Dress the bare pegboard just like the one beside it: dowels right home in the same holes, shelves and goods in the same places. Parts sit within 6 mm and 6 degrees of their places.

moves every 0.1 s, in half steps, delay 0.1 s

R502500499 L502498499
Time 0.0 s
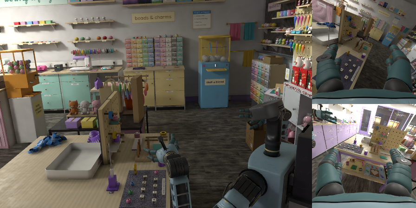C515 R625622605401507488487478597112t519434631i519566631m481566631r481434631e678694612 L502615509475507597590464526112t519566631i519434631m481434631r481566631e529686448

R502498499 L502496499
R502492499e500492500 L502492499e500492500
R501484498e500484500 L502484499e500486500
R501474498e498476499 L502474499e502476501
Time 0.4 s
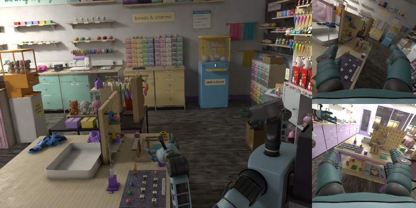C515 R625621605401507488487478597112t519434631i519566631m481566631r481434631e678694612 L502614509475507597590464526112t519566631i519434631m481434631r481566631e529685448

R502466499e499468498 L502466499e502468501
R502458501e499458498 L501458498e502458501
R502450501e500452500 L501450498e500452500
R502442499e503444505 L501442498e496444499
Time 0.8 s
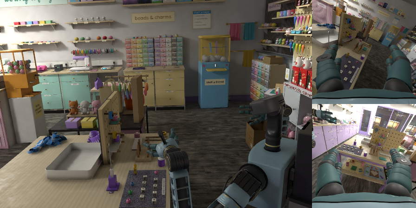C515 R625615605401507488487478597112t519434631i519566631m481566631r481434631e678688612 L502608509475507597590464526112t519566631i519434631m481434631r481566631e529680448

R502436499e508436509 L502434499e493436496
R502440499e505442505 L502440499e497442497
R501444498e501446502 L502444499e499446498
R501448498e500450500 L502448501e500450500
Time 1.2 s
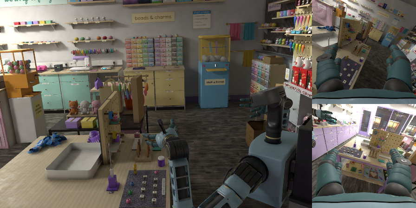C515 R625604605401507488487478597112t519434631i519566631m481566631r481434631e679677613 L502597509475507597590464526112t519566631i519434631m481434631r481566631e528669447

R501448498e500450500 L502448501e500450500
R502452499e499452498 L502452499e501452502
R502450499e499452498 L502450499e502452501
R502448499e498450499 L501448498e500450500
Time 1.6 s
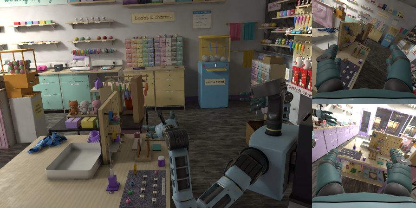C515 R625595605401507488487478597112t519434631i519566631m481566631r481434631e679668613 L502588509475507597590464526112t519566631i519434631m481434631r481566631e528660447

R502448499e500450500 L501448498e500450500
R502448499e500448500 L502448499e500450500
R502450499e501450498 L502450499e500450500
R502450499e499452498 L502450499e502452501
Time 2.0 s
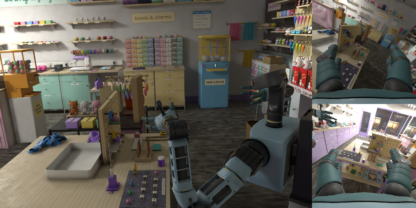C515 R625586605401507488487478597112t519434631i519566631m481566631r481434631e678659613 L502579509475507597590464526112t519566631i519434631m481434631r481566631e528651447

R502448499e498450499 L502448499e500450500
R501448498e498450499 L502448499e500450500
R501446498e502448501 L502446499e498446499
R502448499e500450500 L501448498e500450500
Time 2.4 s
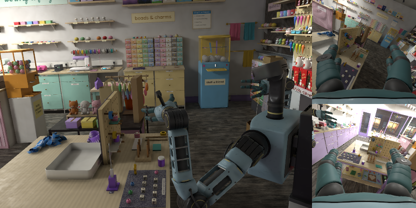C515 R625577605401507488487478597112t519434631i519566631m481566631r481434631e678650613 L502570509475507597590464526112t519566631i519434631m481434631r481566631e528642447

R502446499e502448501 L501446498e498448499
R502450499e498450499 L502448499e500450500
R502448499e500450500 L502448499e500448500
R502450499e499452498 L502450499e502452501
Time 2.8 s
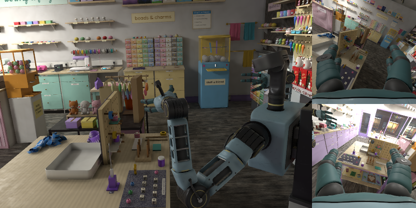C515 R625567605401507488487478597112t519434631i519566631m481566631r481434631e679641613 L502561509475507597590464526112t519566631i519434631m481434631r481566631e528632447

R502446499e500448500 L502446499e500448500
R502446499e500448500 L502446499e500448500
R502448499e500448500 L502446499e500448500
R502450499e499452498 L502450499e499452502
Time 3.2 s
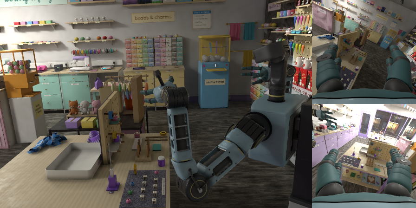C515 R625558605401507488487478597112t519434631i519566631m481566631r481434631e679631613 L502551509475507597590464526112t519566631i519434631m481434631r481566631e528623447

R502450499e498452499 L502450499e499450502
R501450498e500450500 L502448499e500450500
R501450498e500452500 L502450499e500450500
R502450499e500452500 L502450499e500452500
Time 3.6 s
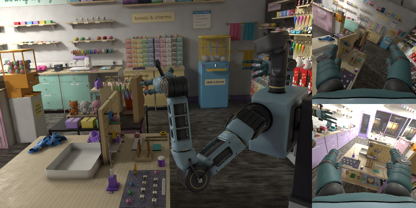C515 R625549605401507488487478597112t519434631i519566631m481566631r481434631e678622613 L502542509475507597590464526112t519566631i519434631m481434631r481566631e528614448

R502450499e500452500 L502450499e500452500
R502450499e500452500 L502450499e500452500
R502454499e497456497 L502454499e502456501
R502462499e494462492 L502460499e505462504
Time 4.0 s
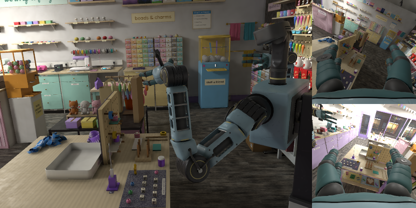C515 R625540605401507488487478597112t519434631i519566631m481566631r481434631e678614613 L502534509475507597590464526112t519566631i519434631m481434631r481566631e528605447

R502470499e494470492 L501470498e505470504
R502478499e495480495 L501478496e503480503
hold
L502492499
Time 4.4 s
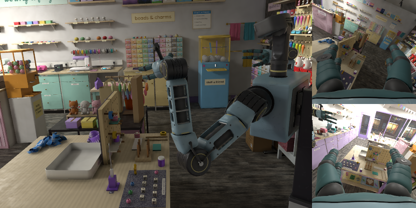C515 R625535605401507488487478597112t519434631i519566631m481566631r481434631e677608612 L502529509475507597590464526112t519566631i519434631m481434631r481566631e529600448

hold
hold
hold
hold
B502498501
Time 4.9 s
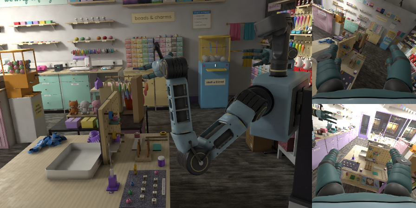C515 R625535605401507488487478597112t519434631i519566631m481566631r481434631e677607612 L502528509475507597590464526112t519566631i519434631m481434631r481566631e529599448

B505494505
B510489509
B515484514
B520479518
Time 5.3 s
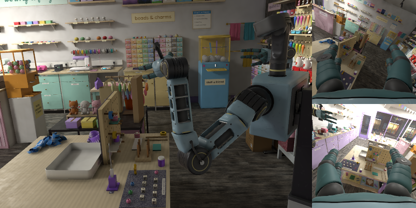C515 R623535608401507486485478596112t519434631i519566631m481566631r481434631e676607616 L502528510473507596589464528112t519566631i519434631m481434631r481566631e530599450

B525473522
R501500504 B529469525
B533465529
B536462533
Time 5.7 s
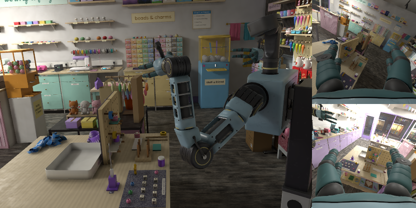C515 R615535624402507480479478595112t519434631i519566631m481566631r481434631e668607633 L501528518467507594587464534112t519566631i519434631m481434631r481566631e533599458

B540458536
L501500502 B543455538
B546452540
B548451542
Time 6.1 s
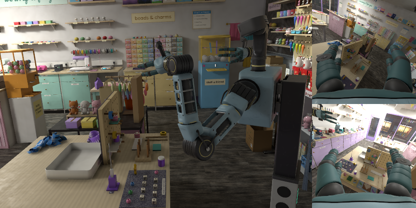C515 R601535646405507469468478592112t519434631i519566631m481566631r481434631e653607660 L499528529457507590583464543112t519566631i519434631m481434631r481566631e537599472

B550449543
B551448544
B551447545
B551447545
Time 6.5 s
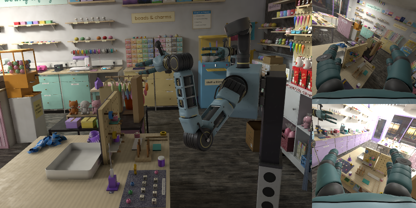C515 R580535672410507457457478587112t519434631i519566631m481566631r481434631e631607691 L494528542445507583577464553112t519566631i519434631m481434631r481566631e539599490

B551448545
B550449544
B549450543
B547451541
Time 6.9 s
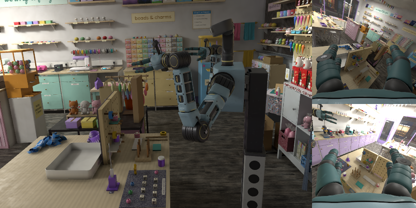C515 R556535694416507446445478581112t519434631i519566631m481566631r481434631e603607720 L488528554435507575569464563112t519566631i519434631m481434631r481566631e539599509

B544454539
B541457536
B538461533
B534464530
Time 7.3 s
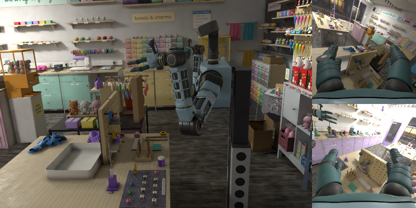C515 R532535711423507436437478574112t519434631i519566631m481566631r481434631e576607743 L481528564427507568561464570112t519566631i519434631m481434631r481566631e537599525

B530468527
B526472524
B522477520
B517482515
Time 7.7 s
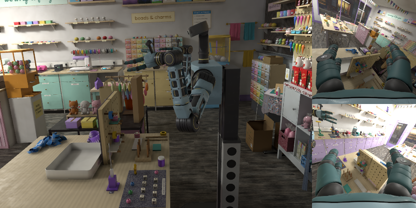C515 R516535721428507431431478569112t519434631i519566631m481566631r481434631e556607757 L476528570422507562556464575112t519566631i519434631m481434631r481566631e535599536

B512487510
B507492506
hold
hold
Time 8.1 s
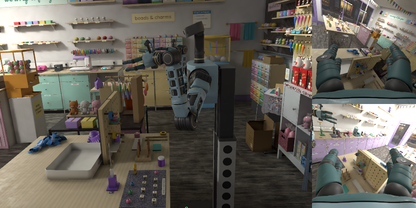C515 R509535724430507429429478567112t519434631i519566631m481566631r481434631e547607762 L474528573420507559554464576112t519566631i519434631m481434631r481566631e533599541

hold
hold
hold
hold
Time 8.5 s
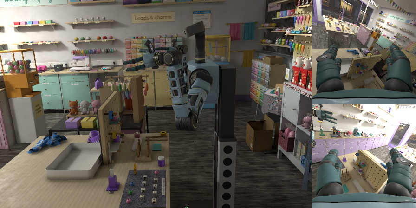C515 R510535723430507429429478567112t519434631i519566631m481566631r481434631e547607762 L474528572420507560554464576112t519566631i519434631m481434631r481566631e534599541

hold
hold
hold
hold
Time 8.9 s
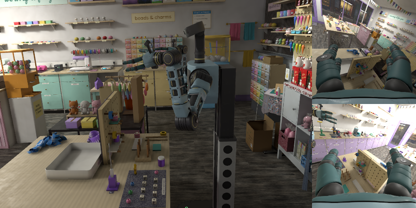C515 R510535723430507429429478567112t519434631i519566631m481566631r481434631e547607762 L474528572420507559554464576112t519566631i519434631m481434631r481566631e533599541

hold
R492494506500498500500t500502500i500498500m500498500r500502500
R478484512502494499500t500512500i500488500m500488500r500512500
R452470522503490497500
R427458531506484493500t500511500i500489500m500489500r500511500
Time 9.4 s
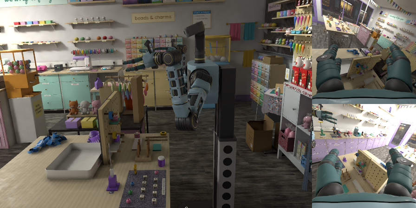C515 R508534724431508428428478566109t519438631i519563632m481563632r481437632e547606763 L474528572420507559554464576112t519566631i519434631m481434631r481566631e533599541

R407454536508484494500t500511499i500490499m500490499r500510499
R395458534508486494500t500511500i500489500m500489500r500511500
R388486520508496494500t500511500i500489500m500489500r500511500
R387516501510506495500t500512500i500488500m500488500r500512500
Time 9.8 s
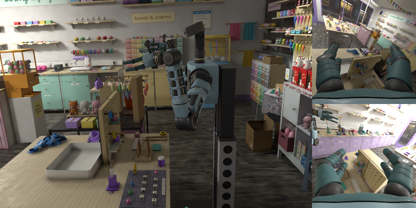C515 R493527730440514421421478557079t519453631i519549631m481549631r481451631e546593772 L474528572420507559554464576112t519566631i519434631m481434631r481566631e533599541

R397548483510518495500t500512500i500489500m500489500r500511500
R407568467509524496500t500512500i500489500m500489500r500511500
R420582459509530498500t500512500i500488500m500488500r500512500
R428590452509532498500t500512500i500488500m500488500r500512500
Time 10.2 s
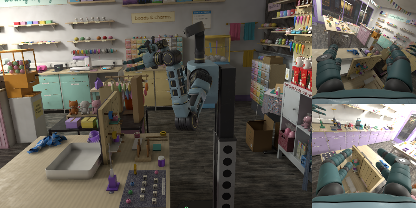C515 R473533728436521427424478561053t519467631i519536631m481536631r481464631e546588774 L474528572420507559554464576112t519566631i519434631m481434631r481566631e534599541

R436594448507532498500t500505500i500488500m500488500r500512500
R441596444505530497500t500504500i500494500m500494500r500506500
R447594437503528497500i500498499m500498499r500502499
R451594432499526496500t500507499i500492498m500492498r500508498
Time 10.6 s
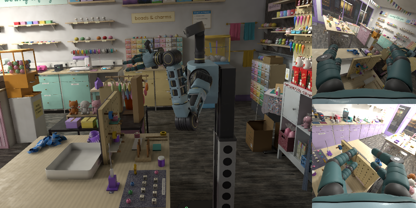C515 R460550720423526441436477573030t519477631i519524632m481524632r481476632e549593772 L474528572420507559554464576112t519566631i519434631m481434631r481566631e534599541

R454592427495524495500t500501499i500498499m500498499r500502499
R458592421492520491500t500505498i500491498m500491498r500509498
R463588417488516490500t500498501i500501501m500501501r500499501
R470586410487514488500t500498501
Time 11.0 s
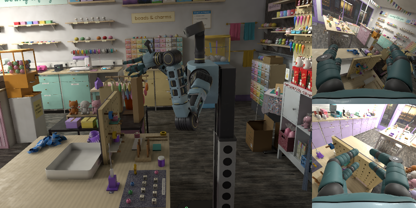C515 R450567708417528453447480582022t519481630i519519630m481519630r481481630e547596770 L474528572420507559554464576112t519566631i519434631m481434631r481566631e534599541

R477582406483512487500
R481580401479508486500
R485578400477506487500
R491578400475504487500
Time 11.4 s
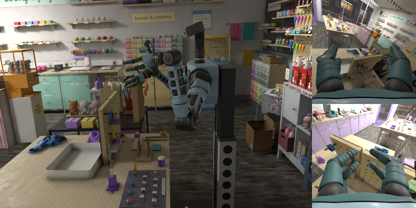C515 R445582692415531456452492587025t519479631i519520631m481520631r481480631e539606760 L474528572420507559553464576112t519566631i519434631m481434631r481566631e534599541

R500582404474500488500
R513584412476496491500
R530590425476490495500
R545592438480486498500
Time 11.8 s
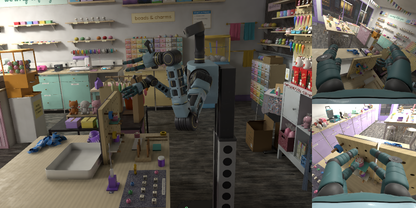C515 R443597675417530452453509588025t519479631i519521631m481521631r481480631e539618746 L474528572420507559553464576112t519566631i519434631m481434631r481566631e534599541

R562590457482480505500
R576586476487474509500e574490548
R585580493490470514500e565462577
R591574507493468517500e548442593
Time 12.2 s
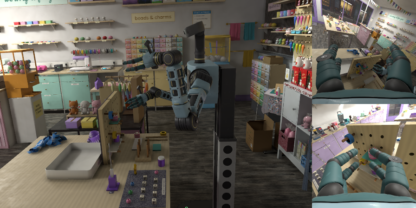C515 R453613665423523441443518580025t519479631i519521631m481521631r481480631e552622745 L474528572420507560554464576112t519566631i519434631m481434631r481566631e533599541

R595570517495468519500e531424596
R596566521496466522500
R597562524496466522500
R597562526496466522500
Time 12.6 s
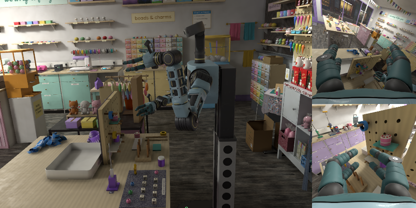C515 R470626666434512426427513567025t519479631i519521631m481521631r481479631e560611761 L474528572420507560554464576112t519566631i519434631m481434631r481566631e533599541

R593560524496468520500
R587556523499470518500
R568544515499476516500
R549530512499482510500
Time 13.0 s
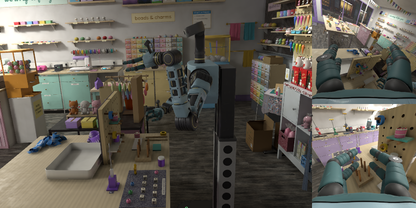C515 R486636670448503415415504552025t519479631i519521631m481521631r481479631e559600769 L474528572420507560554464576112t519566631i519434631m481434631r481566631e533599541

R526514505498490506500
hold
hold
hold
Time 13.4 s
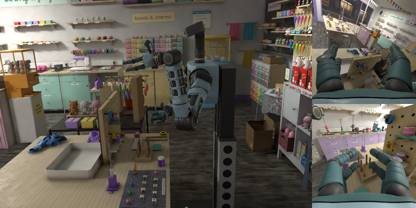C515 R493640671454500411411500546025t519479631i519521631m481521631r481479631e558599770 L474528572420507560554464576112t519566631i519434631m481434631r481566631e533599541

R501512498
R497530495
R493560488
R489586480
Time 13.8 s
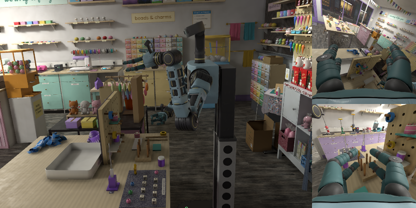C515 R492644671455500411411500545025t519479631i519521631m481521631r481479631e558601769 L474528572420507559554464576112t519566631i519434631m481434631r481566631e533599541

R487606473
R487610467
R481590457
R476562447
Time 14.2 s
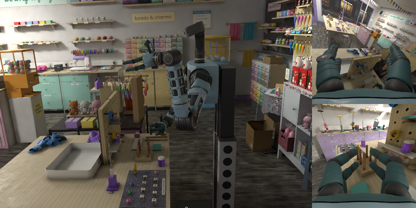C515 R490662666455499411411500545025t519479631i519521631m481521631r481479631e554612760 L474528572420507559554464576112t519566631i519434631m481434631r481566631e534599541

R476532452
R483512464
R491502481
hold
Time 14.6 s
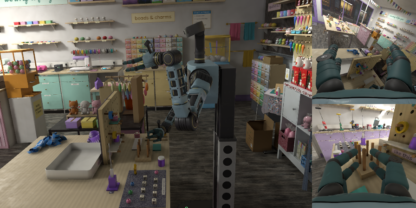C515 R485668657455499411411500545025t519479631i519521631m481521631r481479631e550619750 L474528572420507559554464576112t519566631i519434631m481434631r481566631e534599541

hold
hold
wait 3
R504500501
hold
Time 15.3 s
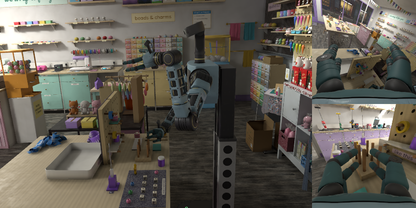C515 R485668657455500411411500545025t519479631i519521631m481521631r481479631e550619750 L474528572420507560554464576112t519566631i519434631m481434631r481566631e533599541

R503498503
R503498503
hold
hold
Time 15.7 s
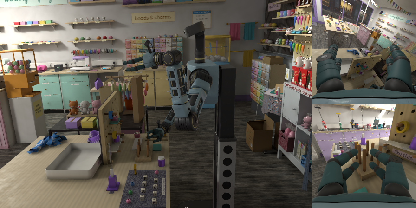C515 R485668657455500411411500545025t519479631i519521631m481521631r481479631e550619750 L474528572420507560554464576112t519566631i519434631m481434631r481566631e533599541

hold
R496500493
R492500483
R487500473
R485498466502498501500
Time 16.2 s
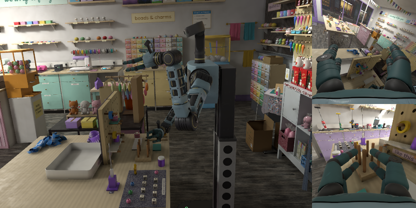C515 R484668655455500411411500545025t519479631i519521631m481521631r481479631e549619749 L474528572420507559554464576112t519566631i519434631m481434631r481566631e533599541

R484500468
R487500473
R492500485
hold
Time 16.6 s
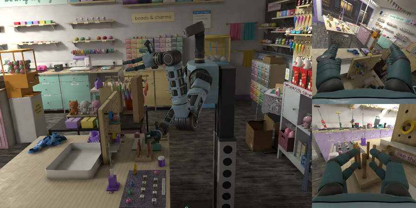C515 R481668650455500411411500545025t519479631i519521631m481521631r481479631e546621745 L474528572420507559554464576112t519566631i519434631m481434631r481566631e534599541

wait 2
Rt500505500i500495500m500495500r500505500
R502498501
Rt500505500i500494500m500494500r500505500
Rt500505500i500494500m500494500r500506500
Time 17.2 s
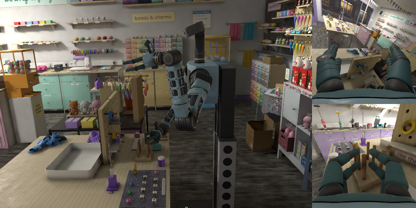C515 R481668649455501411411500545019t519482631i519518631m481518631r481482631e546621744 L474528572420507559554464576112t519566631i519434631m481434631r481566631e533599541

Rt500505500i500495500m500495500r500505500
Rt500505500i500494500m500494500r500505500
Rt500505500i500494500m500497500
Rt500505500i500494500m500500499r500501500
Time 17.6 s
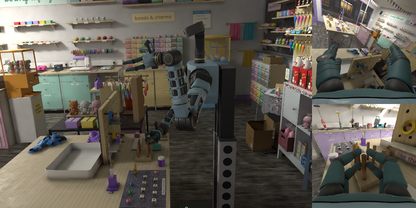C515 R481668649455501411411500545007t519488631i519512631m481513632r481487632e546621744 L474528572420507560554464576112t519566631i519434631m481434631r481566631e533599541

Rt500505500i500494500m500500499
Rt500501499i500498499m500496498r500504498
R501492502t500503498i500494497m500490497r500509497
R501480502t500505497i500492495m500487496r500512495
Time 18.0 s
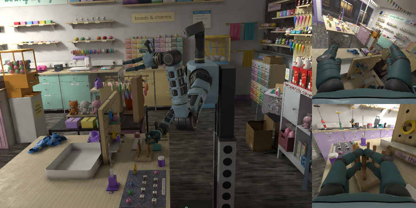C515 R481668649455501411411500545000t519493631i519507632m481513631r481487632e546621744 L474528572420507560554464576112t519566631i519434631m481434631r481566631e533599541

R501456502
R502428501
R495422511507492510500
R482436528520478524500
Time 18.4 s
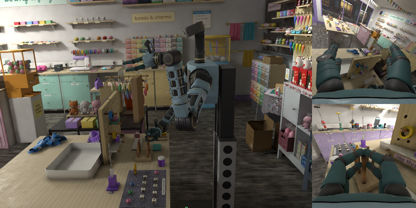C515 R481661649455501411411500545000t519493630i519505630m481511632r481488631e547619748 L474528572420507560554464576112t519566631i519434631m481434631r481566631e533599541

R468470545533466537500t500505498i500492496m500488495r500512495
R459500557543456546500t500506497i500491495m500487494r500514494
R455522562548452549500i500489495m500485493r500515493
R454530566552450552500
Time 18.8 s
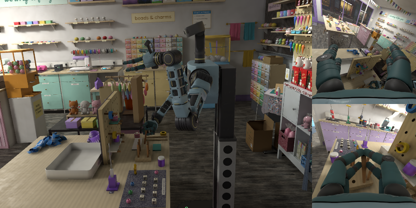C515 R477654655470510405407476527000t519493630i519505630m481511631r481488631e536608756 L474528572420507559554464576112t519566631i519434631m481434631r481566631e533599541

R454532566552450552500
R455530564552450552500r500515494
R455530562552450552500
R456530560552452552500
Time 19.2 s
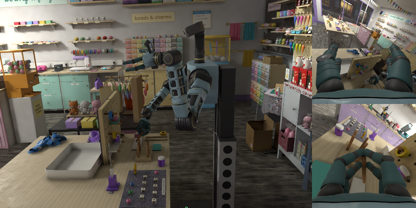C515 R469660666492533406417445488000t519493630i519505630m481511631r481488631e524598756 L474528572420507559554464576112t519566631i519434631m481434631r481566631e534599541

R456530560552452550500
R456530560552452550500
R456530560552452550500
R458530559552452552500
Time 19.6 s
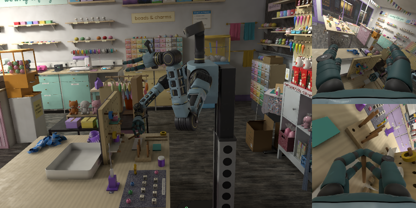C515 R461666677503560420447433448000t519493630i519505630m481511631r481488631e515590753 L474528572420507559554464576112t519566631i519434631m481434631r481566631e534599541

R455530556550454550500
R446526549545458546500
R443520538534468535500
R450510521519482520500
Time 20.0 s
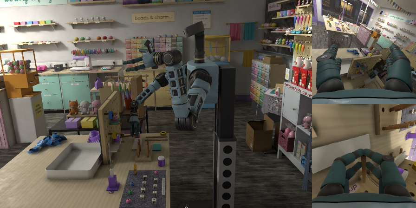C515 R453672688501582443486443419000t519493630i519505630m481511631r481488631e509585749 L474528572420507559554464576112t519566631i519434631m481434631r481566631e534599541

R467504507
R483500501
hold
hold
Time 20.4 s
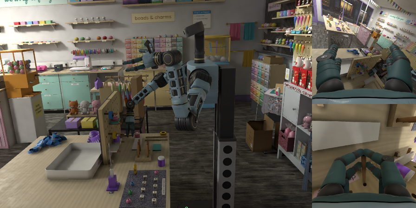C515 R445674691498586450497450414000t519493630i519505630m481511631r481488631e506585744 L474528572420507559554464576112t519566631i519434631m481434631r481566631e534599541

hold
hold
R501498498501502502500
R497498497
R494498498501502502500
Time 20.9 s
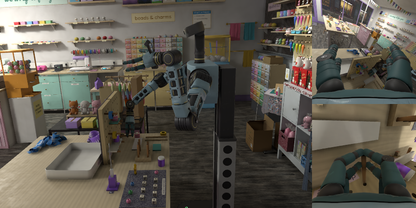C515 R445674691498586450497450414000t519493630i519505630m481511631r481488631e506585744 L474528572420507559554464576112t519566631i519434631m481434631r481566631e534599541

R490498499
R487498501
R485498502
R481500501
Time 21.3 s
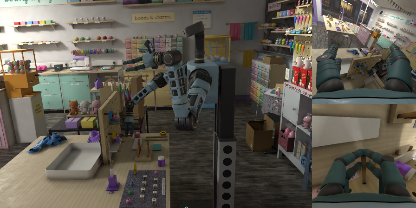C515 R443674690496587450497450413000t519493630i519505630m481511631r481488631e505586743 L474528572420507559554464576112t519566631i519434631m481434631r481566631e534599541

R479500502
R474498503
R472498502
R468498503
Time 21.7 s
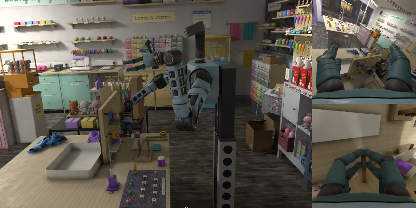C515 R441674690497587450497450413000t519493630i519505630m481511631r481488631e504587739 L475528572420507560554464576112t519566631i519434631m481434631r481566631e534599541

R464498502
R464500502
R466500503
R474500503m500486494
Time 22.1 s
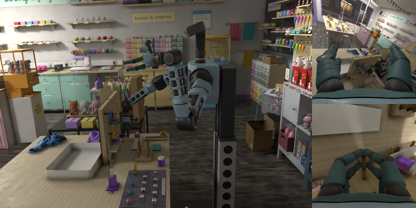C515 R437674690497587450497450413000t519493630i519505630m481511631r481488632e503589733 L475528572420507560554464576112t519566631i519434631m481434631r481566631e534599541

hold
R480498505
R480498505
hold
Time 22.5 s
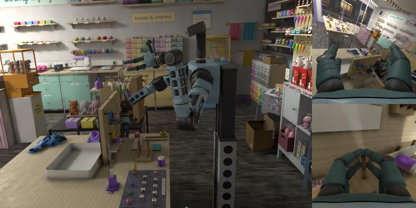C515 R436674690498587450497450413000t519493630i519505630m481511631r481488632e502590729 L475528572420507560554464576112t519566631i519434631m481434631r481566631e534599541

R482498505i500490495
R493496504t499501499i500496497m500492496r500509496
R507496504t499492501i500507500m500502499r500499499
R537496502t499487501i500515501m500509500r500492499
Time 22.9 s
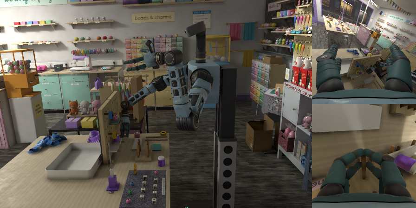C515 R436674690497587451497450413000t519493630i519506630m481511631r481487632e502590730 L475528572420507559554464576112t519566631i519434631m481434631r481566631e534599541

R570496501498502499500t500486501i500516501m500510500r500491499
R595494502489510487500m500509500r500492500
R596488505477520473500t500497500m500505500r500496500
R575490507465532455500i500502500m500502500
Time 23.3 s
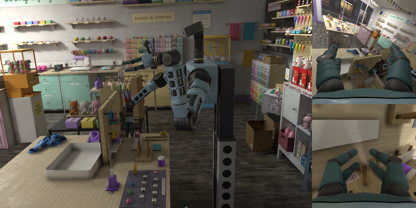C515 R447674690498585448492448415025t519479631i519520631m481521631r481479631e506585744 L473528572420507560554464576112t519566631i519434631m481434631r481566631e533599541

R552492509456538444500
R537494510451542438500
R533494509450544436500
R533492509452544436500
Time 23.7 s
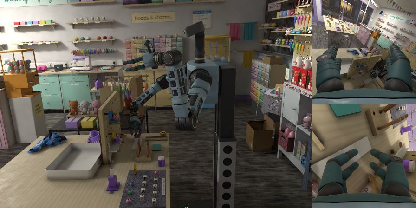C515 R456672691509568427454438436026t519479631i519521631m481522631r481479631e512590749 L474528572420507560554464576112t519566631i519434631m481434631r481566631e534599541

R536492506452544436500
R538492498451544438500
R537494488451544438500
R537494467449544438500
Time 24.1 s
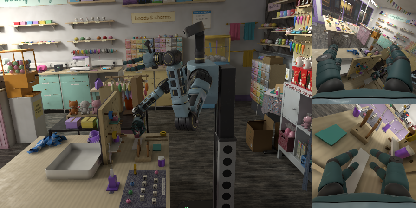C515 R462670691507540409419449471026t519479631i519521631m481522631r481479631e516599748 L474528572420507560554464576112t519566631i519434631m481434631r481566631e534599541

R535492443449544438500
R534492410453542439500
R531492386458540444500
R521494377466532457500
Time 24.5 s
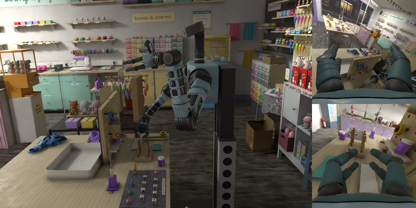C515 R467668679491511401402480506026t519479631i519521631m481522631r481479631e523607747 L474528572420507560554464576112t519566631i519434631m481434631r481566631e534599541

R510496386477522471500
R502498413488512484500
R498498443
R498498472
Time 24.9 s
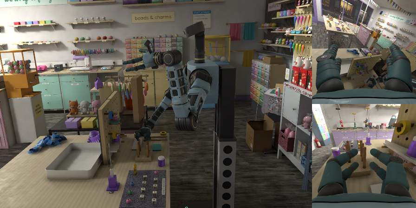C515 R468668661480500402402500520026t519479631i519521631m481522631r481479631e527613742 L474528572420507559554464576112t519566631i519434631m481434631r481566631e534599541

hold
R502500499500500500500
hold
hold
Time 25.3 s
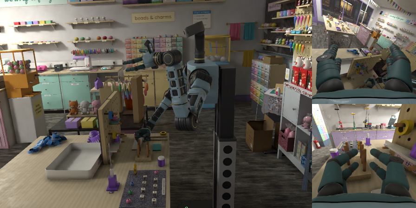C515 R468668658479500402402500521026t519479631i519521631m481522631r481479631e527614740 L474528572420507559554464576112t519566631i519434631m481434631r481566631e533599541

R498498491
R497498482
R494498469
R493500465
R493500465
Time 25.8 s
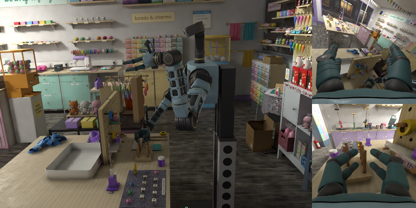C515 R467668655480500402402500520026t519479631i519521631m481522631r481479631e526615738 L474528572420507559554464576112t519566631i519434631m481434631r481566631e534599541

R496498472
R499498483
hold
hold
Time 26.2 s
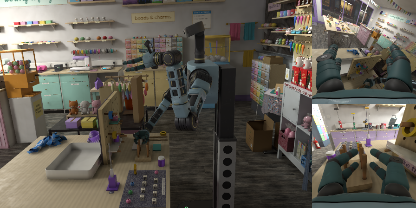C515 R466668650480500402402500520026t519479631i519521631m481522631r481479631e524615734 L474528572420507559554464576112t519566631i519434631m481434631r481566631e534599541

hold
Rt500504500i500496500m500495500r500504500
hold
Rt500504500m500495500r500504500
Rt500504500i500496500m500495500r500504500
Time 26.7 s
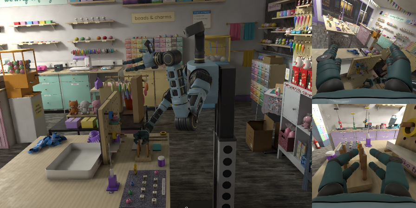C515 R466668650479500402402500521021t519482631i519519631m481519631r481481631e524615734 L474528572420507560554464576112t519566631i519434631m481434631r481566631e534599541

Rt500504500i500496500m500495500r500504500
Rt500504500i500496500m500495500r500504500
Rt500504500i500496500m500495500r500504500
Rt500504500i500496500m500495500r500504500
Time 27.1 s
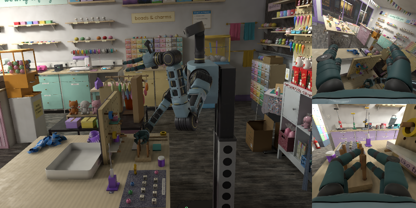C515 R466668650479500402402500521012t519486631i519515631m481513631r481485631e524615734 L474528572420507560554464576112t519566631i519434631m481434631r481566631e534599541

Rt500504500i500496500m500499500r500499500
Rt500505501i500496501m500500499r500499500
Rt500505500i500496500m500500499
Rt500505500i500496500
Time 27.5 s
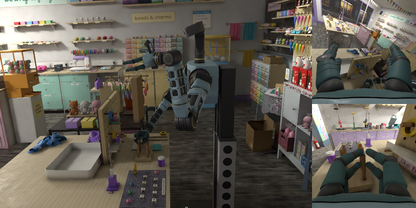C515 R466668650479500402402500521003t519491631i519511631m481512631r481485631e524615734 L474528572420507560554464576112t519566631i519434631m481434631r481566631e534599541

Ri500495500r500501500
Rt500502499i500497499m500497499r500504499
Rt500505497i500493496m500492497r500509497
Rt500504498i500495497m500494498r500507498
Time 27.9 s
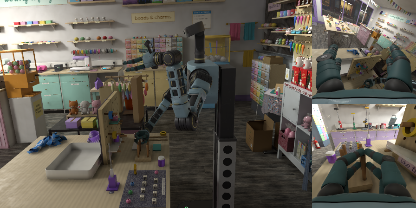C515 R466668650479500402402500521000t519494632i519508632m481512631r481485631e524615734 L474528572420507560554464576112t519566631i519434631m481434631r481566631e534599541

R502492501
R502480501
R501456502i500495498m500494498r500506498
R501426502i500494498
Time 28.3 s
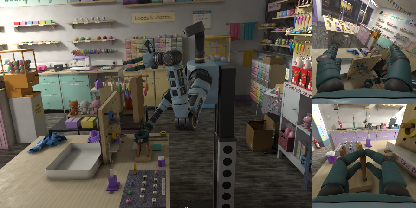C515 R466667650479500402402500521000t519495631i519508631m481511631r481487631e525615735 L474528572420507560554464576112t519566631i519434631m481434631r481566631e534599541

R498420520506492508500t500504498
R491436552521478523500i500493497m500493497r500507497
R487468584533466537500t500505497i500492496m500492496r500508496
R480500605543456546500t500506497i500491496m500490496r500510496
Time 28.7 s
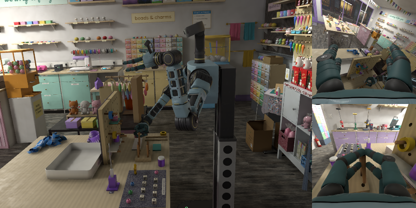C515 R466655653484504401401494516000t519495631i519508631m481511631r481487631e523608746 L474528572420507560554464576112t519566631i519434631m481434631r481566631e533599541

R478520614548452551500i500490495m500489496r500511496
R477528616552448552500t500507497i500489495m500488495r500512495
R479530617552448552500
R481530617554448553500
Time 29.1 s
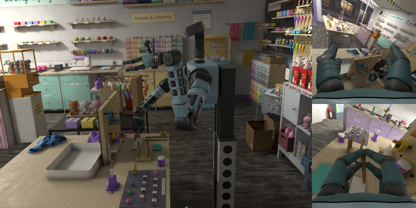C515 R462657671505530405407466484000t519496630i519507630m481511630r481487631e517596750 L474528572420507559554464576112t519566631i519434631m481434631r481566631e533599541

R481530617554450553500e470448502
R481530617554450553500
R479530617554450553500
R482532615554450553500
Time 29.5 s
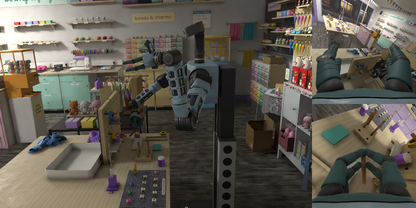C515 R459663692517562423432451446000t519496630i519507630m481511630r481487631e512587751 L474528572420507559554464576112t519566631i519434631m481434631r481566631e534599541

R482532615554450553500
R484532616554450553500
R477528608550452550500
R468526597546456544500
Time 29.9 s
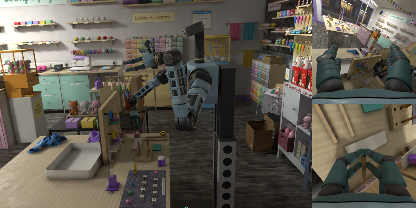C515 R456670713512587452469457415000t519496630i519507630m481511630r481487631e512581755 L474528572420507559554464576112t519566631i519434631m481434631r481566631e534599541

R461520572534468533500
R459512542520482518500
R466504517
R482500505503498503500
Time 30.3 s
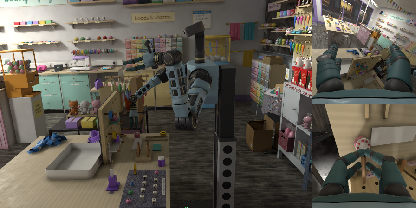C515 R449674727500596473496473404000t519496630i519507630m481511630r481487631e512579756 L474528572420507559554464576112t519566631i519434631m481434631r481566631e534599541

hold
hold
hold
hold
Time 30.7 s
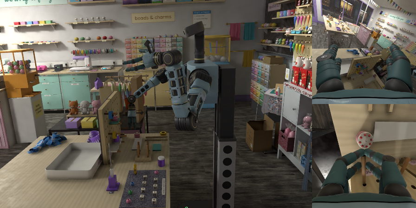C515 R446674728499597474497474404000t519496630i519507630m481511630r481487631e511579754 L474528572420507559554464576112t519566631i519434631m481434631r481566631e534599541

R498500499
R495500496501502502500
R492498498
R490498499
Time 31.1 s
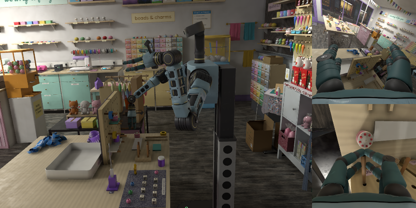C515 R446674728499597474497474403000t519496630i519507630m481511630r481487631e510579753 L474528572420507559554464576112t519566631i519434631m481434631r481566631e534599541

R487498501
R485500502
R481498501
R479498500
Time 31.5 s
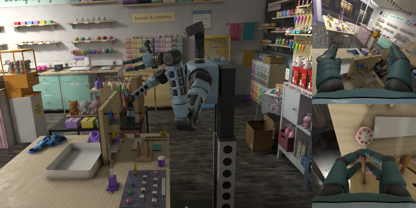C515 R443674727498597474496474403000t519496630i519507630m481511630r481487631e509580751 L474528572420507559554464576112t519566631i519434631m481434631r481566631e534599541

R475498501
R473500501
R470500502
R470500502
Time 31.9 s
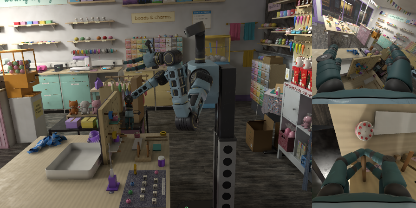C515 R440674728499597474496474403000t519496630i519507630m481511630r481487631e507582747 L475528572420507560554464576112t519566631i519434631m481434631r481566631e533599541

R470500502
R473500501
R479498500
hold
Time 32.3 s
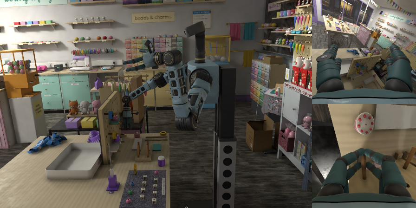C515 R437674728499597474496474403000t520496630i519507631m481511630r481487630e504585741 L474528572420507560554464576112t519566631i519434631m481434631r481566631e533599541

hold
hold
R493496502m500489495
R508496500t499496500i500500499m500499499r500502499
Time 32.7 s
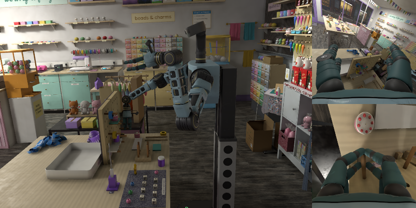C515 R437674728499597475496474403000t520496630i519507631m481510630r481487631e504586739 L475528572420507560554464576112t519566631i519434631m481434631r481566631e533599541

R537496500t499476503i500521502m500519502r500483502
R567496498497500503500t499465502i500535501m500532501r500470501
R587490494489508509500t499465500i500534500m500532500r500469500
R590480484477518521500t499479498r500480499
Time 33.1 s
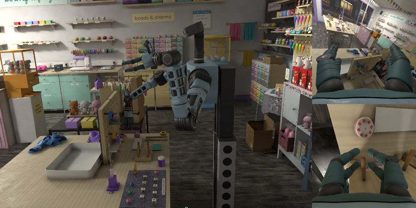C515 R441674727498597475496475403029t519476633i519522632m481523632r481475632e508581750 L473529572420507559553464576112t519566631i519434631m481434631r481566631e533599541

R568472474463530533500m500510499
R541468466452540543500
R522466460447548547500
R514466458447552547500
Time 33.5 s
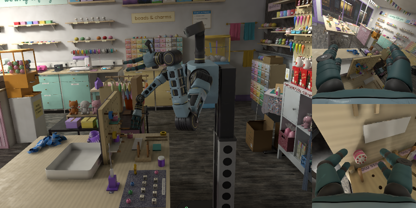C515 R453670723476589460488457411072t519456631i519544631m481544631r481456631e524577767 L474528572420507560554464576112t519566631i519434631m481434631r481566631e533599541

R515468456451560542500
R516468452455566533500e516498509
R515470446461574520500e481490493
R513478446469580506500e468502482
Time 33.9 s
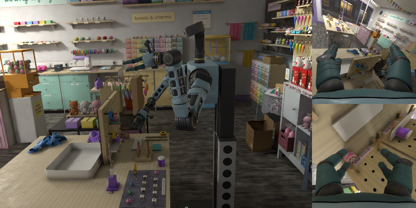C515 R454664715440564452475428435072t519455631i519544631m481544631r481456631e534578773 L474528572420507560554464576112t519566631i519434631m481434631r481566631e533599541

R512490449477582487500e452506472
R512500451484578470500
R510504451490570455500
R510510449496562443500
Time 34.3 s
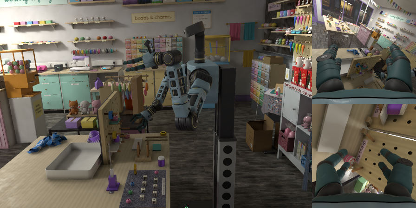C515 R455662706424560476448421467072t519455631i519544631m481544631r481456631e526578768 L474528572420507559554464576112t519566631i519434631m481434631r481566631e533599541

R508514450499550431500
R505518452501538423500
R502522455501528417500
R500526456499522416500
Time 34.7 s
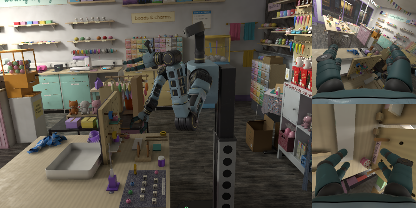C515 R457665698448586497415448490073t519455631i519544631m481544631r481455631e512575757 L474528572420507559553464576112t519566631i519434631m481434631r481566631e533599541

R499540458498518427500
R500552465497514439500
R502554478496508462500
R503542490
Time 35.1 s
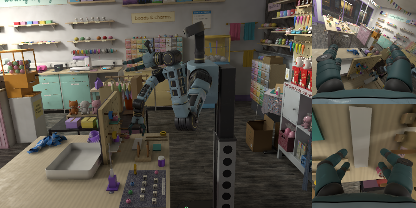C515 R458673691492600501400492501073t519455631i519544631m481544631r481455631e502576741 L474528572420507559553464576112t519566631i519434631m481434631r481566631e534599541

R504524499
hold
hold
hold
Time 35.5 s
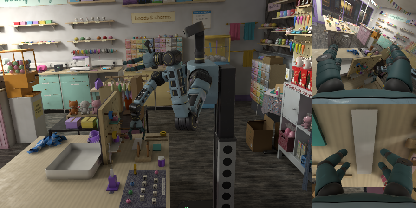C515 R458678690500600500400500503073t519455631i519544631m481544631r481455631e501581737 L474528572420507559554464576112t519566631i519434631m481434631r481566631e534599541

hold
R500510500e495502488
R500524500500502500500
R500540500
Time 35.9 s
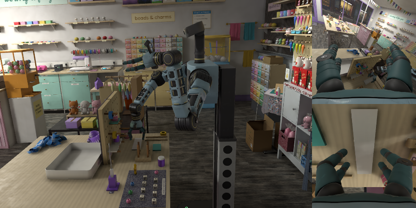C515 R458679690500600500400500503073t519455631i519544631m481544631r481455631e501581737 L474528572420507560554464576112t519566631i519434631m481434631r481566631e533599541

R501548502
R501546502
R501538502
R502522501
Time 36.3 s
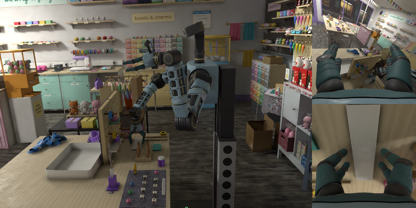C515 R458687689500600500400500504073t519455631i519544631m481544631r481455631e501586733 L474528572420507559554464576112t519566631i519434631m481434631r481566631e533599541

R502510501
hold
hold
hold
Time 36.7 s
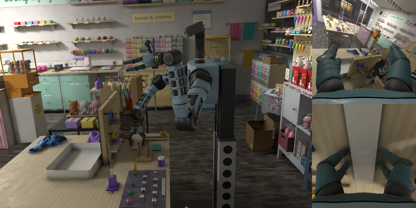C515 R458689689500600500400500504073t519455631i519544631m481544631r481455631e502588732 L474528572420507559554464576112t519566631i519434631m481434631r481566631e533599541

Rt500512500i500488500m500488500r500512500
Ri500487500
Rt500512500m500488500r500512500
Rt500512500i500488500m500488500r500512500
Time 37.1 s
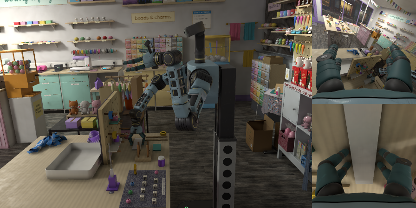C515 R458689689500600500400500504060t519462631i519538631m481539631r481460631e501587732 L474528572420507560554464576112t519566631i519434631m481434631r481566631e533599541

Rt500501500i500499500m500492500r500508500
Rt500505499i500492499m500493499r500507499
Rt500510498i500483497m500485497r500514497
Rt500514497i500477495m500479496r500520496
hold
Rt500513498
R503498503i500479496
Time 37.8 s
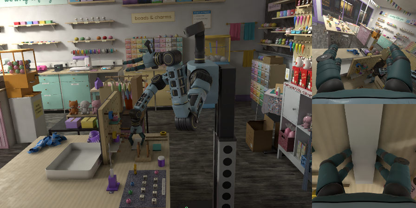C515 R457689689500600500400500504052t519466630i519535631m481534631r481465631e501587732 L474528572420507559554464576112t519566631i519434631m481434631r481566631e533599541

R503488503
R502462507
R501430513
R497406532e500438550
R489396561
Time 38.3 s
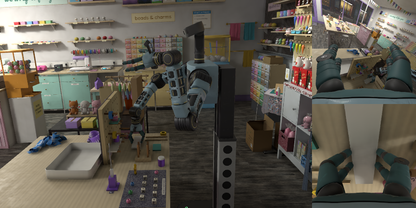C515 R457684690500600500400500504052t519466630i519534631m481534631r481466631e501584735 L474528572420507560554464576112t519566631i519434631m481434631r481566631e533599541

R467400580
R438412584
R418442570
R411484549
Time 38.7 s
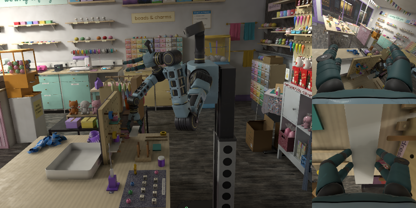C515 R452666702499600500400499503052t519466630i519534631m481534631r481466631e503574745 L474528572420507560554464576112t519566631i519434631m481434631r481566631e533599541

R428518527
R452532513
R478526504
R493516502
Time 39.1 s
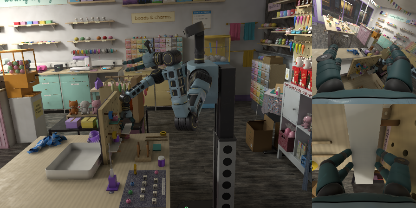C515 R438666708501600500400501504052t519466630i519534631m481534631r481466631e501578738 L474528572420507559553464576112t519566631i519434631m481434631r481566631e533599541

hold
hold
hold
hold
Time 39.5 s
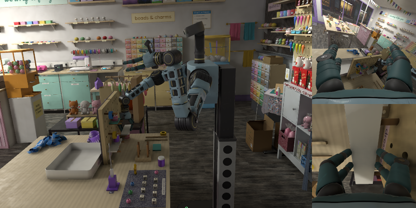C515 R437668709500600500400500504052t519466630i519534631m481534631r481466631e500579736 L474528572420507559554464576112t519566631i519434631m481434631r481566631e533599541

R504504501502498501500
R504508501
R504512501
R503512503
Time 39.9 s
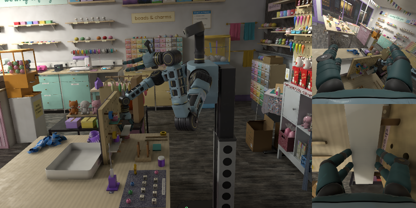C515 R437669709500600501400500503052t519466630i519534631m481534631r481466631e500580736 L474528572420507560554464576112t519566631i519434631m481434631r481566631e533599541

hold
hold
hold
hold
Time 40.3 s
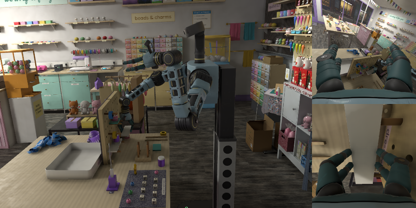C515 R437671709500600501400500503052t519466630i519534631m481534631r481466631e500580735 L474528572420507559554464576112t519566631i519434631m481434631r481566631e533599541

R502504501t500506500i500489499m500490499r500510499
Rt500501500i500501500m500501500r500501500
Rt500498500i500502500m500502500r500498500
Rt500496500i500504500m500504500r500496500
Rt500495500i500505500m500505500r500495500
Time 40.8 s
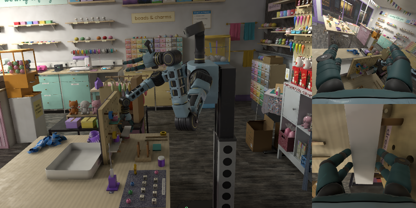C515 R437671709500600501400500503056t519464631i519536631m481536631r481464631e500581735 L474528572420507560554464576112t519566631i519434631m481434631r481566631e533599541

Rt500495500r500495500
Rt500498500i500503500r500498500
R503498503i500501500m500501500r500499500
R505494504502500509500e501486513
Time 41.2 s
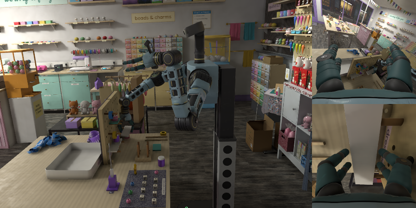C515 R437671709500600501400500503065t519459631i519540631m481540631r481459631e500581735 L474528572420507559554464576112t519566631i519434631m481434631r481566631e533599541

R508490502501500519500
R512484503502500538500
R520480504501500554500
R524478503501500569500
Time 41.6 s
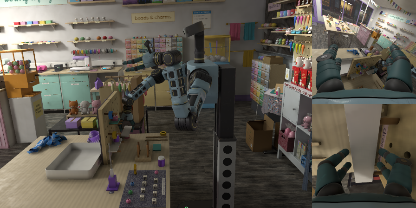C515 R438670709485599503401485503065t519459631i519540631m481540631r481459631e502577741 L474528572420507560554464576112t519566631i519434631m481434631r481566631e534599541

R528478498499498575500
R529482494497498576500
R523482494497498576500
R504484495498498564500
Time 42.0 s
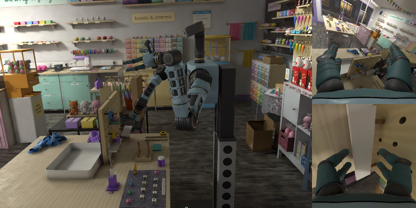C515 R441666709444583503418444502065t519459631i519540631m481540631r481459631e510574754 L474528572420507560554464576112t519566631i519434631m481434631r481566631e533599541

R482488497499498548500
R465492500501500527500
R458496502e488508484
R460498503e483500480
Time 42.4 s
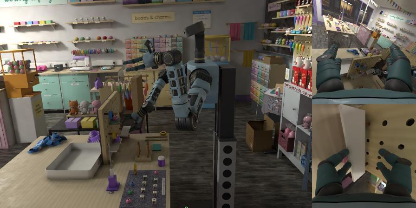C515 R438664709424565502435424502065t519459631i519540631m481540631r481459631e515581757 L474528572420507560554464576112t519566631i519434631m481434631r481566631e533599541

R468498503e482494482
R482498503e492498491
Re495500495
R499498502
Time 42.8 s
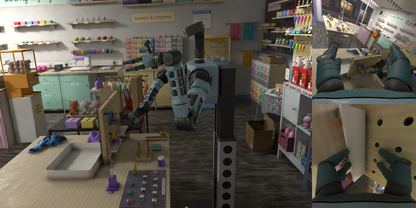C515 R432663709423564503436423502065t519459631i519540631m481540631r481459631e512581755 L474528572420507559554464576112t519566631i519434631m481434631r481566631e533599541

hold
hold
R510494501t500501500i500499500m500499500r500501500
R523484500t500506500i500491500m500491500r500509500
R546470499498500499500t500511499i500483498m500483498r500517498
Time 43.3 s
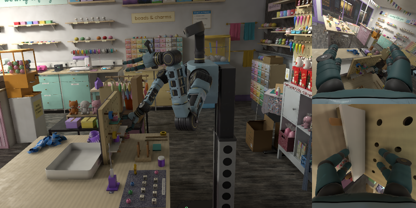C515 R433663709423564503436423502064t519460631i519540631m481540631r481460631e512581755 L474528572420507559554464576112t519566631i519434631m481434631r481566631e534599541

R565460491496498499500t500515498i500477496m500477496r500523496
R582470467486494492500t500498500i500503500m500503500r500497500
R590486438476490483500e520486524
R595502415467486476500e513494514
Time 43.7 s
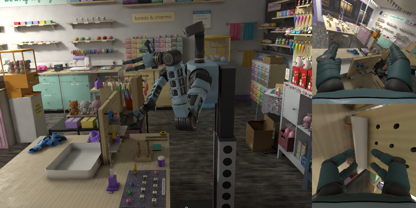C515 R444657705425566498434425504042t519469630i519527630m481527630r481473630e517578761 L474528572420507560554464576112t519566631i519434631m481434631r481566631e533599541

R594512404462482474500e507500506
R595516400460480472500
R595518400458480471500
R595518400458480471500m500501500
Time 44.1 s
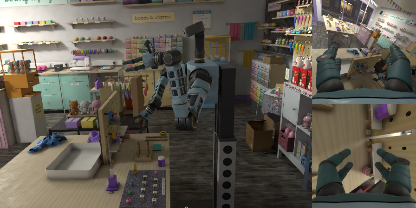C515 R461660688438574475422438512057t519463631i519536631m481536631r481464631e519578762 L474528572420507560554464576112t519566631i519434631m481434631r481566631e533599541

R596518398458482471500
R594518398458480471500e496530484
R594518396458480471500e493534479
R590520395456480471500
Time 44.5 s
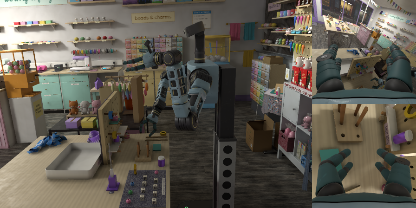C515 R477663669454574450412456516057t519463631i519536631m481537631r481463631e519583761 L474528572420507560554464576112t519566631i519434631m481434631r481566631e533599541

R589522392457480469500
R585522391455478468500
R578520387453478468500
R566524384451478467500
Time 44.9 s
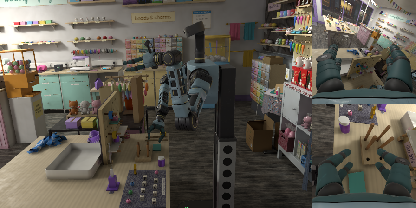C515 R493666650475564428404477513057t519463631i519536631m481537631r481463631e518591756 L474528572420507559554464576112t519566631i519434631m481434631r481566631e533599541

R551524381453478468500
R534528387462482474500
R520528400474488482500
R509524426486494490500
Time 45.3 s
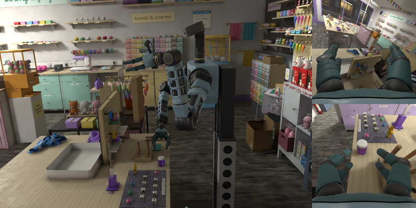C515 R501671629494546411400497505057t519463631i519536631m481537631r481463631e516602743 L474528572420507559553464576112t519566631i519434631m481434631r481566631e534599541

R504518451493498496500
R503510476
hold
hold
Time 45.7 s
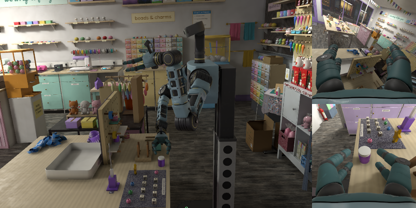C515 R501674620497542409400500503057t519463631i519536631m481537631r481463631e515607733 L474528572420507559554464576112t519566631i519434631m481434631r481566631e534599541

hold
hold
R501504488
R501512475
R499520458
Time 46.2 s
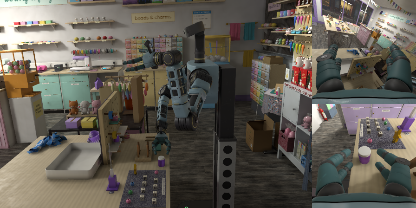C515 R501674620497542409400500503057t519463631i519536631m481537631r481463631e515608732 L474528572420507560554464576112t519566631i519434631m481434631r481566631e533599541

R500524448
R500522450
R499518460
R500510477
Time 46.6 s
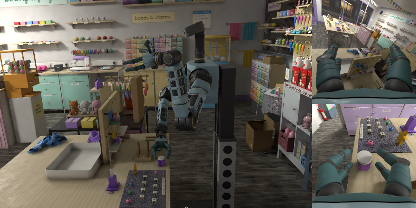C515 R501678611497542409400500503057t519463631i519536631m481537631r481463631e515611723 L474528572420507559554464576112t519566631i519434631m481434631r481566631e534599541

hold
hold
hold
hold
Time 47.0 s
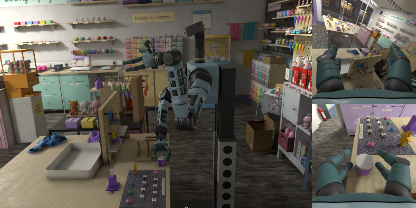C515 R501679608497542409400500503057t519463631i519536631m481537631r481463631e515612719 L474528572420507559554464576112t519566631i519434631m481434631r481566631e533599541

R502500501t500506500i500494500m500494500r500506500
R502500499t500512500i500488500m500488500r500512500
Rt500512500i500488500m500488500r500512500
R502500501t500512500i500488500m500488500r500512500
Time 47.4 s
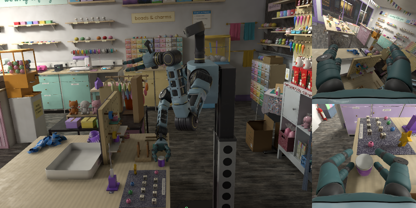C515 R501680608497542409400500503043t519471631i519530631m481530631r481470631e515612719 L474528572420507559554464576112t519566631i519434631m481434631r481566631e533599541

Rt500511500i500488500m500492500r500508500
Rt500500499i500498499m500496499r500504499
Rt500501499i500495498m500490497r500510497
Rt500503498i500491496m500484495r500516495
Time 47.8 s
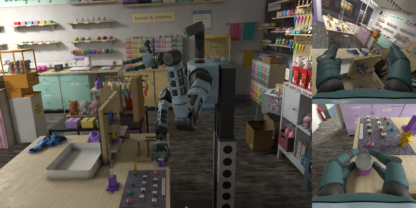C515 R501680608497542409400500503025t519479630i519520631m481527632r481473632e515612719 L474528572420507560554464576112t519566631i519434631m481434631r481566631e533599541

Rt500506498i500490496m500483495r500517495
R501496502
R501486502t500502499
R501472504i500499500
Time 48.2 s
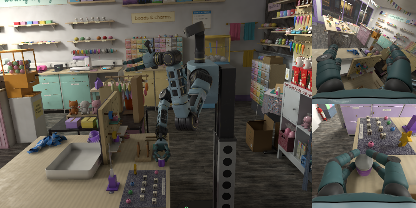C515 R501679608497542409400500503011t519484628i519511627m481526631r481474631e515612719 L474528572420507560554464576112t519566631i519434631m481434631r481566631e533599541

R501448513500504500500
R499430531500512500500
R495436569500528500500
R488454607498544499500
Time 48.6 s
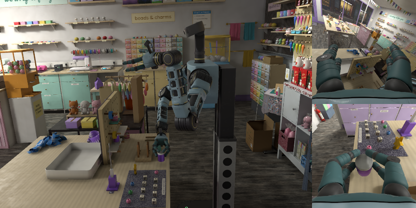C515 R500670611493543410400500508010t519484628i519511627m481526631r481474631e514610725 L474528571420507560554464576112t519566631i519434631m481434631r481566631e533599541

R475472632498552501500e636542622
R461482643499556502500e643530603
R450486640499556502500e633516580
R443486635499556502500e627508559
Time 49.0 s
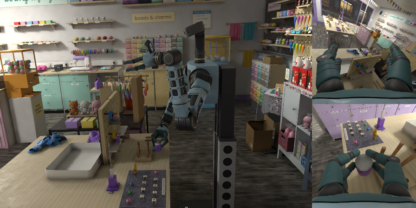C515 R495665633466543416407500538010t519484628i519511627m481526631r481474631e534616746 L474528572420507560554464576112t519566631i519434631m481434631r481566631e533599541

R437486632499554502500e615502541
R436486629499552502500
R434488629500552500500
R430486628500552500500
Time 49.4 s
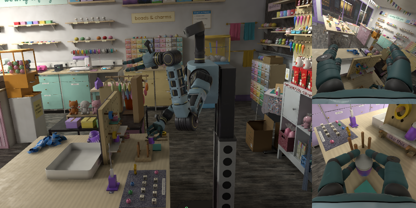C515 R483662656442543431424500565010t519484628i519511627m481526631r481474631e554616755 L474528572420507560554464576112t519566631i519434631m481434631r481566631e533599541

R428486627500554500500
R427486625499554502500
R427488625499554502500e542512485
R427488625501552502500e528512483
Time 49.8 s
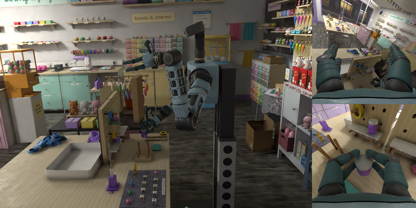C515 R470659679423543452447500585010t519484628i519511627m481526631r481474631e565616756 L474528572420507560554464576112t519566631i519434631m481434631r481566631e533599541

R427486625500552500500
R425486624500552500500
R425486624500552500500
R424486620502552501500e482524470
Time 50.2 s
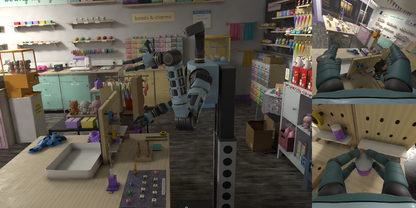C515 R456657701412543477475500597010t519484628i519511627m481526631r481474631e568617753 L474528572420507560554464576112t519566631i519434631m481434631r481566631e533599541

R420490604500546500500e463522471
R416494584500536500500
R414502552500522500500
R418506526
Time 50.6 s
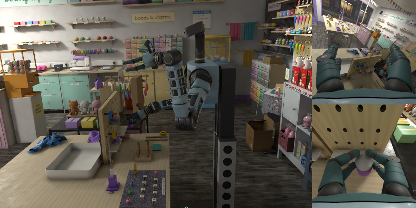C515 R441655719409542500500500600010t519484628i519511627m481526631r481474631e563621749 L474528572420507559554464576112t519566631i519434631m481434631r481566631e533599541

R433508510
R451506503
R475504501
hold
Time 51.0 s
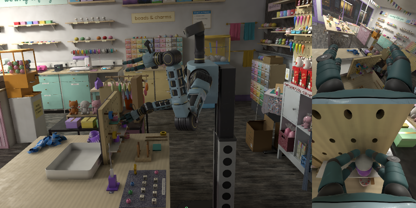C515 R429656721410542503503500600010t519484628i519511627m481526631r481474631e552622745 L474528572420507559554464576112t519566631i519434631m481434631r481566631e533599541

hold
hold
hold
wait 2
R498502501498502501500
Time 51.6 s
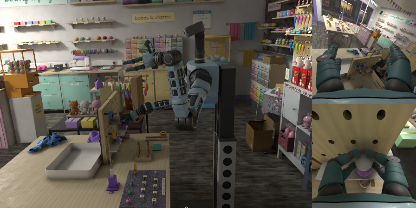C515 R429656721410543503503500600010t519484628i519511627m481526631r481474631e551622744 L474528572420507559554464576112t519566631i519434631m481434631r481566631e533599541

R493506502
R493510502
R498510501
R500508500
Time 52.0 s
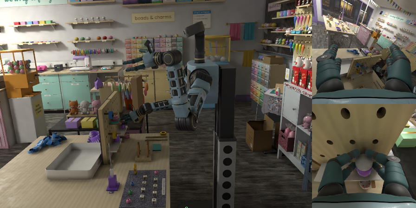C515 R428657721409542503504501600010t519484628i519511627m481526631r481474631e550623743 L474528572420507559554464576112t519566631i519434631m481434631r481566631e533599541

R502504501e496498505
Re496496507
hold
hold
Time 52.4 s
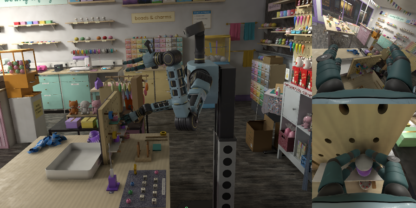C515 R427659721409542503504501600010t519484628i519511627m481526631r481474631e549623743 L474528572420507559554464576112t519566631i519434631m481434631r481566631e533599541

hold
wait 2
Rt500499500i500501500m500484495r500515495
R501502502t500493502i500508502m500491498r500508498
Rt500486503i500518504m500502500r500498500
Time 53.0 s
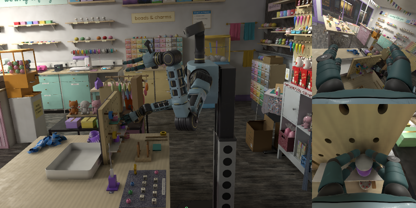C515 R427659721409542503504501600010t519484628i519511627m481526631r481474631e549623743 L474528572420507559554464576112t519566631i519434631m481434631r481566631e533599541

Rt500483503i500522504m500508500r500492500
R502500501t500487501i500518502m500509500r500491500
R504498501m500508500
R513494499i500505500m500504500r500497500
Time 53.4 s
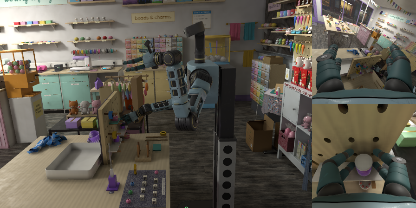C515 R427659722409542503504501600046t519468631i519530631m481532631r481468631e549623743 L474528572420507560554464576112t519566631i519434631m481434631r481566631e533599541

R525490501m500501500
R542486499
R554482501
R552484500
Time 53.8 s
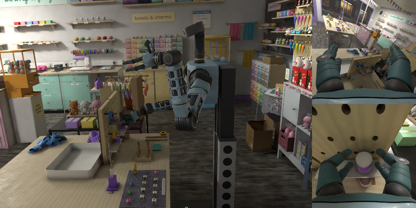C515 R431658721409542503504501600053t519465631i519535631m481535631r481465631e553623744 L474528572420507560554464576112t519566631i519434631m481434631r481566631e533599541

R541488501
R523494500
hold
hold
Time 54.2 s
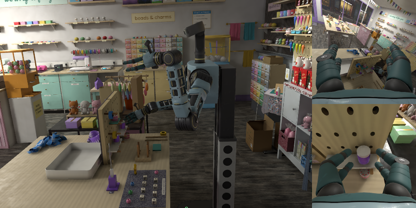C515 R439655721409542503504501600053t519465631i519535631m481535631r481465631e559622746 L474528572420507560554464576112t519566631i519434631m481434631r481566631e533599541

hold
hold
R513500489497494503500t500506500i500494500m500494500r500506500
R524504474496486505500t500512500i500488500m500488500r500512500
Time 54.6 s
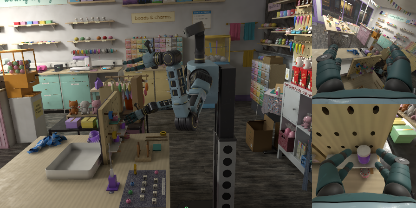C515 R439656721409542503504501600053t519465631i519535631m481535631r481465631e560622746 L474528572420507560554464576112t519566631i519434631m481434631r481566631e533599541

R546510447495472511500t500512500i500488500m500488500r500512500
R563516424492460514500t500501500i500497500m500497500r500503500
R579520404491452518500t500505499i500491498m500491498r500509498
R584522395489448518500t500502499i500497499m500497499r500503499
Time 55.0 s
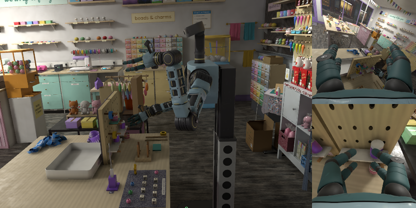C515 R447657710408536485486504599034t519475631i519525631m481525631r481475631e566622747 L474528572420507560554464576112t519566631i519434631m481434631r481566631e533599541

R588522390488446520500t500507499i500491498m500491498r500509498
R588524390488444520500t500502501i500500501m500499501r500501501
R588524390488442520500t500502500i500496499m500496499r500504499
R588522390488442520500t500498501i500502501m500502501r500498501e506506487
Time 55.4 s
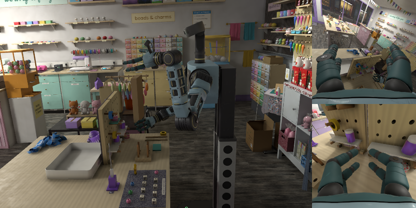C515 R462661690414523454454507589023t519480631i519519630m481519630r481481630e574622745 L474528572420507560554464576112t519566631i519434631m481434631r481566631e533599541

R586522389488442520500t500499501e497510482
R586524387488444520500e486514477
R584522389488444520500e471516477
R579520390488446520500
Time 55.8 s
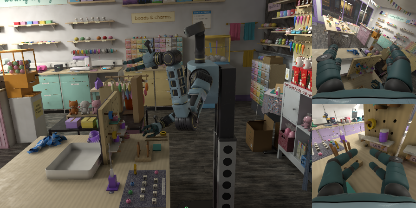C515 R477665669433510427427505568025t519479632i519520631m481520631r481480631e574623742 L474528572420507559554464576112t519566631i519434631m481434631r481566631e533599541

R557516394491454516500
R532512403495466511500t500500499
R507506425498480506500
R494502448
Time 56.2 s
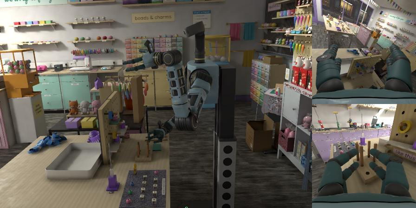C515 R486667651453500412412501547025t519479631i519520631m481521631r481479631e568627736 L474528572420507559554464576112t519566631i519434631m481434631r481566631e533599541

R493500475
hold
R500500500500500500500
hold
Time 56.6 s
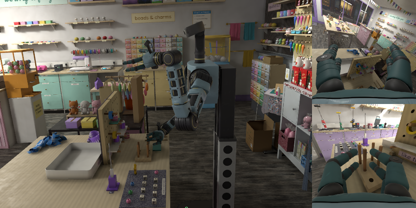C515 R485668646455500411411500545025t519479631i519520631m481521631r481479631e564628733 L474528572420507559554464576112t519566631i519434631m481434631r481566631e533599541

hold
R498500493
R492498483
R487498473
R482498468
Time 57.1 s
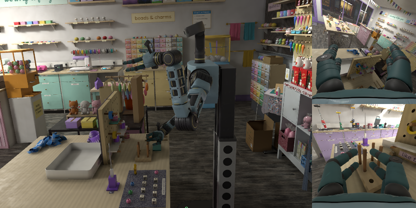C515 R485668644455500411411500545025t519479631i519520631m481521631r481479631e563629732 L474528572420507559554464576112t519566631i519434631m481434631r481566631e533599541

R484498470
R486498475
R492498485
R498500493
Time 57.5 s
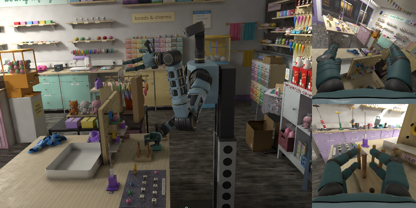C515 R481668639455500411411500545025t519479631i519520631m481521631r481479631e560630728 L474528572420507559554464576112t519566631i519434631m481434631r481566631e533599541

hold
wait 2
Rt500504500i500496500m500495500r500504500
hold
Rt500504500i500496500r500504500
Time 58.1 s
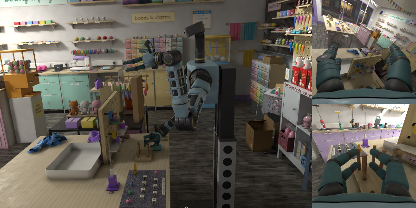C515 R481668638455500411411500545024t519479631i519520631m481520631r481480631e559630727 L474528572420507559554464576112t519566631i519434631m481434631r481566631e533599541

Rt500504500i500496500m500495500r500504500
Rt500504500i500496500m500496500r500504500
Rt500504500i500496500m500495500r500504500
Rt500504500i500496500m500495500r500504500
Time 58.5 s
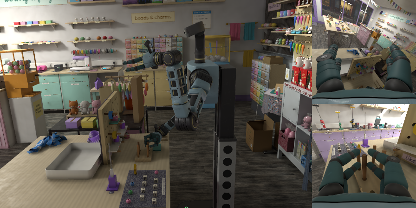C515 R481668638455500411411500545014t519485631i519515631m481514631r481485631e559630727 L474528572420507560554464576112t519566631i519434631m481434631r481566631e533599541

Rt500504500i500496500m500495500r500504500
Rt500504500i500496500m500501500r500499500
Rt500504501i500496501m500501500r500499500
Rt500504500i500496500
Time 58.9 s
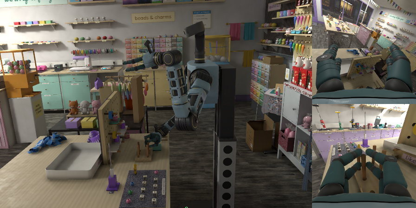C515 R481668638455500411411500545005t519489631i519511631m481512632r481486631e559630727 L474528572420507560554464576112t519566631i519434631m481434631r481566631e533599541

Rt500505500i500495500
Rt500502499i500497499m500496499r500504499
Rt500504498i500493497m500490497r500509497
Rt500505498r500509497
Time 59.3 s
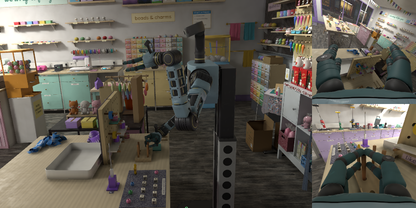C515 R481668638455500411411500545000t519493631i519507631m481513632r481486631e559630727 L474528572420507560554464576112t519566631i519434631m481434631r481566631e533599541

Rt500504499i500495498m500492498r500507498
R501492502i500495498m500493497
R501480502
R501458502t500503498i500494497r500508497
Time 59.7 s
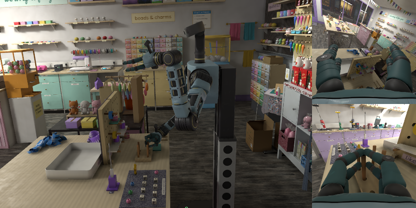C515 R481668638455500411411500545000t519494631i519507631m481511632r481487631e559630727 L474528572420507560554464576112t519566631i519434631m481434631r481566631e533599541

R503432503t500504498m500492497e507490533
R498418516504494509500e491482554
R485420539514484523500i500493497e464470575
R471440566526474539500t500505498i500492497m500490496r500510497
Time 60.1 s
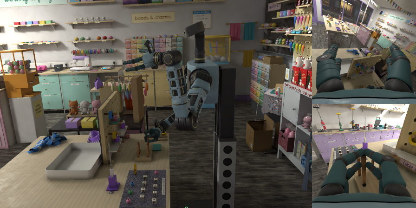C515 R481658638455501410410499545000t519494631i519506631m481511631r481487631e559628734 L474528572420507560554464576112t519566631i519434631m481434631r481566631e533599541

R461466587534464549500t500506497i500491496m500489495r500511496
R456486596538460555500i500490495m500488495r500512495
R454494601542458558500t500507496i500488494m500486494r500513494
R456496602544458558500r500514494
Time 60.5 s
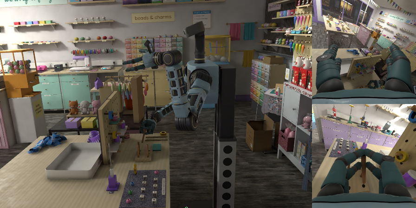C515 R475650651472509404408468524000t519494630i519506631m481511631r481487631e548620748 L474528572420507560554464576112t519566631i519434631m481434631r481566631e533599541

R456496602544458558500t500507497
R457496600544458558500
R455494599544458558500
R455494599544458558500
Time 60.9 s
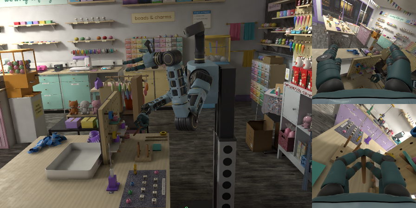C515 R467650669490528405425435489000t519494630i519506630m481511631r481488631e538611755 L474528572420507559554464576112t519566631i519434631m481434631r481566631e533599541

R455494598544458558500
R457496598544458558500
R460494597544458558500
R455496591543460554500
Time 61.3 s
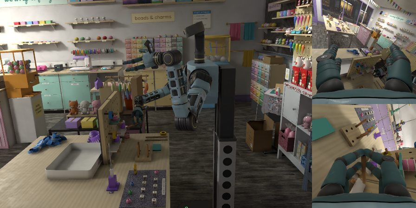C515 R459649687499551414459421454000t519494630i519506630m481511631r481488631e530603758 L474528572420507559554464576112t519566631i519434631m481434631r481566631e533599541

R448496579536466548500
R446496557527476535500
R452498530515486519500
R466500511
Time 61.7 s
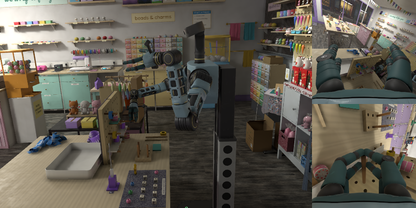C515 R450649702498569427494427431000t519494630i519506630m481511631r481488631e525597758 L474528572420507559554464576112t519566631i519434631m481434631r481566631e533599541

R483500501
hold
hold
hold
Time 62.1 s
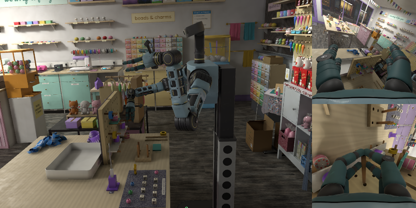C515 R446649704498571429498429429000t519494630i519506630m481511631r481488631e521596755 L474528572420507559554464576112t519566631i519434631m481434631r481566631e533599541

hold
R499500498499502502500
R497498497499504504500
R492498498
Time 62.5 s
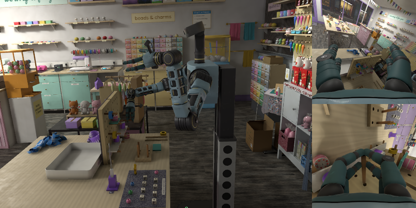C515 R446649703498571429498429429000t519494630i519506630m481511631r481488631e521596755 L474528572420507559554464576112t519566631i519434631m481434631r481566631e533599541

R492498500
R487498501
R485498502
R481498501
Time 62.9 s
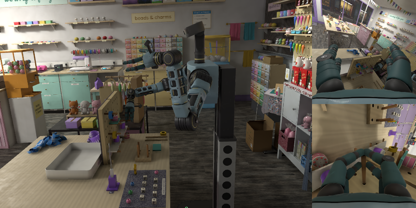C515 R444649703496570429498429430000t519494630i519506630m481511631r481488631e521597755 L474528572420507559554464576112t519566631i519434631m481434631r481566631e533599541

R479500500
R477500502501500502500
R472498502
R468500503
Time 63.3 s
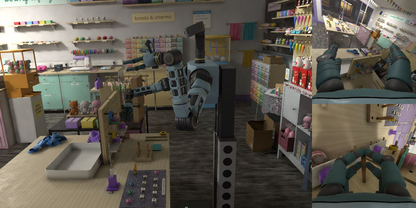C515 R441649703496570429498429430000t519494630i519506630m481511631r481488631e517596751 L475528572420507560554464576112t519566631i519434631m481434631r481566631e533599541

R466500503
R466500503
R468500501
hold
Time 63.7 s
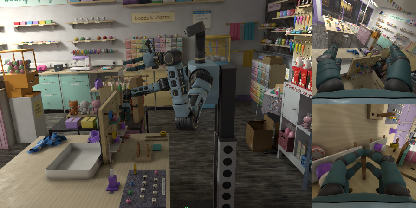C515 R437649703496571429498429429000t519494630i519506630m481511631r481488631e513595747 L474528572420507559554464576112t519566631i519434631m481434631r481566631e533599541

hold
hold
hold
hold
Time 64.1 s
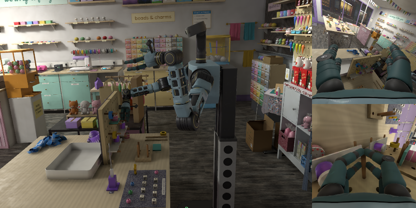C515 R436649703497571430498429429000t520494630i519506630m481510631r481488631e512595745 L476528572420507560554464576112t519566631i519434631m481434631r481566631e533599541

R491500502
R506498502t499502498i500494497m500492496r500508496
R533498501t499492500i500506500m500502499r500499499
R565498500498502499500t499485501i500514501m500510500r500492500
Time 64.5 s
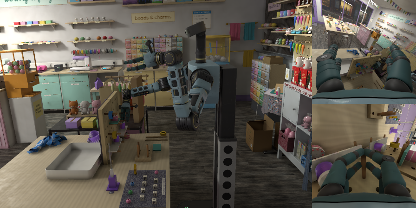C515 R437649703496571430498430429000t519494630i519506630m481511631r481487631e513595747 L475528572420507559554464576112t519566631i519434631m481434631r481566631e533599541

R591500493491508489500i500515501m500511500r500492500
R601500487481516478500m500509500r500492501
R583502478469526462500m500504500r500496500
R560508473460534449500i500502500r500499500
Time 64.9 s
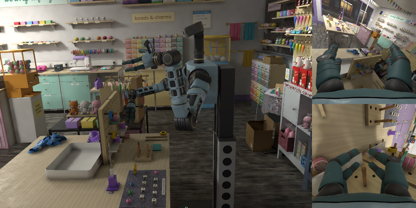C515 R449649702496568427491427432023t518480631i519519631m481520631r481480631e525597758 L474528572420507560554464576112t519566631i519434631m481434631r481566631e533599541

R542512468456538442500
R538512467455540439500
R540512468453540439500e540540491
R541512466452542441500
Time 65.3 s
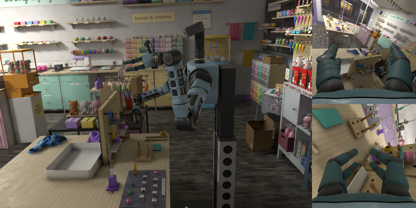C515 R458651696497549413453422458025t518479631i519521631m481521631r481479631e532602760 L473528572420507560554464576112t519566631i519434631m481434631r481566631e533599541

R543516460454542441500
R541518451454542441500
R540524439454542441500
R539530428454542441500
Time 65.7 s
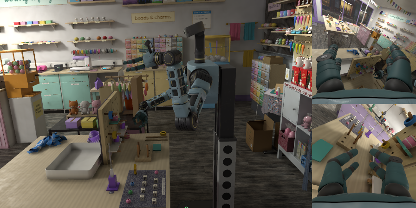C515 R465653689487526404421439495025t518479631i519521631m481521631r481479631e540609758 L474528572420507560554464576112t519566631i519434631m481434631r481566631e533599541

R539540407458540444500
R537548392461536447500
R532552380465532455500
R525552376470528460500
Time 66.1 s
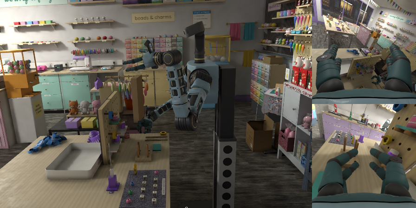C515 R471659674469507405408474529025t518479631i519521631m481521631r481479631e549618751 L474528572420507560554464576112t519566631i519434631m481434631r481566631e533599541

R509544382479522471500
R496530397487514482500
R488514424492508491500
R487506451
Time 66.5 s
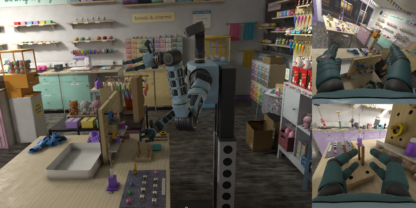C515 R472667653456500410410498544025t518479631i519521631m481521631r481479631e552626736 L474528572420507559554464576112t519566631i519434631m481434631r481566631e533599541

R490500476
R496498493502500501500
hold
hold
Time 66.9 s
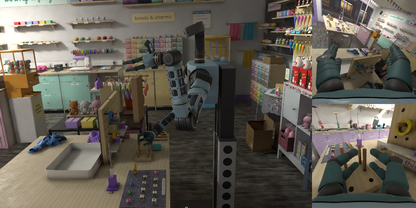C515 R470668646455500411411500545025t518479631i519521631m481521631r481479631e550628731 L474528572420507559554464576112t519566631i519434631m481434631r481566631e533599541

hold
R498500493
R492500483
R487498471
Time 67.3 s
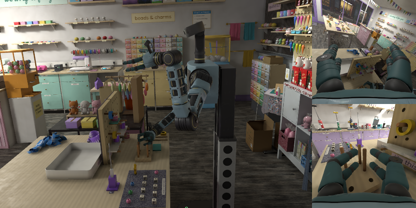C515 R470668646455500411411500545025t518479631i519521631m481521631r481479631e550628731 L474528572420507559554464576112t519566631i519434631m481434631r481566631e533599541

R485498466
R484498468
R486498475
R492498485
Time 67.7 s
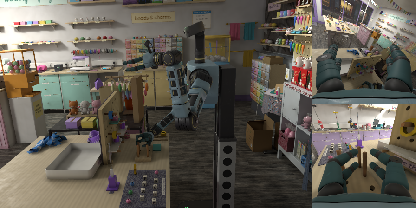C515 R467668640455500411411500545025t518479631i519521631m481521631r481479631e546628726 L474528572420507559554464576112t519566631i519434631m481434631r481566631e533599541

hold
hold
hold
Rt500505500i500495500m500495500r500505500
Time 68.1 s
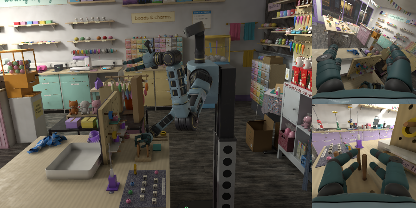C515 R466668638455500411411500545025t518479631i519521631m481521631r481479631e545628724 L474528572420507559554464576112t519566631i519434631m481434631r481566631e533599541

hold
Rt500505500i500495500m500495500r500505500
Rt500505500i500495500m500495500r500505500
Rt500505500i500495500m500495500r500505500
Rt500505500i500495500m500495500r500505500
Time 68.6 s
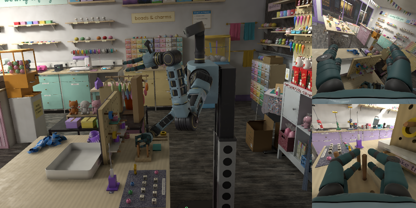C515 R466668638455500411411500545014t518485631i519516631m481516631r481484631e545628724 L474528572420507560554464576112t519566631i519434631m481434631r481566631e533599541

Rt500505500i500495500m500495500r500505500
Rt500505500i500495500m500499500r500501500
Rt500505500i500495500m500500499
Rt500505500i500495500
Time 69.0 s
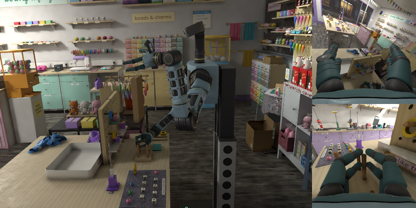C515 R466668638455500411411500545002t518491631i519510631m481513632r481487632e545628724 L474528572420507560554464576112t519566631i519434631m481434631r481566631e533599541

Rt500502499i500497499m500495499r500505499
Rt500504497i500493496m500490497r500510496
R502496501t500505497i500491495m500488496r500511496
R501486502i500492496
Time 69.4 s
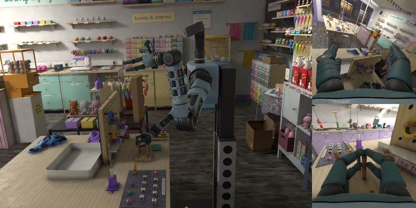C515 R466668638455500411411500545000t518494631i519507631m481513631r481488631e545628724 L474528572420507560554464576112t519566631i519434631m481434631r481566631e533599541

R501470502
R501444502e508494531
R502420507501498502500e503488549
R498406529509490513500e485472573
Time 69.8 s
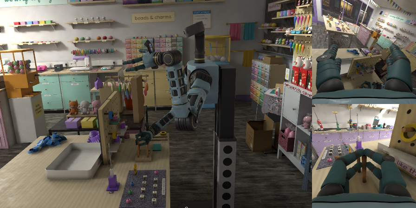C515 R466663638455500411411500545000t518494631i519506630m481512631r481489631e546628727 L474528572420507560554464576112t519566631i519434631m481434631r481566631e533599541

R492406556518480526500t500505497i500492496m500488495r500511495e465454594
R484420587530470542500t500506497i500491495m500487495r500512495e451436600
R480434607537462552500t500507497i500489495m500486494r500514494e450426596
R479444619542458558500
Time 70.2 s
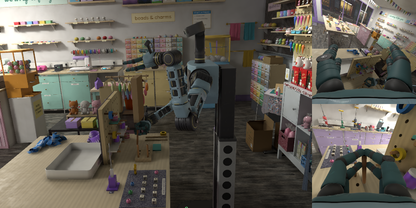C515 R465648646463504407408484536000t518494630i519506630m481512631r481489631e542621743 L474528572420507560554464576112t519566631i519434631m481434631r481566631e533599541

R478450621542456558500
R478456621544456558500
R478462621543456560500
R477470623543456560500
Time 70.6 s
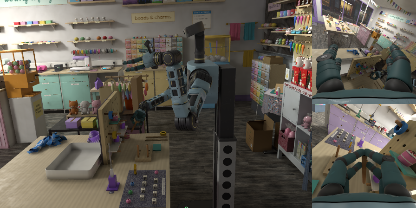C515 R461639667483520403415447504000t518495630i519506630m481512631r481489631e534607757 L474528572420507560554464576112t519566631i519434631m481434631r481566631e533599541

R477478623543456560500
R478488621544456558500
R479494619544456558500
R480500619546456559500
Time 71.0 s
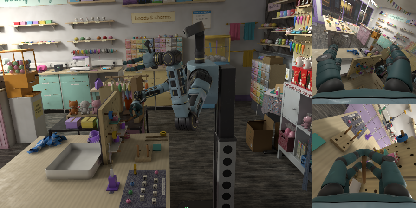C515 R457635688497542409443424467000t518495630i519506630m481512631r481489631e531597762 L474528572420507560554464576112t519566631i519434631m481434631r481566631e533599541

R479504617544458558500
R472506606539462553500
R463504587534468543500
R459502555521480527500
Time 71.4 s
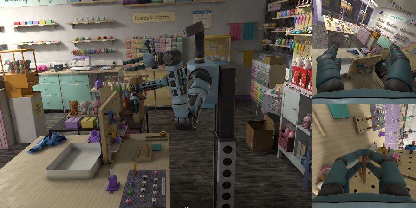C515 R453636709499564423483424437000t518495630i519506630m481512631r481489631e529590765 L474528572420507559554464576112t519566631i519434631m481434631r481566631e533599541

R461502526511490513500
R475500507
R489500501
Rt500504498i500493497m500490496r500510496
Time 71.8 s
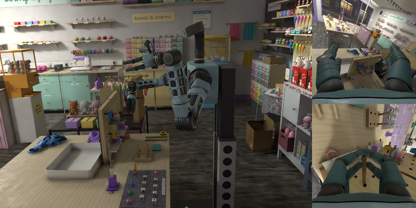C515 R446637716498570429498429430000t518495630i519506630m481512631r481489631e524589762 L474528572420507559554464576112t519566631i519434631m481434631r481566631e533599541

hold
hold
R498498499501500502500
R494498498
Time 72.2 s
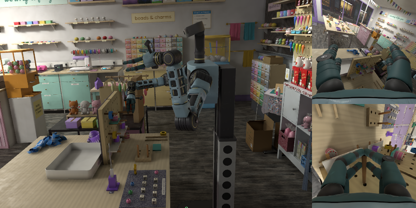C515 R446637716498570429498429430000t518494630i519506630m481512631r481489631e523589762 L474528572420507559554464576112t519566631i519434631m481434631r481566631e533599541

R492498498501502502500
R492498500
R487498501
R485498502
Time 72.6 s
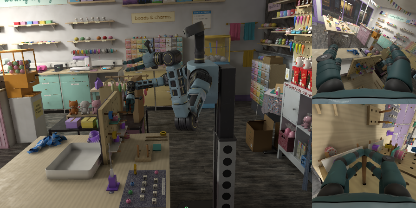C515 R445637716497571430498430429000t518494630i519506630m481512631r481489631e523589761 L474528572420507559554464576112t519566631i519434631m481434631r481566631e533599541

R481498501
R479500500
R477500502t500505497i500492496m500489495r500511495
R473500501t500506497i500491495m500487495r500512495
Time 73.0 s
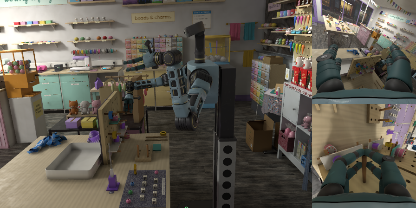C515 R442637716497571430498429429000t519494630i519506630m481512631r481489631e520589759 L474528572420507560554464576112t519566631i519434631m481434631r481566631e533599541

R470500502t500507497i500489495m500486494r500514494
R468500501
R466500501
R468502501
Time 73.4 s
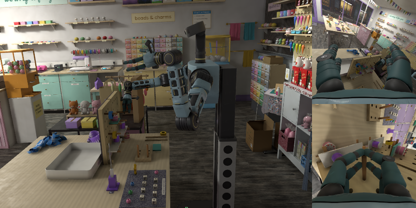C515 R438637716497571430498429429000t519495630i519506630m481512631r481489631e515588755 L475528572420507560554464576112t519566631i519434631m481434631r481566631e533599541

hold
hold
hold
hold
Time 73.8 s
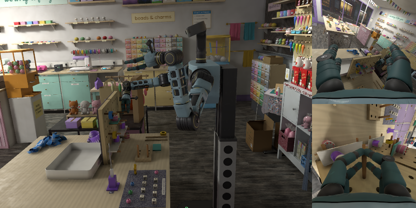C515 R437637716497571430498430429000t520494630i519506630m481512631r481489631e512588752 L476528572420507560554464576112t519566631i519434631m481434631r481566631e533599541

R491500502t499505498i500492496m500488495r500511495
R506498502t499497500i500501499m500496498r500503498
R535498502t499488501i500511501m500506500r500494500
R565500498498502499500t499485501i500515501m500509500r500491500
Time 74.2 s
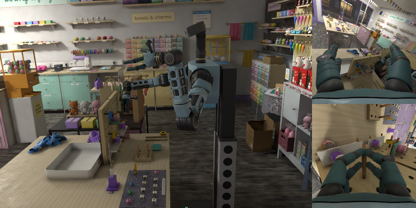C515 R437637716497571430498430429000t519494630i519506630m481512631r481488631e514588753 L475528572420507559554464576112t519566631i519434631m481434631r481566631e534599541

R593506487493506490500i500515501m500509500r500490500
R605514474486512477500i500508500r500493500
R594528456477520458500i500503500m500502500r500497500
R575544440466528443500
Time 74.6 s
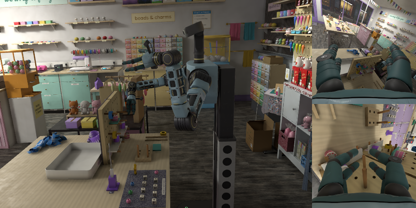C515 R449638714497569428492428431025t518479631i519520631m481521631r481479631e526590764 L474528572420507559554464576112t519566631i519434631m481434631r481566631e533599541

R560554430461532433500
R556556427460534430500
R557554425461534433500
R560552421461536433500
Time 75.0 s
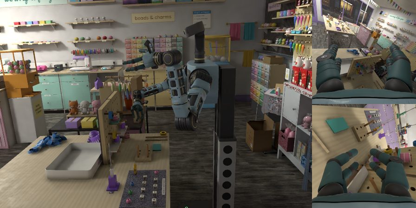C515 R461646702505551414453426453026t518479631i519521631m481521631r481479631e531596763 L473528572420507560554464576112t519566631i519434631m481434631r481566631e533599541

R562552416461536433500
R559554409461536433500
R557554396463534433500
R553552386464534436500
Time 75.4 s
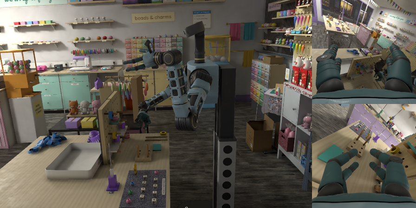C515 R472655686502527404418446483026t518479631i519521631m481521631r481479631e536606759 L474528572420507560554464576112t519566631i519434631m481434631r481566631e533599541

R550544375468530443500
R544538369473526451500
R537532365476522460500e525558426
R530528367481520465500e523554419
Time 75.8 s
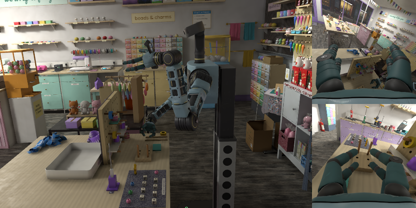C515 R480663665490508401403479508026t518479631i519521631m481521631r481479631e542616750 L474528572420507559554464576112t519566631i519434631m481434631r481566631e533599541

R518520378485516473500
R508512392490510483500
R500506421
R496502447499502498500
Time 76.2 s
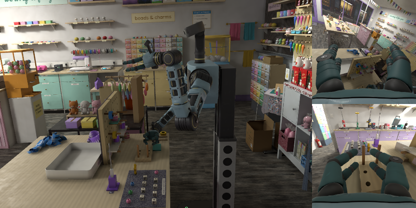C515 R483668642480500402402499520026t518479631i519521631m481521631r481479631e544625735 L474528572420507559554464576112t519566631i519434631m481434631r481566631e533599541

R499500475
hold
R502498501
hold
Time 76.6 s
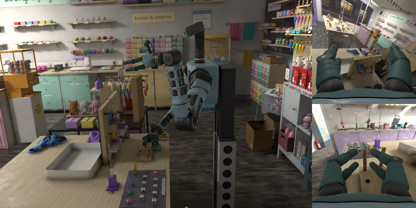C515 R482668635480500402402500520026t518479631i519521631m481521631r481479631e543626730 L474528572420507559554464576112t519566631i519434631m481434631r481566631e533599541

hold
R498498493
R497498482
R494498471
R491498464
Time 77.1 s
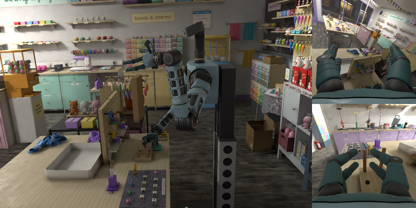C515 R482668634480500402402500520026t518479631i519521631m481521631r481479631e542626729 L474528572420507559554464576112t519566631i519434631m481434631r481566631e533599541

R491498466
R494498471502500501500
R499498483
hold
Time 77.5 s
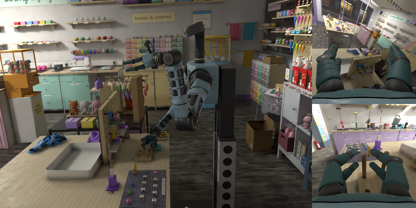C515 R480668628480500402402500520026t518479631i519521631m481521631r481479631e540627725 L474528572420507559554464576112t519566631i519434631m481434631r481566631e533599541

hold
hold
hold
Rt500506500i500495500m500495500r500505500
hold
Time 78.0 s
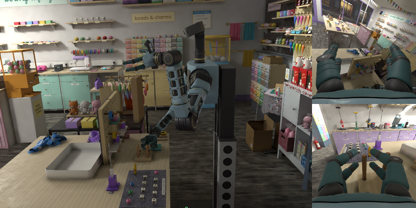C515 R480668627480500402402500520026t518479631i519521631m481521631r481479631e540626724 L474528572420507559554464576112t519566631i519434631m481434631r481566631e533599541

Rt500506500m500495500r500505500
Rt500506500i500495500m500495500r500505500
Rt500506500i500496500m500495500r500505500
Rt500506500i500496500m500495500r500505500
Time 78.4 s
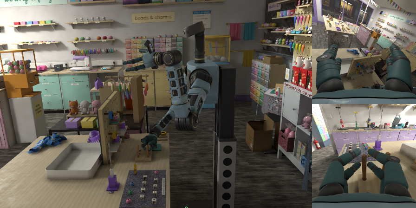C515 R480668627480500402402500520012t518487631i519515631m481515631r481485631e540626724 L474528572420507560554464576112t519566631i519434631m481434631r481566631e533599541

Rt500506500i500495500m500495500r500505500
Rt500506500m500499500r500501500
Ri500495501r500500499
Ri500495500r500500499
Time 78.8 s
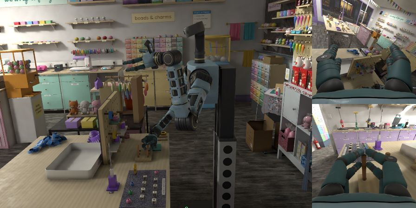C515 R480668627480500402402500520000t518494632i519510631m481513632r481487632e540626724 L474528572420507560554464576112t519566631i519434631m481434631r481566631e533599541

Ri500495500
R501486502t500503498i500497498m500495498r500504499
R501470502t500507497i500493496m500491496r500509497
R501440502t500510495i500488494m500486494r500513495
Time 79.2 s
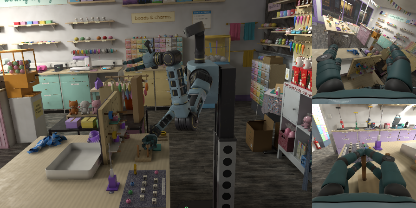C515 R480667627480501402402500520000t518495631i519508631m481512631r481487631e540626724 L474528572420507560554464576112t519566631i519434631m481434631r481566631e533599541

R502416507499500502500i500487494m500486495r500514495
R497412539504496507500m500487495
R491426576510488515500
R484452614516482523500m500487494
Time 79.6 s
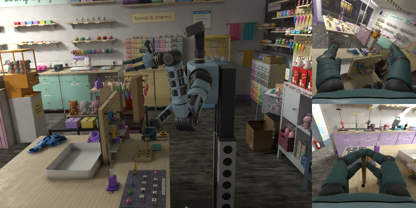C515 R480653630481502402402497519000t518497631i519508631m481511631r481488631e539624734 L474528572420507560554464576112t519566631i519434631m481434631r481566631e533599541

R482472636520478531500e487442588
R477480645524476534500
R474482649527472537500
R470482648530468542500
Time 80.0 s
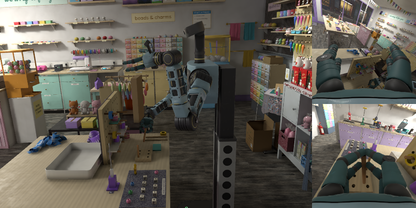C515 R476648653492513401403478505000t518497631i519508631m481511631r481488631e536613751 L474528572420507560554464576112t519566631i519434631m481434631r481566631e533599541

R466482646534464547500r500513494
R461478645539460553500
R457476642542458556500
R457474637544456558500
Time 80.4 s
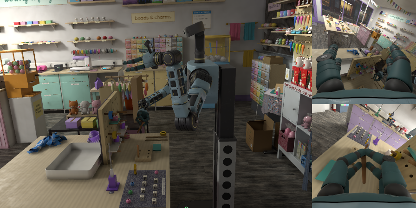C515 R470645679506534406415453478000t518497631i519508631m481511631r481488631e533601761 L474528572420507560554464576112t519566631i519434631m481434631r481566631e533599541

R456474633545456561500
R455472627547454561500
R456472625549454562500
R457472621549454562500
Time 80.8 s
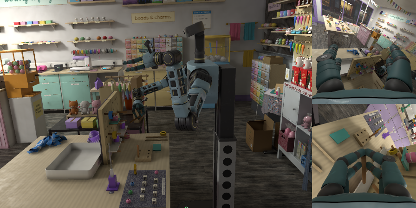C515 R463641702511561422447437443000t518497631i519508631m481511631r481488631e529591765 L474528572420507559554464576112t519566631i519434631m481434631r481566631e533599541

R456474618547456561500
R451478607542460556500
R448482589535466545500
R448488558523478529500
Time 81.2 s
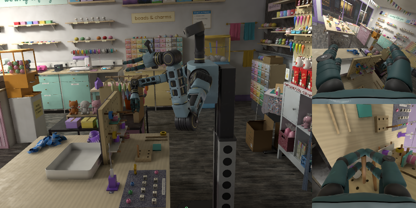C515 R454637723503582443487444418000t518497631i519508631m481511631r481488631e528583768 L474528572420507559554464576112t519566631i519434631m481434631r481566631e533599541

R454494529513490514500
R473498509
R487500501
hold
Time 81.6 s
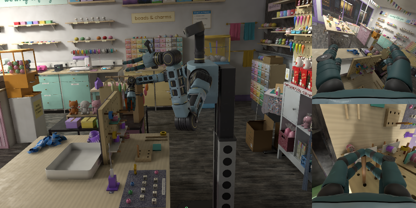C515 R446637728499586450497450414000t518497631i519508631m481511631r481488631e524582765 L474528572420507559554464576112t519566631i519434631m481434631r481566631e533599541

hold
hold
R501498498499500502500
R499498498501502502500
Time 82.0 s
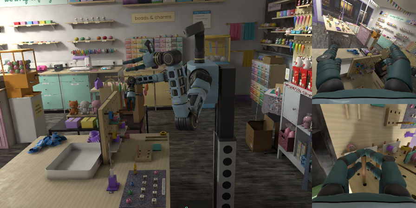C515 R446637728498587450497450413000t518497631i519508631m481511631r481488631e523582765 L474528572420507559554464576112t519566631i519434631m481434631r481566631e533599541

R494496498
R492498500
R488498499499500502500
R485500500
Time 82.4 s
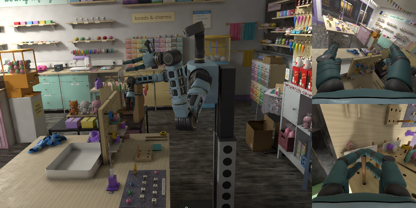C515 R445636728497587451497450413000t518497631i519508631m481511631r481488631e523582764 L474528572420507559554464576112t519566631i519434631m481434631r481566631e533599541

R481498501
R481498501
R475498501
R471500500
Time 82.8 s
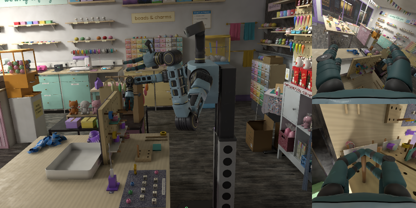C515 R443636728497587450497450413000t519497631i519508631m481511631r481488631e520582762 L475528572420507560554464576112t519566631i519434631m481434631r481566631e533599541

R466500501
R463500500
R460502501
R458502501
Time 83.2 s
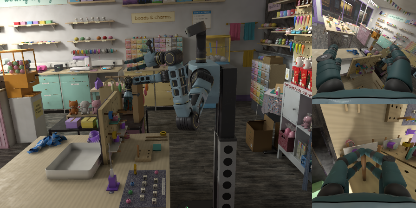C515 R440636728498587450497450413000t520497631i519508631m481511631r481488631e516582759 L476528572420507560554464576112t519566631i519434631m481434631r481566631e533599541

R465502500
hold
hold
hold
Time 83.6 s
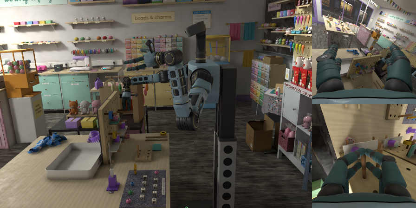C515 R437637728498587450497450413000t520497631i519508631m481511631r481488631e513582756 L475528572420507559554464576112t519566631i519434631m481434631r481566631e533599541

hold
R496498499t499506497i500489495m500489495r500511495
R511498499t499496499i500499498m500497498r500503498
R540498499t499486501i500509500m500507500r500495500
R573498498497500497500t499483500i500513500m500510500r500492500
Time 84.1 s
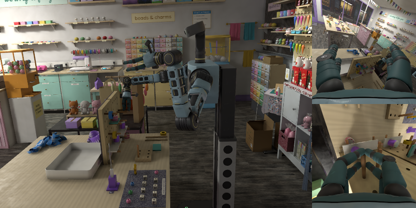C515 R437637728497587451497450413000t520495630i519508631m481511630r481486631e515582757 L474528572420507559554464576112t519566631i519434631m481434631r481566631e534599541

R596492498487508486500t499487501m500511501r500492501
R597490495477520471500m500507500r500494500
R574498480465532455500m500503500r500498500
R548510457458538444500
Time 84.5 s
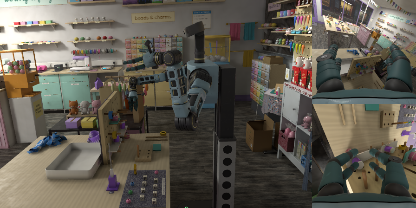C515 R452636727501583444485444418024t519480631i519520631m481521631r481479631e526582767 L475528572420507559554464576112t519566631i519434631m481434631r481566631e533599541

R532528424454542437500
R526542393454542437500
R529550375455542439500
R530554367458540444500
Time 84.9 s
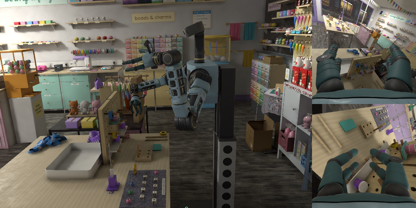C515 R458641712511561422445438444025t519479631i519521631m481522631r481479631e527588765 L473528572420507559554464576112t519566631i519434631m481434631r481566631e533599541

R530556365459538447500
R526558364460536449500
R524560363462536452500
R525560362464536452500
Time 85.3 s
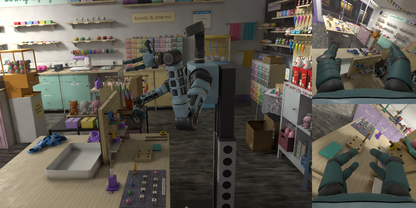C515 R463650688508536407417451474025t519479631i519521631m481522631r481479631e527599758 L474528572420507559554464576112t519566631i519434631m481434631r481566631e534599541

R527560362464536452500
R527558362464536452500
R527558362464536452500
R524554365467534455500
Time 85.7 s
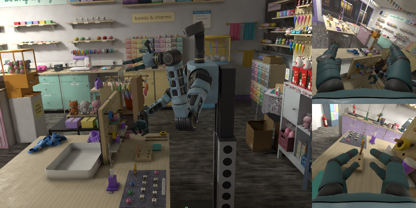C515 R466660663494514401403476502025t519479631i519521631m481522631r481479631e530612746 L474528572420507559554464576112t519566631i519434631m481434631r481566631e533599541

R515544373473528465500
R507532388482520476500
R499516415491510487500
R497506445
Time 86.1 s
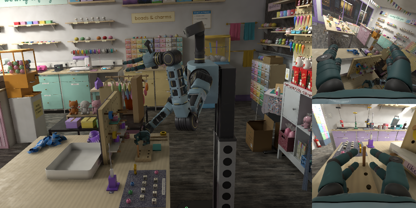C515 R468667641481500402402499519025t519479631i519521631m481522631r481479631e533622729 L474528572420507559554464576112t519566631i519434631m481434631r481566631e533599541

R498500472
hold
hold
hold
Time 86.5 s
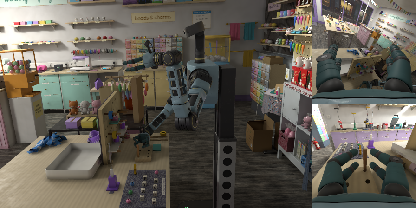C515 R467668636480500402402500520025t519479631i519521631m481522631r481479631e531623723 L474528572420507559554464576112t519566631i519434631m481434631r481566631e533599541

hold
R500498494
R497498482500502500500
R494498471
R491498466
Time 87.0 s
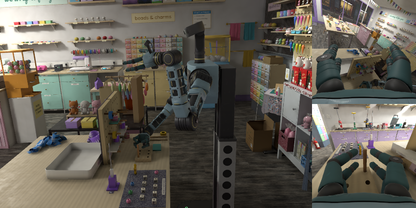C515 R467668634480500402402500520025t519479631i519521631m481522631r481479631e531623722 L474528572420507559554464576112t519566631i519434631m481434631r481566631e533599541

R493498467
R496498472
R499498483
hold
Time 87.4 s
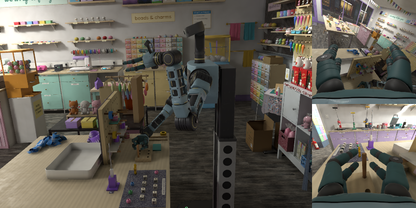C515 R465668628479500402402500521025t519479631i519521631m481522631r481479631e529623716 L474528572420507559554464576112t519566631i519434631m481434631r481566631e533599541

hold
hold
hold
Rt500505500i500495500m500496500r500505500
hold
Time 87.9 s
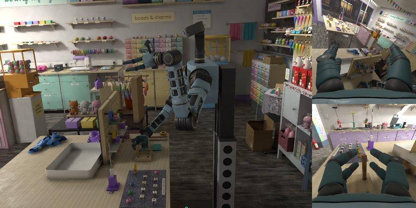C515 R465668627479500402402500521025t519479631i519521631m481522631r481479631e529622715 L474528572420507559554464576112t519566631i519434631m481434631r481566631e533599541

Rt500506500m500496500r500505500
Rt500506500i500495500m500496500r500505500
Rt500506500i500495500m500496500r500505500
Rt500506500m500496500r500505500
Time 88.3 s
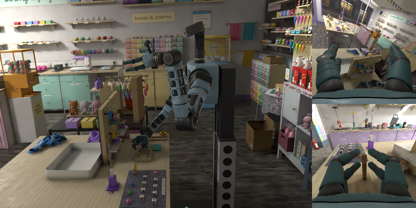C515 R465668627479500402402500521014t519486631i519516631m481517631r481484631e529622715 L474528572420507560554464576112t519566631i519434631m481434631r481566631e533599541

Rt500506500i500495500m500496500r500505500
Rt500506500i500495500m500496500r500505500
Rm500501500r500501500
Ri500495500m500501500
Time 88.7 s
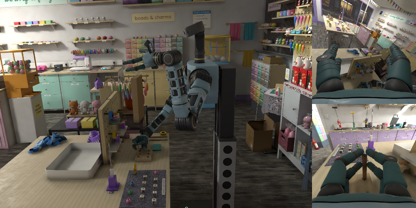C515 R465668627479500402402500521001t519493631i519511631m481514631r481489632e529622715 L474528572420507560554464576112t519566631i519434631m481434631r481566631e533599541

R501496502i500495500r500500499
R501486502t500502499i500499499m500497499r500503499
R501470502t500505497i500494497m500492497r500508497
R501442502t500509496i500490495m500487496r500513495
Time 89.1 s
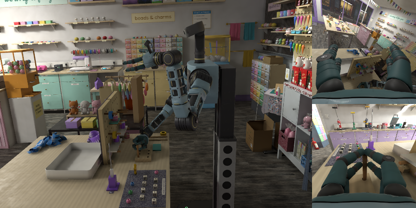C515 R465667627479500402402500521000t519494632i519508632m481515631r481489631e529622716 L474528572420507560554464576112t519566631i519434631m481434631r481566631e533599541

R500416506499500502500t500509496i500487494m500486495r500514494
R500402529502498509500e504486580
R499400560505494518500t500508496e500474594
R494408592509490527500e498462601
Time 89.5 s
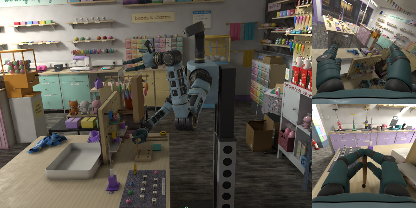C515 R465655629479501402402499521000t519497631i519508631m481513631r481490631e530621727 L474528572420507560554464576112t519566631i519434631m481434631r481566631e533599541

R492418614513486535500e496450601
R489424626515482544500
R486428629519480551500
R481428624522476560500
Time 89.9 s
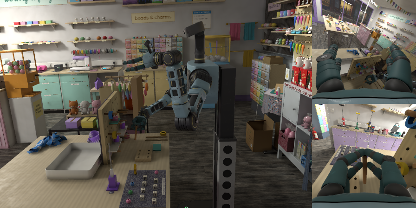C515 R464640647485506401403478513000t519497631i519508631m481513631r481490631e530613745 L474528572420507560554464576112t519566631i519434631m481434631r481566631e533599541

R477428616526472568500
R477434604529470573500
R476440593530470575500
R474446582530470577500
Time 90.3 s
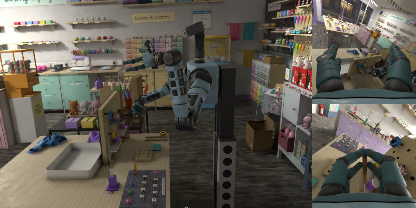C515 R460628667496518402419442493000t519497631i519508631m481513631r481490631e528602757 L474528572420507560554464576112t519566631i519434631m481434631r481566631e533599541

R475448574530470577500
R476450570530470577500
R475452566530470575500
R466456561528474570500
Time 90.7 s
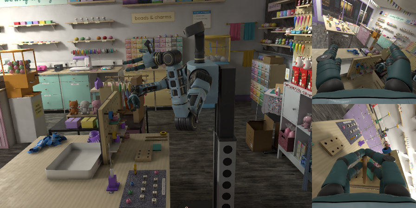C515 R456619681501535406457416468000t519497631i519508631m481513631r481490631e526593762 L474528572420507560554464576112t519566631i519434631m481434631r481566631e533599541

R457462554524478561500
R455474535516484540500
R460486518509492519500
R474496503
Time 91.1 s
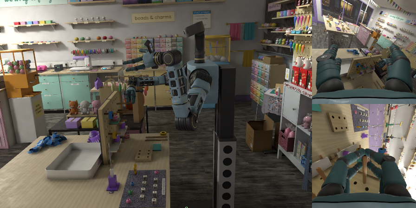C515 R449613691498549413496413451000t519497631i519508631m481513631r481490631e523588762 L474528572420507559554464576112t519566631i519434631m481434631r481566631e533599541

hold
hold
hold
hold
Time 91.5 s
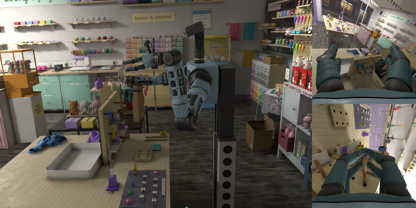C515 R445612691498550414498414450000t519497631i519508631m481513631r481490631e520587760 L474528572420507559554464576112t519566631i519434631m481434631r481566631e533599541

R499498502499502502500
R498498501
R494498500498502501500
R491498502
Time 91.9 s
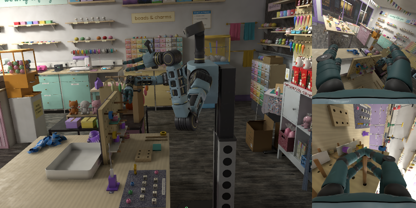C515 R445612691497550414498414450000t519497631i519508631m481513631r481490631e520588760 L474528572420507559554464576112t519566631i519434631m481434631r481566631e533599541

R487500501
R485500502
R481500501
R481498501
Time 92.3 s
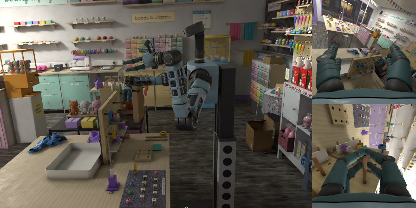C515 R442612691496549413498413451000t519497631i519508631m481513631r481490631e519588759 L474528572420507559554464576112t519566631i519434631m481434631r481566631e533599541

R477498502
R472500502
R466502503
R464502502
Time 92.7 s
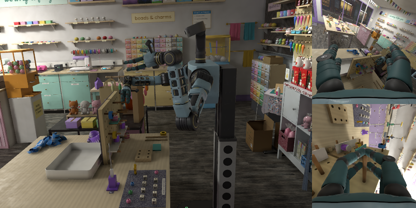C515 R440612691497549413499413451000t519497631i519508631m481513631r481490631e516587756 L475528572420507560554464576112t519566631i519434631m481434631r481566631e533599541

R462502504
R462504504
hold
hold
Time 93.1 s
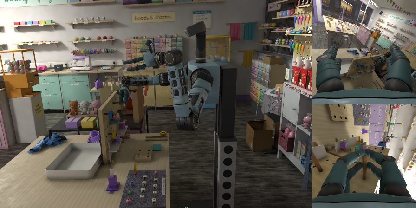C515 R436612691497549413499413451000t519497631i519508631m481513631r481490631e512587752 L475528572420507559554464576112t519566631i519434631m481434631r481566631e534599541

hold
R480502503
hold
R482502503t499507497i500488495m500488495
R491500502t499492503i500503501m500502501r500498501
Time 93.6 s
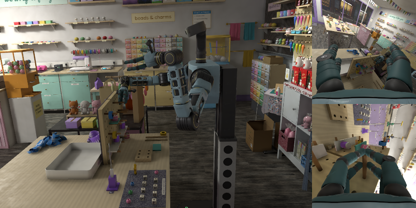C515 R436612691497549413499413451000t519497630i519508631m481513631r481490631e512587751 L476528572420507560554464576112t519566631i519434631m481434631r481566631e533599541

R506500502t499461506i500534505m500531505r500467505
R535500502t499447503i500555501m500550501r500447501
R571502499501502498500t500448497i500554497m500548498r500449498
R603506496495510495500i500534495
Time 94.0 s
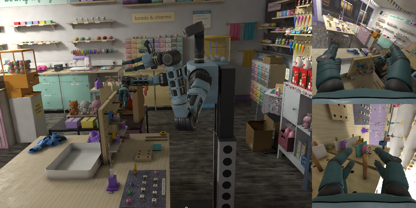C515 R438613691496550413498413450070t518456637i519543636m481544636r481457636e514587754 L473529572420507559553464576112t519566631i519434631m481434631r481566631e533599541

R623516493491522489500
R624538488481540478500t500495498
R620556482474554468500
R608566479468564460500
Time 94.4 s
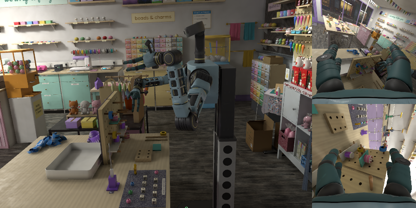C515 R458617689485545412483411458112t519434631i519566632m481565631r481434631e532588768 L475528572420507560554464576112t519566631i519434631m481434631r481566631e533599541

R598568478466568459500
R588568477466570459500
R580568475468570460500
R574568475468570458500
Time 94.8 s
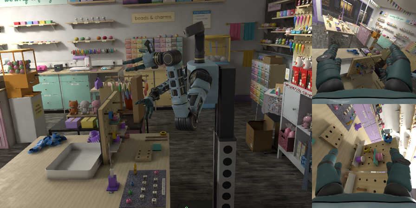C515 R474628685458533416450414491112t519434631i519566631m481566631r481434631e552584776 L474528572420507560554464576112t519566631i519434631m481434631r481566631e533599541

R567568477468570458500
R564570479468570458500
R564570481470570458500e618596436
R562568480470570458500e624590415
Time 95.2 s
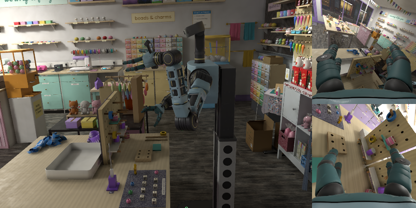C515 R484640681433532433435432532112t519434631i519566631m481566631r481434631e566594773 L474528572420507560554464576112t519566631i519434631m481434631r481566631e533599541

R558566479470570460500e626582395
R555568476470570460500e626570372
R553568476470570460500e622552356
R553566476468570458500e612532343
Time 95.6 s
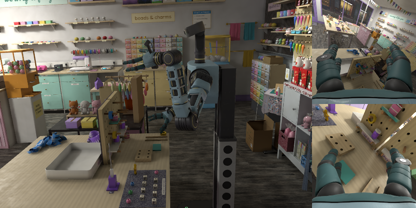C515 R494653678418541459443457570112t519434631i519566631m481566631r481434631e589609755 L474528572420507560554464576112t519566631i519434631m481434631r481566631e533599541

R553564476468570458500e598514339
R551564475468570460500e578500337
R545566475470570460500e555492345
R524570480473562465500
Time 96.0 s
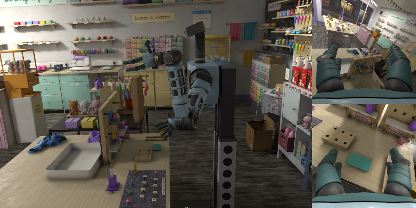C515 R503665674419556485473485595112t519434631i519566631m481566631r481434631e607613727 L474528572420507559554464576112t519566631i519434631m481434631r481566631e533599541

R504572485477550471500
R488560490487530482500
R482540497
R485518500
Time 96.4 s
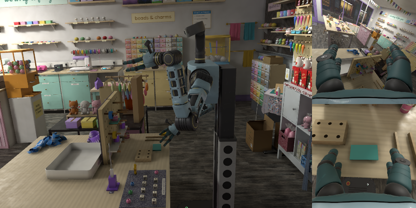C515 R504677671426568500499500600112t519434631i519566631m481566631r481434631e608614707 L474528571420507559554464576112t519566631i519434631m481434631r481566631e533599541

R493506502
hold
hold
hold
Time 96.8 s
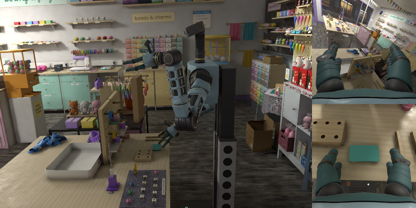C515 R502679671427568500500500600112t519434631i519566631m481566631r481434631e606616705 L474528572420507559554464576112t519566631i519434631m481434631r481566631e533599541

R491508502
R482516503
R470528502
R465532500
R466532501
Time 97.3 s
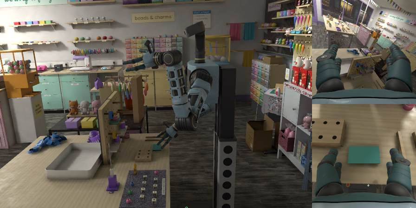C515 R500681671427568500499500600112t519434631i519566631m481566631r481434631e604618705 L474528572420507559554464576112t519566631i519434631m481434631r481566631e533599541

R473526501
R483514501
hold
hold
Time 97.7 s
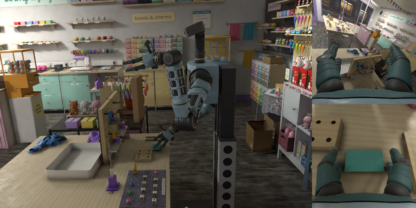C515 R494686671427568500499500600112t519434631i519566631m481566631r481434631e598621703 L474528572420507559554464576112t519566631i519434631m481434631r481566631e533599541

hold
R501502502t500512500i500488500m500488500r500512500
R499502502
Rt500512500m500488500r500512500
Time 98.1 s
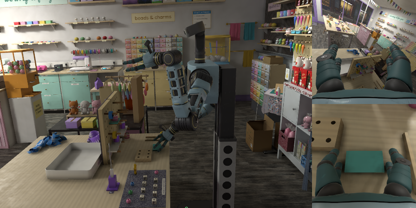C515 R494686671427568500499500600105t519440631i519561632m481562631r481437631e598621703 L474528572420507560554464576112t519566631i519434631m481434631r481566631e533599541

Rt500510500i500491499m500488500r500512500
Rt500505500i500491499m500494500r500512500
Rt500505500i500497500m500500501r500501501
Ri500496500m500500501r500500501
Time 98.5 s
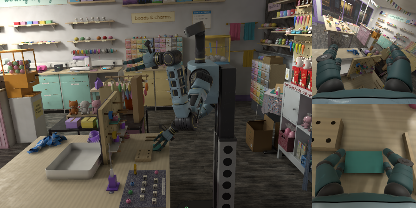C515 R494686671427568500499500600082t519451631i519549631m481556630r481444630e598621703 L474528572420507560554464576112t519566631i519434631m481434631r481566631e533599541

Rt500503500i500497501m500491502r500508502
Rt500506501i500490501m500484502r500516502
Rt500510500i500484500m500477501r500523501
R501492502t500509500i500485500m500477502
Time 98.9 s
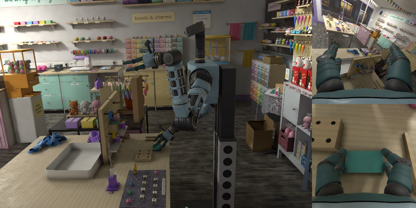C515 R494686671427568500499500600071t519456632i519544632m481556631r481444631e598621703 L474528572420507560554464576112t519566631i519434631m481434631r481566631e533599541

R501476502m500478501e504500509
R496448505t500492499i500511499m500490500r500510500e509498513
R491424510t500491500m500488500r500512500e510496517
R475406528500502500500m500486500r500514500e500502523
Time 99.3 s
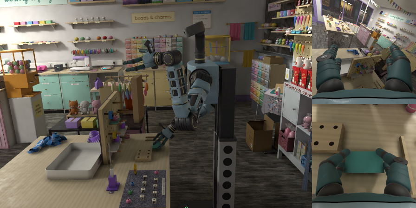C515 R493681672427568500499500600062t519459631i519537632m481556630r481444630e599621705 L474528572420507560554464576112t519566631i519434631m481434631r481566631e533599541

R458400544t500497500m500484501r500516501
R443398561m500482501r500518501
R436396565m500481501r500519501
R435396567500502500500m500479501r500521501e445528526
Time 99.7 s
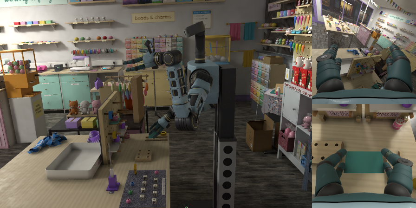C515 R486663679427569500500500600076t519454631i519546631m481555630r481445629e597622709 L474528572420507560554464576112t519566631i519434631m481434631r481566631e533599541

R435396567m500477501r500523501
R435398569m500476501r500524501
R435400569499502502500m500474501r500526501
R434402571m500472500r500528501e403524512
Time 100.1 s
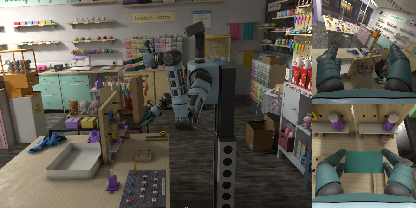C515 R474645691427569501501500600076t519454631i519546631m481555630r481445629e586628713 L474528572420507559554464576112t519566631i519434631m481434631r481566631e533599541

R434404573m500471500r500529501e392520513
R428410577500502500500m500469500r500531500e383512516
R425420580m500468500r500532500
R419448587m500466499r500534500
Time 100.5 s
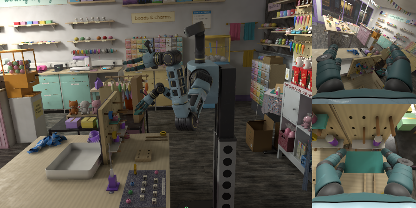C515 R461628704427569501501500600076t519454631i519546631m481555630r481445630e567631715 L474528572420507559554464576112t519566631i519434631m481434631r481566631e533599541

R415480588501504502500m500464499r500536499
R412506575m500463498r500537499
R413520556m500461498r500538498
R418520533m500460498r500540498
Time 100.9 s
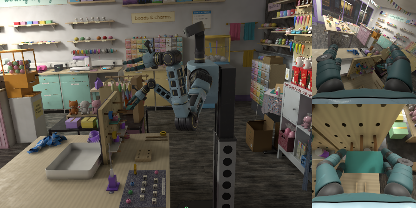C515 R445625718427569502503500600076t519454631i519546631m481555630r481445630e550630719 L474528572420507559554464576112t519566631i519434631m481434631r481566631e533599541

R422516517m500458497r500541497
R438510507m500457496r500543497
R456508502m500455496r500544496e465488505
R477504500m500454495r500545496
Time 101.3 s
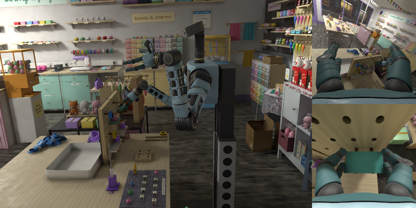C515 R432627721427569502503500600076t519454631i519546631m481555630r481446630e540627720 L474528572420507559554464576112t519566631i519434631m481434631r481566631e533599541

Rm500452495r500547495
Rm500451494r500548494
Rm500450494r500549494
Rr500550494
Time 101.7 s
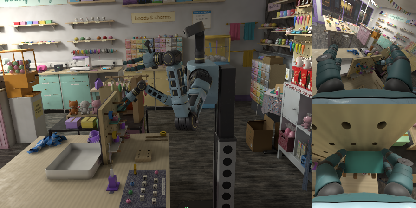C515 R430628721427568503503500600076t519454631i519546631m481555630r481446630e538626721 L474528572420507559554464576112t519566631i519434631m481434631r481566631e533599541

R502502501
R498506501499498502500
R495510503499498504500
R495512503
R499514502501498502500
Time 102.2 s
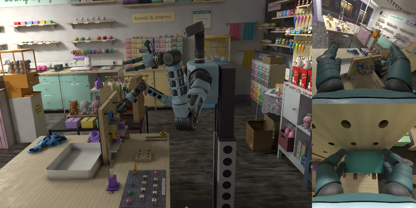C515 R429629721426567502503500600076t519454631i519546631m481555630r481446630e538626721 L474528572420507560554464576112t519566631i519434631m481434631r481566631e533599541

hold
hold
hold
R501502502
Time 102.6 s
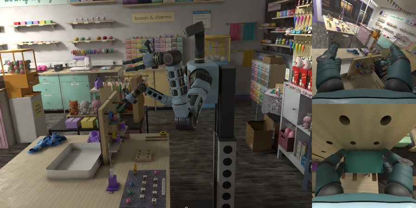C515 R429630721425567502502499600076t519454631i519546631m481555630r481446630e539627721 L474528572420507560554464576112t519566631i519434631m481434631r481566631e533599541

hold
Rt500492500i500508500m500456498r500544498
Rt500481500i500519500m500467506r500533506
Rm500471508r500529507
Rm500474508r500526507
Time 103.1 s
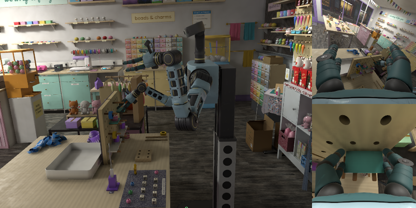C515 R429630721425567502502499600091t519446632i519553632m481555631r481445631e539627721 L474528572420507560554464576112t519566631i519434631m481434631r481566631e533599541

Rm500476505r500524505
Rm500478504r500522504
Rm500479503r500520503
Rm500482503r500518503
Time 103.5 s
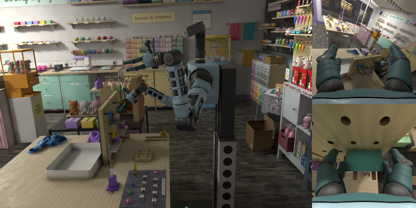C515 R429629721426567502502499600112t519434631i519565631m481556635r481445635e539627721 L474528572420507560554464576112t519566631i519434631m481434631r481566631e533599541

Rm500484503r500516503
Rm500486502r500514502
Rm500487502r500512502
Rm500489501r500510501
Rm500491501r500508501
Rm500493501r500506501
Rm500495501r500505501
Rm500497500r500503500
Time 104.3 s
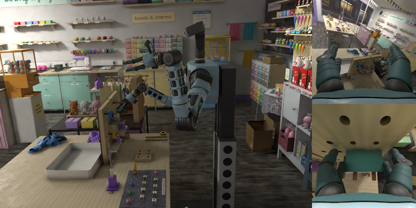C515 R429630721426567502502499600112t519434631i519565631m481556634r481443634e538627721 L474528572420507560554464576112t519566631i519434631m481434631r481566631e533599541

Rm500498500r500502500
Rm500500499r500500499
Rm500501499r500499499
Rm500503499r500497499
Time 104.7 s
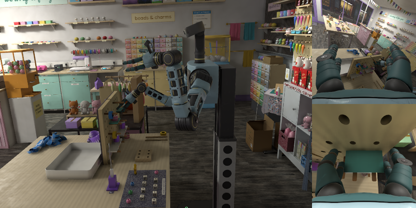C515 R428630721426567502502499600112t519434631i519565631m481558633r481442633e539627721 L474528572420507559554464576112t519566631i519434631m481434631r481566631e533599541

Rm500504499r500496499
Rm500506499r500495499
Rm500506499r500495499
Rm500504499r500496499
Rm500502499
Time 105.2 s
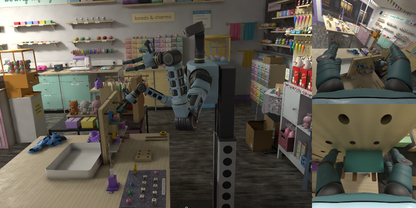C515 R428631721426567502502499600112t519434631i519565631m481563632r481437632e539627721 L474528572420507559554464576112t519566631i519434631m481434631r481566631e533599541

hold
hold
R512496501
R525492501
R543488502
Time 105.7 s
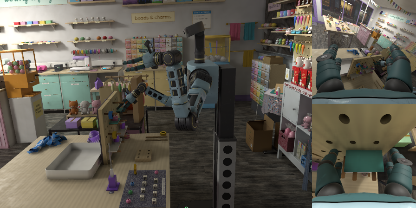C515 R429630721426567502502499600112t519434631i519565631m481565631r481435632e539627721 L474528572420507560554464576112t519566631i519434631m481434631r481566631e533599541

R556482501
R554484501
R541488501
R522494502
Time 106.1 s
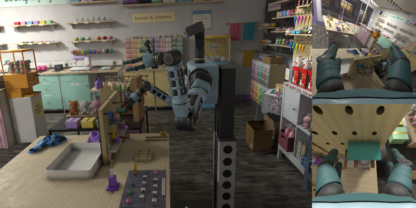C515 R438628721425566502502499600112t519434631i519565631m481565631r481435632e545629721 L474528572420507560554464576112t519566631i519434631m481434631r481566631e533599541

hold
R504500501
hold
hold
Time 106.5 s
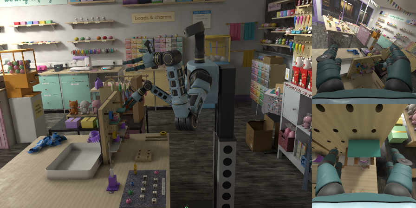C515 R440627721426567502502499600112t519434631i519565631m481565631r481435632e547629721 L474528572420507560554464576112t519566631i519434631m481434631r481566631e533599541

R515506504500496500500t500506500i500494500m500494500r500505500
R533516509501490498500t500512500i500488500m500488500r500511500
R562534516501482496500t500512500i500488500m500488500
R589550523502474492500t500511500i500489500m500489500r500510500
R609562527503468490500t500511500i500489500m500489500r500510500e615496548
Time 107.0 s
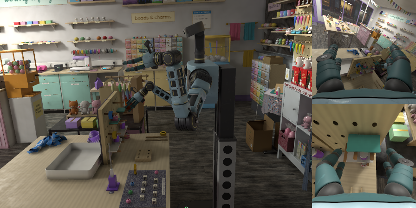C515 R445630722426567498496499600095t519445631i519556631m481556631r481444632e552630723 L474528572420507560554464576112t519566631i519434631m481434631r481566631e533599541

R618568530503464490500t500511500i500489500m500489500r500510500
R622572531503462490500t500504500i500491500m500491500r500510500
R622572531503462488500t500504500i500496500m500496500r500503500
R623572529503462488500i500497500m500497500r500503500
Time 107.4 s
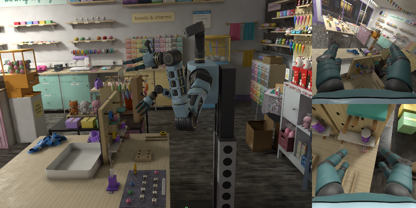C515 R465642726432571485476498597071t519456631i519544631m481544631r481454632e574628731 L474528572420507560554464576112t519566631i519434631m481434631r481566631e533599541

R623572529503462488500r500503500
R623572529503464488500
R623572529503464488500i500498500r500500499
R623572529503462488500t500505500i500492500m500492500r500506500
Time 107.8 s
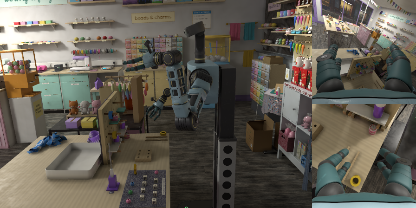C515 R486655731441576472454498589067t519458631i519542631m481542631r481458632e594619736 L474528572420507560554464576112t519566631i519434631m481434631r481566631e533599541

R617572527503464488500t500502500i500497500m500497500r500502500
R589576515503470490500t500500499i500501500m500501500r500501500
R558578502502476492500t500498500
R524564490
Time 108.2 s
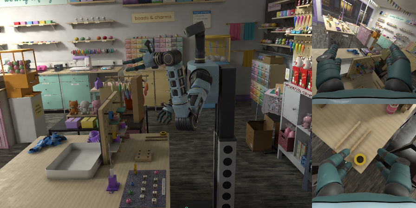C515 R507668735453580462436499577061t519461631i519538631m481538631r481460632e605610738 L474528572420507560554464576112t519566631i519434631m481434631r481566631e533599541

R503544488t500499500
R495522490
hold
hold
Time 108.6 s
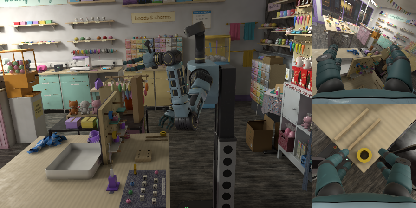C515 R509677733457581460432500573065t519459631i519541631m481541631r481460631e604611738 L474528572420507560554464576112t519566631i519434631m481434631r481566631e533599541

hold
R497508497
R490520491
R482532484
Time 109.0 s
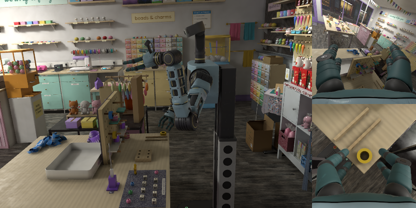C515 R508678733457581460432501573065t519459631i519541631m481541631r481460631e604611738 L474528572420507559554464576112t519566631i519434631m481434631r481566631e533599541

R479538479502500501500
R480536482
R485530485
R492518491
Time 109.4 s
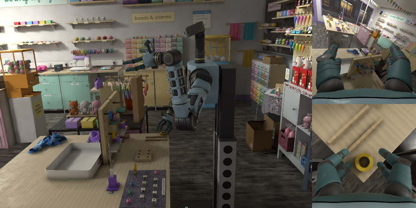C515 R505684729457581460432500573066t519459631i519541631m481541631r481460631e600615737 L474528572420507559554464576112t519566631i519434631m481434631r481566631e533599541

R497508497499500502500
hold
hold
hold
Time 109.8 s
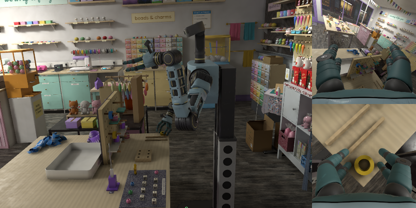C515 R504686728457581460432500573066t519459631i519541631m481541631r481460631e598616737 L474528572420507559554464576112t519566631i519434631m481434631r481566631e533599541

R500500500t500512500i500489500m500489500r500511500
R500502500
Rt500512500i500488500m500489500r500512500
Rt500512500i500488500m500488500r500512500
Rt500505500i500489500m500489500r500512500
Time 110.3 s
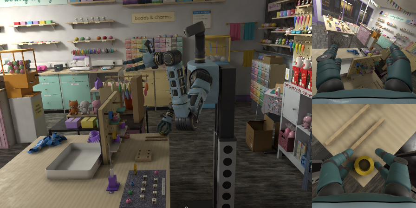C515 R504686728457581460432500573045t519470631i519531631m481532632r481467632e598616736 L474528572420507559554464576112t519566631i519434631m481434631r481566631e533599541

Rt500505500i500494499m500499499r500501499
Rt500501500m500496499r500504499
Rt500505499i500495498m500490497r500510497
Rt500508497i500489496m500484496r500517496
R502500501t500510497i500486495m500480495r500520495
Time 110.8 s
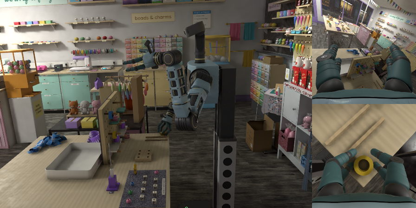C515 R504686728457581460432500573028t519478631i519522631m481529631r481469632e598616737 L474528572420507560554464576112t519566631i519434631m481434631r481566631e533599541

R502490501m500481495
R500474500502498501500t500503499i500494498
R495448496505494505500
R484428489511488512500
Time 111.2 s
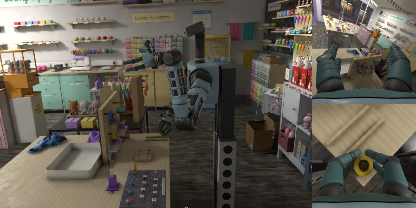C515 R504684728457581460432499573006t519487628i519509626m481527631r481470631e599616737 L474528572420507559554464576112t519566631i519434631m481434631r481566631e533599541

R467430478526476524500
R451444469538464536500
R440458462546456544500
R436466461549452547500
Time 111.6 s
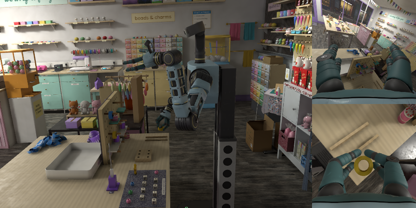C515 R498673725452581466424481562005t519487628i519508626m481527631r481470631e600614739 L474528572420507559554464576112t519566631i519434631m481434631r481566631e533599541

R437468459550452550500
R436468461550452550500
R437470459549452547500
R436470461549452547500
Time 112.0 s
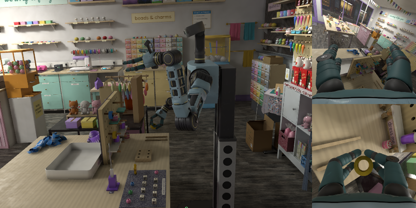C515 R486667718438574473422444527005t519487628i519508626m481527631r481470631e596616741 L474528572420507559554464576112t519566631i519434631m481434631r481566631e533599541

R436470461549452547500
R438470462550452550500
R438470462551452548500
R438472463551452548500
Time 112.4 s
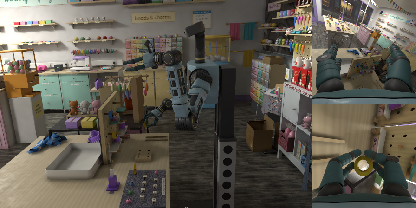C515 R474661711426562474440422484005t519487628i519508626m481527631r481470631e589618744 L474528572420507559554464576112t519566631i519434631m481434631r481566631e533599541

R436470463549452547500
R435472465549452547500
R430474470546456544500
R426476475539460538500
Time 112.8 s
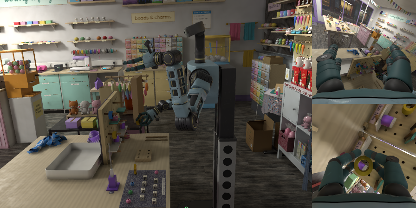C515 R462656704418548468474420446005t519487628i519508626m481527631r481470631e577618750 L474528572420507559554464576112t519566631i519434631m481434631r481566631e533599541

R435484486524474524500
R454492495
R475498501
R491498502500500500500
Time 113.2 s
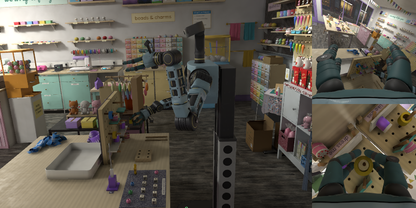C515 R450653700417540461499429429005t519487628i519508626m481527631r481470631e564616755 L474528572420507559554464576112t519566631i519434631m481434631r481566631e533599541

R499498502
hold
R501500502500500500500
R499500502
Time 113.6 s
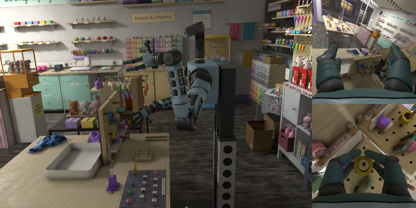C515 R449653700417540461499429429005t519487628i519508626m481527631r481470631e562616755 L474528572420507559554464576112t519566631i519434631m481434631r481566631e533599541

R485500500
R468498501
R446498501
R430500503
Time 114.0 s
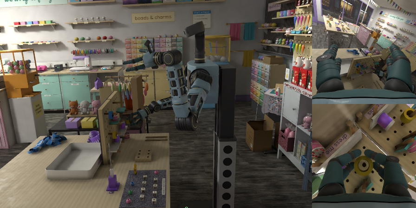C515 R445653700417540461499429429005t519487628i519508626m481527631r481470631e560616755 L474528572420507559554464576112t519566631i519434631m481434631r481566631e533599541

R433506502
R449510504
R472508502
hold
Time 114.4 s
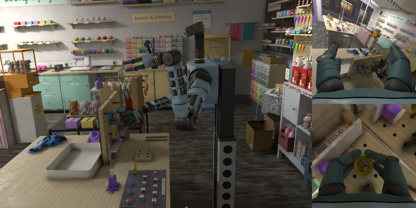C515 R434654700417540461499429429005t519487628i519508626m481527631r481470631e548616754 L474528572420507559553464576112t519566631i519434631m481434631r481566631e533599541

hold
hold
hold
R502502501i500501500
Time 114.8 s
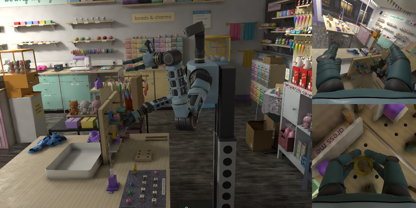C515 R433654701417540461499429429005t519487628i519508626m481527631r481470631e547615753 L474528572420507559554464576112t519566631i519434631m481434631r481566631e533599541

Rt500493502i500509503m500490498r500511498
R502502501t500479503i500524505m500505500r500497500
Rt500471503i500533505m500515500r500487500
Rt500476502i500528503m500516500r500485500
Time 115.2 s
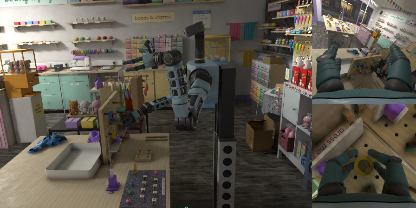C515 R433655700417540461499429429030t519475631i519521630m481530631r481469631e547615753 L474528572420507559554464576112t519566631i519434631m481434631r481566631e533599541

R504498501t500487500m500514499r500487500
R515498500m500507500r500494500
R529498500m500502500
R556498501498502501500
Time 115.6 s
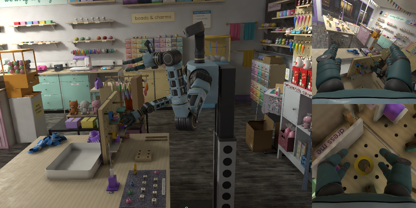C515 R434655700417540461499429429070t519457631i519543632m481545631r481456631e547616753 L474528572420507560554464576112t519566631i519434631m481434631r481566631e533599541

R576498503490506499500
R578500512469516491500
R566502523446526485500
R551502531431534480500
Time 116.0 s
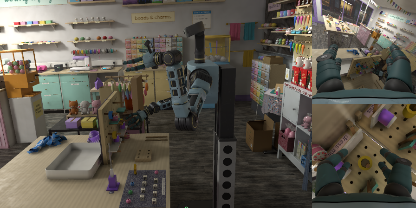C515 R446655701416538462493422438071t519456631i519543632m481544631r481456631e559617754 L474528572420507560554464576112t519566631i519434631m481434631r481566631e533599541

R545504534423536480500
R538506534423538480500
R536508533423538480500
R530512534425538479500
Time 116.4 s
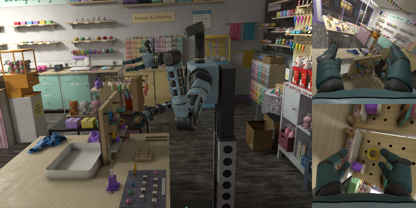C515 R454655707412532464473405483071t519456631i519543632m481544631r481456631e571619751 L474528572420507560554464576112t519566631i519434631m481434631r481566631e533599541

R526516534425538479500
R519522535425538479500
R515528535423538478500
R509536534423538480500
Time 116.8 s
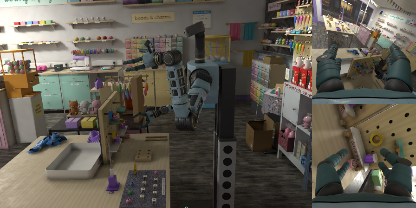C515 R458659713409529471462414534071t519456631i519543632m481544631r481456631e579620747 L474528572420507560554464576112t519566631i519434631m481434631r481566631e533599541

R503540534424538480500
R497546532425538479500
R493548533425536479500
R488552534425536479500
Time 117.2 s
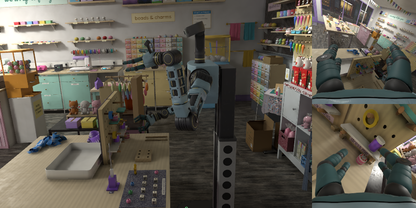C515 R458666719407529479466446577071t519456631i519543632m481544631r481456631e580621744 L474528572420507560554464576112t519566631i519434631m481434631r481566631e533599541

R484554533427536479500
R471554529435534481500e451506505
R457552521447528483500
R455538512466516488500
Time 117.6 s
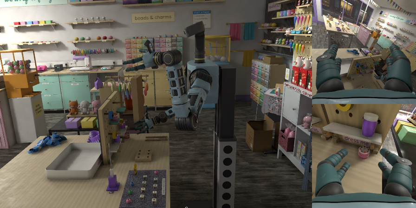C515 R454676725406532486481489598071t519456631i519543632m481544631r481456631e573622745 L474528572420507559554464576112t519566631i519434631m481434631r481566631e533599541

R462524504
R479512500496502499500
hold
hold
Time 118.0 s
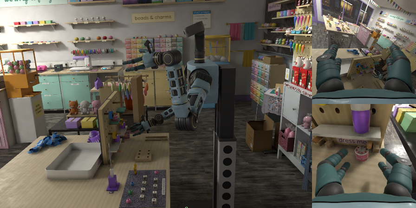C515 R447680725407534487486500599071t519456631i519543632m481544631r481456631e564622746 L474528572420507559554464576112t519566631i519434631m481434631r481566631e533599541

hold
hold
R492502500
R482506499
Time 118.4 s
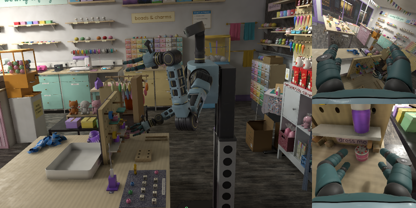C515 R447680725407534487486500599071t519456631i519543632m481544631r481456631e563622746 L474528572420507559554464576112t519566631i519434631m481434631r481566631e533599541

R468510495
R462514493
R456516494
R456516494
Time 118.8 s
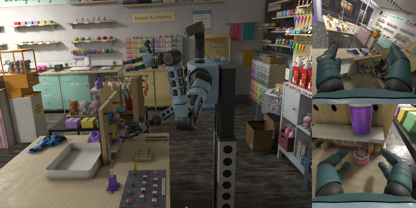C515 R441682724407534487486500599071t519456631i519543632m481544631r481456631e557623745 L474528572420507559554464576112t519566631i519434631m481434631r481566631e533599541

R462514495
R472510496
R484506499
hold
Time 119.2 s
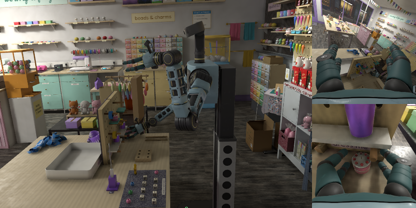C515 R435685723407534487486500599071t519456631i519543632m481544631r481456631e548622744 L474528572420507559554464576112t519566631i519434631m481434631r481566631e533599541

hold
hold
Rt500506500i500495500m500495500r500505500
R500500500t500512500i500489500m500489500r500511500
Rt500512500m500489500r500512500
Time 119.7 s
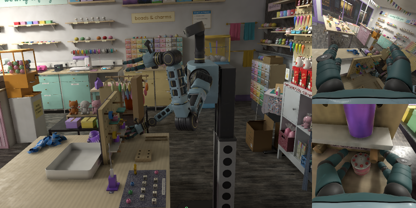C515 R434685723407534487486500599066t519459631i519542632m481542631r481458631e546622743 L474528572420507559554464576112t519566631i519434631m481434631r481566631e533599541

Rt500512500i500489500m500489500r500512500
Rt500507500i500488500m500488500r500512500
Rt500505500i500495500m500495500r500505500
Rt500504500i500494500m500494500r500506500
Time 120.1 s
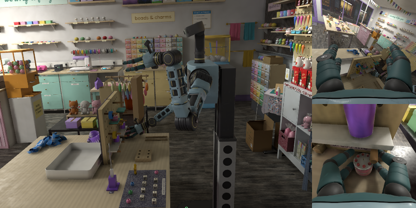C515 R434685723407534487486500599040t519472631i519528632m481529632r481471632e546622743 L474528572420507559554464576112t519566631i519434631m481434631r481566631e533599541

Rt500502500i500496499m500496499r500504499
Rt500505499i500491498m500491498r500510498
Rt500508498i500486496m500485496r500515496
Rt500509497i500486495m500482495r500518495
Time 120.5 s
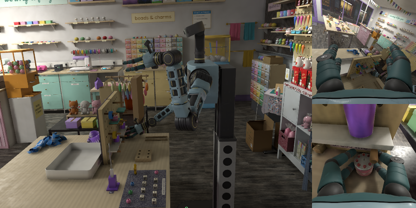C515 R434685723407534487486500599029t519477631i519522631m481528631r481473631e546622743 L474528572420507559554464576112t519566631i519434631m481434631r481566631e533599541

Rt500498501i500504501m500496500r500503500
Rt500494502i500508502r500504500
Rt500493502i500510503m500496500
R502498501t500497500i500506501m500494499r500506499
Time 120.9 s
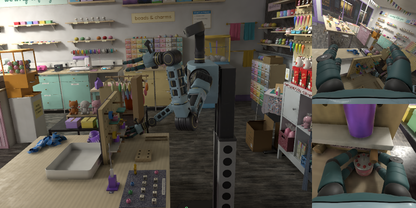C515 R434685723407534487486500599029t519477631i519522631m481528632r481472632e546622743 L474528572420507559554464576112t519566631i519434631m481434631r481566631e533599541

R504498501i500501500m500493499r500507499
R516496502t500501500
R532494505m500492499r500508498
R550490508m500491498r500509498
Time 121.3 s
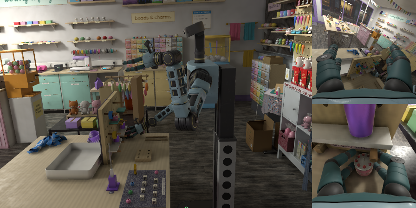C515 R435685723407534487486500599033t519476631i519525631m481528632r481472632e547622744 L474528572420507560554464576112t519566631i519434631m481434631r481566631e533599541

R563488512
R571484512m500490498r500510498
R571482512500498500500r500510497
R554472507497498495500m500489498r500511497
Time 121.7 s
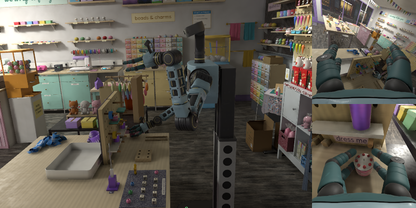C515 R446683725407535487486500599032t519476631i519525631m481527632r481473632e558622746 L474528572420507560554464576112t519566631i519434631m481434631r481566631e533599541

R537458509494498492500m500488498e585528435
R532452513490498491500m500488497r500512497e584540397
R535446524491498487500m500487497
R532422532487498480500r500513497
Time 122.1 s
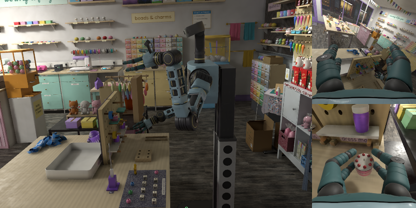C515 R453676727409539484484505599032t519476631i519525631m481527632r481473631e573626738 L474528572420507559554464576112t519566631i519434631m481434631r481566631e533599541

R525394536484498470500m500486497
R517376528483498464500m500485496r500514496
R510370509488498463500r500515496
R497368482495498465500m500484496
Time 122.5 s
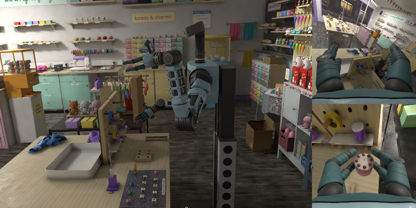C515 R458658731418553478484517597032t519476631i519525631m481527632r481473631e579627730 L474528572420507560554464576112t519566631i519434631m481434631r481566631e533599541

R487372459501498469500r500516496
R478378440508500473500m500483495
R471384427512502479500r500517496
R464388423519510491500
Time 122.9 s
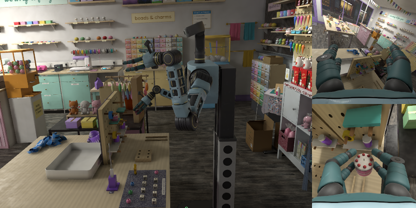C515 R456637724430568478487518597032t519476631i519525631m481527632r481473631e568628733 L474528572420507559554464576112t519566631i519434631m481434631r481566631e533599541

R458400430523522507500m500482495r500518495
R460434459522536531500e469504470
R461470491520544554500m500481494r500519495e528512460
R455500518517546565500e555518451
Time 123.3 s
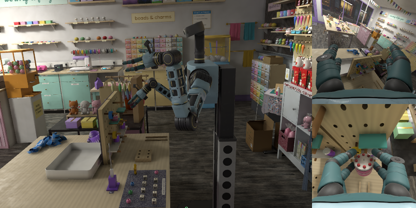C515 R448622714423564499502505600032t519476631i519524631m481527632r481473632e552628730 L474528572420507559553464576112t519566631i519434631m481434631r481566631e533599541

R446516530516540561500r500520494e539516443
R434518529511524543500m500480494r500521494e498508458
R427518523506512523500e465500477
R435512517r500522494
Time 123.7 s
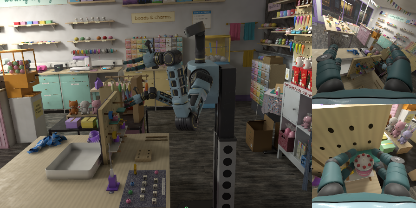C515 R437623719409536522523500597032t519476631i519524631m481526631r481473632e558631722 L474528572420507559554464576112t519566631i519434631m481434631r481566631e533599541

R452508513501500502500m500479493r500522493
R476504510r500523493
Rm500478493
Rr500524493
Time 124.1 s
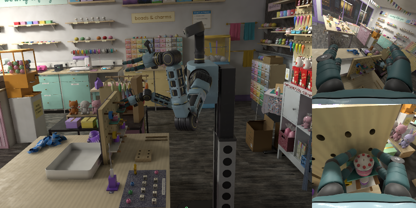C515 R429624721409535523524500597032t519476631i519524631m481526631r481473632e551630721 L474528572420507559554464576112t519566631i519434631m481434631r481566631e533599541

Rr500524492
Rm500477492
Rr500525492
R497504503m500476492
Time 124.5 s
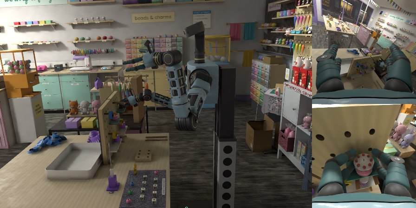C515 R429624721409534523524500597032t519476631i519524631m481526631r481473632e551630721 L474528572420507560554464576112t519566631i519434631m481434631r481566631e533599541

R493506504r500526491
R493510504
R497510503m500475492r500527491
Rm500475491
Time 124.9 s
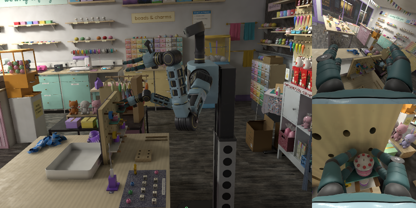C515 R428626722409535523524500597032t519476631i519524631m481526631r481473632e550630721 L474528572420507559554464576112t519566631i519434631m481434631r481566631e533599541

Rr500528490
R502500501m500474491
hold
Rm500473490r500529489
hold
Rt500492500i500507500m500480492r500522491
Rt500486500i500514500m500488495r500515494
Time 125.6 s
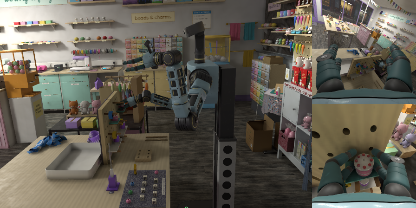C515 R427627722409534523524500597032t519476631i519524631m481526631r481473632e550630721 L474528572420507560554464576112t519566631i519434631m481434631r481566631e533599541

Ri500513500m500490495r500512495
Rt500490500m500491496r500510496
Rt500493500m500492497r500508497
Rm500494498r500505498
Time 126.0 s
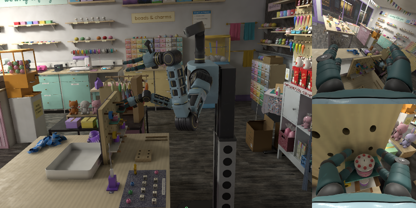C515 R428626722409534522524500597056t519464631i519537631m481528630r481474630e550630721 L474528572420507560554464576112t519566631i519434631m481434631r481566631e533599541

Rt500495500m500496499r500503499
Rm500498500r500501499
Rm500500501r500499500
Rm500501501r500498500
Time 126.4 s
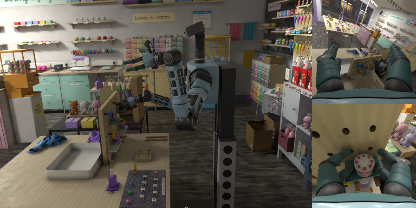C515 R428626722409534522524500597060t519462631i519538631m481528629r481473630e550630721 L474528572420507560554464576112t519566631i519434631m481434631r481566631e533599541

Rm500503501r500496501
Rm500504501r500495501
Rm500507501r500492501
Rm500507500r500493501
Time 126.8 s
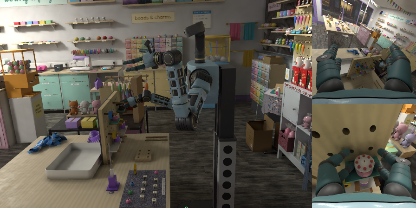C515 R428626722409534522524500597060t518461631i519538631m481531631r481469630e550630721 L474528572420507560554464576112t519566631i519434631m481434631r481566631e533599541

hold
Rm500503500
hold
Rr500499500
hold
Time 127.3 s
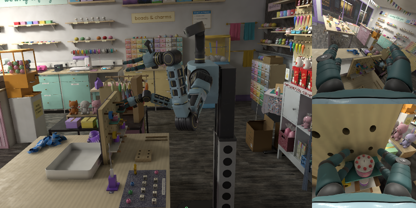C515 R428626722409534522524500597060t518461631i519538631m481538631r481462631e550630721 L474528572420507560554464576112t519566631i519434631m481434631r481566631e533599541

hold
R511496499t500498500
R524492496
R546484490500500500500t500500501
R562472488501496498500t500502500
R557444491500478485500e511490555
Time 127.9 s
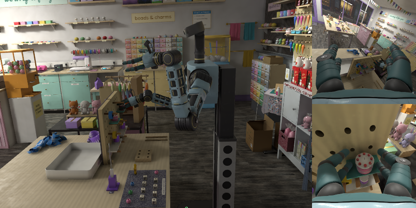C515 R431625721409534522524500597062t518460631i519538631m481538631r481462631e553630721 L474528572420507559554464576112t519566631i519434631m481434631r481566631e533599541

R540414497502460471500e464472598
R521392498503444459500
R511384499504436455500
R509384498504434455500
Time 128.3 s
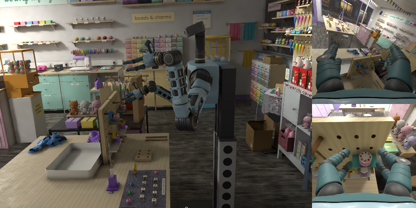C515 R439613719412547506505497600060t518462631i519538631m481538631r481462631e550627733 L474528572420507560554464576112t519566631i519434631m481434631r481566631e533599541

R511388499503438459500
R511408499503450468500
R510434501502466478500
R506462502499482487500
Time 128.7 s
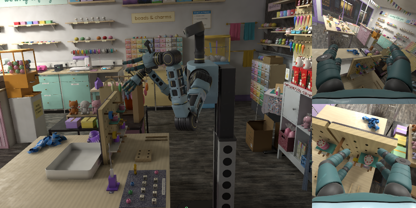C515 R440595718429567478468498595060t518462631i519538631m481538631r481462631e530614744 L474528572420507559554464576112t519566631i519434631m481434631r481566631e533599541

R504484501500492494500
hold
hold
hold
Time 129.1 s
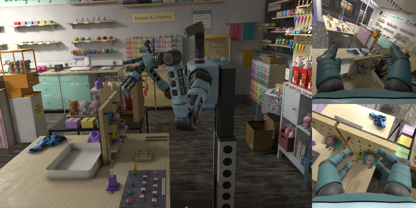C515 R441590718435571472460500592060t518462631i519538631m481538631r481462631e525609745 L474528572420507559554464576112t519566631i519434631m481434631r481566631e533599541

R505514504498506506500t500512500i500488500m500488500r500512500
R507532504496514513500
R513568506495526526500t500512500i500488500m500488500r500512500
R519596507493536538500t500512500i500488500m500488500r500512500
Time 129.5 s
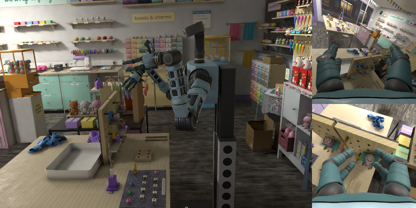C515 R441594718431568475465499594041t518472631i519529631m481529631r481471631e528612745 L474528572420507560554464576112t519566631i519434631m481434631r481566631e533599541

R524618511491546545500t500512500i500488500m500488500r500512500
R526622512490548549500t500502499i500496499m500496499r500504499
R511614512492544543500t500505498i500491497m500490497r500510497
R493598509496532534500t500501500i500498500m500498500r500502500e588528417
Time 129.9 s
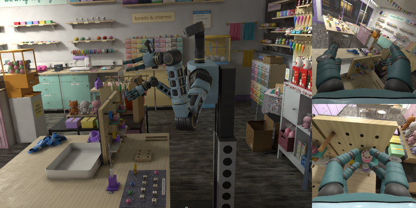C515 R444614720411545493492499600022t518481631i519519631m481519631r481481631e554627736 L474528572420507560554464576112t519566631i519434631m481434631r481566631e533599541

R478570504498520520500t500506499i500492498m500492498r500508498e532514445
R475542501t500508498i500489497m500489497r500511497
R481518501t500501501i500499501m500500501r500500501
Rt500501500i500498500m500498500r500502500
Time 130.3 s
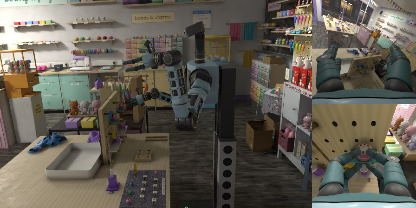C515 R440625721406534503503500600006t518488629i519510629m481510629r481490629e565630725 L474528572420507560554464576112t519566631i519434631m481434631r481566631e533599541

Rt500497502i500505503m500506503r500494503
hold
hold
R491500502
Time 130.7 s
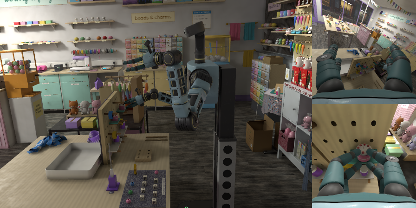C515 R440625721406534503504500600012t518486631i519514631m481514631r481486631e564630725 L474528572420507559554464576112t519566631i519434631m481434631r481566631e533599541

R481500501i500501500
R477500502
R481500501
R487500501
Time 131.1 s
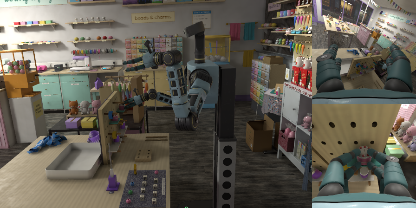C515 R436626721406534503504500600013t518485631i519515631m481515631r481485631e561631725 L474528572420507559554464576112t519566631i519434631m481434631r481566631e533599541

R491498502
hold
hold
hold
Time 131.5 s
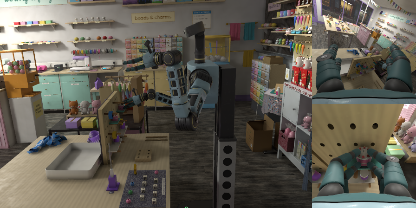C515 R434625721406534503504500600013t518485631i519515631m481515631r481485631e559630724 L474528572420507559554464576112t519566631i519434631m481434631r481566631e533599541

hold
R514496502t500488500i500512500m500511500r500489500
R525486501501498498500t500482500i500518500m500518500r500482500
R537462500502490492500
R542434498503482482500
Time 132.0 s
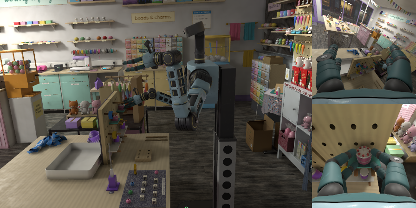C515 R437624721406535503503500600037t518473631i519526632m481526632r481474632e560630725 L474528572420507560554464576112t519566631i519434631m481434631r481566631e533599541

R528402496505468468500e432464591
R511380491508458457500e373442601
R498370491510452451500
R498374493509452453500
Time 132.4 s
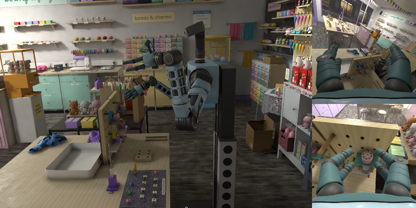C515 R441608719416553487483498599049t518467631i519533631m481533632r481467632e551626738 L474528572420507559554464576112t519566631i519434631m481434631r481566631e533599541

R501398496507460462500
R503426497505472474500
R504458499502486486500
R504480501502494494500
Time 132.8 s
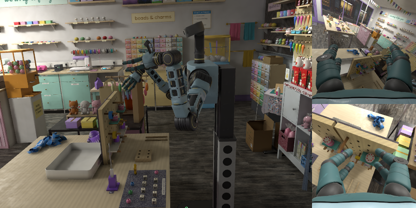C515 R441592718434570473462499592049t518467631i519533631m481533632r481467632e528611746 L474528572420507559554464576112t519566631i519434631m481434631r481566631e533599541

hold
hold
hold
Re502496507
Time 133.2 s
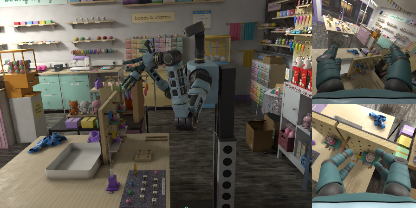C515 R441590718435571472460500592049t518467631i519533631m481533632r481467632e525609747 L474528572420507559554464576112t519566631i519434631m481434631r481566631e533599541

Re512478539
Re523454571
R502498501e530432590
Re532420590
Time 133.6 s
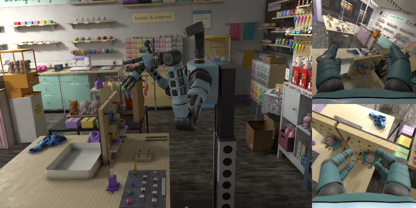C515 R441590718435571473461499592049t518467631i519533631m481533632r481467632e527606752 L474528572420507560554464576112t519566631i519434631m481434631r481566631e533599541

Re533412582
R504500501e528410568
Re527410558
Re524414546
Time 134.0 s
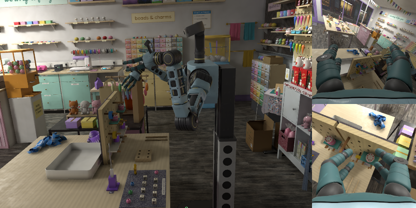C515 R441590717435571473461499592049t518467631i519533631m481533632r481467631e532591767 L474528572420507560554464576112t519566631i519434631m481434631r481566631e533599541

Re521420535
hold
R503498503
R503500503
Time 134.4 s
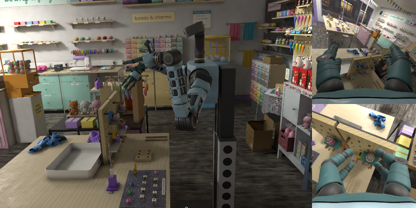C515 R441590718435571473461499592049t518467631i519533631m481533632r481467631e536577774 L474528572420507559554464576112t519566631i519434631m481434631r481566631e533599541

hold
hold
hold
R502496499e499492502 L504496501
R502486499e499482502 L504486501e501486498
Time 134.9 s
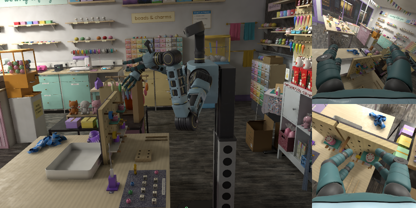C515 R441591718435571472461500592049t518467631i519533631m481533632r481467632e537577774 L474528572420507560554464576112t519566631i519434631m481434631r481566631e533599541

R502468501e498466499 L504468501e500470500
R502452501e498454499 L502452499e500452500
R504444501e498448499 L504444499e500446500
R504446501e498448499 L504446501e500448500
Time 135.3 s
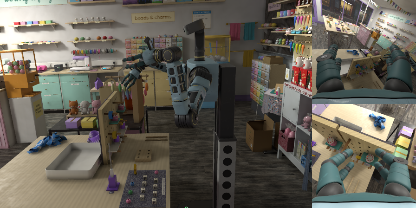C515 R441586718435571472461500592049t518467631i519533631m481533632r481467632e536571774 L474524572420507560554464576112t519566631i519434631m481434631r481566631e533594541

R502458501e500456500 L504458501e499458502
R502476501 L502476501
hold
hold
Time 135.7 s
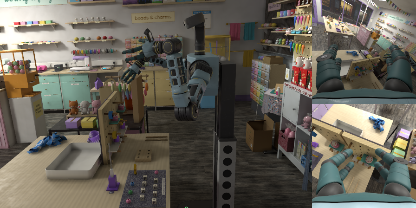C515 R441578718435571472461500592049t518467631i519533631m481533632r481467632e537563774 L474516572420507559554464576112t519566631i519434631m481434631r481566631e533587541

hold
hold
hold
B498496503
B496488509
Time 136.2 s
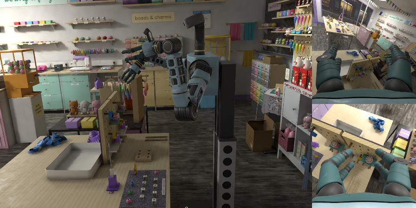C515 R441578718435571472461500592049t518467631i519533631m481533632r481467631e537563774 L474516572420507560554464576112t519566631i519434631m481434631r481566631e533586541

B493479516
B490471522
B487464528
B486457534
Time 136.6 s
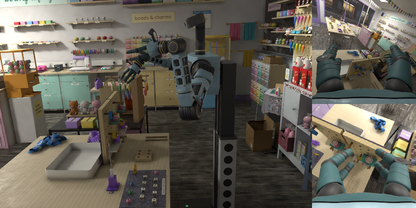C515 R441578719436571470457499590049t518467631i519533631m481533632r481467631e535563780 L480516574418507556550464578112t519566631i519434631m481434631r481566631e541586547

B484450539
B482444543
B481440546
B480436549
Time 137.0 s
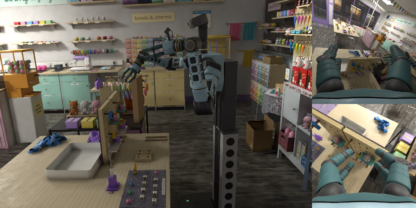C515 R442578724440571463447499585049t518467631i519533631m481533632r481467632e527563795 L497516585412507547541464584112t519566631i519434631m481434631r481566631e560586564

B479434551
B479432552
B479432552
B479433551
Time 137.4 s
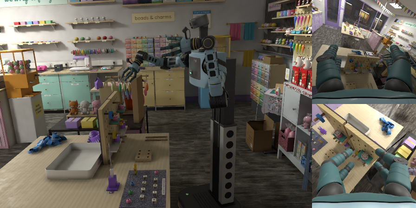C515 R441578731446571454435500576049t518467631i519533631m481533632r481467631e515563814 L517516602406507533528464589112t519566631i519434631m481434631r481566631e582586590

B479435550
B480438548
B482442545
B483447541
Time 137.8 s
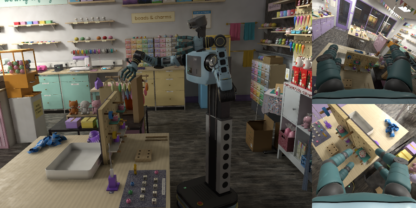C515 R440578738454571447424500565049t518467631i519533631m481533632r481467631e501563830 L533516622402507518515464592112t519566631i519434631m481434631r481566631e600586620

B485453536
B487460531
B489467525
R504498495500500500500 B491475519
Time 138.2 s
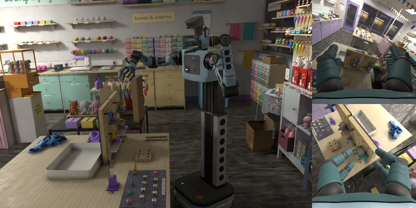C515 R438578743460571442417500556049t518467631i519533631m481533632r481467631e488563841 L543515638401507507504464593112t519566631i519434631m481434631r481566631e610586643

B494484513
B497492507
R505498495 B499496506
B500493514
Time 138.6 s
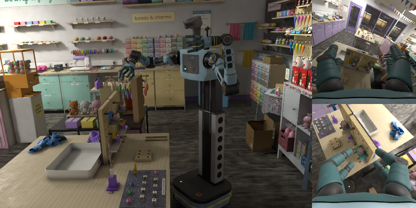C515 R437578745463571440415500553049t518467631i519533631m481533632r481467632e483563845 L547515644400507503500464593112t519566631i519434631m481434631r481566631e614586652

B500486527
B500478541
B500472552
R497500512 B500467562
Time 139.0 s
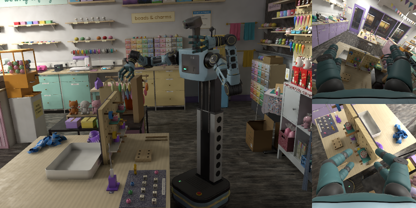C515 R437578736467571438411500547049t518467631i519533631m481533632r481467632e475563842 L554516644400507496494464593112t519566631i519434631m481434631r481566631e619586658

B500464569
B500462574
B501460576
B501460577
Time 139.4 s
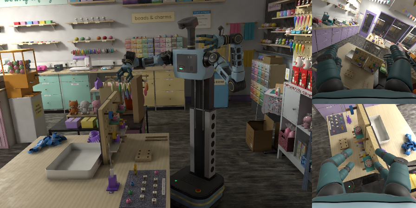C515 R437578721480571432404500528049t518467631i519533631m481533632r481467632e454563830 L570516653403507476475464590112t519566631i519434631m481434631r481566631e632586679

B501461575
B501463570
B500467563
B500472555
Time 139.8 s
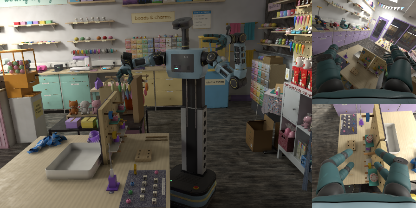C515 R441578702495571430400500506049t518467631i519533631m481533632r481467632e434563813 L586516666411507456456464582112t519566631i519434631m481434631r481566631e641586705

B500477544
B500483531
B500491518
hold
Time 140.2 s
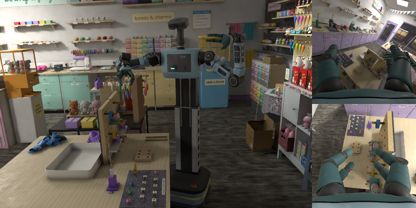C515 R445578691505571430400500493049t518467631i519533631m481533632r481467632e424563800 L594516675418507444445464576112t519566631i519434631m481434631r481566631e643586721

B500499502
B499499502
B499498505
B500497506
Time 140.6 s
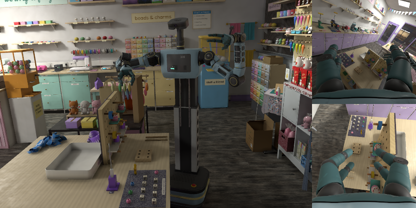C515 R447578690506571430400500491049t518467631i519533631m481533632r481467632e423563799 L596516675418507443444464575112t519566631i519434631m481434631r481566631e643586723

B500495508
B500494510
B500494511
B500494512
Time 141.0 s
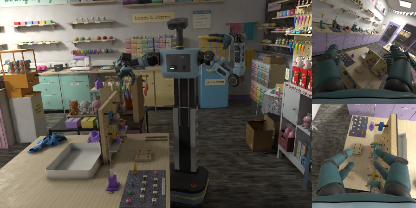C515 R447578688508571430401500489049t518467631i519533631m481533632r481467631e421563796 L597516677420507441443464573112t519566631i519434631m481434631r481566631e643586725

B500493513
B499492515
B499492516
B500492517
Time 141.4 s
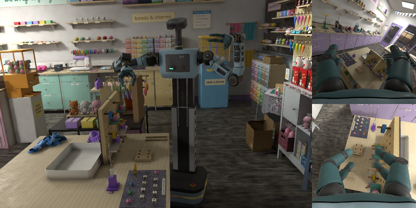C515 R449578685510571430401500485049t518467631i519533631m481533632r481467631e419563792 L599516680422507438440464571112t519566631i519434631m481434631r481566631e643586730

B500491517
B500491517
B500491517
B500490518
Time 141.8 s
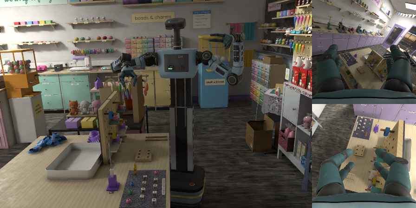C515 R452578682514571431402500480049t518467631i519533631m481533632r481467631e416563787 L601516684425507434436464568112t519566631i519434631m481434631r481566631e643586736

B499490518
B499491518
B500491517
B500491517
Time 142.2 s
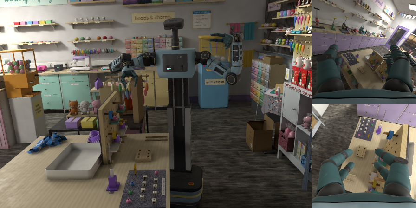C515 R454578678518571432403500475049t518467631i519533631m481533632r481467631e413563781 L603516689429507430433464565112t519566631i519434631m481434631r481566631e643586743

B500492516
B500493515
B500493514
B499493513
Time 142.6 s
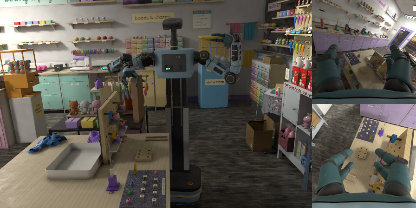C515 R457578675521571433405500470049t518467631i519533631m481533632r481467632e411563776 L605516692432507427430464561112t519566631i519434631m481434631r481566631e642586748

B499493512
B500494510
B500496508
B500497507
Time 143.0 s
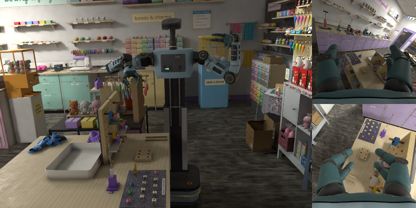C515 R459578673523571433406500467049t518467631i519533631m481533632r481467631e409563772 L607516696435507424427464559112t519566631i519434631m481434631r481566631e641586753

B500497506
B500498504
hold
B500500501
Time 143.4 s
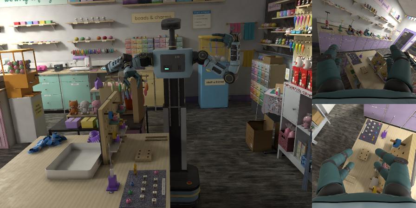C515 R460578671524571434406500465049t518467631i519533631m481533632r481467631e409563770 L607516697436507423426464557112t519566631i519434631m481434631r481566631e641586755

B500499502
B500498503
B500497504
B500497506
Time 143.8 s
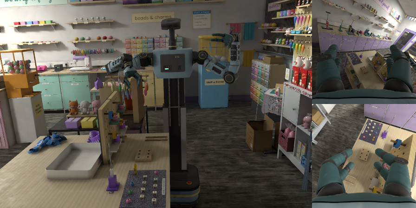C515 R461578671525571434406500465049t518467631i519533631m481533632r481467632e408563769 L608516697437507423426464557112t519566631i519434631m481434631r481566631e641586755

B500497507
B500496507
B500495508
B499495509
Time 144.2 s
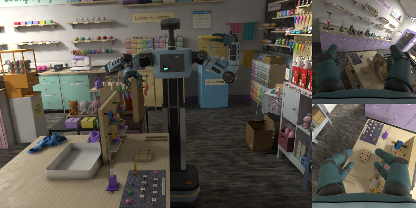C515 R461578670526571434407500463049t518467631i519533631m481533632r481467632e408563767 L608516699438507422425464556112t519566631i519434631m481434631r481566631e641586758

B499496508
B500496507
B500497507
B500497506
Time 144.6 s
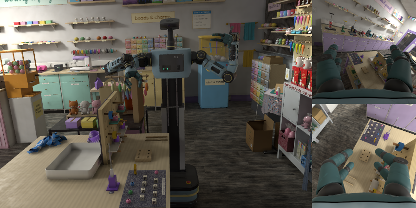C515 R463578669528571435408500461049t518467631i519533631m481533632r481467631e407563764 L609516701440507420424464554112t519566631i519434631m481434631r481566631e640586760

B500498505
hold
B500499501
hold
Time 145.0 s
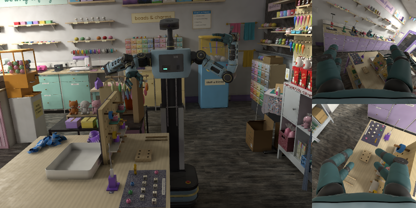C515 R464578668529571436409500459049t518467631i519533631m481533632r481467631e406563763 L609516702441507419423464553112t519566631i519434631m481434631r481566631e640586762

hold
hold
hold
R489500509502506499500
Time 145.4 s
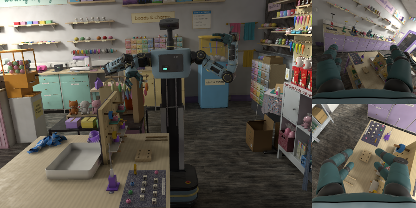C515 R464578668529571436409500459049t518467631i519533631m481533632r481467632e406563763 L609516702441507419423464553112t519566631i519434631m481434631r481566631e639586762

R472500519505512495500
R442502535513526491500
R417502551518538487500
R399504563526546482500
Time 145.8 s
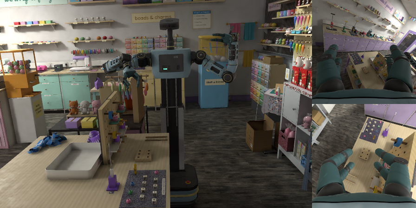C515 R457578671525573436405505469049t518467631i519533631m481533632r481467631e404561767 L609516702441507419423464553112t519566631i519434631m481434631r481566631e639586762

R390506566526550480500
R387506568528552481500
R385506569528552481500
R385504567528552481500
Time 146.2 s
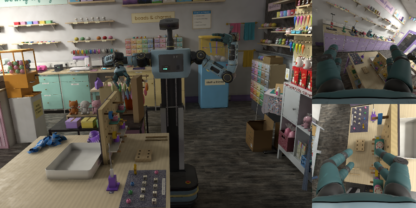C515 R438580683515580442402519501049t518467631i519533631m481533632r481467631e400551782 L609516702441507419423464553112t519566631i519434631m481434631r481566631e639586762

R385506569528552481500
R385506567530552482500
R385508567530552484500e508470544
R384514563532554482500
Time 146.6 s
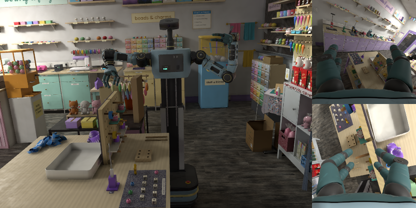C515 R417581695509588454411528536049t518467631i519533631m481533632r481467632e401539795 L609516702441507419423464553112t519566631i519434631m481434631r481566631e639586762

R384524558534554483500
R386540549538556482500
R390556535543556481500
R402578514547552482500
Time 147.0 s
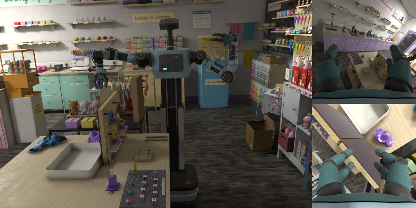C515 R396586705507595470432526568049t518467631i519533631m481533632r481467631e401537798 L609516702441507419423464553112t519566631i519434631m481434631r481566631e639586762

R418598495550544485500
R441618481549536487500
R465630477547530488500
R487634488538524492500
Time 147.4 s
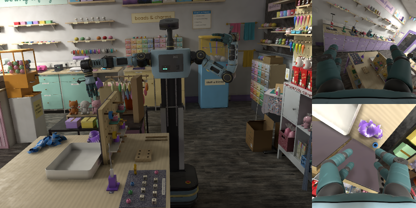C515 R382603704513599496455509589049t518467631i519533631m481533631r481467631e400552781 L609516702441507419423464553112t519566631i519434631m481434631r481566631e639586762

R505632505530520496500
R517626528519514499500
R525622545510510501500
R532614561501506502500e485498554
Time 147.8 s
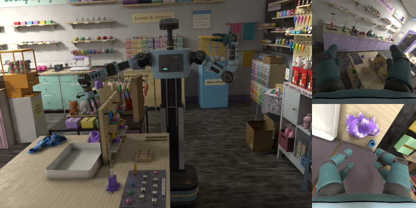C515 R382627706518598512466495594049t518467631i519533631m481533631r481467631e404566769 L609516702441507419423464553112t519566631i519434631m481434631r481566631e639586762

R538608569496504505500
R545602577493502504500
R548598580491502504500
R547596576489502503500
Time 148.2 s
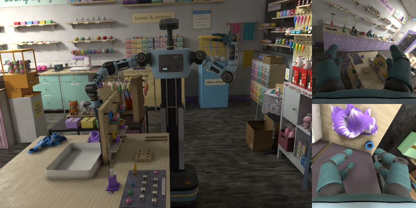C515 R389646718515598510469496595049t518467631i519533631m481533631r481467631e402564779 L609516702441507419423464553112t519566631i519434631m481434631r481566631e639586762

R541594566491500504500
R532594549493500502500
R523588529
R515572515
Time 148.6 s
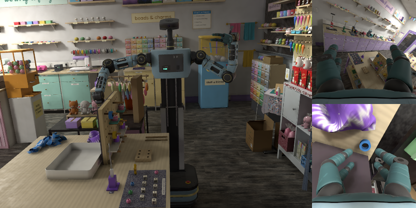C515 R395664728513599505469500595049t518467631i519533631m481533631r481467631e400560784 L609516702441507419423464553112t519566631i519434631m481434631r481566631e639586762

R510550507
R505526504
R503510503
hold
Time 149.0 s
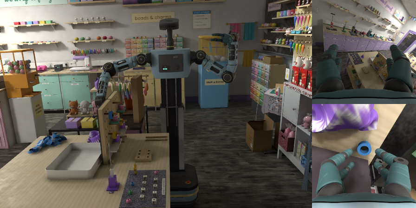C515 R397672729513599504469500595049t518467631i519533631m481533631r481467631e402567783 L609516702441507419423464553112t519566631i519434631m481434631r481566631e639586762

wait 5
R502498501
hold
hold
R503510503
R505522504
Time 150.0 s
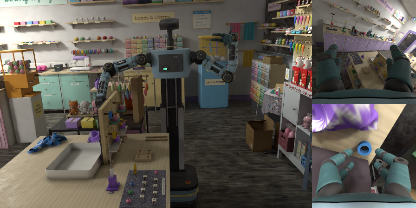C515 R397672729513599504469500595049t518467631i519533631m481533631r481467631e402567783 L609516702441507419423464553112t519566631i519434631m481434631r481566631e639586762

R507540504
R507550504
R509554507
R509552505
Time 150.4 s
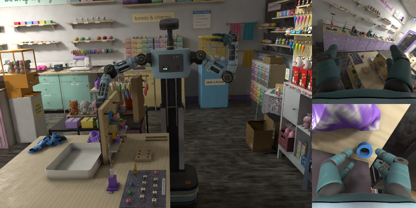C515 R398678730514599504469500595049t518467631i519533631m481533631r481467631e403572782 L609516702441507419423464553112t519566631i519434631m481434631r481566631e639586762

R507546504
R505536504
R503522503
hold
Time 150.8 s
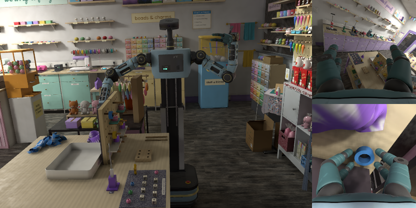C515 R399687730514599504469500595049t518467631i519533631m481533631r481467631e406579781 L609516702441507419423464553112t519566631i519434631m481434631r481566631e639586762

hold
hold
hold
Rt500512500i500488500m500488500r500512500
R501502502
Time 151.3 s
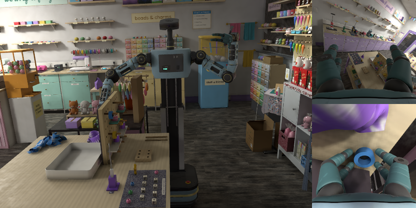C515 R399688730513599504469500595049t518467631i519533631m481533631r481467631e407580781 L609516702441507419423464553112t519566631i519434631m481434631r481566631e639586762

Rt500512500i500488500m500487500r500513500
Rt500511500i500487500m500488500r500512500
Rt500503499i500495499m500494498r500505498
Rt500507497i500490496m500489495r500509496
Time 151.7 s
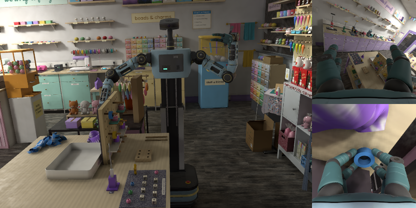C515 R399688730513599504469500595030t519478632i519524632m481523632r481479632e407580781 L609516702441507419423464553112t519566631i519434631m481434631r481566631e639586762

Rt500510495i500484493m500484492r500514493
Ri500485494m500485494
Rt500509497r500513495
Ri500487496m500487496
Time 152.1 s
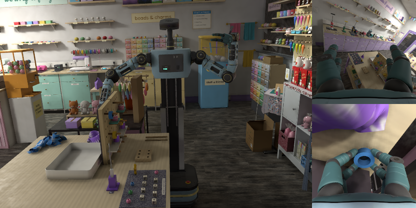C515 R399688730513599504469500595026t519480630i519522630m481520630r481481630e407580781 L609516702441507419423464553112t519566631i519434631m481434631r481566631e639586762

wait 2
R498488499
R496474499
R492446500t499506498i500490497m500489497r500510497
R490422499t499505499i500492498m500492498r500507498
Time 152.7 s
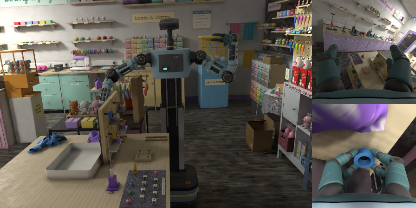C515 R399687730513599504469500595025t519480630i519521630m481520630r481481630e406579781 L609516702441507419423464553112t519566631i519434631m481434631r481566631e639586762

R487404496500498500500i500491498m500491498r500508498
R483394493498498501500t500507498i500489497m500489496r500510497
R477386485496494505500t500508497i500487496m500487495r500512496
R473380480495492509500t500509497m500486495
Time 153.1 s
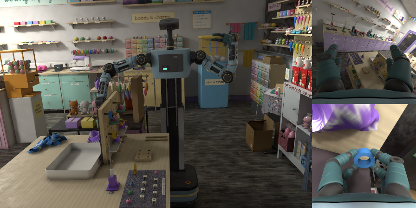C515 R397671729512599504469500595026t519479630i519522630m481521631r481481630e402566784 L609516702441507419423464553112t519566631i519434631m481434631r481566631e639586762

R468378472495488511500
R465376469492488512500i500487496r500513496
R468376468492486514500
R469374464491484516500
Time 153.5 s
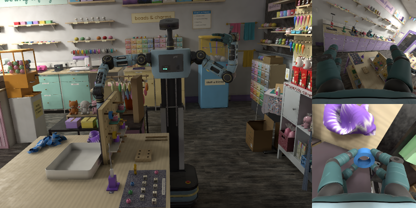C515 R391650725505600501463501593025t519480630i519521630m481520630r481481630e400551786 L609516702441507419423464553112t519566631i519434631m481434631r481566631e639586762

R474376461491482518500
R476378454490478522500e504462514
R481380449487476525500
R487382444485474529500
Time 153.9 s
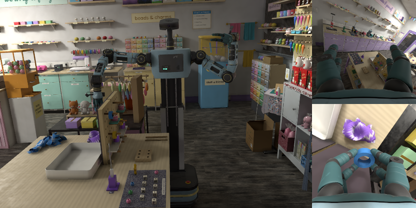C515 R386628717494600495452502588025t519480630i519521630m481520630r481481630e400540788 L609516702441507419423464553112t519566631i519434631m481434631r481566631e639586762

R490384439483472530500
R496388434482468534500
R501390430479466536500
R508394427478462540500
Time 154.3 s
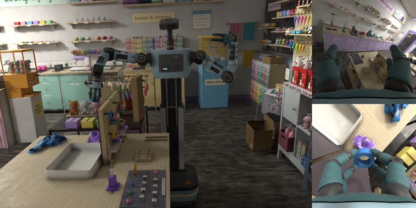C515 R383607706478596483438500578025t519480630i519521630m481520630r481481630e401536790 L609516702441507419423464553112t519566631i519434631m481434631r481566631e639586762

R524404424475458545500
R540416418471452552500
R559436417469448558500
R576452418466444559500
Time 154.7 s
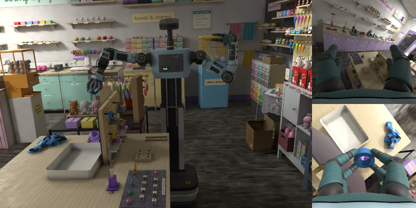C515 R386589692460583462421490561025t519480630i519521630m481520630r481481630e401536789 L609516702441507419423464553112t519566631i519434631m481434631r481566631e639586762

R585470422467444557500
R585480429468448553500
R567488446475458543500
R548494464483470530500
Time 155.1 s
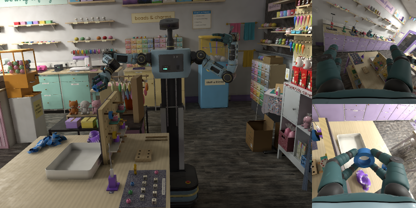C515 R399582677452557434412469537025t519480630i519521630m481520630r481481630e400544785 L609516702441507419423464553112t519566631i519434631m481434631r481566631e639586762

R526498482489484516500
R512500493t499506499i501489497m501490497r501510497
Rt499505499i501491498m501492498r501507498
Ri501491498m501492498r501507498
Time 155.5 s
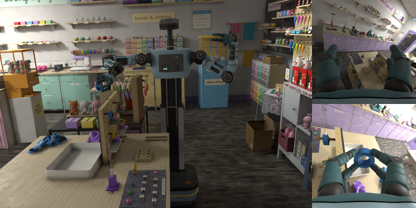C515 R405581671454545423413460528026t519480630i519521630m481520630r481481630e400551784 L609516702441507419423464553112t519566631i519434631m481434631r481566631e639586762

Ri501492498m501492498r501507498
Ri501492497m501492497r501508497
hold
hold
R500500506i501491498m501492498r501507498
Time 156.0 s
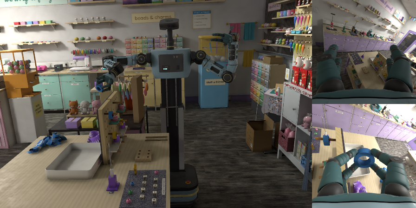C515 R405581671454545423413460528026t519479630i519522630m481521630r481481630e400552783 L609516702441507419423464553112t519566631i519434631m481434631r481566631e639586762

hold
hold
hold
hold
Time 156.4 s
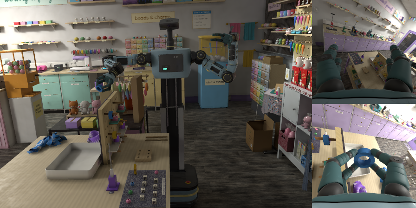C515 R405581671454545423413460528026t519479630i519522631m481521631r481481630e400550784 L609516702441507419423464553112t519566631i519434631m481434631r481566631e639586762

B501504497
B502511492
B503520486
B504529481
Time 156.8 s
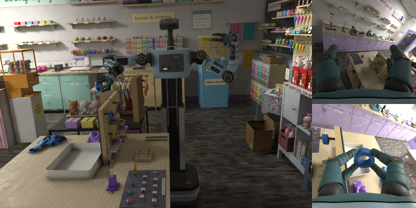C515 R405581673453545424413460530026t519479630i519522631m481521631r481481630e401551785 L609515701440507420424464554112t519566631i519434631m481434631r481566631e641586761

Ri501491497m501491498r501507498 B505537476
B507543471
B508549466
B509555462
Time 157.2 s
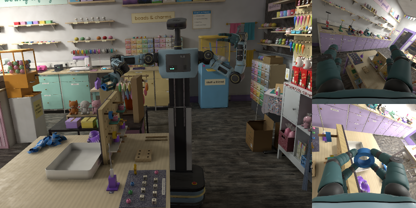C515 R413581680448545428416460536026t519479630i519522631m481521631r481480630e415551791 L619516692434507425428464560112t519566631i519434631m481434631r481566631e652587750

B510559459
B511562457
B512565455
B512567454
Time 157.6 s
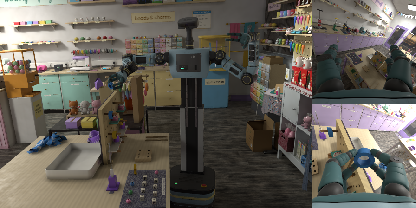C515 R423581689439545435421460546026t519479630i519522631m481521631r481480630e438551799 L628516676426507434436464568112t519566631i519434631m481434631r481566631e669586731

R502498501 B512567454
B511566455
B511564456
B511561458
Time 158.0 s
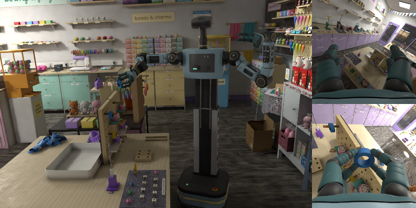C515 R437581698431545444428460556026t519479630i519522631m481521631r481480630e467551805 L639516657417507444446464576112t519566631i519434631m481434631r481566631e686586706

B510557460
B509553463
B508547468
B506540473
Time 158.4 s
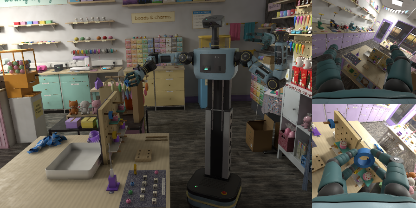C515 R449581704425545452435460564026t519479630i519522631m481521631r481480630e491551807 L645516640411507454455464582112t519566631i519434631m481434631r481566631e697586682

B505533477
B504526482
B503517488
B501508494
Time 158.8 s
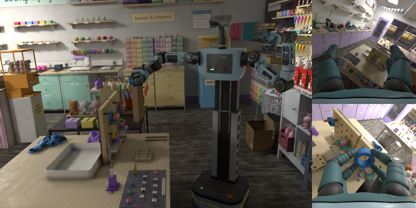C515 R456581706422545457439460568026t519479630i519522631m481521631r481480630e506550807 L647516630409507460460464584112t519566631i519434631m481434631r481566631e703586668

hold
hold
Ri501491497m501492497r501507498
hold
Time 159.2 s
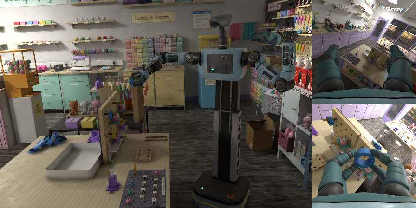C515 R455581707422545457439460569026t519479630i519522631m481521631r481480630e509550807 L646516630408507461461464585112t519566631i519434631m481434631r481566631e703586666

hold
hold
hold
hold
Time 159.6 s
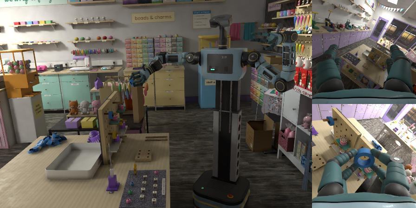C515 R456581707422545457439460569026t519479630i519522630m481521630r481480630e508551807 L647516629408507461461464585112t519566631i519434631m481434631r481566631e703586666

R501500502
R505510497505504505500
R510524488509510511500
R517550476519522522500
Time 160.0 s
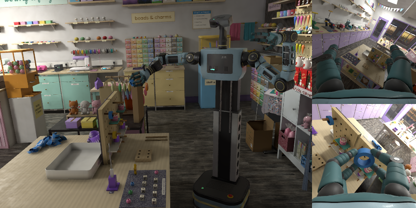C515 R456582707420545459441458569026t519479630i519522630m481521630r481480630e508553806 L647516630408507461461464585112t519566631i519434631m481434631r481566631e703586666

R524572459529532531500t500507498i501489496m501490497r501509497
R522590444537538540500t500508498i501488496m501489497r501511497
R514594437539542545500t500509497i501486495m501487496r501512496
R497594439539542546500i501487495m501487496r501512496
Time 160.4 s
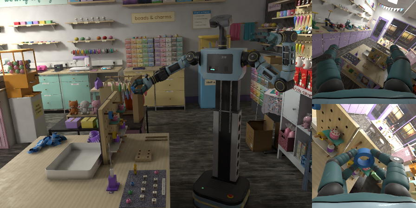C515 R458595700408534483464437569026t519479630i519521630m481520630r481481630e510581789 L647516630408507461461464585112t519566631i519434631m481434631r481566631e703586666

R480590445537538544500i501487495m501487496r501512496e546552353
R463578454533532538500i501487495m501487496r501512496e542526366
R451560467525524530500i501487495m501488496r501512496e537506384
R451536484515514519500i501487496m501488496r501512496
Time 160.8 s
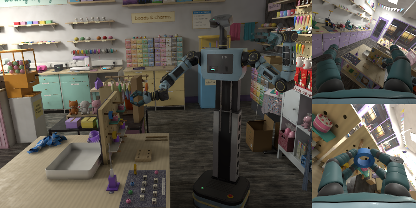C515 R453610691401511510497418557025t519480630i519521630m481520630r481481630e518593763 L647516629408507460461464585112t519566631i519434631m481434631r481566631e703586666

R459516497i501487496m501488496r501512496
R476504505i501487496m501488496r501512496
Ri501487496m501488496r501512496
Rt499505499i501492498m501493498r501507498
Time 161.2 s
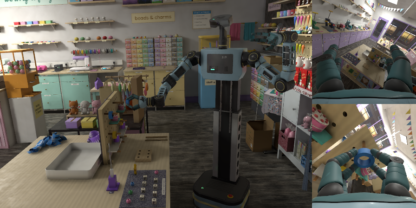C515 R447613689401504515505415553025t519480630i519521630m481520630r481481630e521592753 L647516629408507461461464585112t519566631i519434631m481434631r481566631e703586666

Ri501492498m501493498r501507498
R499500502i501491498m501493498r501507498
R496500501i501491497m502492498r502507498
R483498501i502491497m502492498r502507498
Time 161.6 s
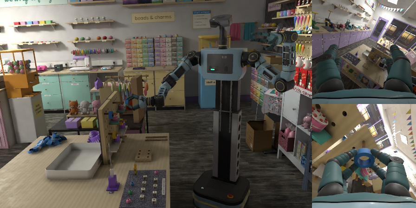C515 R447613689401504515504415553026t519479630i519522630m481520630r481480630e521592753 L647516629408507461461464585112t519566631i519434631m481434631r481566631e703586666

R466498501501502498500i502491497m502492498r502507498
R445498503i502491497m502492498r502507498
R430500503t500506498i502491497m502491498r502508498
R434506504t500508498i502489497m502489497r502510497
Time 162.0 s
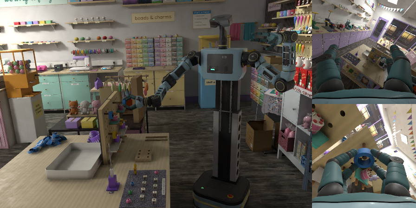C515 R440613689401505516504415553026t519479630i519521630m481521631r481480631e521591750 L647516630408507461461464585112t519566631i519434631m481434631r481566631e703586666

R449512504t499509497i502487496m502488496r502511496
R472510504t499509497i502486496m502487496r502512496
Ri502486496m502487496r502512496
Rt500507498i502489497m502490497r502509497
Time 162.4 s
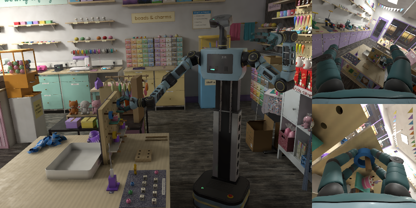C515 R431615689401505516504415553025t518480630i519521630m481520631r481481630e522587744 L647516629408507461461464585112t519566631i519434631m481434631r481566631e703586666

Rt500505498i502491497m502493498r502507498
Ri502491497m502493498r502507498
Rt499504499i501493498m501494498r501505498
R501500502t500502500i500498500m500498500r500502500
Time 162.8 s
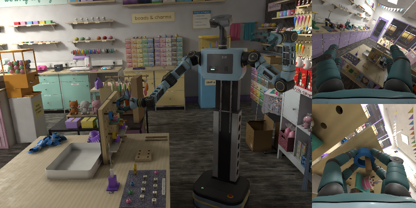C515 R431615690401505516504415553026t519479630i519521630m481520631r481480630e522587744 L647516630408507461461464585112t519566631i519434631m481434631r481566631e703586666

R501502502t500499500i500501500m500501500r500499500
Rt500498500i500503500m500503500r500497500
R501500504t500495500i500505500m500505500r500495500
Rt500488500i500512500m500512500r500487500
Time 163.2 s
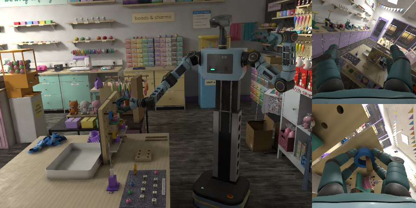C515 R431615689401505516504415553030t519477630i519524631m481523631r481478631e522587743 L647516630408507461461464585112t519566631i519434631m481434631r481566631e703586666

Ri500513500m500513500
Rt500493500i500507500m500508500r500492500
R503498503t500498501i500502500m500503500
R512496503
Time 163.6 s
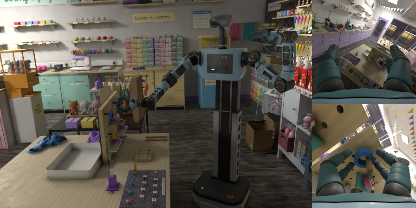C515 R431615689401505516504415553052t519467630i519535631m481534631r481467631e522587743 L647516630408507461461464585112t519566631i519434631m481434631r481566631e703586666

R524496503
R545496504
R563498504
R580494504
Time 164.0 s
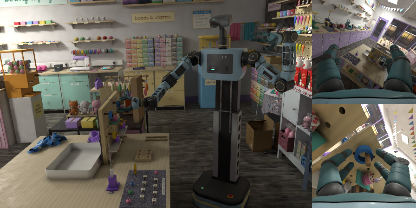C515 R436615689401505516504415553051t519467631i519534631m481534631r481467631e522589747 L647516629408507461461464585112t519566631i519434631m481434631r481566631e703586666

R589492502499500502500
R596488500e502520528
R598486501e505516520
R596486500
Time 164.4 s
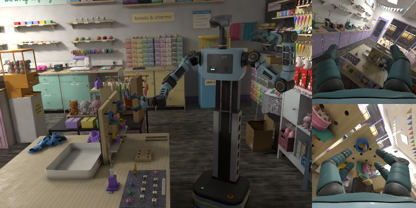C515 R452613689401505515504415553051t519467631i519534631m481534631r481467631e522594754 L647516630408507461461464585112t519566631i519434631m481434631r481566631e703586666

R589486501
R571488499
R548492501
R525496501
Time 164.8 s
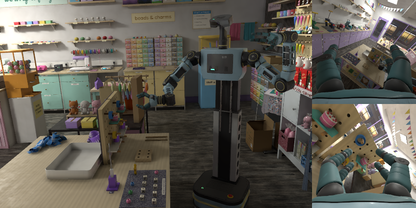C515 R466611689401505515504415553051t519467631i519534631m481534631r481467631e523596757 L647516630408507461461464585112t519566631i519434631m481434631r481566631e703586666

hold
hold
hold
hold
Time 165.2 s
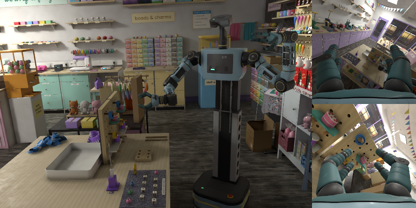C515 R468611689401505515504415553051t519467631i519534631m481534631r481467631e524597756 L647516629408507461461464585112t519566631i519434631m481434631r481566631e703586666

hold
hold
hold
hold
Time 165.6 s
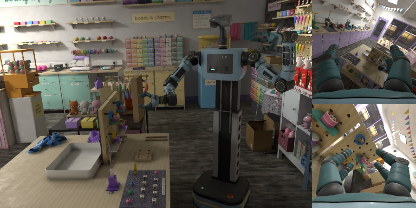C515 R468611689401504515504415553051t519467631i519534631m481534631r481467631e524597756 L647516630408507461461464585112t519566631i519434631m481434631r481566631e703586666

hold
hold
hold
hold
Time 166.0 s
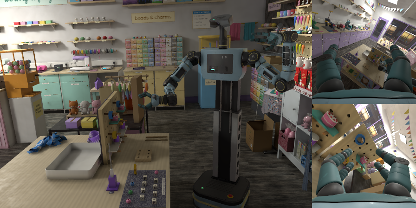C515 R468611689401504515504415553051t519467631i519534631m481534631r481467631e524597756 L647516629408507461461464585112t519566631i519434631m481434631r481566631e703586666

done
